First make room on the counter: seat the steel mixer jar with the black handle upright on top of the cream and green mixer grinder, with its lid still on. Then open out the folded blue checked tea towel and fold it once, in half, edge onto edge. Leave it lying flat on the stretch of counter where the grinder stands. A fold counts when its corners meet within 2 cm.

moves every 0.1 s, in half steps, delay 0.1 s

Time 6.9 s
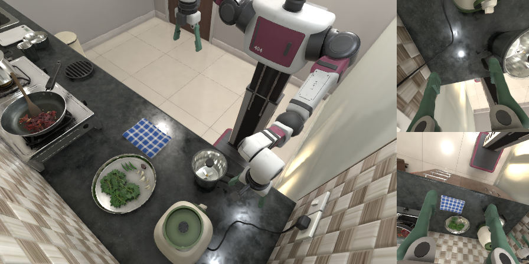C555 R495621440500600500579500438100e494551498 L548672306500600500421500562100e583635353

hold
L496500501499502502500
L490502501498508507500
L480506503497514513500
L471506508495520520500
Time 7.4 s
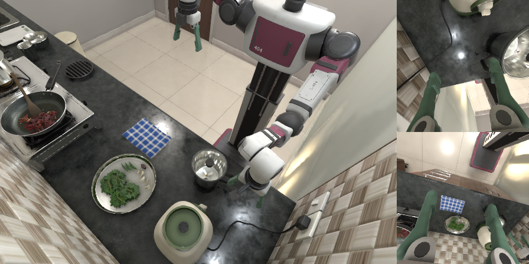C555 R495621440500600500579500438100e494551498 L546672306496600499424498565100e583636354

L466504511494524524500
L464502514492526525460
L467500517492526525460
L470496520494526524460
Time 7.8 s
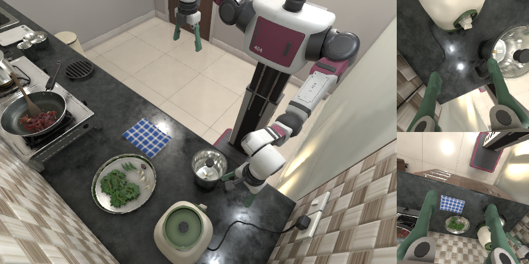C555 R495621440500600500579500438100e494551498 L539673309478598496438489578092e585640357

L471494522496528524466
L474492526496528524500
L474492528494528524500
L477492529494528522500
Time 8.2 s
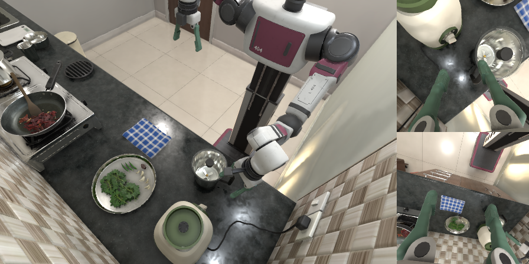C555 R495621440500600500579500438100e494551498 L533671314460592499459483590060e588645359

L477490531494528522500
L475490532494528524500
L475490532494526524500
L477490531494526524500
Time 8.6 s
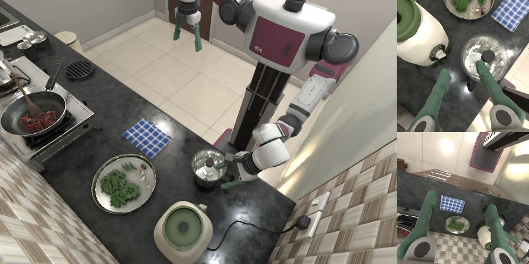C555 R495621440500600500579500438100e494551498 L527669321445583504482483597054e591650363

L478492533494526524500
L478492533494526524500
L478496533492528523500
L478502533492528523500
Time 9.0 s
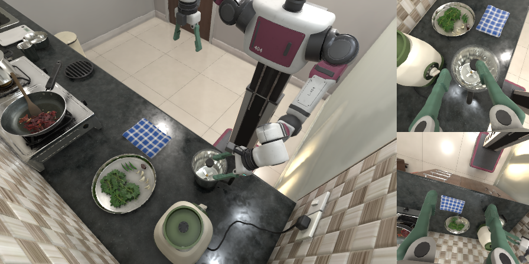C555 R495621440500600500579500438100e494551498 L522668328432572513505487599054e594653366

L478506535492526523500
L480510532492524523500
L483510528493520521500
L487508520494514516500
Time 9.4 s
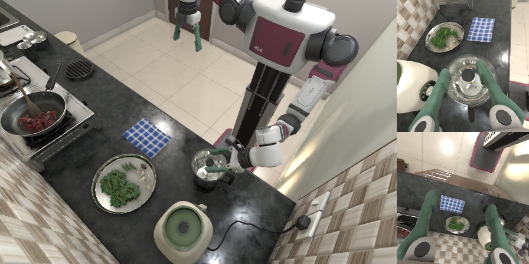C555 R495621440500600500579500438100e494551498 L518669336424561523526496597054e595656369

L492506510496508509500
hold
hold
L502502499
L500514500
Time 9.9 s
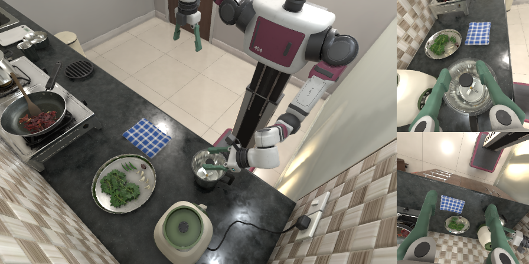C555 R495621440500600500579500438100e494551498 L516670338422557525531500595054e596657371

L500526500
L500532500
L500530500
L500518500
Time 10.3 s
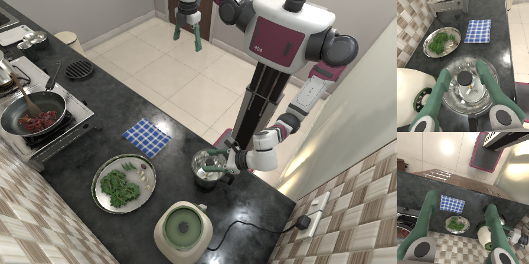C555 R495621440500600500579500438100e494551498 L516675338422557525531500595054e596658372

hold
hold
L502502499500500500490
L502502499500500500490
L502502499499500498490
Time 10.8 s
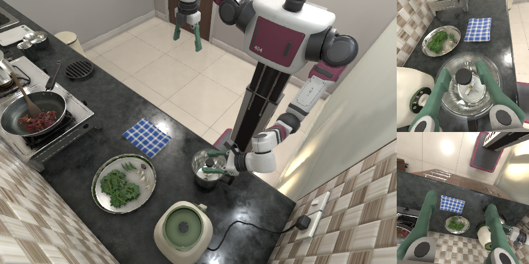C555 R495621440500600500579500438100e494551498 L516677338422557525531500595054e596658372

hold
L500502500500500500460
L499502498500500500460
L499502498500500500490
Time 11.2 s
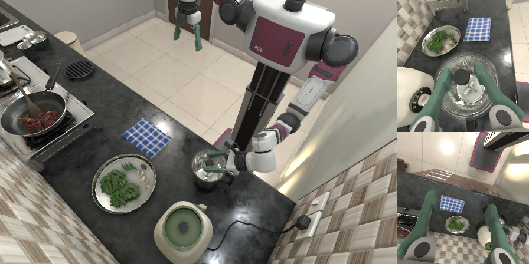C555 R495621441500600500579500438100e494551498 L516677338422557525531500595044e596658372

L499502498500500500490
L499502498500500500490
L499502498500500500460
L499502498500500500464
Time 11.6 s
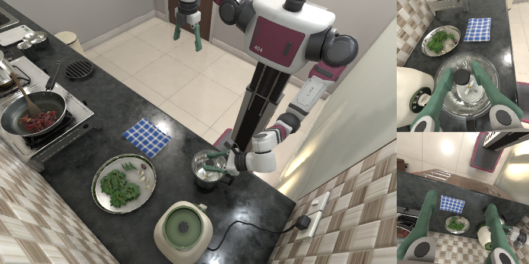C555 R495621440500600500579500438100e494551498 L516677338422557525531500595035e596658372

hold
hold
hold
hold
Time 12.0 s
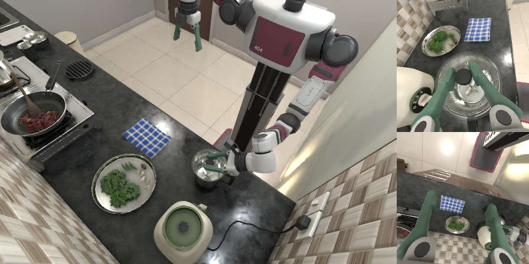C555 R495621440500600500579500438100e494551498 L516677338422557525531500595026e597658372

hold
L501484502
L501466502
L499454502
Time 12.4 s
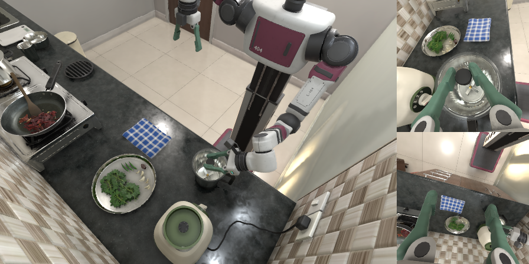C555 R494621440500600500579500438100e494551498 L516676338422557525530500595026e597658372

L501456504
L503472505
L503488503
hold
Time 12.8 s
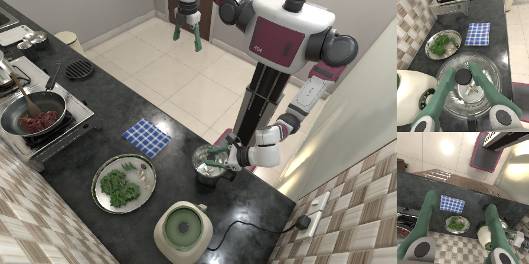C555 R494621440500600500579500438100e494551498 L516669338422557525531500595026e596657371

hold
L498484494499496498500
L497466488499492498500
L493444483500488500500
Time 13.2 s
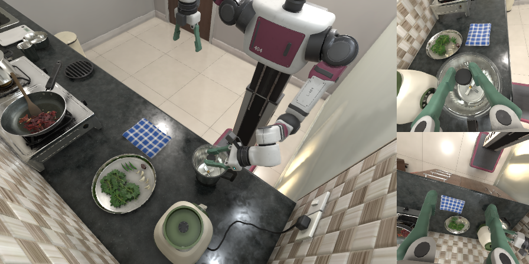C555 R494621440500600500579500438100e494551498 L516667337422558524529500596026e596657371

L492430477498482501500
L491418473498478501500
L488410470501476502500
L487406468501476502500
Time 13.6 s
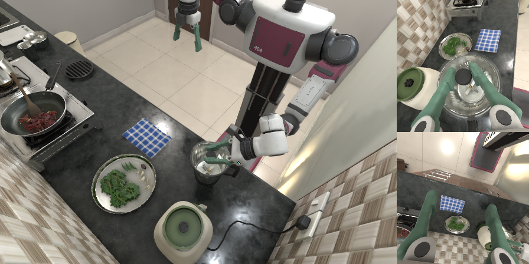C555 R495621440500600500579500438100e494551498 L514651332419558512514500599026e592653367

L489408466498474501500
L485412461498474501500
L481422451498474501500
L480440441498474501500
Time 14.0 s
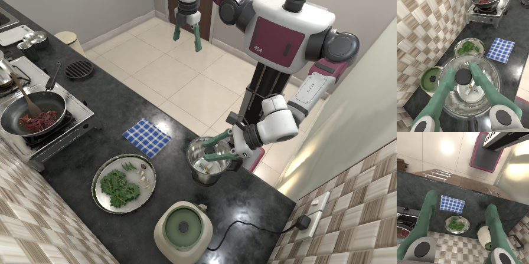C555 R494621440500600500579500438100e494551498 L510632323419558496495500600026e585644360

L479458437501476502500
L476478434501478502500
L475490430498480501500
L477498430498482499500
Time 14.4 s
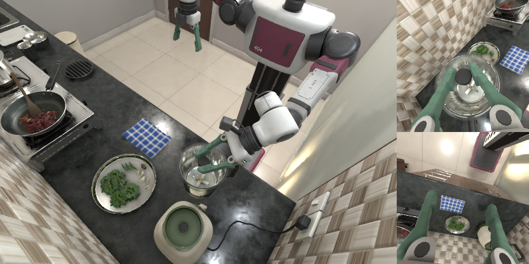C555 R494621440500600500579500438100e494551498 L505624309420557482478500598026e581634354

L477504430499482498500
L475506432500482500500
L475506432500482500500
L478506433500484500500
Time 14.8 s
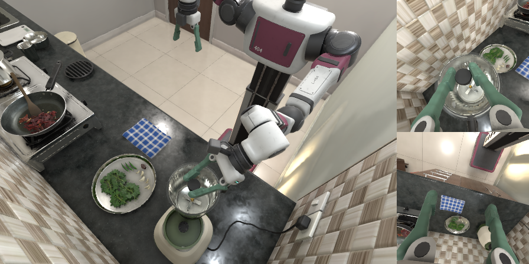C555 R494621440500600500579500438100e494551498 L499626293423557472465500594026e577624351

L479506437499484498500
L484504450499488498500
L491500465499490498500
L498498484
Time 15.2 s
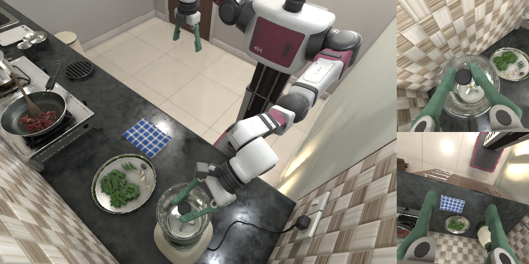C555 R494621440500600500579500438100e494551498 L494627280426557464456500590026e572609349

hold
hold
L502498501
hold
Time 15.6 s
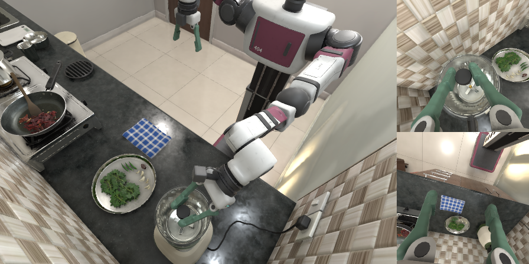C555 R494621440500600500579500438100e494551498 L494627279427558463454500589026e570604349

hold
hold
hold
L503494503
L503494505
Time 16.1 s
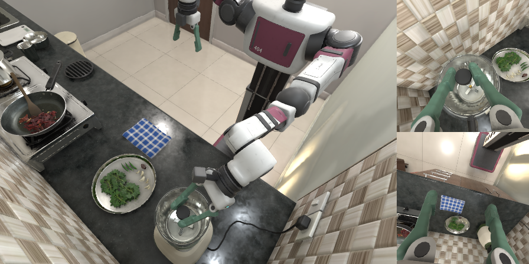C555 R494621440500600500579500438100e494551498 L493628279427558463455500589026e570603349

hold
L503496503
hold
hold
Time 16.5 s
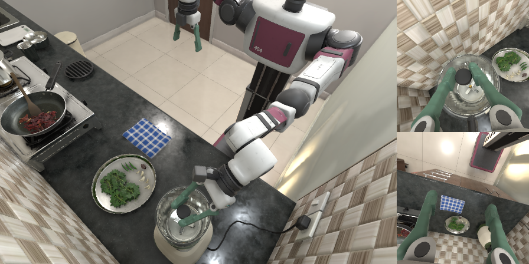C555 R494621440500600500579500438100e494551498 L494627279427558463455500589026e571605349

L501506502
L500518500
L498520501
L501518502
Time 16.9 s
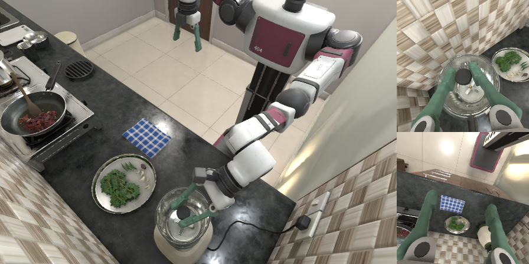C555 R494621440500600500579500438100e494551498 L493630279427557463455500589026e570605349

L503516503
L502516501
L502508501
hold
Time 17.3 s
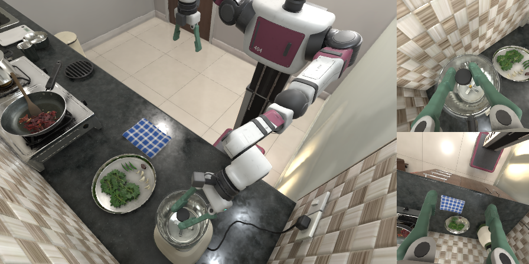C555 R494621440500600500579500438100e494551498 L493634279427557463455500589026e570605349

hold
hold
R496506501498506499500 L501500502500500500528
R490514501497514495500
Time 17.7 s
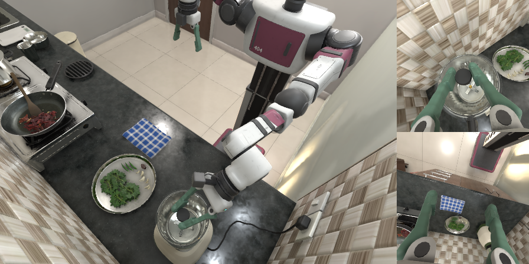C555 R494621440500600500578500438100e494551498 L493634279427557463455500589026e570605349

R481524499495522491500
R475534499493528489500
R473538499492530488500
R471538502492532488500
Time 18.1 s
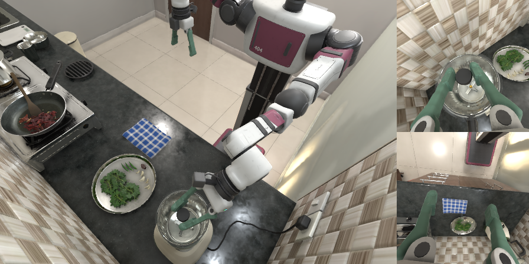C555 R490628440507600495566491425100e488560501 L494634279427557463455500589034e570606349

R471538502493532489500
R472540495495532489500e485546514
R472542495495532489500e501510504 L502494501
R470542496495532491500e497526511 L509484502
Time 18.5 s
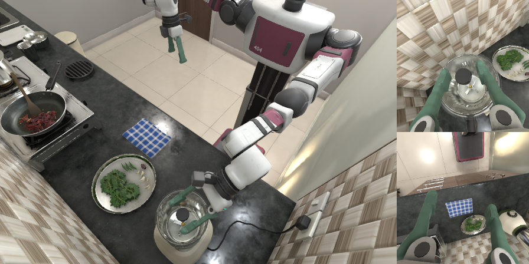C555 R483637440514598487544482412100e482576505 L493634279427557463455500589054e570606349

R470540496493532489500e495548514 L521474507
R470538498492532488500e495568512 L526470512
R470538496494534487500 L529478515502502499500
R469542494495534489500 L533488516501504498500
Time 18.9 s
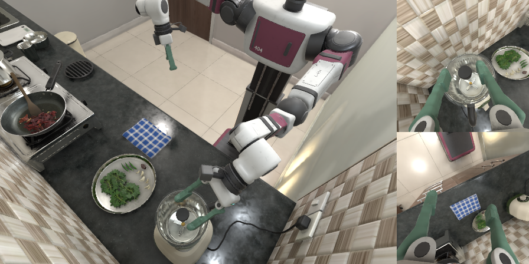C555 R477646439520596478519474405100e481587508 L498629281427557463455500589054e573613349

R468544490495532489500 L554498523503506495500
R470542487497532488460 L577502533504508493500
R472540487497532488460 L590512540502508491500
R472540489497532488460 L593524543502508491484
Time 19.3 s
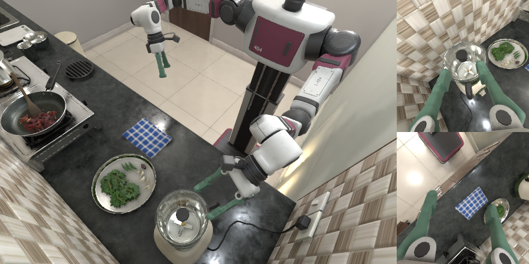C555 R470655437522593470492471405100e481605508 L511628287428561467458501591054e581625347

R473542491497532488500 L587540545502508491500
R471542491497534488460 L579552545502508491500
R468542490497534488460 L568564544504510491500
R468544488499532488460 L561574541504510491500
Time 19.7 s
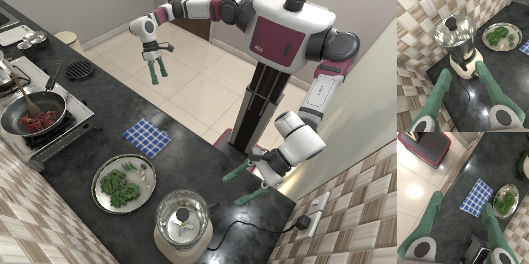C555 R463665435523589462465471411078e482617506 L530637297430565470463503593049e595640350

R468544488499532490465 L557578543504508491500
R470544489499534488500 L555580543504508491500
R470544489499534488500 L554580546504508493500
R470546489499532488500 L554578547504506493500
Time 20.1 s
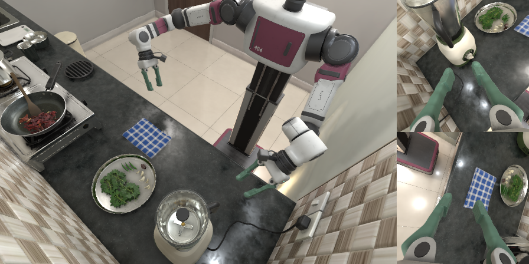C555 R456675432521587455441475423042e484627502 L542654306433570476468503595038e607652357

R470546489499532488500 L554578547504506491500
R470544487499532488500 L554578546504508491500
R470544487499534488500 L554576547504508493500
R468544488501534487500 L556576547504506493500
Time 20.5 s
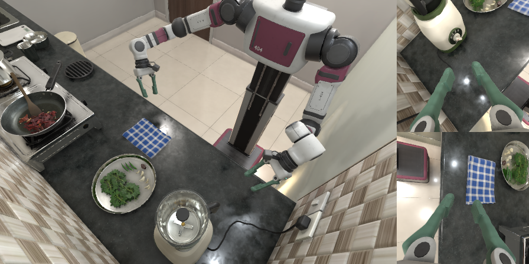C555 R450685429519584449422481441038e485634496 L554672317436575481473502596038e618662369

R470544487499532490500 L556574547504506491500
R470542487499532490500 L556574547504506491500
R470542487501534489500 L554572547506506492500
R470542487501534489500 L552568546504506493500
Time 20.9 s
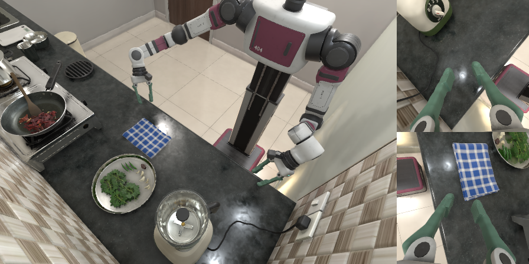C555 R443695427513582445408490462038e485639489 L567688327440579485478501597038e628667383

R472540489499534490500 L540552535502504493500
R477538490499532490500 L527534524503502495500
R481530493502524491500 L514518513501502498500
R488520495503516495500
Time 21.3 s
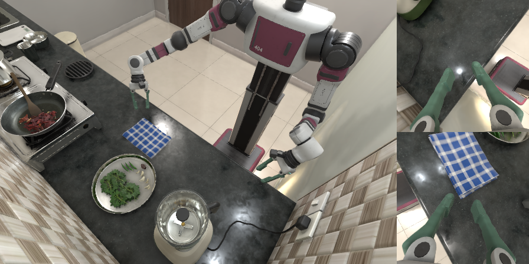C555 R437704424507581442401498486038e485642481 L575698334443582489480500598038e635668393

R495510497501508498500
hold
hold
hold
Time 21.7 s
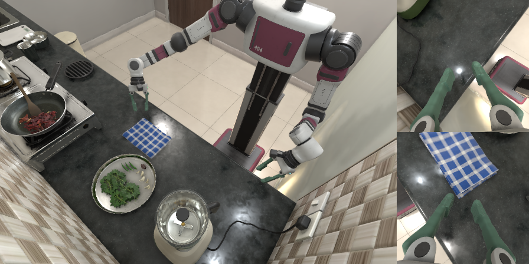C555 R436706424506582443400501491038e485643479 L575699334443582489481500598038e635668393

hold
hold
L499500496
hold
hold
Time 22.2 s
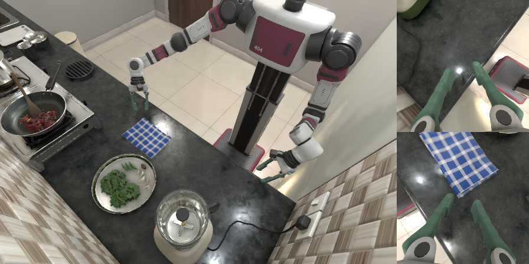C555 R436706424506582443400500491038e485643479 L575699334443582489481500598038e635668393

L500500500
R500500500
R501500496
R504504478
R510508460
R513512442500498500500
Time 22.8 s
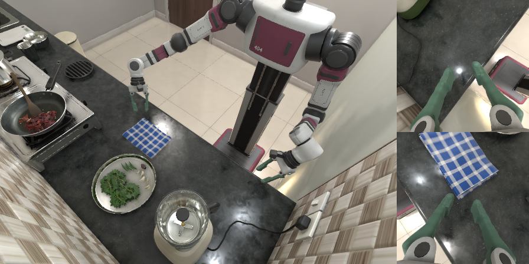C555 R437706422506582443400500491038e485643478 L575699334443582489481500598038e635668393

R516516436
R514520451500498500500
R507524473
R502524491
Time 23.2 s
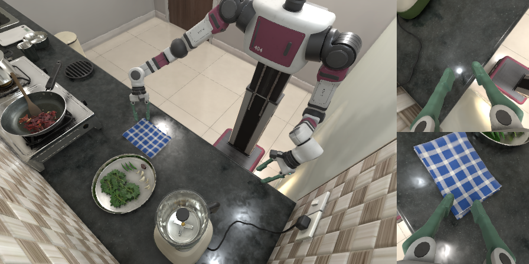C555 R440710410507582443401501489038e485645468 L575699334443582489481500598038e635668393

R500524500
R501516502
R500506500
hold
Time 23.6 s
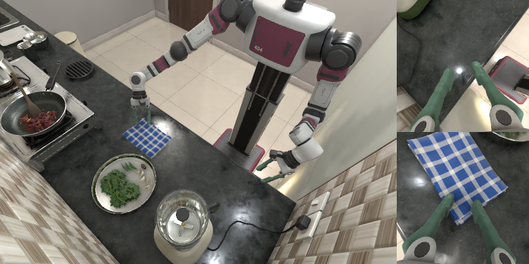C555 R440714409507582443401500489038e485645464 L575699334443582489481500598038e635668393

R500502500500500500493
hold
hold
R500502500500500500504
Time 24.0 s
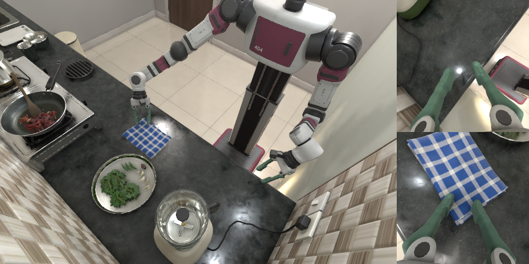C555 R440714409506582443401500489038e485645463 L575699334443582489481500598038e635668393

R500502500500500500507
hold
R501502502502500499493
hold
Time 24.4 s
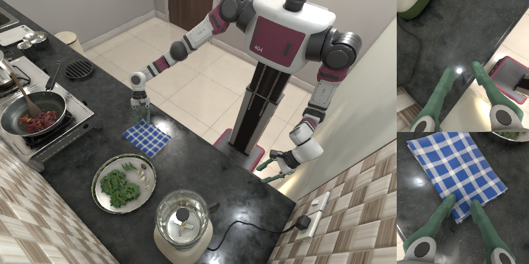C555 R440714409506582442401500489031e485645463 L575699334443582489481500598038e635668393

R500502500500500500500
hold
hold
R500500500500500500494
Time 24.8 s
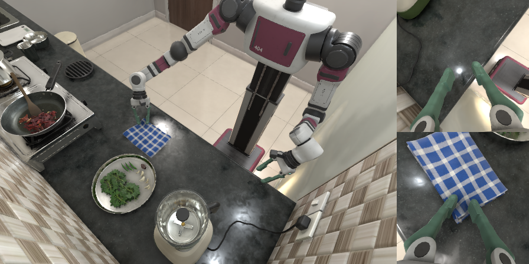C555 R440714409506582443401500489024e485645464 L575699334443582489481500598038e635668393

hold
hold
hold
R500500500500500500494
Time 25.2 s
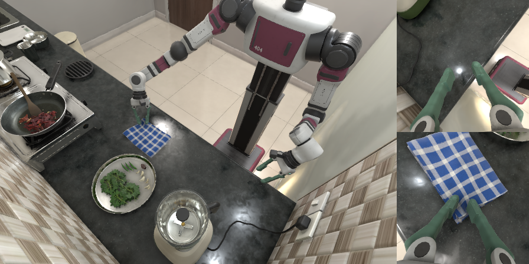C555 R440714409506582443401500489019e485645464 L575699334443582489481500598038e635668393

hold
hold
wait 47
R500502500500500500494
R500502500500500500494
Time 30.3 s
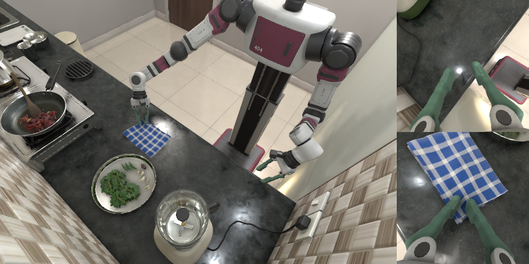C555 R440714409506582443401500489013e485645464 L575699334443582489481500598038e635668393

R500500500500500500494
hold
hold
R500500500500500500495
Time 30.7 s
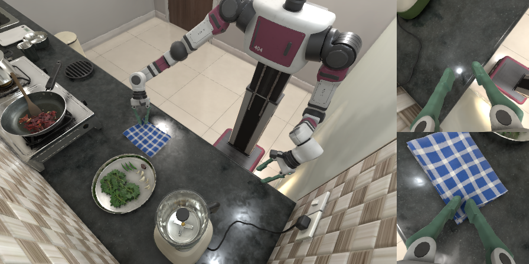C555 R440714409506582443401500489006e485645464 L575699334443582489481500598038e635668393

hold
hold
hold
hold
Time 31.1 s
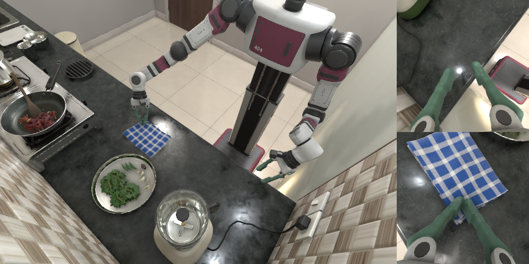C555 R440714409506582443401500489000e485645464 L575699334443582489481500598038e635668393

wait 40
R500498500
R502486499
R501472502
R501466502
R500468500
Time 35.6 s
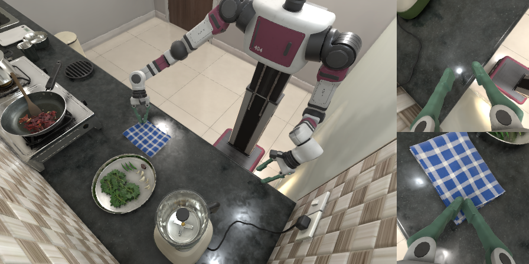C555 R440711409506582443401500489000e485645467 L575699334443582489481500598038e635668393

R502482499
hold
R500498500
hold
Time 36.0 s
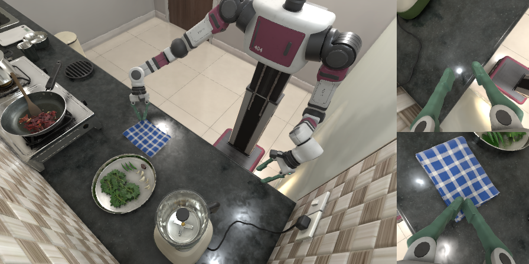C555 R440707409506582443401500489000e485645470 L575699334443582489481500598038e635668393

hold
R500500500500500500538
R500500500
hold
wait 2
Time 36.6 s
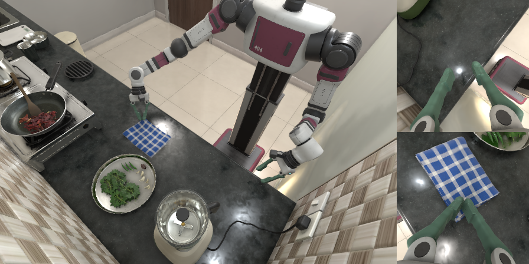C555 R440707409506582443401500489000e485645470 L575699334443582489481500598038e635668393

hold
hold
hold
hold
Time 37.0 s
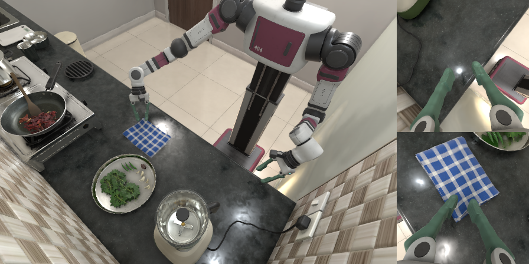C555 R440707409506582443401500489027e485645470 L575699334443582489481500598038e635668393

hold
R500502500
R497510505
R496518507
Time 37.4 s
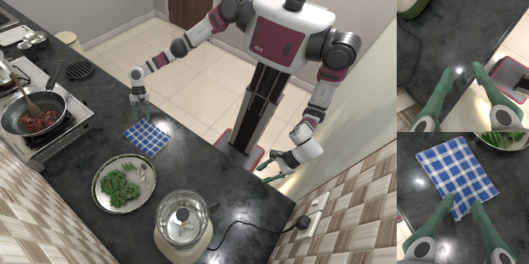C555 R440707409506582443401500489038e485645470 L575699334443582489481500598038e635668393

R497522505
R499524502
R500524500
R500520500500502500491
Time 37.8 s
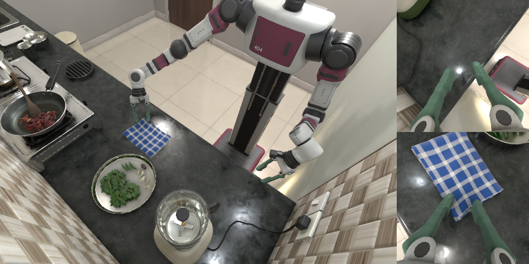C555 R439712410507582443401500489038e485645466 L575699334443582489481500598038e635668393

R500512500
R500506500500500500482
R501504502
R500506500
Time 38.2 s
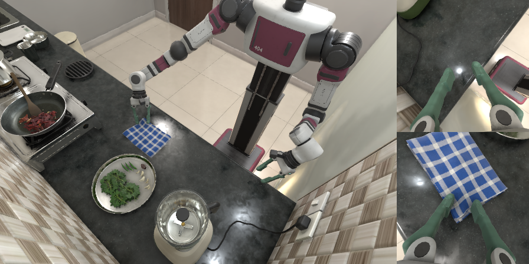C555 R439714410506582443401500489034e485644464 L575699334443582489481500598038e635668393

hold
hold
R500504500500500500490
R500504500500500500490
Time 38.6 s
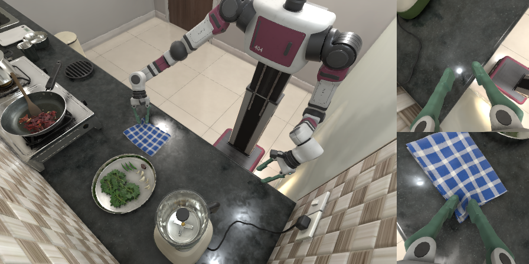C555 R439715410506582442401500489020e485644463 L575699334443582489481500598038e635668393

R500504500502500499492
R500502500502500501495
R500502500501500502495
R500502500500500500495
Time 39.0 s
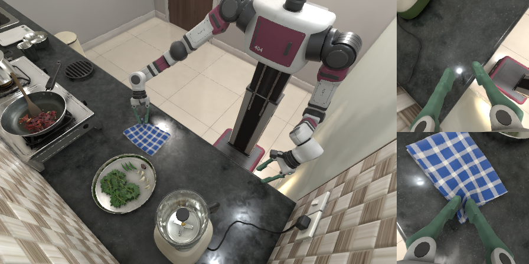C555 R439715410506582443401500489010e485644464 L575699334443582489481500598038e635668393

hold
hold
R498502501
R498502501500500500490
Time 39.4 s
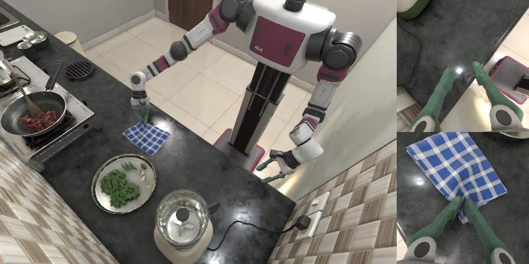C555 R440715410506582443401500489004e485644464 L575699334443582489481500598038e635668393

hold
hold
R500500500
R500486500
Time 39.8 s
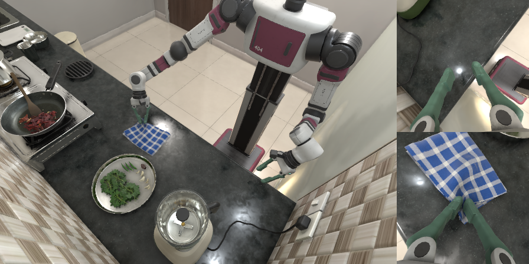C555 R439715410506582443401500489003e485644463 L575699334443582489481500598038e635668393

R500470500
R500462500
R500464500
R502478501
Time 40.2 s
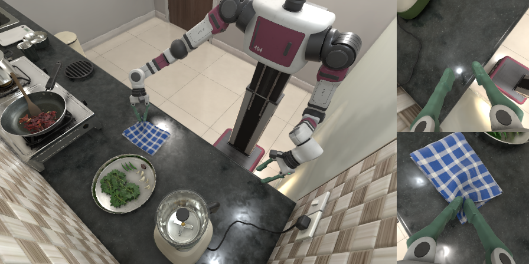C555 R439710410506582443401500489003e485645468 L575699334443582489481500598038e635668393

hold
hold
hold
hold
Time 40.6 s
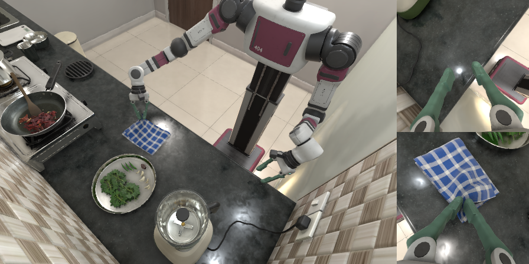C555 R439707410506582443401500489003e485645470 L575699334443582489481500598038e635668393

hold
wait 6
R510468485498502501500
R523434469496502501500
R531414461496502499500
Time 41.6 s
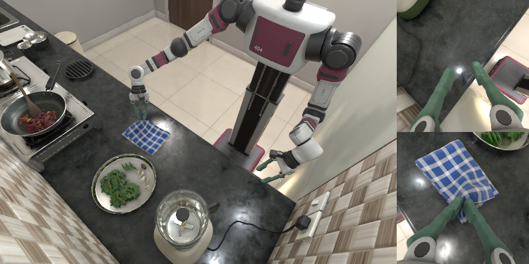C555 R440704409506582443400500490003e485645472 L575699334443582489481500598038e635668393

R532408458495502497500
R534406458495502497500
R532404456495502497500
R532406456496502499500
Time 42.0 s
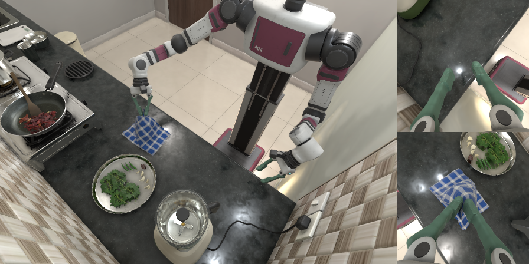C555 R447684400504580440400500492003e484643477 L575699334443582489481500598038e635668393

R534406456494500500500
R537408453493500498500
R539410452495500497500
R543412451496500499500
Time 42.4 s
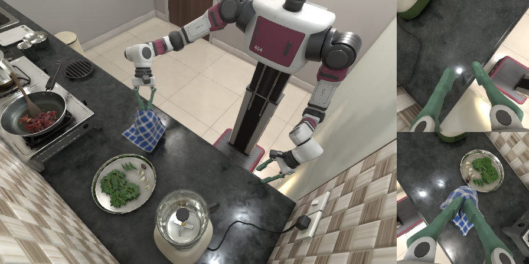C555 R454664390504578437400500493003e481639474 L575699334443582489481500598038e635668393

R544416449494500500500
R548420448494498500500
R552422447496496499500
R556424446496496499500
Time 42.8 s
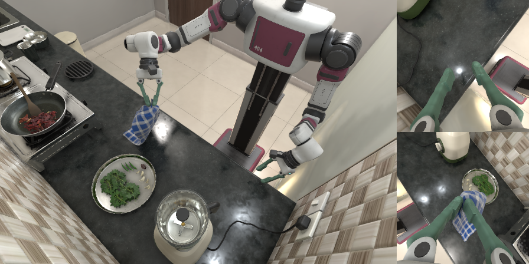C555 R464645379504575434400500493003e477634463 L575699334443582489481500598038e635668393

R558426445494498500500
R561432444493496498500
R565436441493496498500
R568444438494496500500
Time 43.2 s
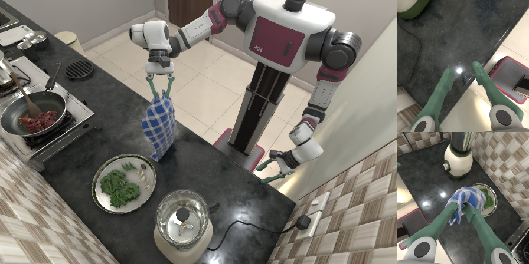C555 R477629366506572431400500491003e478630447 L575699334443582489481500598038e635668393

R574454436494494500500
R577464433494494500500
R581474432493494498500
R584484434491494498500
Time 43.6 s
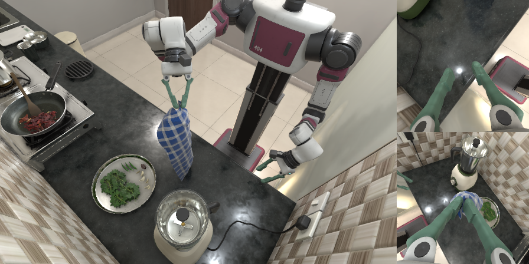C555 R493619352509569429401500487003e485627428 L575699334443582489481500598038e635668393

R584490434492494500500
R584492436494492500500
R587494437496492499500
R590498441496490499500
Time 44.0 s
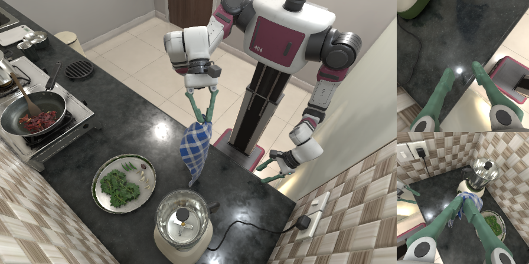C555 R512616337513566426402500482003e499628413 L575699334443582489481500598038e635668393

R589500445496490499500
R575504457498490499500
R550510472
R491524505498500501500
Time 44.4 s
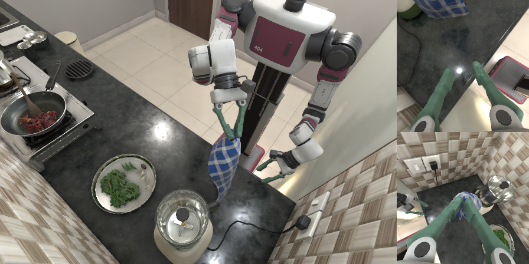C555 R531616325519565426403500475003e514627404 L575699334443582489481500598038e635668393

R437540536500506500500
R413552553501510498500
R415558554502510499500
R431566552504506501500
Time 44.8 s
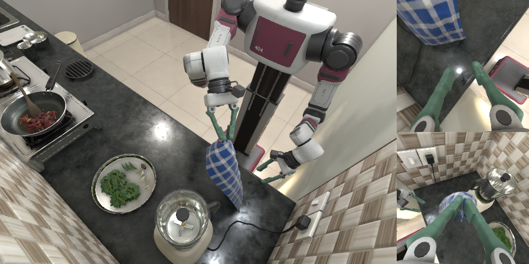C555 R522624330516564425402500479003e511634410 L575699334443582489481500598038e635668393

R445576548509506502500
R450582547509506502500
R453584548509506502500
R452584550509506502500
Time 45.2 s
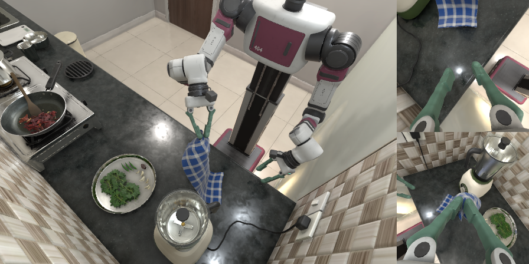C555 R509640341512568427401500484003e505645424 L575699334443582489481500598038e635668393

R450584551509504502500
R450582551509504502500
R452582550509504502500
R453582550509502502500
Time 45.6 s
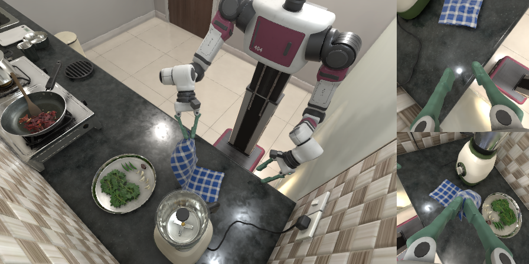C555 R498659352509572432401500487003e503653438 L575699334443582489481500598038e635668393

R452580552507502502500 L498502501
R451578555506502500500 L484506502500506500500
R451580557506500500500 L466510505499512498500
R451580555507498502500 L444518509499518498500
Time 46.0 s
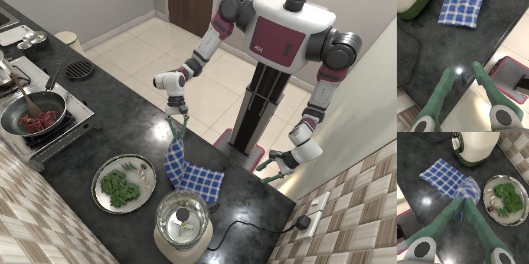C555 R487677364508576436401500488003e501657452 L573699334443582490483500598038e633668392

R449578555507498502500 L430522511500524500497
R451578557508498500500 L439520510500522500500
R453578556508500500500 L458514507500516500500
R458572551507500502500 L480506503
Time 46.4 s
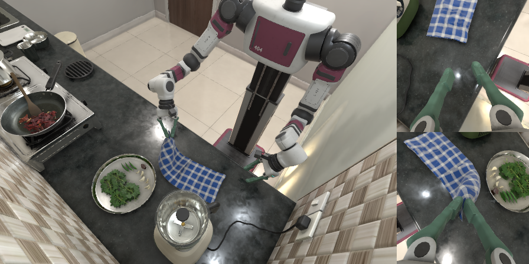C555 R476694377509580440401501486003e499657462 L560704336443582499498500600038e620669391

R464564543505498503500
R476552527
R487540514501498502500
R495524503
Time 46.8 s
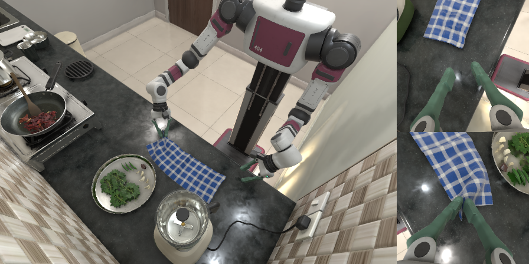C555 R468709386509582443401500485003e498657465 L557704337443582501501500600035e618668390

hold
L500500500
hold
hold
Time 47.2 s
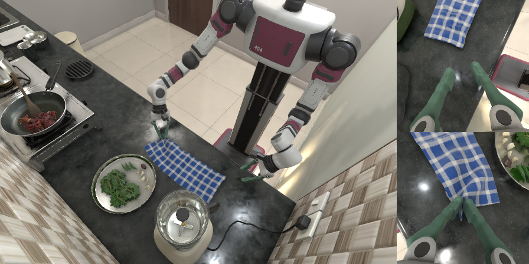C555 R467712386509582443401500485003e499657464 L558704337443582501501500600035e618668390

hold
hold
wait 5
R500508500 L481504499
R500514500 L456506499501502502500
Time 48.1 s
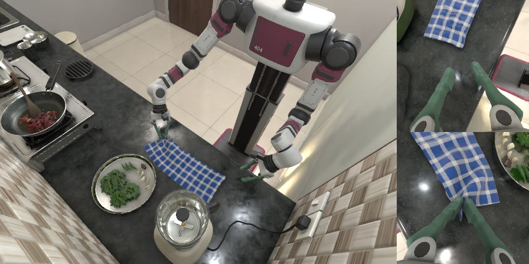C555 R467712386509582443401500485003e499657464 L557705337443582501501500600035e618668390

R500510500 L432510500
L415514500499502502500
L413514501499502504500
L425514500
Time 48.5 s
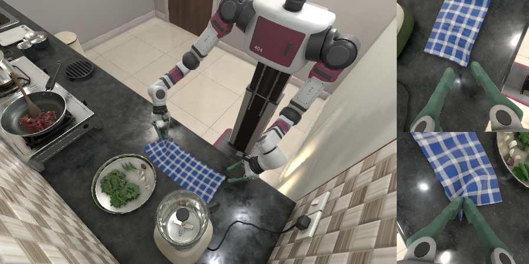C555 R467714386509582443401500485003e499657464 L541707337441581502503500600035e607666389

L450516499
L475520500
L492522500
R500500500 L498522501501500502493
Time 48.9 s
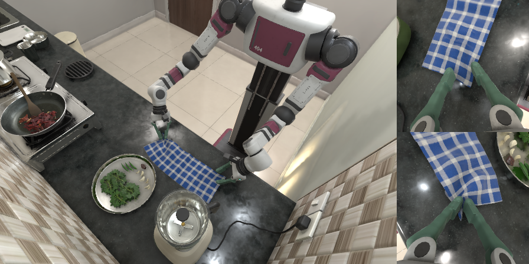C555 R467714386509582443401500485003e499657464 L532711337440580502503500600035e598664387

L500516500
L502508499500500500485
hold
L500502500
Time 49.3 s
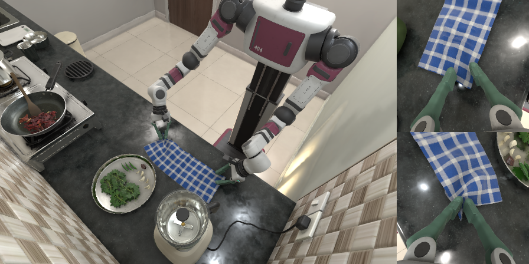C555 R467714386509582443401500485003e499657463 L531714337440580503504500600025e599663386

R501500502502498499525 L500502500500500500479
hold
R500500500500500500500
hold
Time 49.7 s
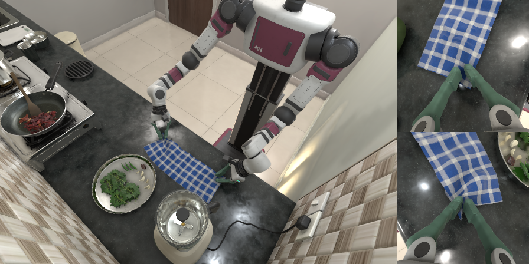C555 R467714386509582444401500484003e499657463 L531715337440580503504500600004e599663386

hold
hold
hold
hold
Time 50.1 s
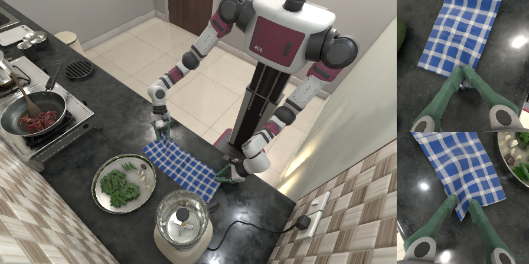C555 R467714387509582443401500484028e499657463 L532715337440580502504500600000e599663386

R499490504 L500490500
R498470515 L500474500
R498466530 L500468500
R496478545 L501474502
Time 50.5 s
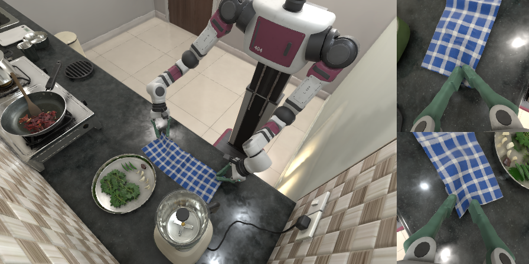C555 R467710389509582443401500484028e498657466 L532711336440580502504500600000e599663386

R496490540 L501484502
hold
R501500502
R499500498
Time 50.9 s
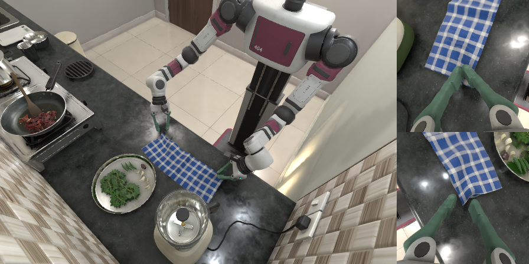C555 R466708395509582443401500484028e498656473 L532708337440580502504500600000e598663387

hold
L500500500498500501536
hold
hold
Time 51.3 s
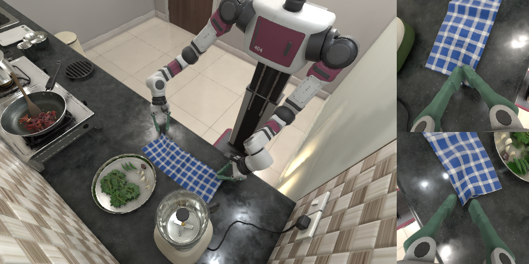C555 R466708395509582443401500484028e498656473 L532708336440580502504500600000e598664387

hold
L500500500
hold
hold
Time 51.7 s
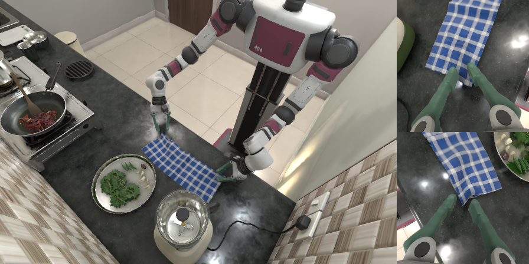C555 R466708395509582443401500484028e498656473 L532708337440580502504500600025e598664387

R500500500
hold
hold
L500506500
L500518500
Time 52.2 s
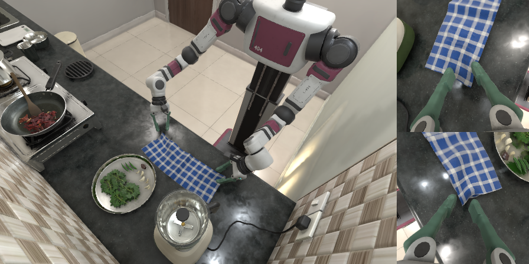C555 R466708395509582443401500484028e498656473 L532708337440580502504500600036e598664387

R499500490500502500500 L500526500
R497502472500506500500 L500528500
R496510464500508500500 L500524500500500500492
R498518469500506500500
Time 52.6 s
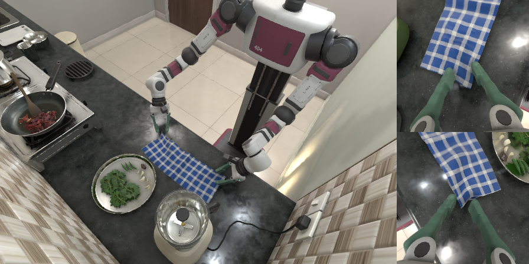C555 R466708392508582443401500486028e498656470 L531713337440580502504500600036e598664387

R498522484500504500500 L502504499500498500484
R498524494
R500520500 L501504502
R500510500
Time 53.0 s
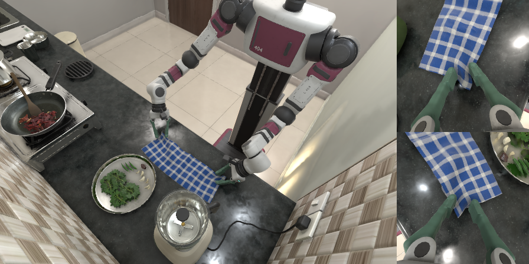C555 R466713388506582443401500489028e498657465 L532715337440580501503501600022e599664387

hold
hold
R500500500500500500472 L500502500502500499490
L500502500502500499490
L500504500500500500490
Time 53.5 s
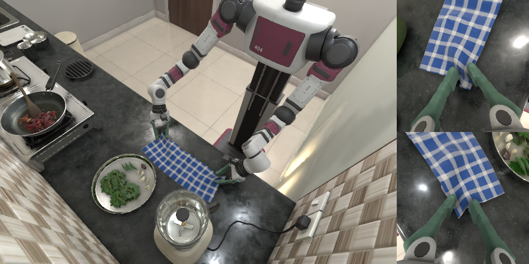C555 R466714388506582443401500489028e499657465 L532715337440580501503500600020e599664387

hold
hold
L500502500502502499491
L500502500502500499495
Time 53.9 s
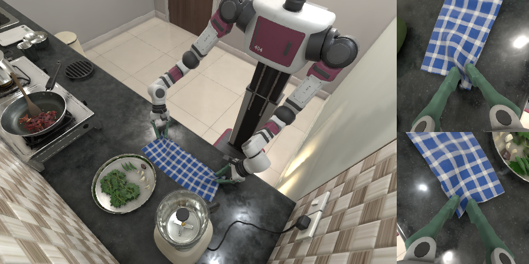C555 R466714388506582443401500489012e499657465 L532715337440580501503501600011e599664387

L500502500500500500495
L501502502500500500495
hold
hold
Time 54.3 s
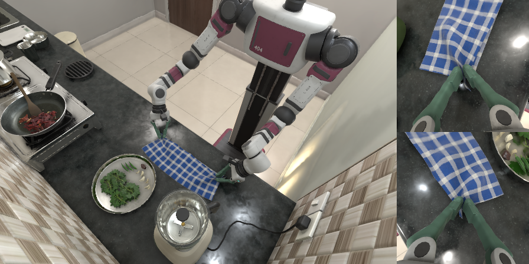C555 R466714388506582443401500489002e499657465 L531715337440580502503500600003e599664386

hold
hold
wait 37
R500494500 L500494500
R500484500 L500480500
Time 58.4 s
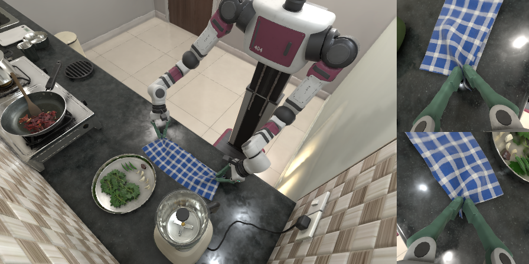C555 R466714388506582443401500489002e499657465 L532715337440580502503500600003e599664387

R500476500 L500470500
R500472500 L500468500
R500478500 L500474500
hold
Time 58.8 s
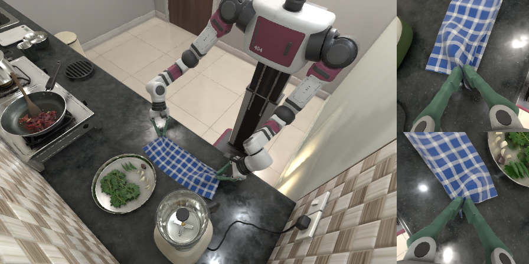C555 R466709388506582443401500489002e498656466 L532709337440580502503500600003e598664387

R500498500
hold
hold
hold
R504480499500498500500 L505480495499500498500
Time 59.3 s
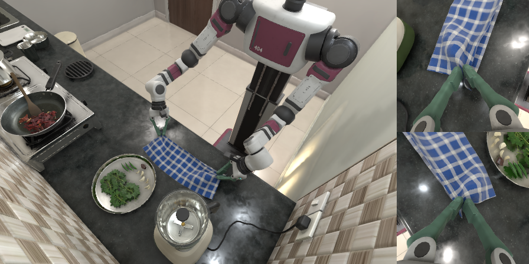C555 R466708388506582443401500489002e498656467 L531708337440580502503500600003e598664387

R507456496500496500500 L508456492
R511432493500492500500 L513432486
R514414490500490500500 L518416483501498498500
R516406490502490499500 L521406480501498496500
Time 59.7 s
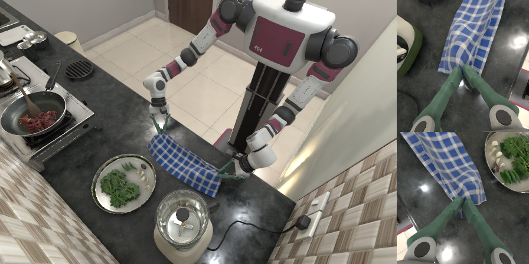C555 R467699387508582443401500486002e496655468 L533699335440580501503500600003e599663386

R516404490502490499500 L519402478
R511402487500490500500 L513404478500500500500
R505400486500492500500 L507402479501500504500
R496400485 L501400479500500508500
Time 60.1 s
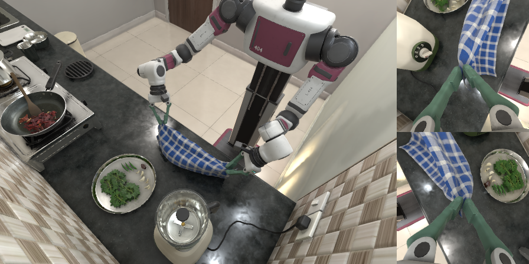C555 R470678384512582444402500479002e489649467 L537678331441581501501500600003e599661377

R489400482500498500500 L492402479501500512500
R485400481 L488402478502500516500
R485406483 L487406481500500516500
R488426487 L490424484499502513500
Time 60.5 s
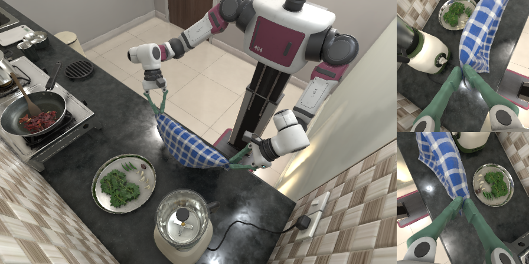C555 R468656381513582444403500478002e480639461 L535657326435576501501500600003e600655364

R491448490 L493446489501502510500
R495472495 L497470495502500506500
hold
hold
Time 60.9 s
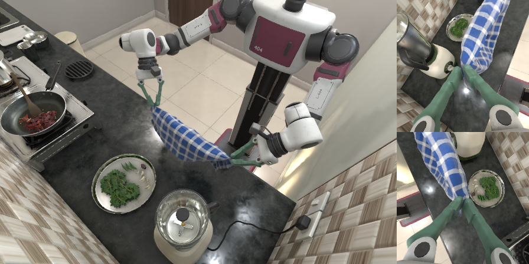C555 R467644378513582444403500477002e476632456 L534645324429571501502500600003e602649356

hold
hold
hold
hold
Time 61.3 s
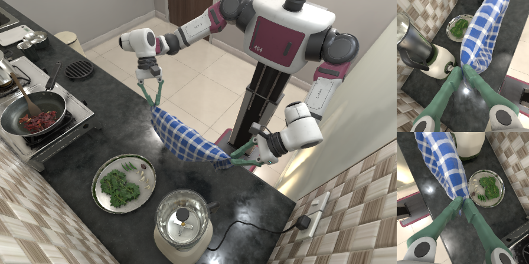C555 R466644378513582444403500478002e476632456 L533644324429571501501500600003e602649356

L500500500
hold
hold
hold
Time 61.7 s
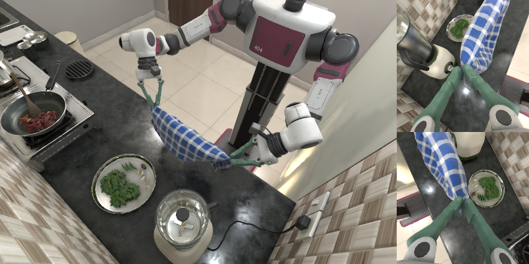C555 R466644378513582444403500478002e476632456 L533645324429571501501500600003e602649356

hold
hold
hold
hold
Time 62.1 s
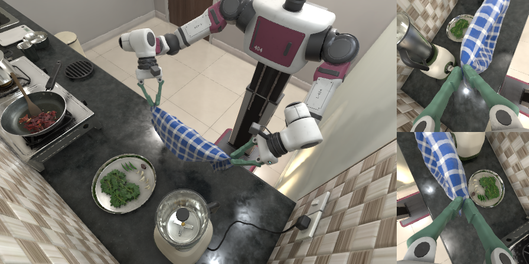C555 R466644378513582444403500478002e476632456 L533645324429571501501500600003e602649356

hold
hold
hold
hold
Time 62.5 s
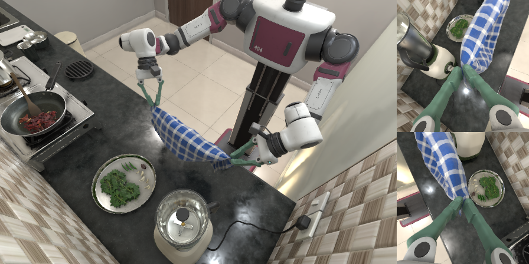C555 R466644378513582444403500478002e476632456 L533645324429571501501500600003e602649356

hold
R500596500 L501596498
R500656500 L502656499
R498502501 L500500500
R499340502 L500338500
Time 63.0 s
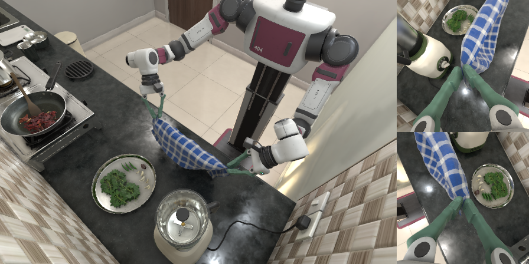C555 R467662378514582444403501478002e482641458 L534663324430571502502498600003e604656365

R501464504 L504466501
R504640501 L504642499
R496532493 L494530493
R478344481 L482342480
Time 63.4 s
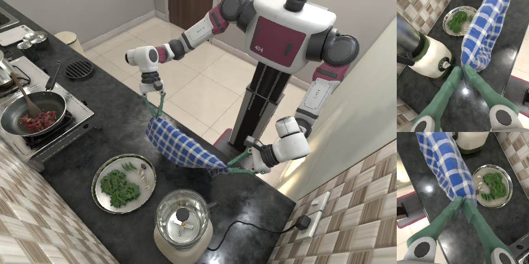C555 R467661378514582444403501478002e481639458 L534662324430571502501498600003e603656364

R453372450 L459372447
R442494424 L444496424
R487548475 L485546475
R544542554 L546536554
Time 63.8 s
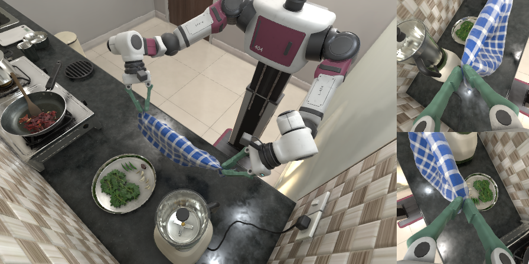C555 R458643367514582444403501477002e476625444 L525644313430571502502499600003e596641350

R581526609 L583520606
R590514619 L587508615
R538492550 L533490547
R473472462 L469472461
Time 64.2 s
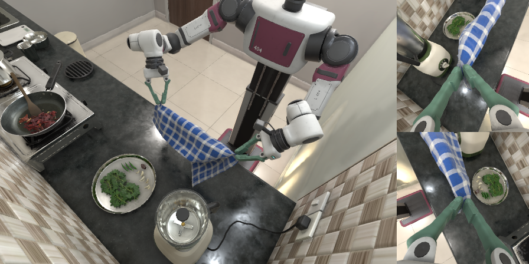C555 R472648386511581443402499478002e478635464 L540648332429570500501501600003e605655362

R455486433 L453484434
R472504458
hold
R507492517
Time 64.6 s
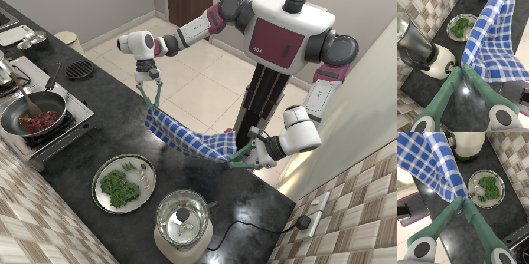C555 R465645376514582445403501477002e476631456 L532646321430571502501499600003e602649356

hold
L509492512
R501500498
L495506489
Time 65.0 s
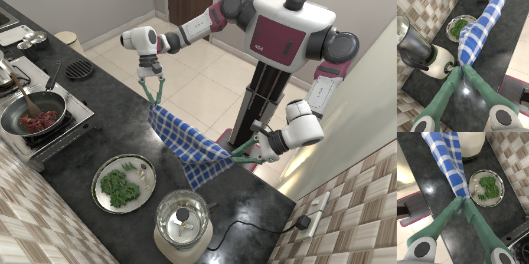C555 R467643380512582443403499478002e476631456 L534643325429570501502500600003e602649356

R494506491
hold
hold
R504496507
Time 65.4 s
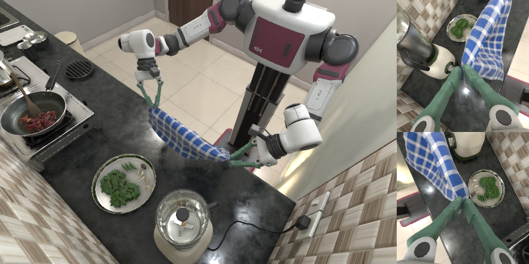C555 R466645378513582444403500477002e476632456 L533645323429571501501500600003e602649356

hold
hold
hold
hold
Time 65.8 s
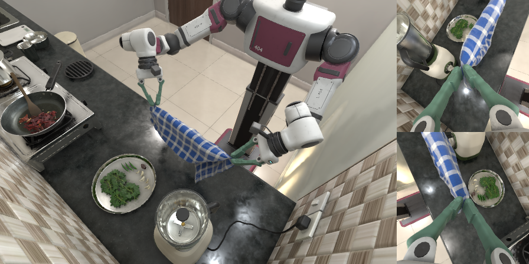C555 R467644378513582444403500478002e476632456 L534644324429571501501500600003e602649356

R501498502
hold
hold
hold
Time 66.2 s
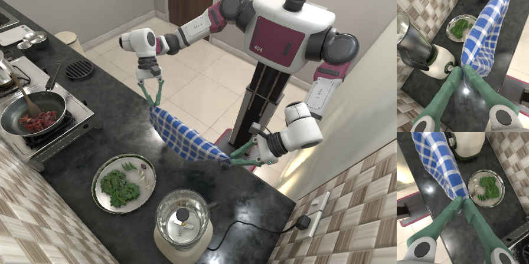C555 R467644378513582444403500477002e476632456 L534644324429571501501500600003e602649356

hold
hold
hold
hold
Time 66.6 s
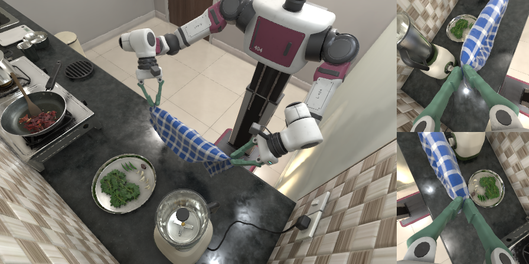C555 R466644378513582444403500477002e476632456 L533645324429571501501500600003e602649356

hold
hold
hold
hold
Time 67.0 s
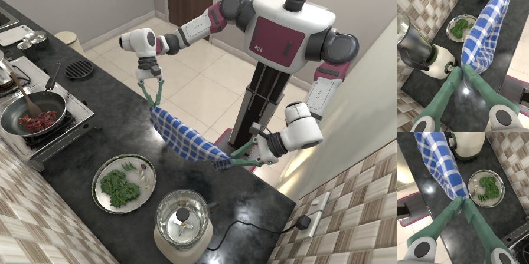C555 R467644378513582444403500478002e476632456 L533644324429571501501500600003e602649356

hold
hold
hold
hold
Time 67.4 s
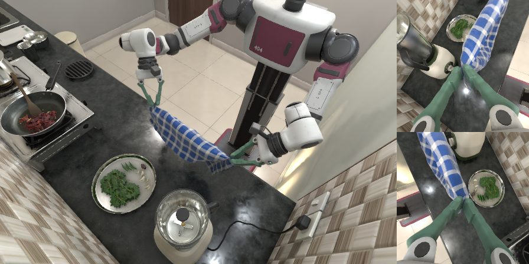C555 R467644378513582444403500478002e476632456 L533644324429571501501500600003e602649356

hold
hold
hold
hold
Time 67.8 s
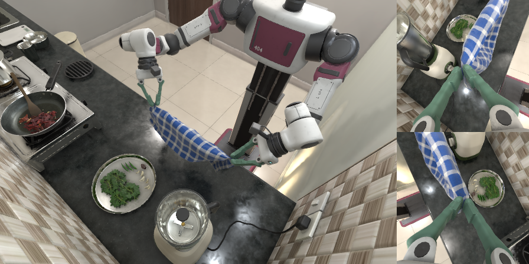C555 R467644378513582444403500478002e476632456 L533644324429571501501500600003e602649356

hold
hold
hold
hold
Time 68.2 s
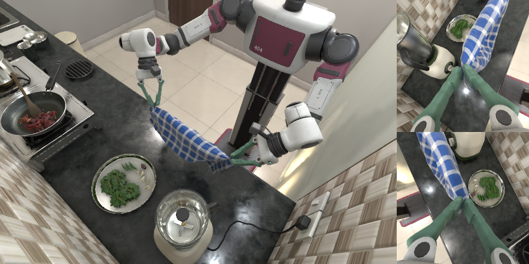C555 R467644378513582444403500478002e476632456 L533644324429571501501500600003e602649356

hold
hold
hold
hold
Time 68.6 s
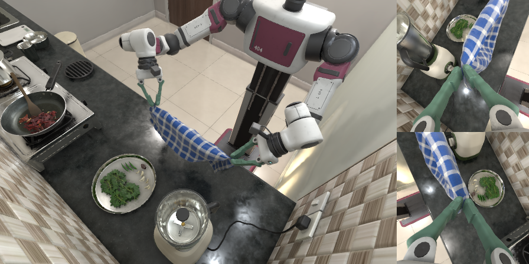C555 R467644378513582444403500478002e476632456 L533644324429571501501500600003e602649356

hold
hold
hold
hold
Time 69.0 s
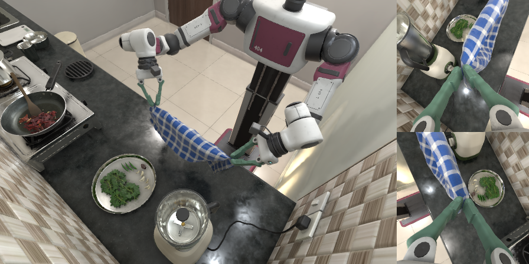C555 R467644378513582444403500478002e476632456 L533644324429571501501500600003e602649356

hold
hold
hold
hold
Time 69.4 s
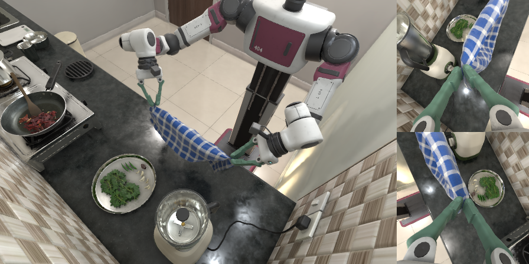C555 R467644378513582444403500478002e476632456 L533644324429571501501500600003e602649356

hold
hold
R524526512 L523504515500502500500
R548552524 L545508529500504500500
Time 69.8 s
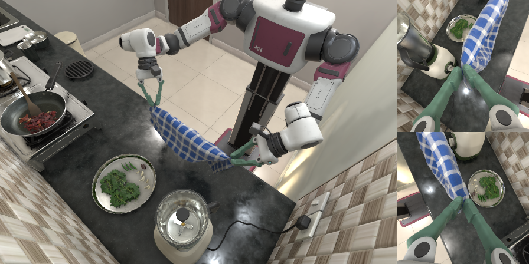C555 R467645378513582444403500478002e476632456 L534645324429571501502500600003e602649356

R565564532 L558508538500504500500
R572570534 L560510540500506500500
R561570527 L552520531
R543566515 L535534515501502496500
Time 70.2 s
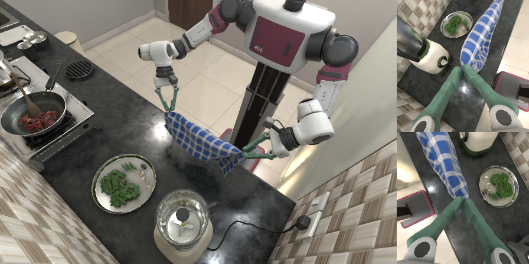C555 R481660385512582444402499478002e484643465 L546647332429571503505500600003e614654358

R509556489 L504558484500498492500
R479546468 L473578455501496489500
R467538461 L460588445501496487500
R469532463 L458588445499496488500
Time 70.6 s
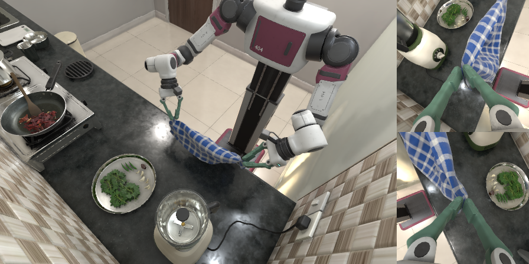C555 R482671382513582444403500477002e491651465 L545661327434575503503499600003e614658363

R477526467 L461586448497496490500
R484522471 L466584449497498490500
R484520473 L464584450498498492500
R485522475 L464584452498498492500
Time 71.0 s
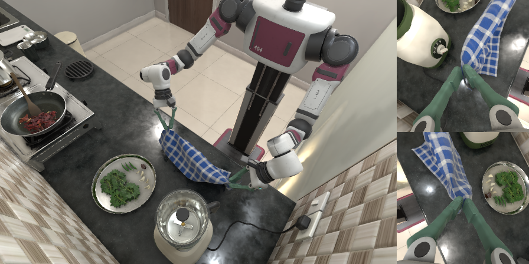C555 R477678375513582444403500477002e492651458 L537680316440580502502499600003e604656364

R493528483 L475584469
R503530495 L490582492497500497500
R512526507 L503572512
R518522514 L510560520
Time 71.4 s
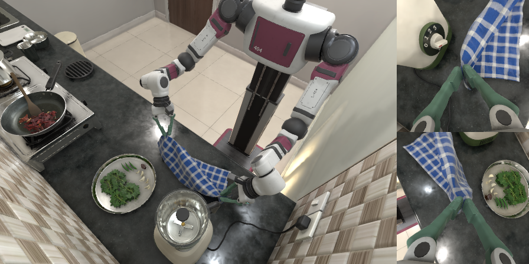C555 R476684372513582444403500477002e494652455 L532699311443582502502499600003e598652362

R518518514 L510550522
R513516511 L507544517
R511516509 L504542514
R510514508 L503538512
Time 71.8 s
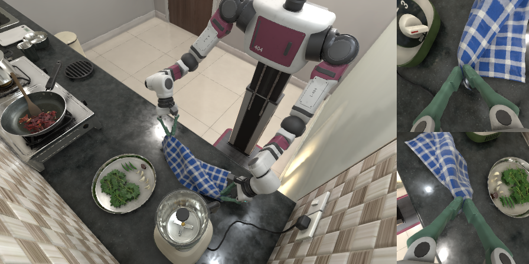C555 R479688374513582444403500478002e497655457 L534710315442582501502500600003e598655366

L504522507
hold
hold
hold
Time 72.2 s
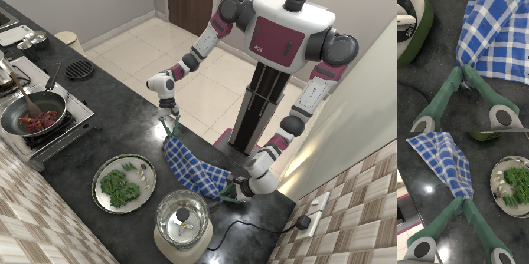C555 R480689375513582444403500477002e498656459 L535714316442582501502500600003e598656367

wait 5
L500500500500500500527
hold
hold
hold
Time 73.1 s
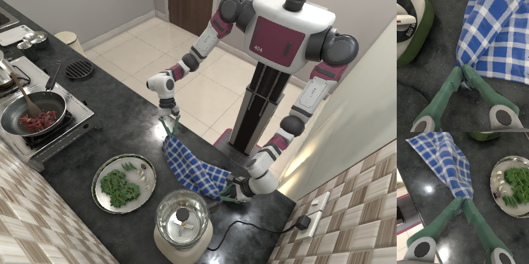C555 R480689375513582444403500477002e498656459 L535714316443582501502500600003e598656367

hold
hold
hold
hold
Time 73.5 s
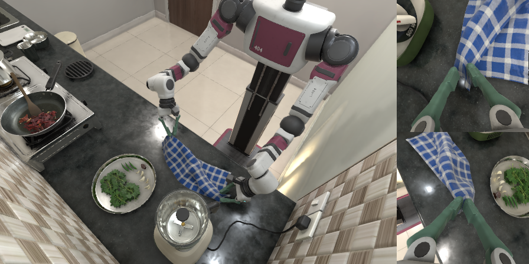C555 R480689375513582444403500477002e498656459 L535714316443582501502500600021e598656367

hold
hold
L502492501
L507474504
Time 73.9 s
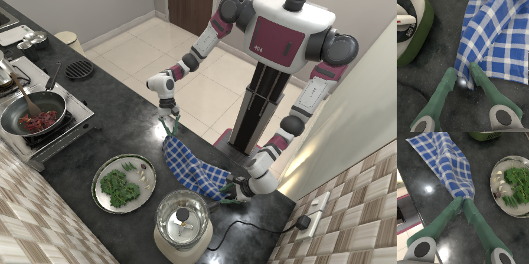C555 R480689375513582444403500477002e498656459 L535714316443582501502500600030e598656367

L510464522500502500500
L511470555501506502500
L509480580501508504500
L508492589501510504500
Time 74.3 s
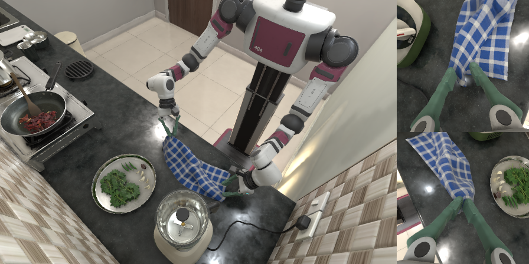C555 R480689375513582444403500477002e498656459 L537707324442581502504500600030e602660373

L503506578501510504500
L496524555
L490534534502504501500
L490536517
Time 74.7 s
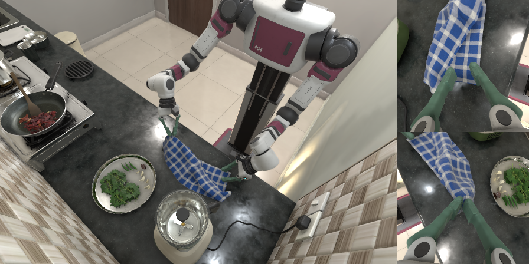C555 R480689375513582444403500477002e498656459 L537710339440580505509500600030e603665387

L494532508
L497522503
L501512502
L502512501
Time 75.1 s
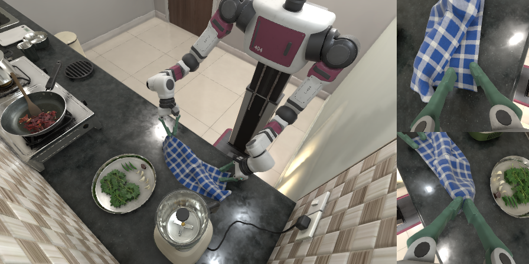C555 R480689375513582444403500477002e498656459 L536715340440580506510500599029e602665389

hold
hold
hold
hold
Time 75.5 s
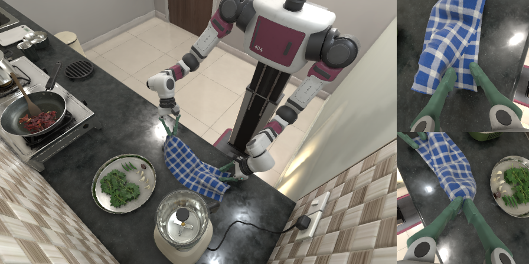C555 R480689375513582444403500477002e498656459 L536715340440579506510500599029e602665388

hold
R495502497
R478502496500502500500
R462502496500504500500 L501512502
R447504496502506499500
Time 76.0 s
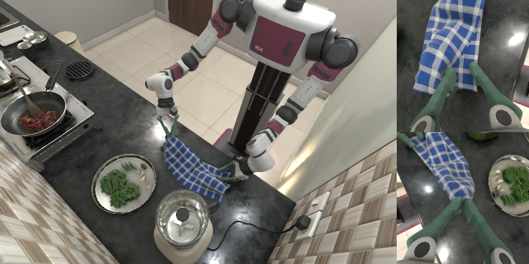C555 R477689375512582444402500478002e497655458 L536715340440579506510500599029e602665388

R440504493502508499500
R443502495500508500500
R451502497500506500500
R460502498500504500500
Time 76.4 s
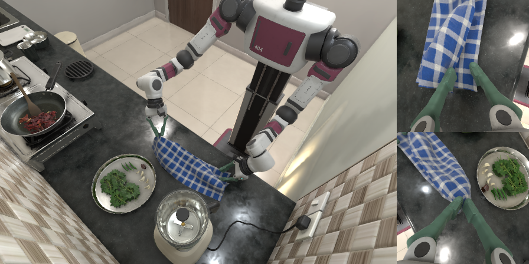C555 R466690375510582444401501483002e492651456 L536715340440580506510500599029e602665388

R466502499500504500500
R468500498501504502500
R469502500501504502500
R467502501500504500500
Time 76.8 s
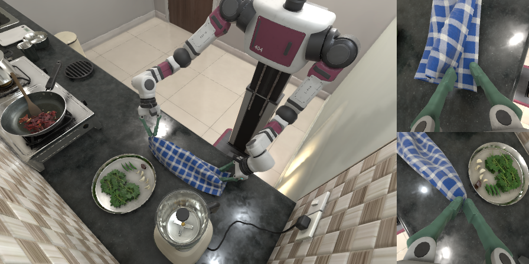C555 R458690375508582443401500486002e489647454 L536715340440579506510500599029e602665388

R469502500500504500500
R471502500
R473500499500504500500
R483500498
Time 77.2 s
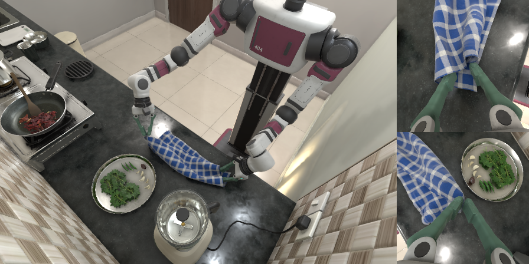C555 R452690375507582443401500488002e486644452 L536715340440579506510500599029e602665388

hold
hold
hold
hold
R497504497
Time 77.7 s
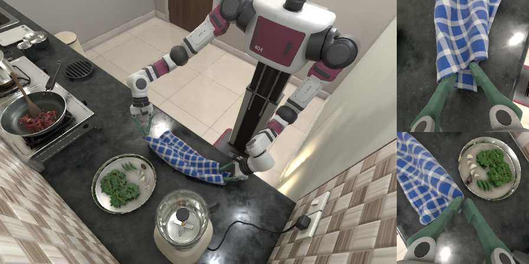C555 R451690375506582443401500489002e485643452 L536715340440579506510500599029e602665388

R497504495
hold
R499502496
hold
hold
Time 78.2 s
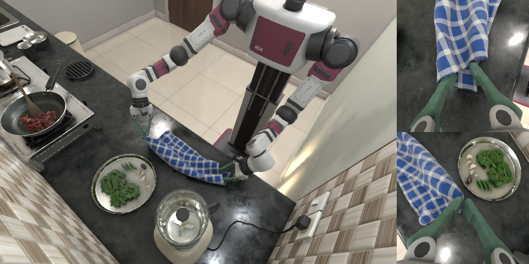C555 R451690375506582443401500489002e485643451 L536715340440579506510500599029e602665388

hold
R499502498 L502512499
R509502494 L506508492
R521504486500498500500 L511506480
R530506480 L516506469
R537506476500496500500 L521506461
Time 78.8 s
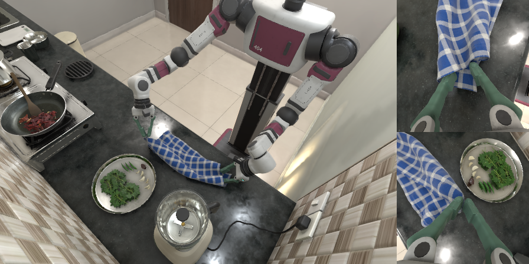C555 R453690373507582443401500489002e486644451 L537715338440580507510500599030e602665387

R539506475 L524506458
R537506477502496499500 L524506458
R537506477 L522506459
R535506476500496500500 L521504461
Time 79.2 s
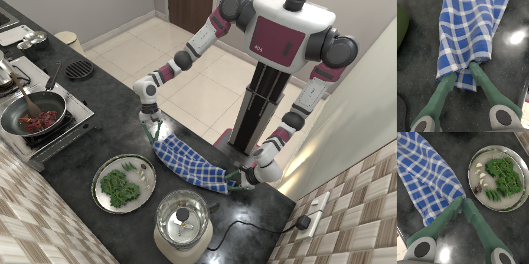C555 R462692368508582443401500486002e490647449 L541715329440580507510500599030e606664379

R532506481 L522500465
R530506488499498498500 L521494471
R527508501499496498500 L531488483499496498500
R526508514500496500500 L542484495498490499500
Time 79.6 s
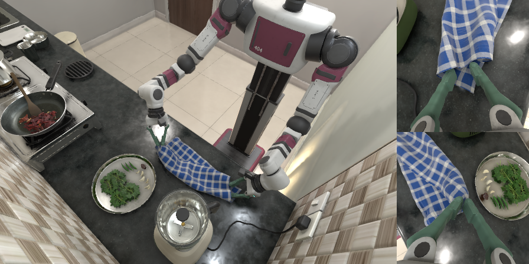C555 R469693365510582444401501484002e494650447 L546714323440580506510499600030e609662373

R525510522500496500500 L553482504499486498500
R525510522500496500500 L555480506499484498500
R519510516500496500500 L548476510499484496500
R511510509 L534474510501484496500
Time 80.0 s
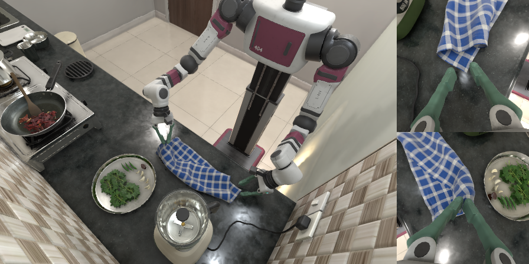C555 R474695369511582444402500481002e497653451 L557710323442581499499500600030e618665377

R505508503 L516484506501490498500
hold
hold
hold
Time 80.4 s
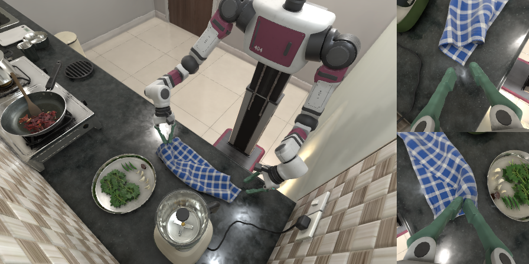C555 R475696370512582444402501480002e498655453 L561707324443582496493500600030e622666381

hold
hold
R501498504
R501496504
hold
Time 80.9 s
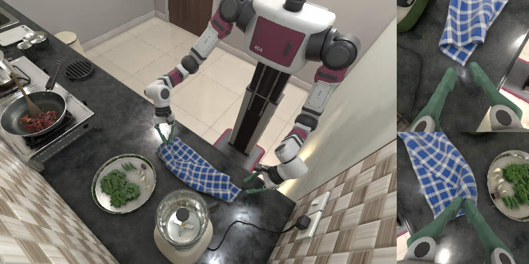C555 R475696370512582444402501480002e498655453 L561707324443582496493500600030e622666381

hold
R500500500
hold
L495500503500502500503
L481500513501508502500
L463500524501514502509
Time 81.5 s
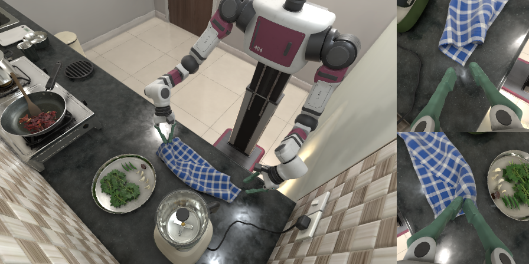C555 R475696370512582444402501480002e498655453 L560707325443582496493500600030e621666381

L442498537501522502500
L430498542500528500509
L436502538500526500500
L450508530501518502500
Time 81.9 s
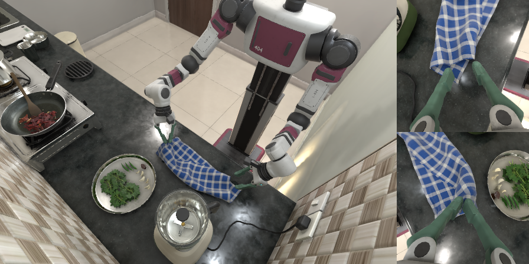C555 R475696370512582444402500480002e498655453 L549707332442581506509500600042e612666382

L467514517501510502500
L481520507
L488524503500502500500
L490522503
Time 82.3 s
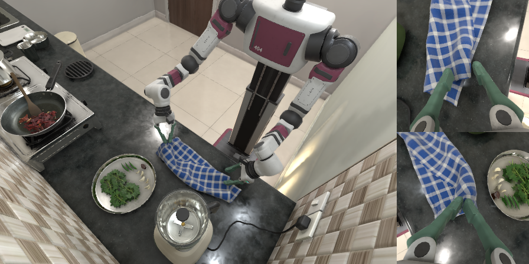C555 R475696370512582444402501480002e498655453 L540710336442581511519500598042e605664382

L494512502
hold
hold
L502500499500500500460
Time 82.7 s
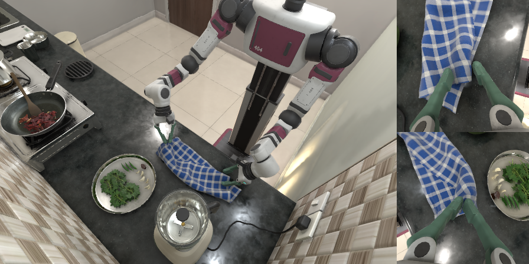C555 R475696370512582444402501480002e498655453 L539713336442581511519500598042e604664382

hold
hold
hold
hold
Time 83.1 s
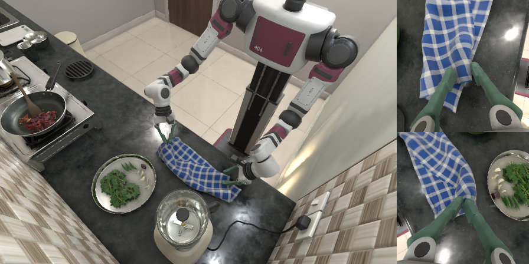C555 R475696370512582444402501480002e498655453 L539713336442581512519500598028e604664382

hold
hold
hold
hold
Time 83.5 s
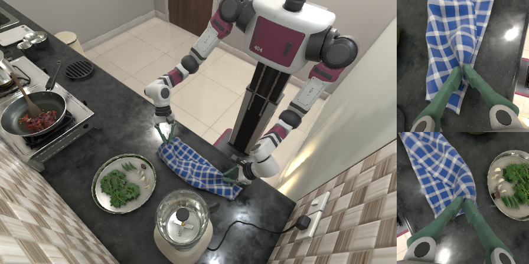C555 R475696370512582444402501480002e498655453 L539713336442581511519500598003e604664382

hold
hold
hold
L500496500
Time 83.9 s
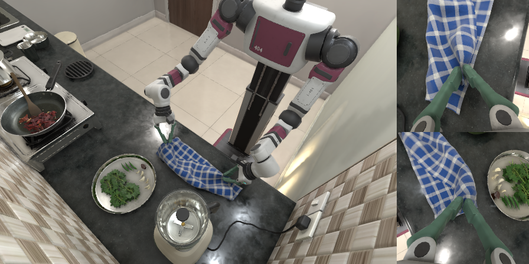C555 R475696370512582444402501480002e498655453 L539713336442581512519500598002e604664382

L499486498
L501474496
L502464491
L502460491
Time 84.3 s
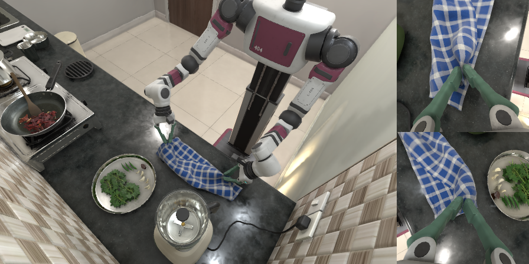C555 R475696370512582444402501480002e498655453 L539709336442581511519500598002e604664382

L502464491
L500474494
L499488498
hold
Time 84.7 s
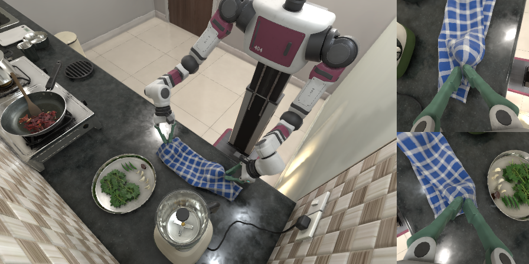C555 R475696370512582444402501480002e498655453 L539702334443581511519500598002e604663380

hold
hold
R498482509500498500500 L501478496500496500500
R493462521500496500500 L499452490500494500500
R488440532500494500500 L498424484499492498500
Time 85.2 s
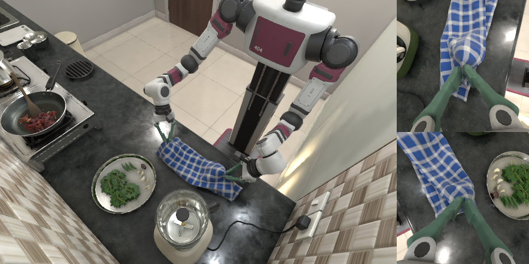C555 R475693371512582444402500479002e497654454 L540699333442581510517500599002e604663380

R486426539500492500500 L497406480499490498500
R486418539500492500500 L498398478500490500500
R486414533500492500500 L496398478501490502500
R486406518 L494396479502492506500
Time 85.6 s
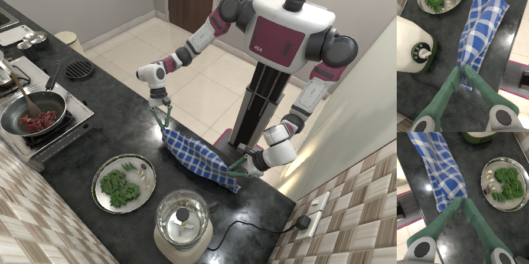C555 R472677380514582445403500474002e490650461 L539678329442581506510500600002e602660373

R486402504500496500500 L491396482501496512500
R488400493 L491398484500498516500
R490402486 L490400486503500518500
R492420488 L491420488502500516500
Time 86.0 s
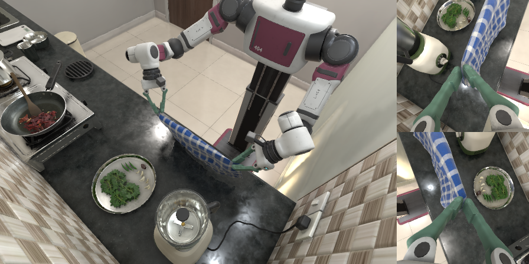C555 R469655380516582445404500472002e481639460 L537655325435576504506500600002e603654361

R494442491 L494444491501500512500
R497470497 L497470497
R498492501
hold
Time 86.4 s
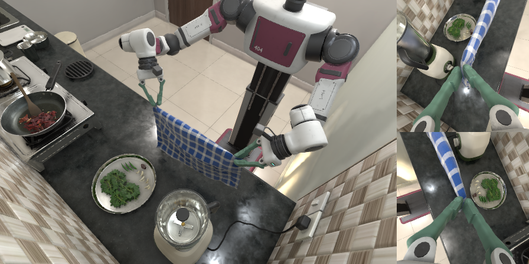C555 R468644379516582445404500472002e477632456 L536644323430571505507500600002e605648353

L500500500
hold
hold
hold
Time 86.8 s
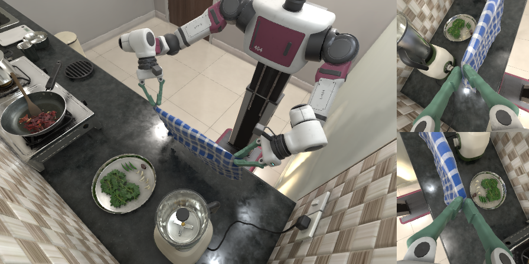C555 R468645379516582445404500472002e477632456 L536644324430571505507500600002e605648353

hold
hold
hold
hold
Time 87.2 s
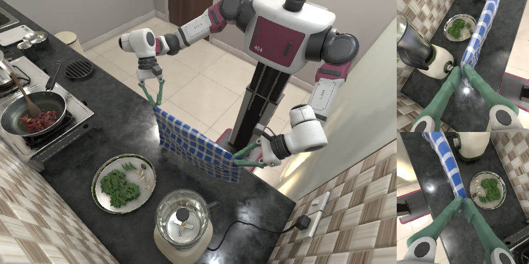C555 R468645379516582445404500472002e477632456 L536644324430571505507500600002e605648353

hold
hold
hold
hold
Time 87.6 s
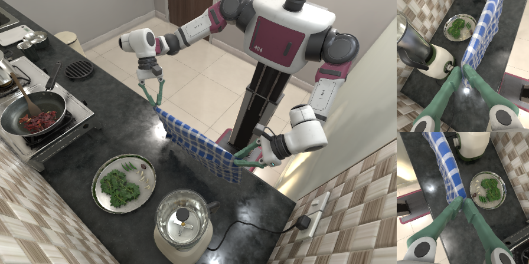C555 R468645379516582445404500472002e477632456 L536645323430571505507500600002e605648353

hold
hold
hold
hold
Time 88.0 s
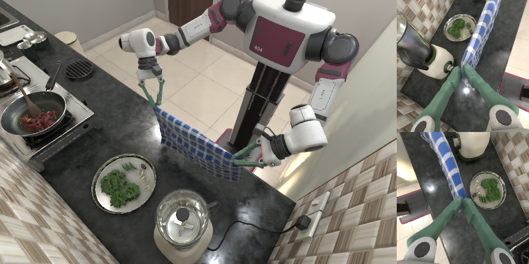C555 R468645379516582445404500472002e477632456 L536645324430571505507500600002e605648353

R478502471 L478504473498500494500
R455508442 L454508444498500486500
R442514423 L436512426499498482500
R440518423 L436518424499498480500
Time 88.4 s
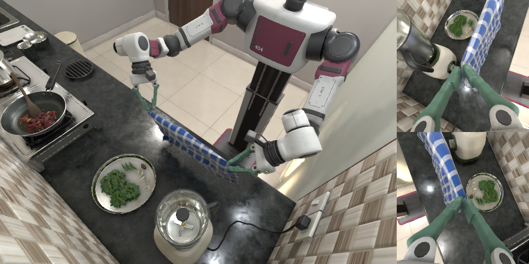C555 R462645371517582445404500472002e477629449 L529645316435576505507499600002e599644351

R468534457 L466534457496498485500
R501552498 L500550500495498491500
R528564534 L528562536
R544568554 L544570554
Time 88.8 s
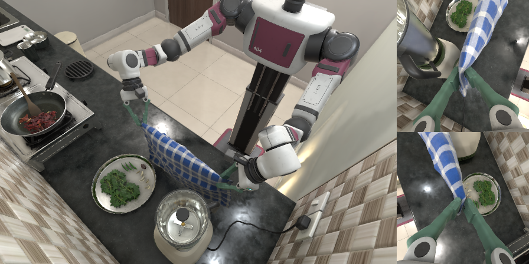C555 R456655363516582445404500472002e478627441 L524655309443582504507500600002e589636350

R547574560 L547576560
R544578556 L544578556
R544578554 L542578555
R546576554 L544576556
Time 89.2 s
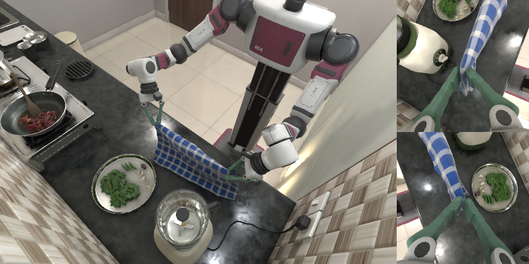C555 R467672376515582445404499472002e484642455 L534672322442581503506500600002e597653363

R546576556 L546574556500502500500
R547576558 L547576558501504502500
R544576556 L544576556501506504500
R544576554 L544576554502508506500
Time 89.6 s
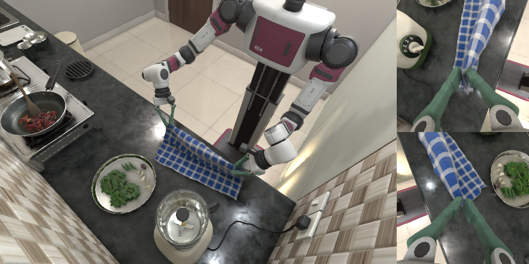C555 R477689389515582445404499472002e494653469 L544689335441581505508500600002e605664380

R543576553 L543578553502508508500
R541576551 L541576551502508508500
R531566537 L531564537502506506500
R516552521 L518552520501504504500
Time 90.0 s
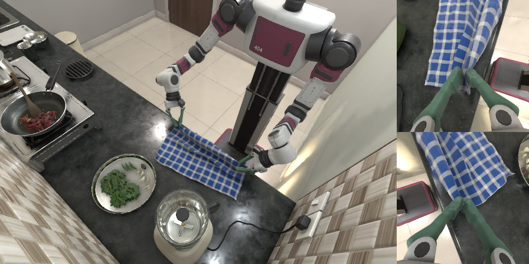C555 R486706400516582445404500472002e506660481 L553705346437577509514500599002e615669394

R503542505 L505542505
R495534497 L497534495
R495518495 L497520495
L499506498
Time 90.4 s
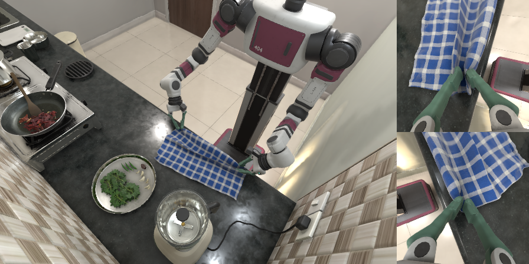C555 R487714401516582445404500472002e510662481 L554714347436576511516499599002e618669396

R500500500
hold
hold
L499500498500500500530
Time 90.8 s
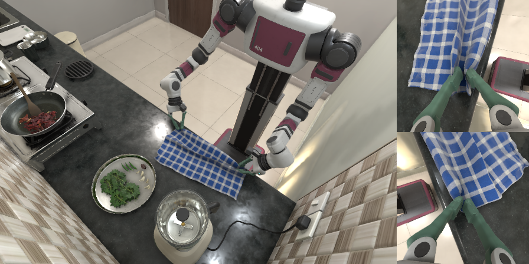C555 R487714401516582445404500472002e510662481 L554714347436577510515500599002e618669396

hold
L500500500
hold
hold
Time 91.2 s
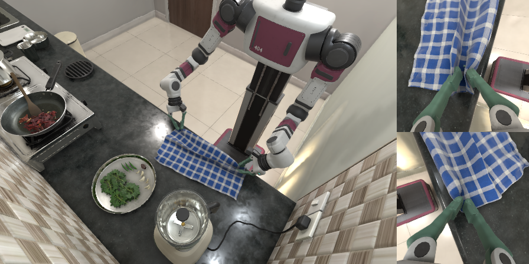C555 R487714401516582445404500472002e510662481 L554714347436577510515500599007e618669396

hold
hold
hold
hold
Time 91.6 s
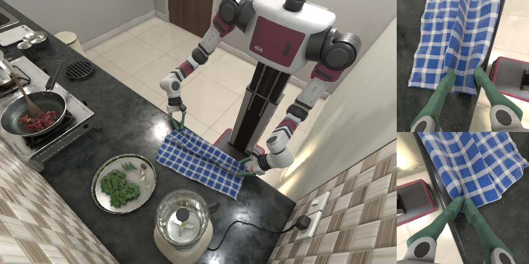C555 R487714401516582445404500472002e510662481 L554714347436577510515500599033e618669396

L501486498499498498500
L505468495
L502452483499492496500
L495442466500484492500
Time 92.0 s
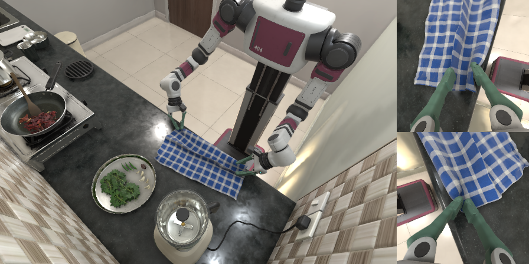C555 R487714401516582445404500472002e510662481 L555709346437577509514500599033e618669396

L479458446500476492500
L462486429500472492500
L461510434500472494500
L470526450499476496500
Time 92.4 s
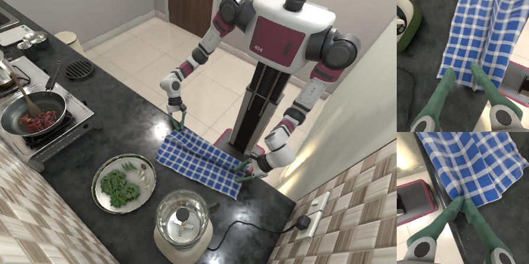C555 R487714401516582445404500472002e510662481 L549702333442581498495499600033e612667389

L482538472498482499500
L491544488498488499500
L495544497500492500500
L495540497500494500500
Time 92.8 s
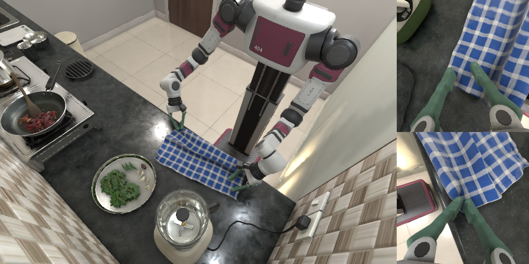C555 R487714401516582445404500472002e510662481 L545711328444582491483500599033e607666386

L487526489
R497500497 L474510482
L466506474
R495502495 L459506470
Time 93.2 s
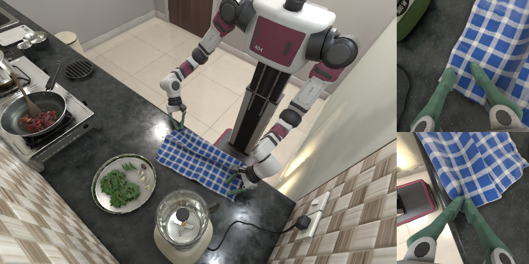C555 R486714401516582445404500472002e510662481 L541715325444582489481500598032e605665384

R495502495 L456506466500502500500
R495502495 L456506466
R495502495 L456506466502502499500
R495500495 L456506468
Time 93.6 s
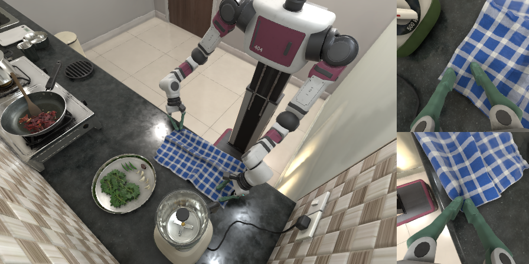C555 R486714400516582445404500472002e510662480 L532715318443582490483500598032e597659375

R495500495 L461506469500502500500
R495502495500500500532 L464506473
L478490481502502499500
R499500496 L498468494502504499500
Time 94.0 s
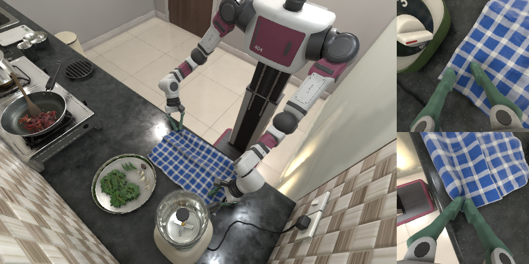C555 R485714400516582445404500472002e509662479 L523715312443582491484500599033e588649365

L526452512500506500500
L555450533500508500500
L572464551500510500500
L583486560500510500503
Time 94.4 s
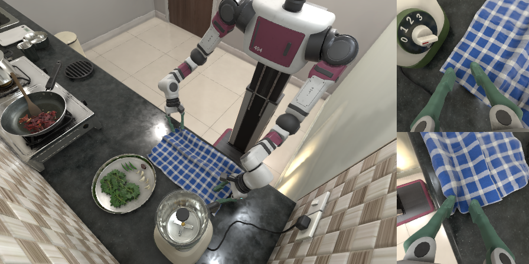C555 R484714399516582445404500472032e509662479 L531705316443582494489500599033e594655369

L586498566500510500500
L586502566500510500500
R499492502 L587502568502510499500
R498478507 L587502568502510499500
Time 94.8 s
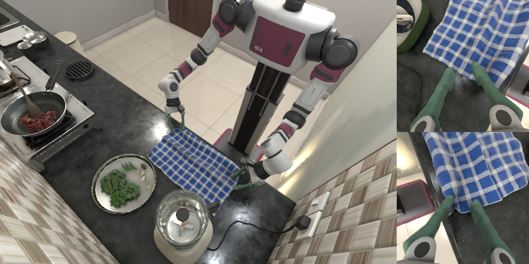C555 R485714399516582445404500472034e509662479 L549704330443582497495501600036e609666383

R494468522500502500500 L574502559502510499500
R486466539500504500500 L558500544
R483474544500504500500 L535500528502504499500
R485486537500504500500 L514502513
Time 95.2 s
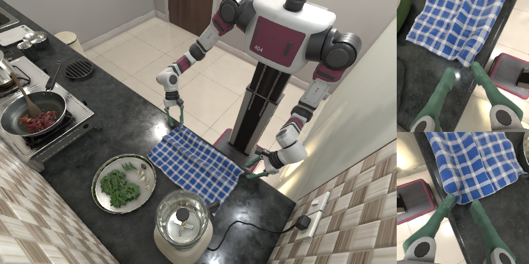C555 R482707406514582445404499474034e507659485 L564704341443582500500500600036e622669395

R490494523 L502502501500502500500
hold
hold
L500500500
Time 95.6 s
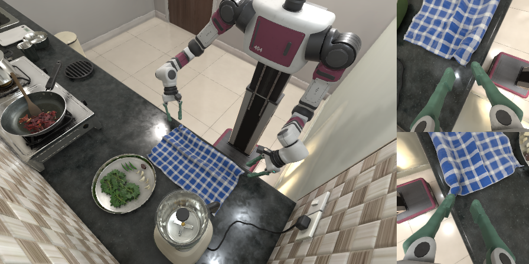C555 R481706410514582444403499475034e505657490 L565704342443582501501500600036e624669396

R500500500
R500500492 L487496497501502502500
R502498477500500500496 L466492489501506502495
R506500455 L440494479501510504500
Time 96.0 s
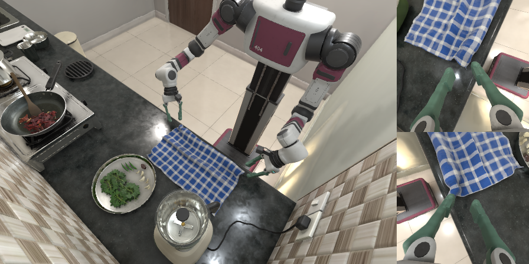C555 R481706408514582444403499475034e505657490 L563704341442582502503500600036e623669395

R511504435 L418498473501512504500
R513516432 L419518476501508504500
R511530441 L438542486499504502500
R508536462 L465550495
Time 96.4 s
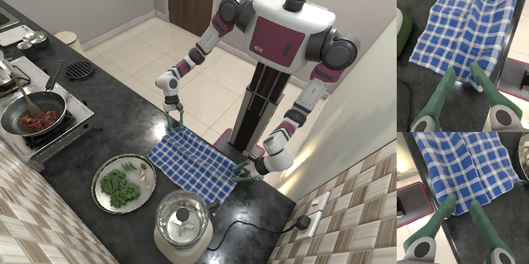C555 R483708395514582445403500475030e506660478 L546706336440580507510499599031e612667387

R507538486 L486546502
R507528504 L505534511
R512514515 L521518523
R516506522 L527506532
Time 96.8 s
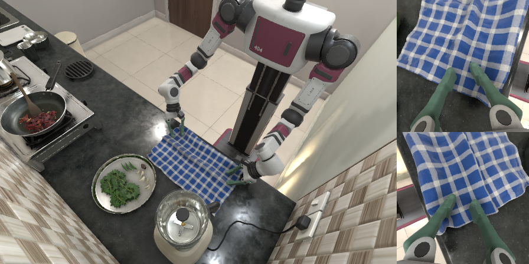C555 R485715392514582444403500475030e509663472 L544715337440580506510500599031e608666386

R520504528 L531506537
R519504526 L528506536
R516504522 L527506532
R511504518 L519506524
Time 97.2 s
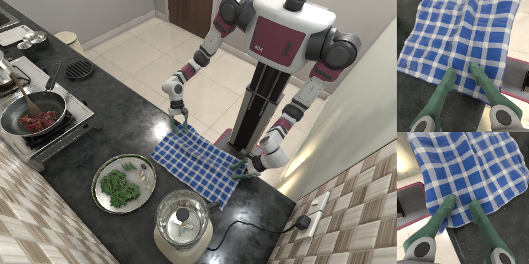C555 R489715397514582444403499475030e512663478 L550715345440580505510501599030e612668395

L509506512
hold
hold
hold
R508504512 L513506511501502498500
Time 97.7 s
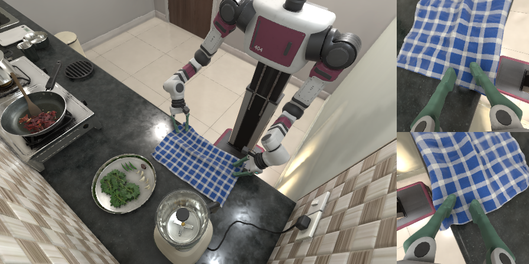C555 R490715399514582444403499475030e514664480 L552715347440580506510501599030e613669398

R515504525 L522506521501504498500
R519504532 L528506526502504499500
R519504532 L527506524502504499500
R512504520 L516506514
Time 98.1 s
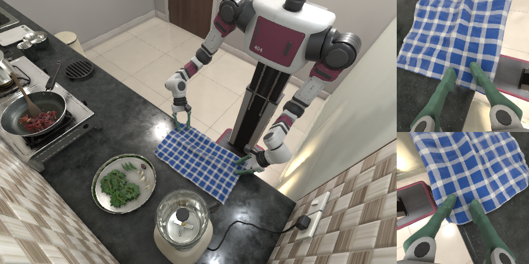C555 R492715403513582444403499475030e516664484 L555715350440580507512500599031e615669401

L505506505
hold
hold
L502506501
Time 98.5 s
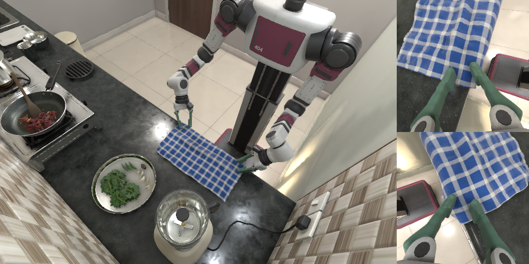C555 R494715405513582444403499475030e517664486 L557715352440580507513501599030e617669403

hold
hold
hold
hold
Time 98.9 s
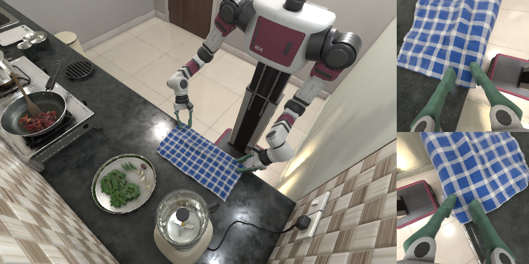C555 R494715405513582444403499475030e517664486 L557715352440580507513501599031e617669403

hold
hold
hold
hold
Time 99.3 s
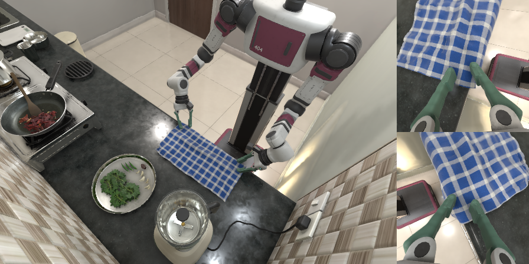C555 R494715405513582444403499475030e517664486 L557715352440580507513501599031e617669403

hold
R489504491499502498500 L491506488
R480504479 L478506473
R473504468502502499500 L469506463
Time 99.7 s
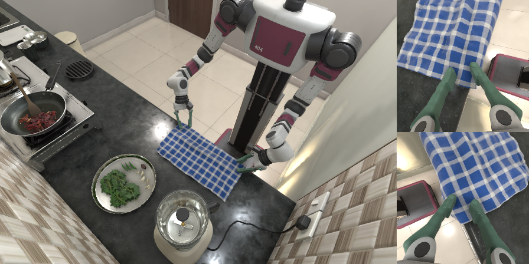C555 R493715405513582444403499476030e517664486 L556715351440580508513501599030e616669402

R469504463502502499500 L466506459
R469504463 L464506458
R470504465500502500500 L464506458
R468504467500504500500 L466506459
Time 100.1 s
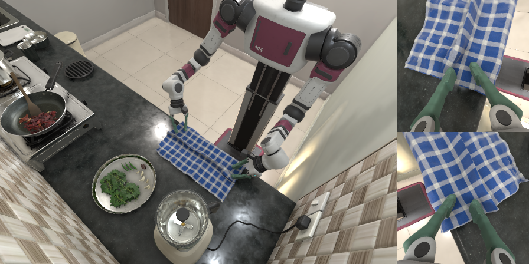C555 R488715398513582444403500477030e512663478 L549715343440580508513500599030e612668392

R468502467 L468504459
R474490474 L474490466
R482474486500502500503 L487474476500498500500
R490456517 L518458499499494498500
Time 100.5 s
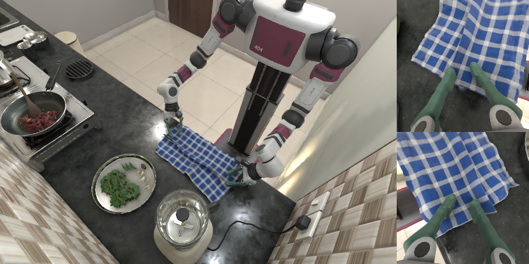C555 R482714392513582444402500478030e507662472 L543714335440580508514500599031e607665383

R499450550500500500505 L553450521499490498504
R504466576500498500500 L578466537499488498500
R505488581500498500506 L587488539499488496506
R503500565500498500500 L572500530499490496500
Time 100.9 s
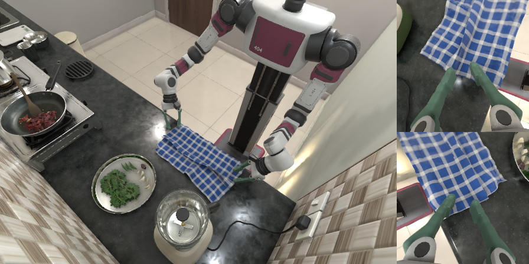C555 R480706401512582444402500478034e505659482 L552706338441581504507500600031e614668389

R499502544 L551504521501494498500
R498502521 L527504509
hold
R500502500
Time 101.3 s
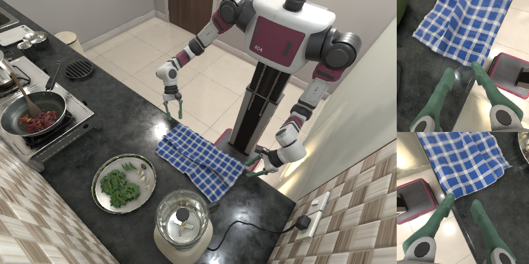C555 R481706411513582444403500478036e506656492 L564705343442582501502500600037e623669397

hold
hold
hold
R495496481500506500500 L483496490500496500500
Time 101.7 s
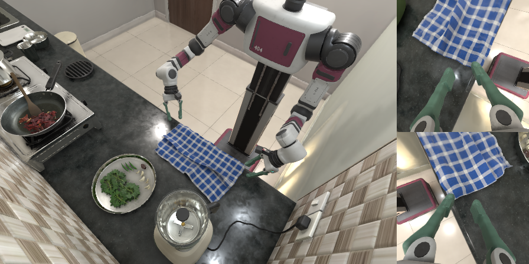C555 R481706411513582444403500478036e506656492 L564706343442582501502500600037e623669397

R488494458500514500497 L462492475500492500496
R481492431500522500500 L438488461500488500500
R476492411500528500495 L420484451500486500494
R474490403500532500500 L416484448499484498500
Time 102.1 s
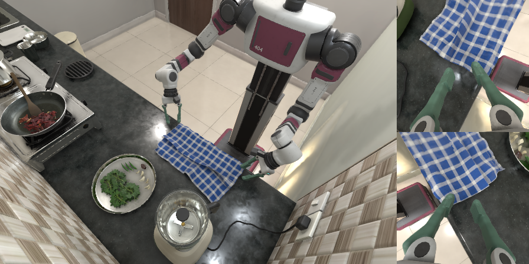C555 R478705403507582443401500487035e505658485 L556704338442582498496500600037e616669393

R476494403500532500500 L415488446499484498500
R478508411500530500500 L419508452498486501500
R481526422501526502500 L428532457498488501500
R487536443501518502500 L448546470498490501500
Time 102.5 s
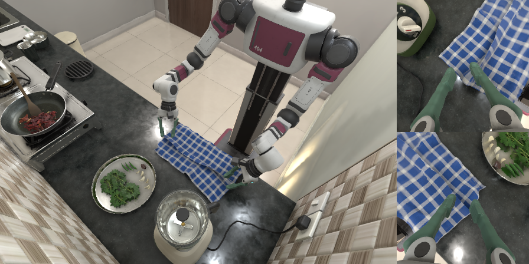C555 R473705382494582443401501511031e504660466 L537703326444582492486500599031e601663383

R493540465498512501500 L468548482
R495538483 L485544492498496501500
R496534493 L494536493
R486520487501500502500 L491520482501496502500
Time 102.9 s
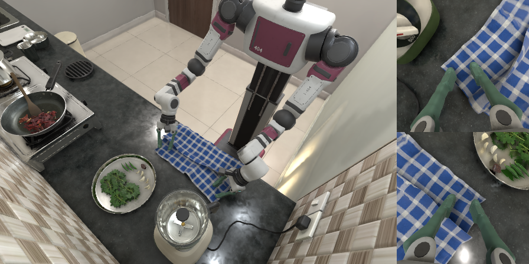C555 R471713372489582444402500520031e506660456 L529713321444582489481500598031e594659378

R476506473 L485508469501494502500
R472504466 L482504463500494500500
R472502466 L479504462499494498500
R475498469 L482500465499494498500
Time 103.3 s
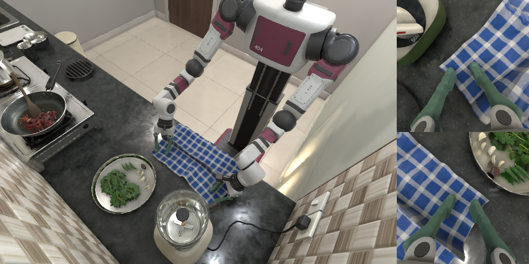C555 R466715367488582444402500520031e503656448 L526715316444582487477500597030e591655372

R479488477500498500500 L489488474
R494460500500494500500 L504460493500502500500
R510436528500490500500 L525438516501508502500
R526450565500486500500 L553452544501514502500
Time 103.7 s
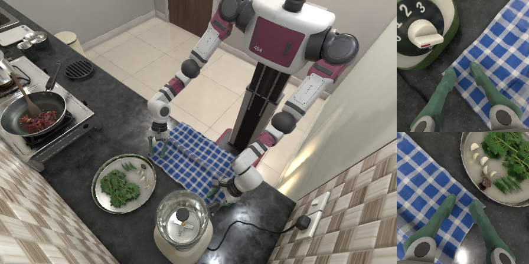C555 R462711363489582444402500518031e499653444 L523711310445582486476500597031e589651368

R537478590500482500500 L573478563501516502500
R543496596500478500500 L579496570501518502500
R540504595500478500500 L578502568501518502503
R540506595499478498500 L578504566501518502500
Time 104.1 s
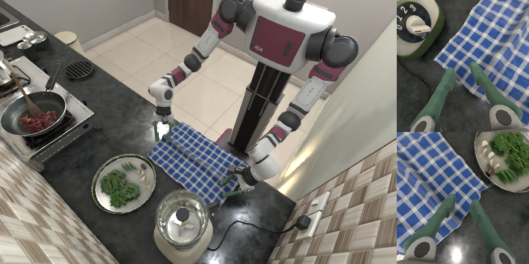C555 R469704380496582443400499506031e501658463 L537705322442581492486500599031e602662378

R540504595499478498503 L578504568501518502500
R541504597500480500500 L579504570501518502500
R540504593500480500500 L577502568501518502500
R533502574499482498500 L563502556501514502500
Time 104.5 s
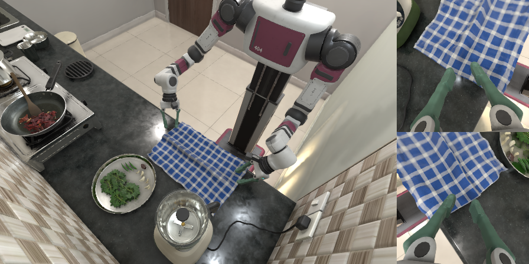C555 R478705401505582443400499490031e505659484 L554705337441580499499500600034e616668391

R522502552501488498500 L543502538502510501500
R511504524 L522504519
R502502506500498500500
L499500498500502500500
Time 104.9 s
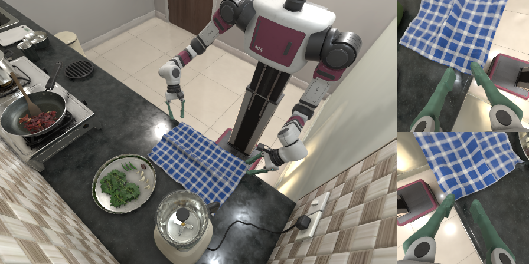C555 R483706413510582444402500481034e508657494 L565706346440580504506500600034e625670398

hold
hold
L501500502
hold
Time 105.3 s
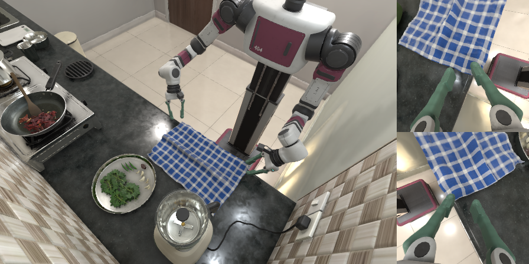C555 R483706413511582443402499481034e508656495 L564706345440580504507500600034e625670398

hold
hold
hold
R517510485 L493508514
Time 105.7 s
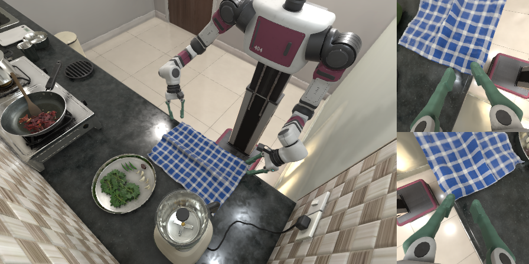C555 R483706413511582444402499481034e508656495 L564706345440580504507500600034e625670398

R532518473500500500497 L487518528500502500500
R534524472 L486526533
R529530476 L489530528500502500500
R519534485 L492532517
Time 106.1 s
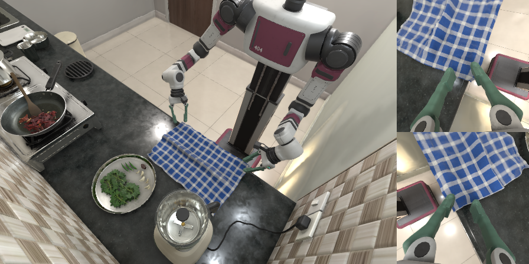C555 R488709408511582443402499481034e512660491 L562709350440580505508500600034e621670403

R506532492 L495532505
R494520493 L489520491
R486506487 L480506479
R481504484 L477504475
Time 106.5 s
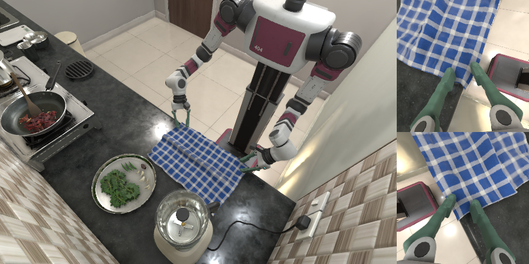C555 R490715406511582443402499481031e516663487 L560715352440580505509500600033e619670405

R481504484 L477504475
R489504491 L485502483
hold
hold
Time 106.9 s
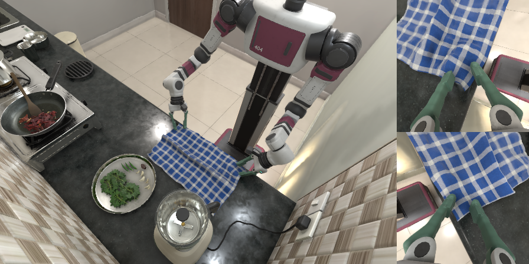C555 R487715403511582443402499480031e513663484 L556715347440580505509500600033e617669399

R498504501501500498469 L500504500500500500467
hold
hold
hold
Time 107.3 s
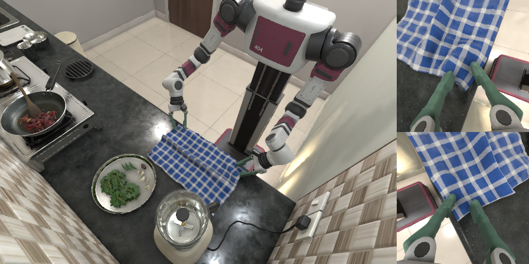C555 R487715403511582443402500480030e513663483 L556715347439579505509501600034e617669400

hold
R500502500500500500500 L500502500
hold
hold
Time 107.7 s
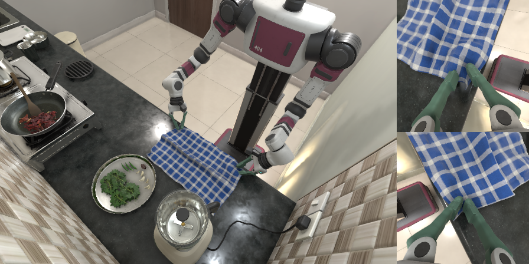C555 R487716403511582444402500480000e513663483 L556715347440580505509501600011e617669400

hold
hold
hold
hold
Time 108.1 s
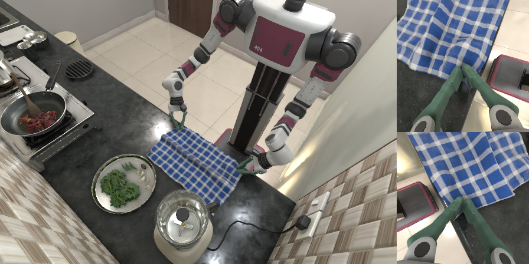C555 R487716403511582444402500480000e513663483 L556715347440580505509500600001e617669399

hold
hold
hold
R502500499
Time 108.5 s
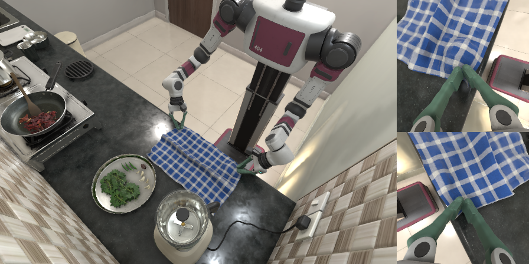C555 R487716403511582443402500480000e513663483 L556715347440580505509500600001e617669399

hold
hold
hold
R501494498500504500500
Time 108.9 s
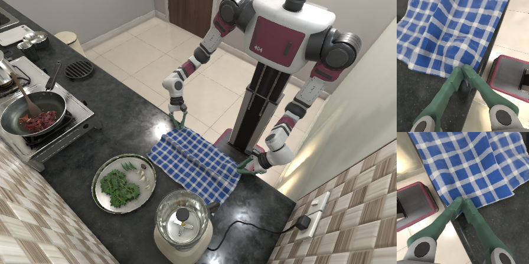C555 R487716403511582443402500480000e513663483 L556715347440580505509500600001e617669399

R503488495500508500538
hold
R501498498500502500500
hold
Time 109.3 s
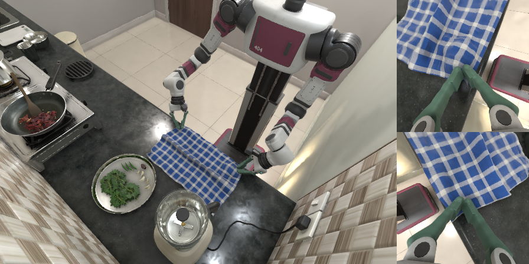C555 R487714402509582443401500484000e514663484 L556715347440579505509501600001e617669399

hold
hold
hold
hold
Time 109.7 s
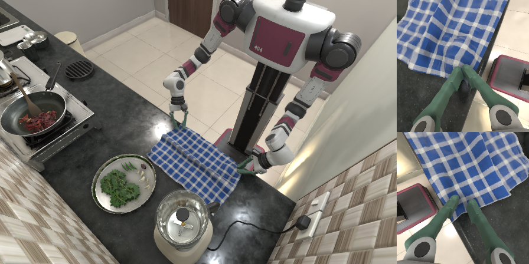C555 R487714402509582443401500484023e514663484 L556715347440580505509501600001e617669399

hold
hold
hold
R500506500
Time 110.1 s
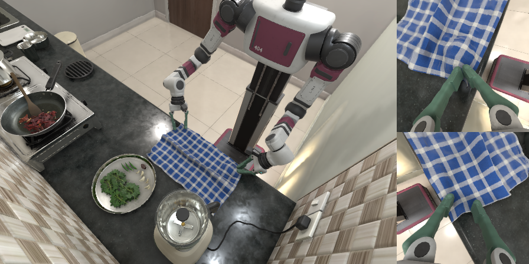C555 R487714402509582443401500484038e514663484 L556715347440580505508501600001e617669399

R502512499500500500490
R501510498
R500508500502500499490
hold
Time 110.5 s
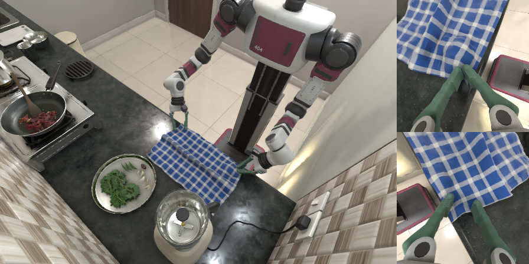C555 R487715402509581443401499484038e514663483 L556715347440579505509501600001e617669399

R500510500
hold
hold
R500510500502500499490
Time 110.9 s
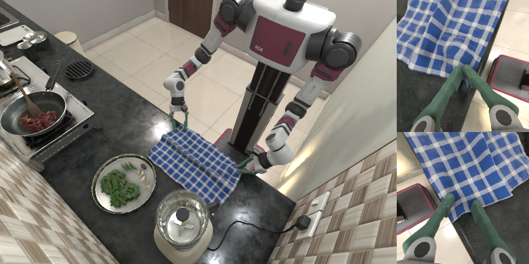C555 R488715402509582443401499484034e514663483 L556715347439579505509501600001e617669399

R501510502502500499490
R499510502502500499490
R499508502502500499490
R501508502502500499492
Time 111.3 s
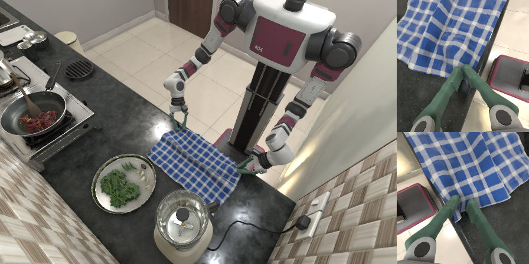C555 R487715402508582443401499484015e514663483 L556715347440579505509500600001e617669399

R501508502501500498493
hold
R501506502500500500495
hold
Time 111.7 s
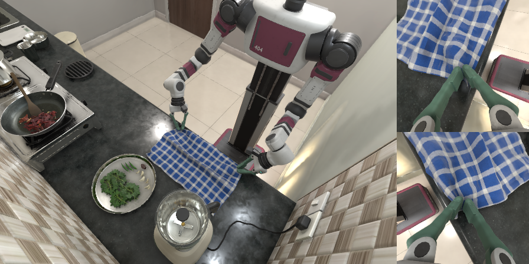C555 R487716402509582443401500484002e514663483 L556715347440580505509500600001e617669399

R501506502502500499500
hold
hold
R499498502 L500496500
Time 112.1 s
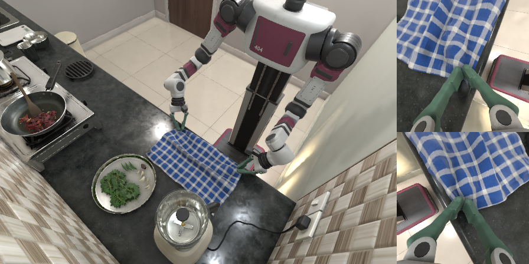C555 R488716402509582443401499484002e514663483 L556715347440580505509500600001e617669399

R499488502 L500486500
R500476500 L498478499
R500472500 L500476500
R501478502 L500480500
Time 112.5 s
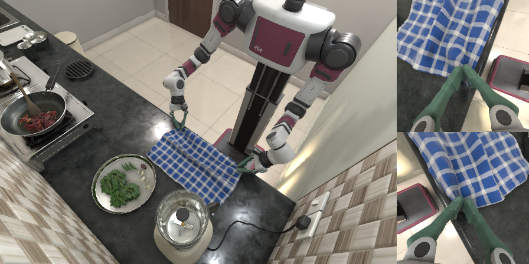C555 R488712402509582443401500484002e513663484 L556712347440580505508500600001e617669400

R500488500
hold
hold
hold
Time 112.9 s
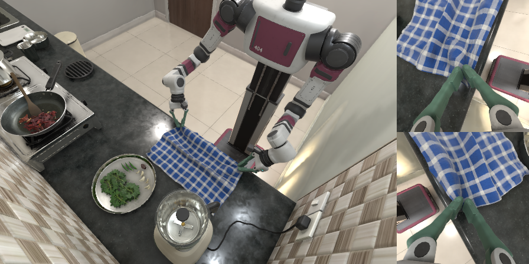C555 R488710402509582443401500484002e512662485 L556710347440580505509500600001e616669400

R500498500 L502498499
R501488502e500488500 L502486499e500488500
R501470502e500470500 L500470500e498470501
R500458500e500458500 L500458500e498458501
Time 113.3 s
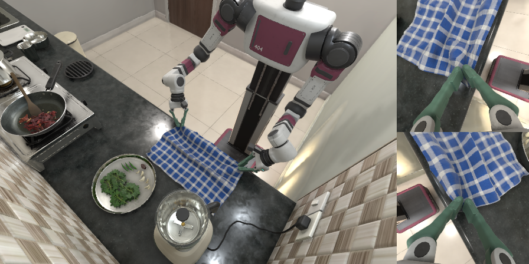C555 R487708402509582443401500484002e512661485 L556708347440580505509500600001e616668399

R500456500e500456500 L501456502e498456501
R500460500e500458500 L500460500e500458500
R500470500e502466499 L500470500e500466500
R500486500 L502486499
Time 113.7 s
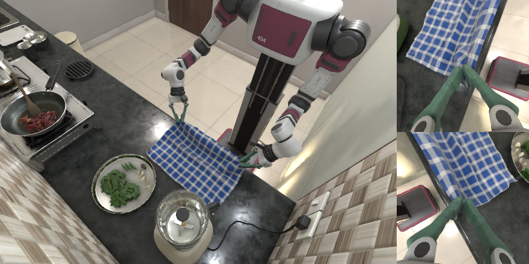C555 R487698402509582443401500484002e512652485 L556698347440580505509500600001e616659400

hold
hold
hold
hold
R503480510500498500500 L500478508501504502500
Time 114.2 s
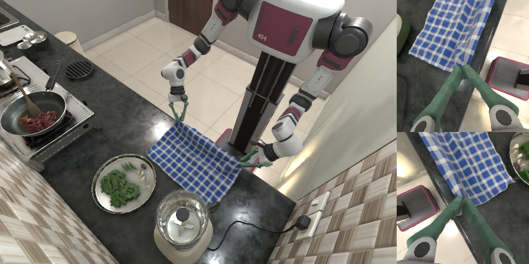C555 R487698402509582443401500484002e512650485 L556698347440580505509500600001e616657400

R503456518500494500500 L499456519502510506500
R505430528500490500500 L498432532503516510500
R507412535499488498500 L498412540503520512500
R509406541499488498500 L502404545504524514500
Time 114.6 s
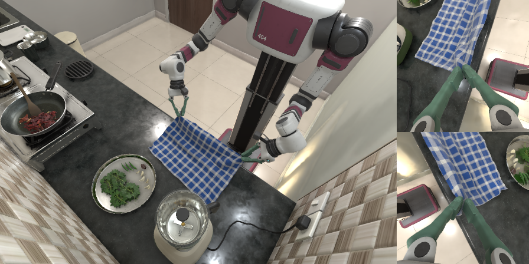C555 R488689405511582444402499480002e509647490 L556689351437577510515500599001e617657400

R514408544499486498500 L505406548507526517500
R523414546499484498500 L516414550507528517500
R530424548500484500500 L524424551507532517500
R534434551500486500500 L533434553509534518500
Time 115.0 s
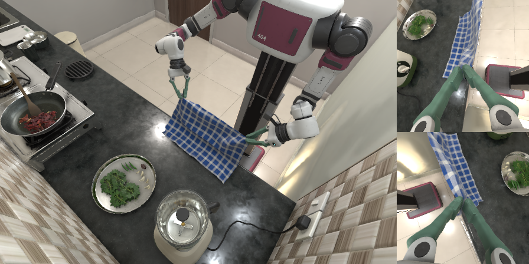C555 R491669415517582445404500470002e498633502 L557668361432570524533500594001e622657397

R536454548499488498500 L534454551508528514500
R524514527499496498500 L520512530502508501500
R502570499499504498500 L501568502495488489500
R476586471499510498500 L479586475493478481500
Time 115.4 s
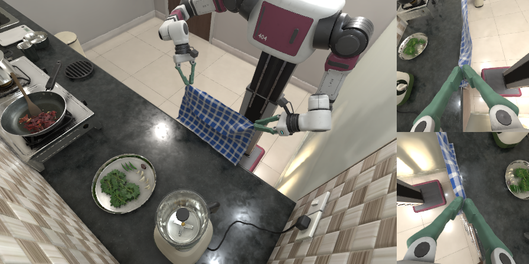C555 R498661424521582447407499463002e495621512 L564661370432563537548500588001e633656394

R457576449500510500500 L462576450492474479500
R448554429502510501500 L450556429493476483500
R445536418502510501500 L444540416496478485500
R444528416501510502500 L443530412496480486500
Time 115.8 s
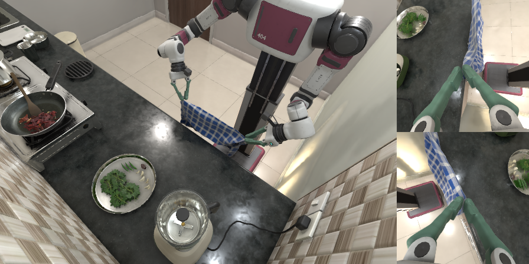C555 R490678415518581445405501470002e503639499 L556677362436573523532499595001e618657401

R443526418501510502500 L443526414495480489500
R442524423501510502500 L445526418494482491500
R443522426499512502500 L444524422496484493500
R446522430499514502500 L447522425497488495500
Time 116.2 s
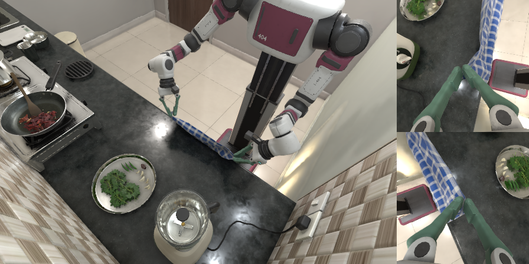C555 R478684396514582445403501476002e499644478 L544684343440579513519499598001e607654388

R448522431501514502500 L451522426497492497500
R449522433501516502500 L451522426498492499500
R447520434499516502500 L451522426498492499500
R447520436499516502500 L452520428498494499500
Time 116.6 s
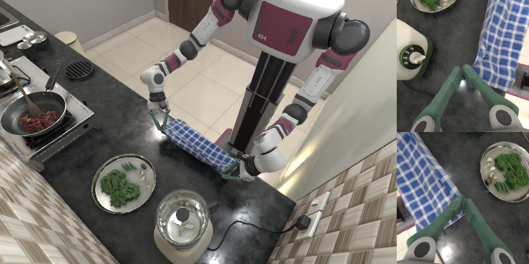C555 R467689381509582443401501485002e496642461 L533690328442581509513499599001e599647374

R448520437499514502500 L453518432498494499500
R457516449501512502500 L462514444
R467510463501510502500 L472512458498496499500
R477506475499508502500 L481506470498496499500
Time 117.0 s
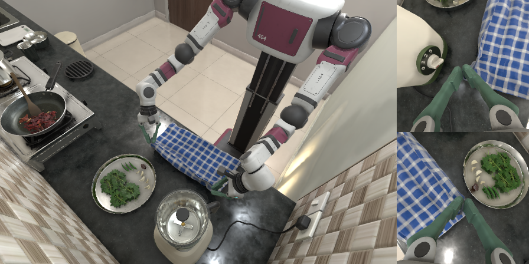C555 R457694367504582443400501494002e492634444 L523694314443582507510499599001e588634360

R487502491 L493498483
hold
hold
hold
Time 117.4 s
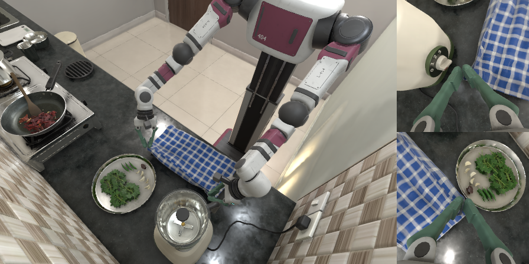C555 R454695364502582442400500498002e491630438 L520695310443582506509499600001e582623355

hold
R498500499
hold
R498500499
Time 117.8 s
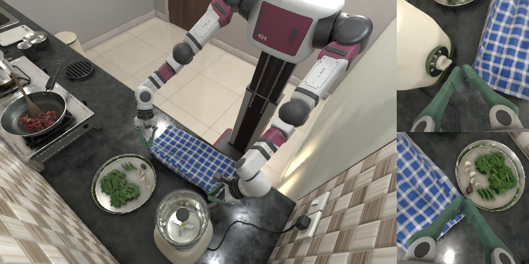C555 R454695364501582442400500498002e490630438 L520695310443582505508500600001e582623355

hold
hold
hold
hold
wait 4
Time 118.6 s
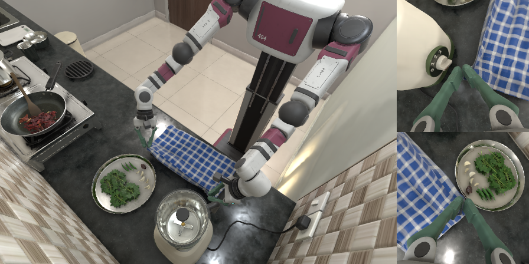C555 R454695364501582442400500498002e490630437 L520695310443582505508500600001e582623355

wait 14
R505498511 L508498514
R510494522500498500500 L517496526501502502500
R518490535500494500500 L532492543
R525486545500492500500 L543486559501504504500
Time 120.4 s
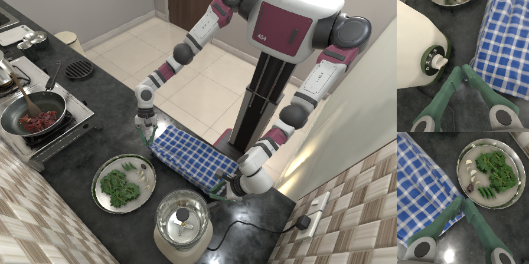C555 R455694367502582442400500497002e491633441 L523694314443582506509500600001e587632359

R529486554500492500500 L550486571501506504500
R531488560499490498500 L556488578502506506500
R531496562499490498500 L556496578502506506500
R531508560500490500500 L550508571501506504500
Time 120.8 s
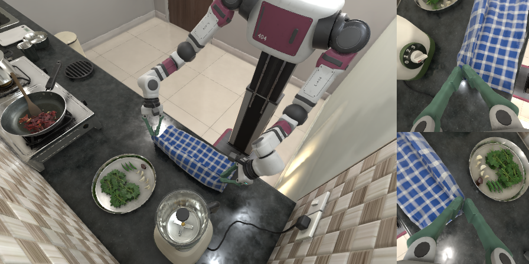C555 R462692378506582443400500490002e494640456 L534692329440580507512500599001e599648375

R532520556500488500500 L544520563501506504500
R529530554500488500500 L540530557501506504500
R529538554500488500500 L537538554502506501500
R529542552500490500500 L536544550502506501500
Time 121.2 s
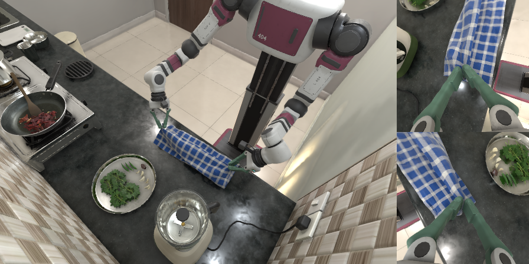C555 R469697391511582443402500482002e498644468 L543696343438578510515500599001e608655390

R525542545500492500500 L532544543
R517540533500494500500 L525540531500504500500
R510538520502496501500 L515538517
R503538510502498501500 L508538506
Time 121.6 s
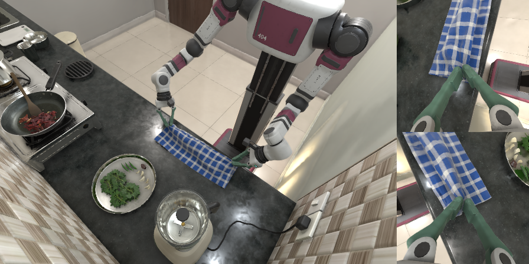C555 R474705399514581444403500476002e503647475 L549705351437577512518500598001e612656398

R499538504 L505538503500500500500
R499536502 L504536501
R499528502 L504530501
R499514502 L504516499
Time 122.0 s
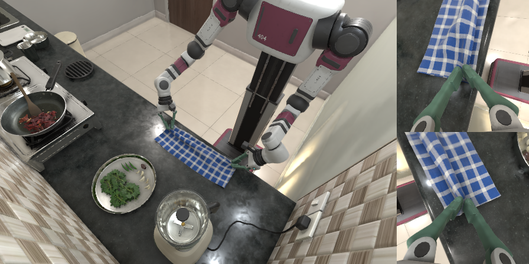C555 R475713400515582444403501476002e505648473 L549713352437576512518499598001e613657399

hold
hold
hold
hold
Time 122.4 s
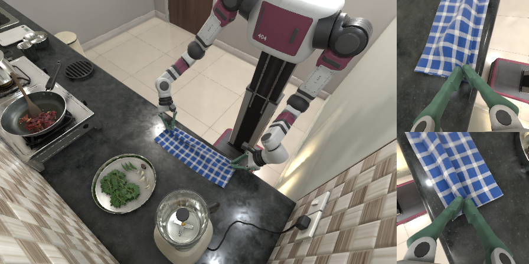C555 R475714400514582444403500476002e505648472 L550714352437576512518500598001e613657398

hold
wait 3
R496502501500500500540 L502502499499500498540
R496502501500500500540 L502502499499500498540
R498502501500500500540 L502502499500500500540
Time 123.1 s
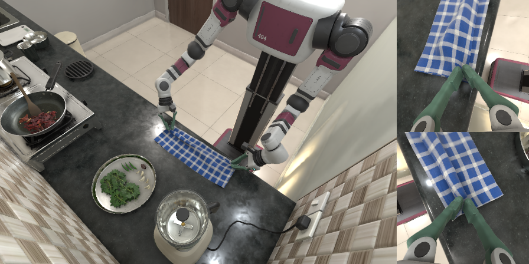C555 R475714400514582444403501476002e505648472 L550714352437577512518500598001e613657398

R498502501501500502540 L502502499500502500540
R498500499500500500539 L502502499499502498540
R499500498500500500500 L499500498500500500539
hold
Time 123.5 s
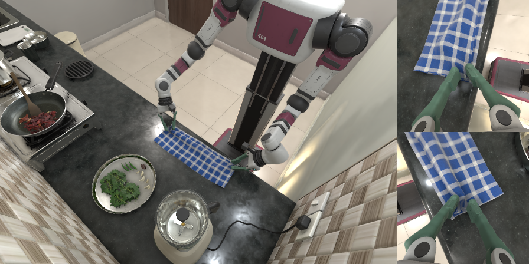C555 R474714400514582444403500476023e505648472 L550714352437577512519500598017e613657398

hold
hold
hold
hold
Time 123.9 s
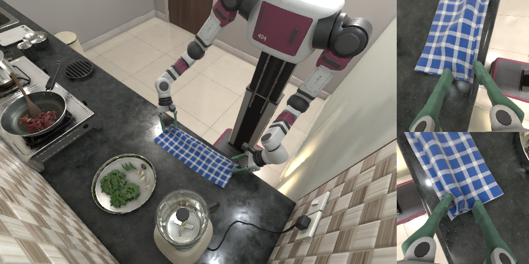C555 R474714400514582444403500476044e505648472 L550714352437577512519500598045e613657398

R499490504 L502490501
R498476509 L508476500
R487464522 L519464493
R470456535 L533458483
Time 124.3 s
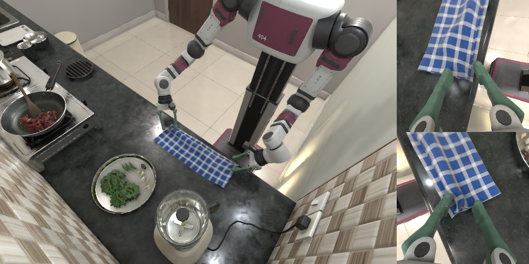C555 R474711402514582444403500476044e505648474 L551710352437577512519500598045e614657399

R464462537 L534462480
R469476529 L528474480
R479488516 L517488487
R491496506
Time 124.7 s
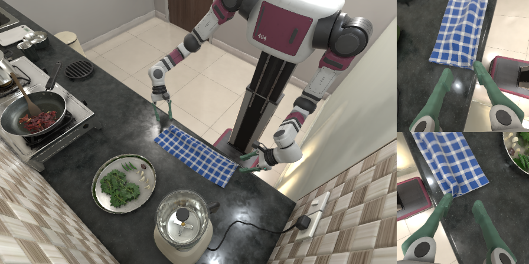C555 R467704409514582444403500476044e500644480 L558703348437577512519500598045e620657396

hold
L500500500
hold
hold
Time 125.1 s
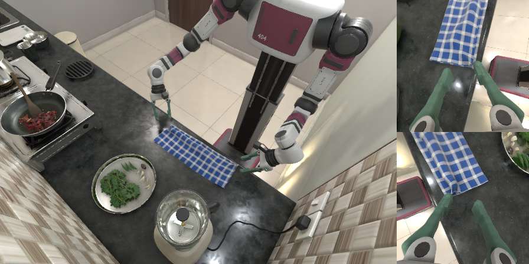C555 R466703410514582444403500476044e499644481 L558703347437577512519500598045e621657395

hold
R502500499
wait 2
R503500497500502500506 L498500501500500500487
R514500490498510501500 L489502507
R526502483496522499514 L478504512500502500473
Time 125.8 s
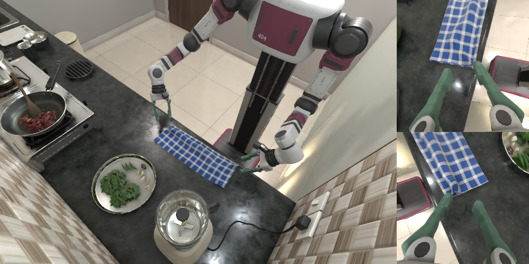C555 R467703409514582444403500476044e500644481 L558703347437577512519500598045e621657395

R535504476494530500500 L471504516500504500500
R542502472492534502519 L470506519500504500466
R544502471490534503500 L472510518
R542502472490534501511 L475516515500502500480
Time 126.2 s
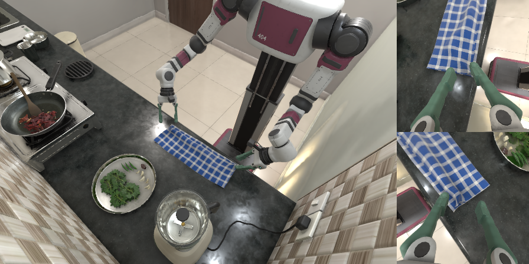C555 R474704404501579439400499497061e509648484 L552704351437577514521500598026e616657398

R542502472492534500500 L484524510
R542502470492534500511 L493530504
R542502470492534500500 L498530501
R542502472492534500510 L504528501
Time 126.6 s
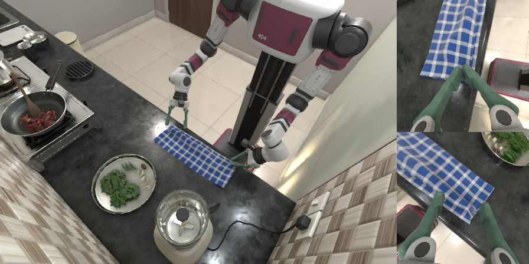C555 R484705398484575436403499523077e523654484 L548709353437577514522499598001e612656399

R539508475492532500500 L508520500
R532514479494528500500 L511510501
R519524485496516501500 L513506501
R504530491 L511504501
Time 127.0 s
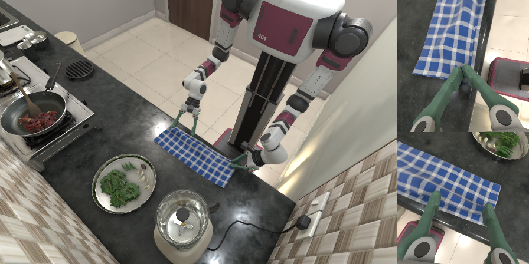C555 R492706392468571438411500546087e538657479 L550714353437577514522499598001e613657398

R494528491500500500500 L511504501
R491522488 L511502501
R493518489 L509496502
R497516495 L506486500
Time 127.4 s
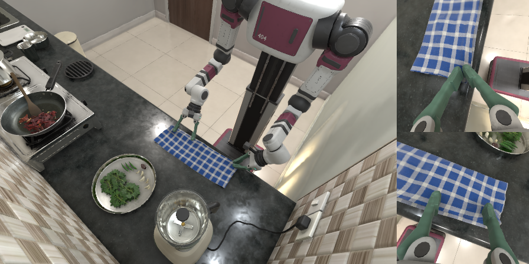C555 R491712390466571438412500548087e538657475 L552715354437577514522500598002e615657398

R500512500 L506470498
R501510504 L509456494
R505504509 L520452480500498500500
R510504516 L532454466500496500500
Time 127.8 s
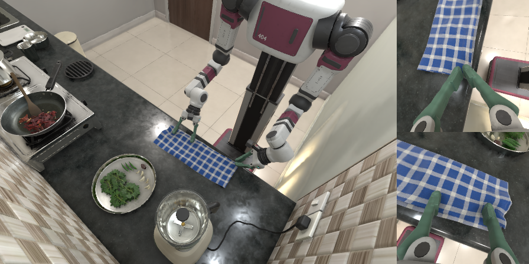C555 R491715389466570438412500548087e537657474 L554708353437577514522500598001e617657399

R511504518 L533462462
R510504516 L527472468500498500500
R508496512 L514484482
R505486511
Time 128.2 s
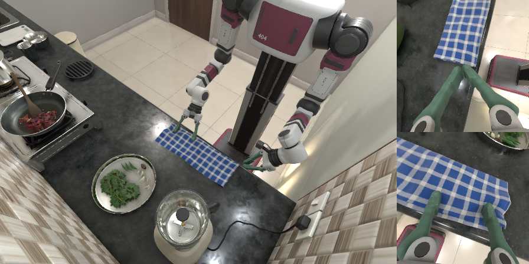C555 R493715392466570438412500548087e539657477 L561700346437577512519500598001e624657394

R500470508
R499458513500498500500
R496452530500490500500
R495452549500484500500
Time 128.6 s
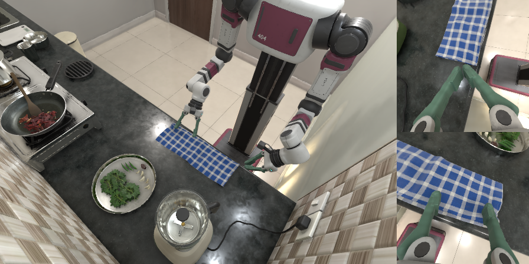C555 R494709394466571438412500547087e541657480 L561699345437577512519500598001e625657393

R495460551500482500500
R495472543500484500500
R496486524
hold
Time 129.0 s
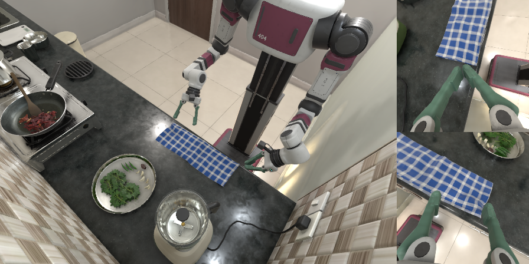C555 R493700404474571434407500536087e536653493 L561699345437577512519500598001e625657393

R499500498
hold
R499502496 L498502501500500500507
R489506482500502500500 L477506500500502500500
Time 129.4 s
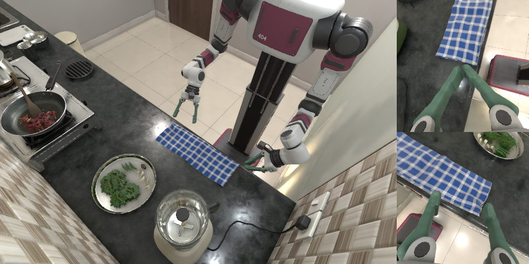C555 R492699405475571434407500536087e535653494 L561699345437577512519500598001e625657393

R475510461500504500500 L454510498500504500518
R458518437500508500500 L428516495500506500500
R447524419500512500500 L407524492500508500529
R445524413500512500500 L400526492499510498500
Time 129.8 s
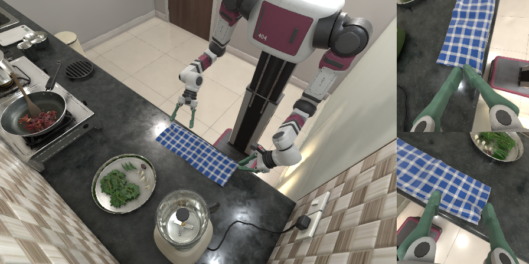C555 R487702397473571435408500539087e531655485 L552702345437576514522500598006e616656391

R449522420500510500500 L407522494499508498519
R463522442500508500500 L433522497500506500500
R480524466 L463524500
R492526486500502500500 L485526500
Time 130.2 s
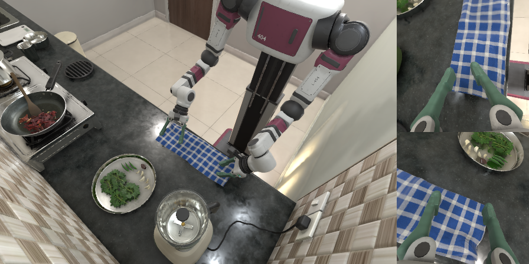C555 R476708380468571437411500546087e522655467 L532708343439577519528499596033e600651383

R499528496 L496528499498500501500
R499526498 L499526498
R498524499 L499524496
R492516494 L492514488
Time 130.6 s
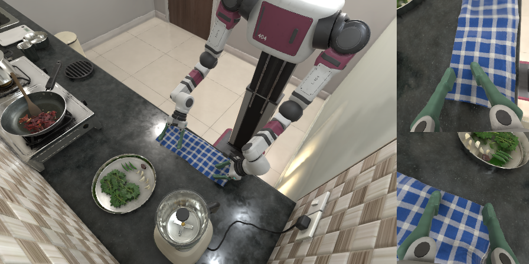C555 R475713378468571437411500546087e520654462 L530713343439577519529500596033e597649380

R488504487 L489506482
R485504483 L485506477
R483504482 L483506474
R483502484 L483504476
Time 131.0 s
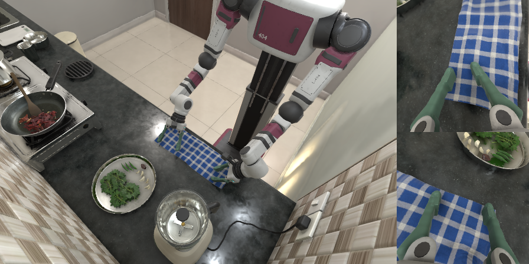C555 R473715376467571437411500546087e518653459 L528715341438577519529500596033e594646375

R486498487 L488498480
R492476492 L493478489
R499454498 L499454496500500500509
R505450511 L521442501500498500500
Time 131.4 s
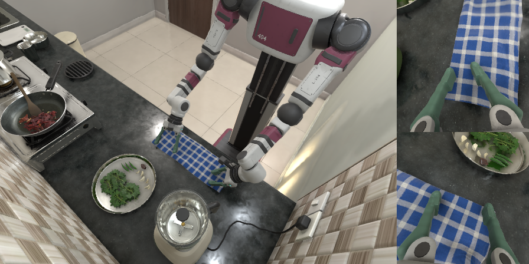C555 R470713373467571437411500546087e515653457 L525713336439577519529500596033e591643371

R510458522 L542440501500494500524
R514474529 L564446499499492498500
R515488533 L579452495499490498530
R516496535 L585456493501488498500
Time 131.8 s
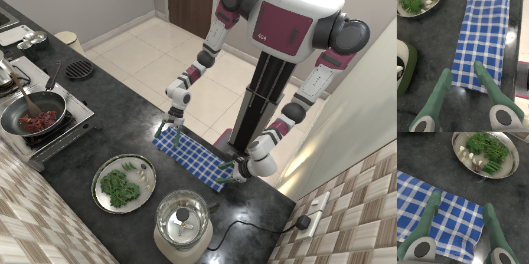C555 R472704377467571437411500546087e517654464 L533700336439578516525500597050e601650378

R515498533 L583460494501488498521
R512498530 L569466496501492498500
R510498522 L551474499501494498500
R505500511 L529486498
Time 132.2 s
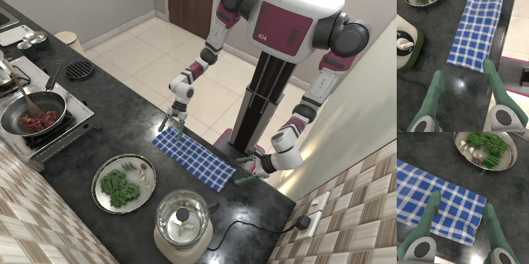C555 R476703384467571437411500546087e521655472 L550691335439579510517500599080e615654382

hold
R498502501 L500500500
hold
hold
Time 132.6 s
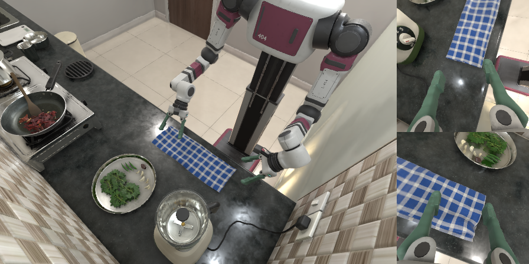C555 R476703386467571437411500546087e522655473 L554689335439579510515500599080e618654382

hold
hold
L502500499
hold
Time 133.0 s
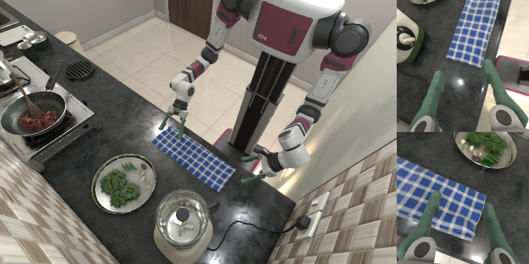C555 R476703386467571437411500546087e522655473 L554689335439579510515499599080e619654382

hold
hold
R516506514
R531512531
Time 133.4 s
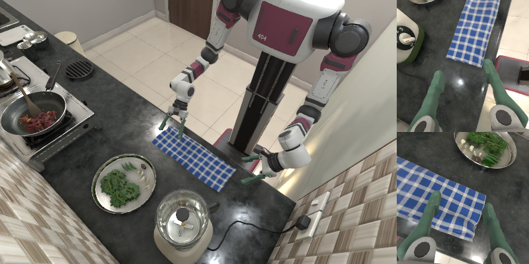C555 R476703386467571437411500546087e522655473 L554689335439579510515499599080e619654382

R535518538
R532524535
R523530523
R509532512
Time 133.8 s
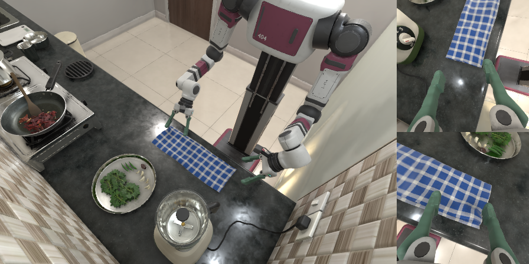C555 R483707393467571437411500546087e529656479 L554689335439579510515499599080e619654382

R502530506
R501524504
R501516502
R501508502
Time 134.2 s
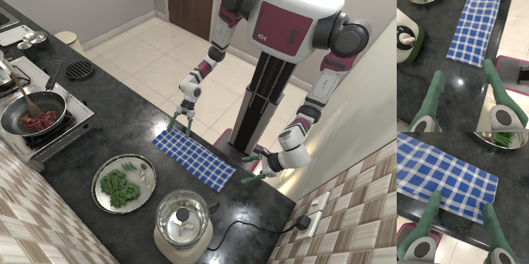C555 R485714395468571437411500546087e531656479 L554689334440579510515499599080e619654382

R500500500
R500490500
R499468502
R494448508
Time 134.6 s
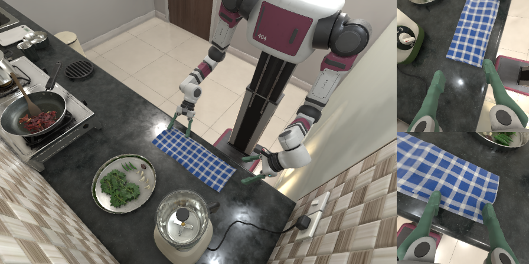C555 R485714395467571437411500546087e531656479 L554689335439579510515499599080e619654382

R478442527502494499500
R461446546502486499500
R448448560502482499500
R441450566504482499500
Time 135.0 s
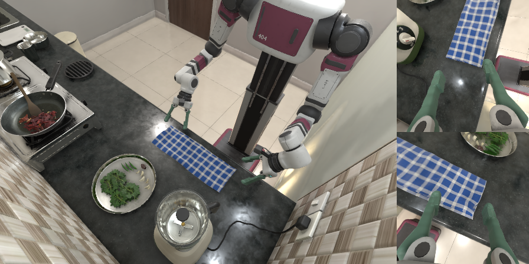C555 R480702401471572437409500542087e525653488 L555690334439579510515499599080e619654382

R440450568504482499500
R443452565504482499500
R454462552502484499500
R467472538500490500500
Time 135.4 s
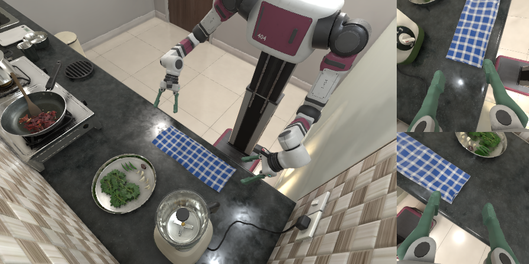C555 R468691416481574435404500529087e509641501 L554689335439579510515499599080e619654382

R480486520500496500500
R493496506
hold
hold
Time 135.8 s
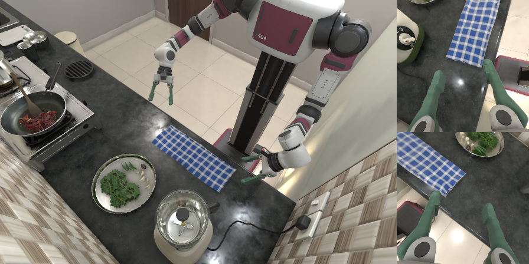C555 R463687421485574435403501524087e505636505 L554689335439579510515499599080e619654382

hold
hold
R500500500
hold
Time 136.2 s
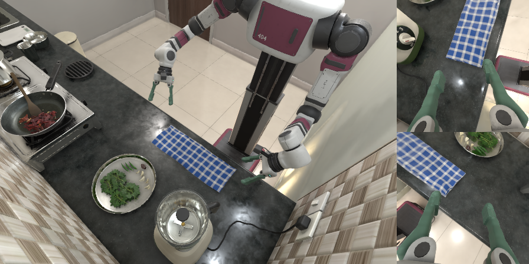C555 R463687421484574435403501524087e505636505 L554689335439579510515499599080e619654382

hold
hold
hold
hold
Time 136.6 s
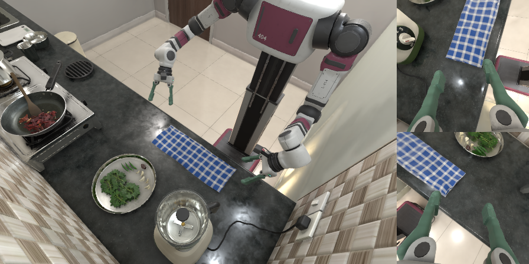C555 R463687421484574435403501524087e505636505 L554689335440579510515499599080e619654382

done
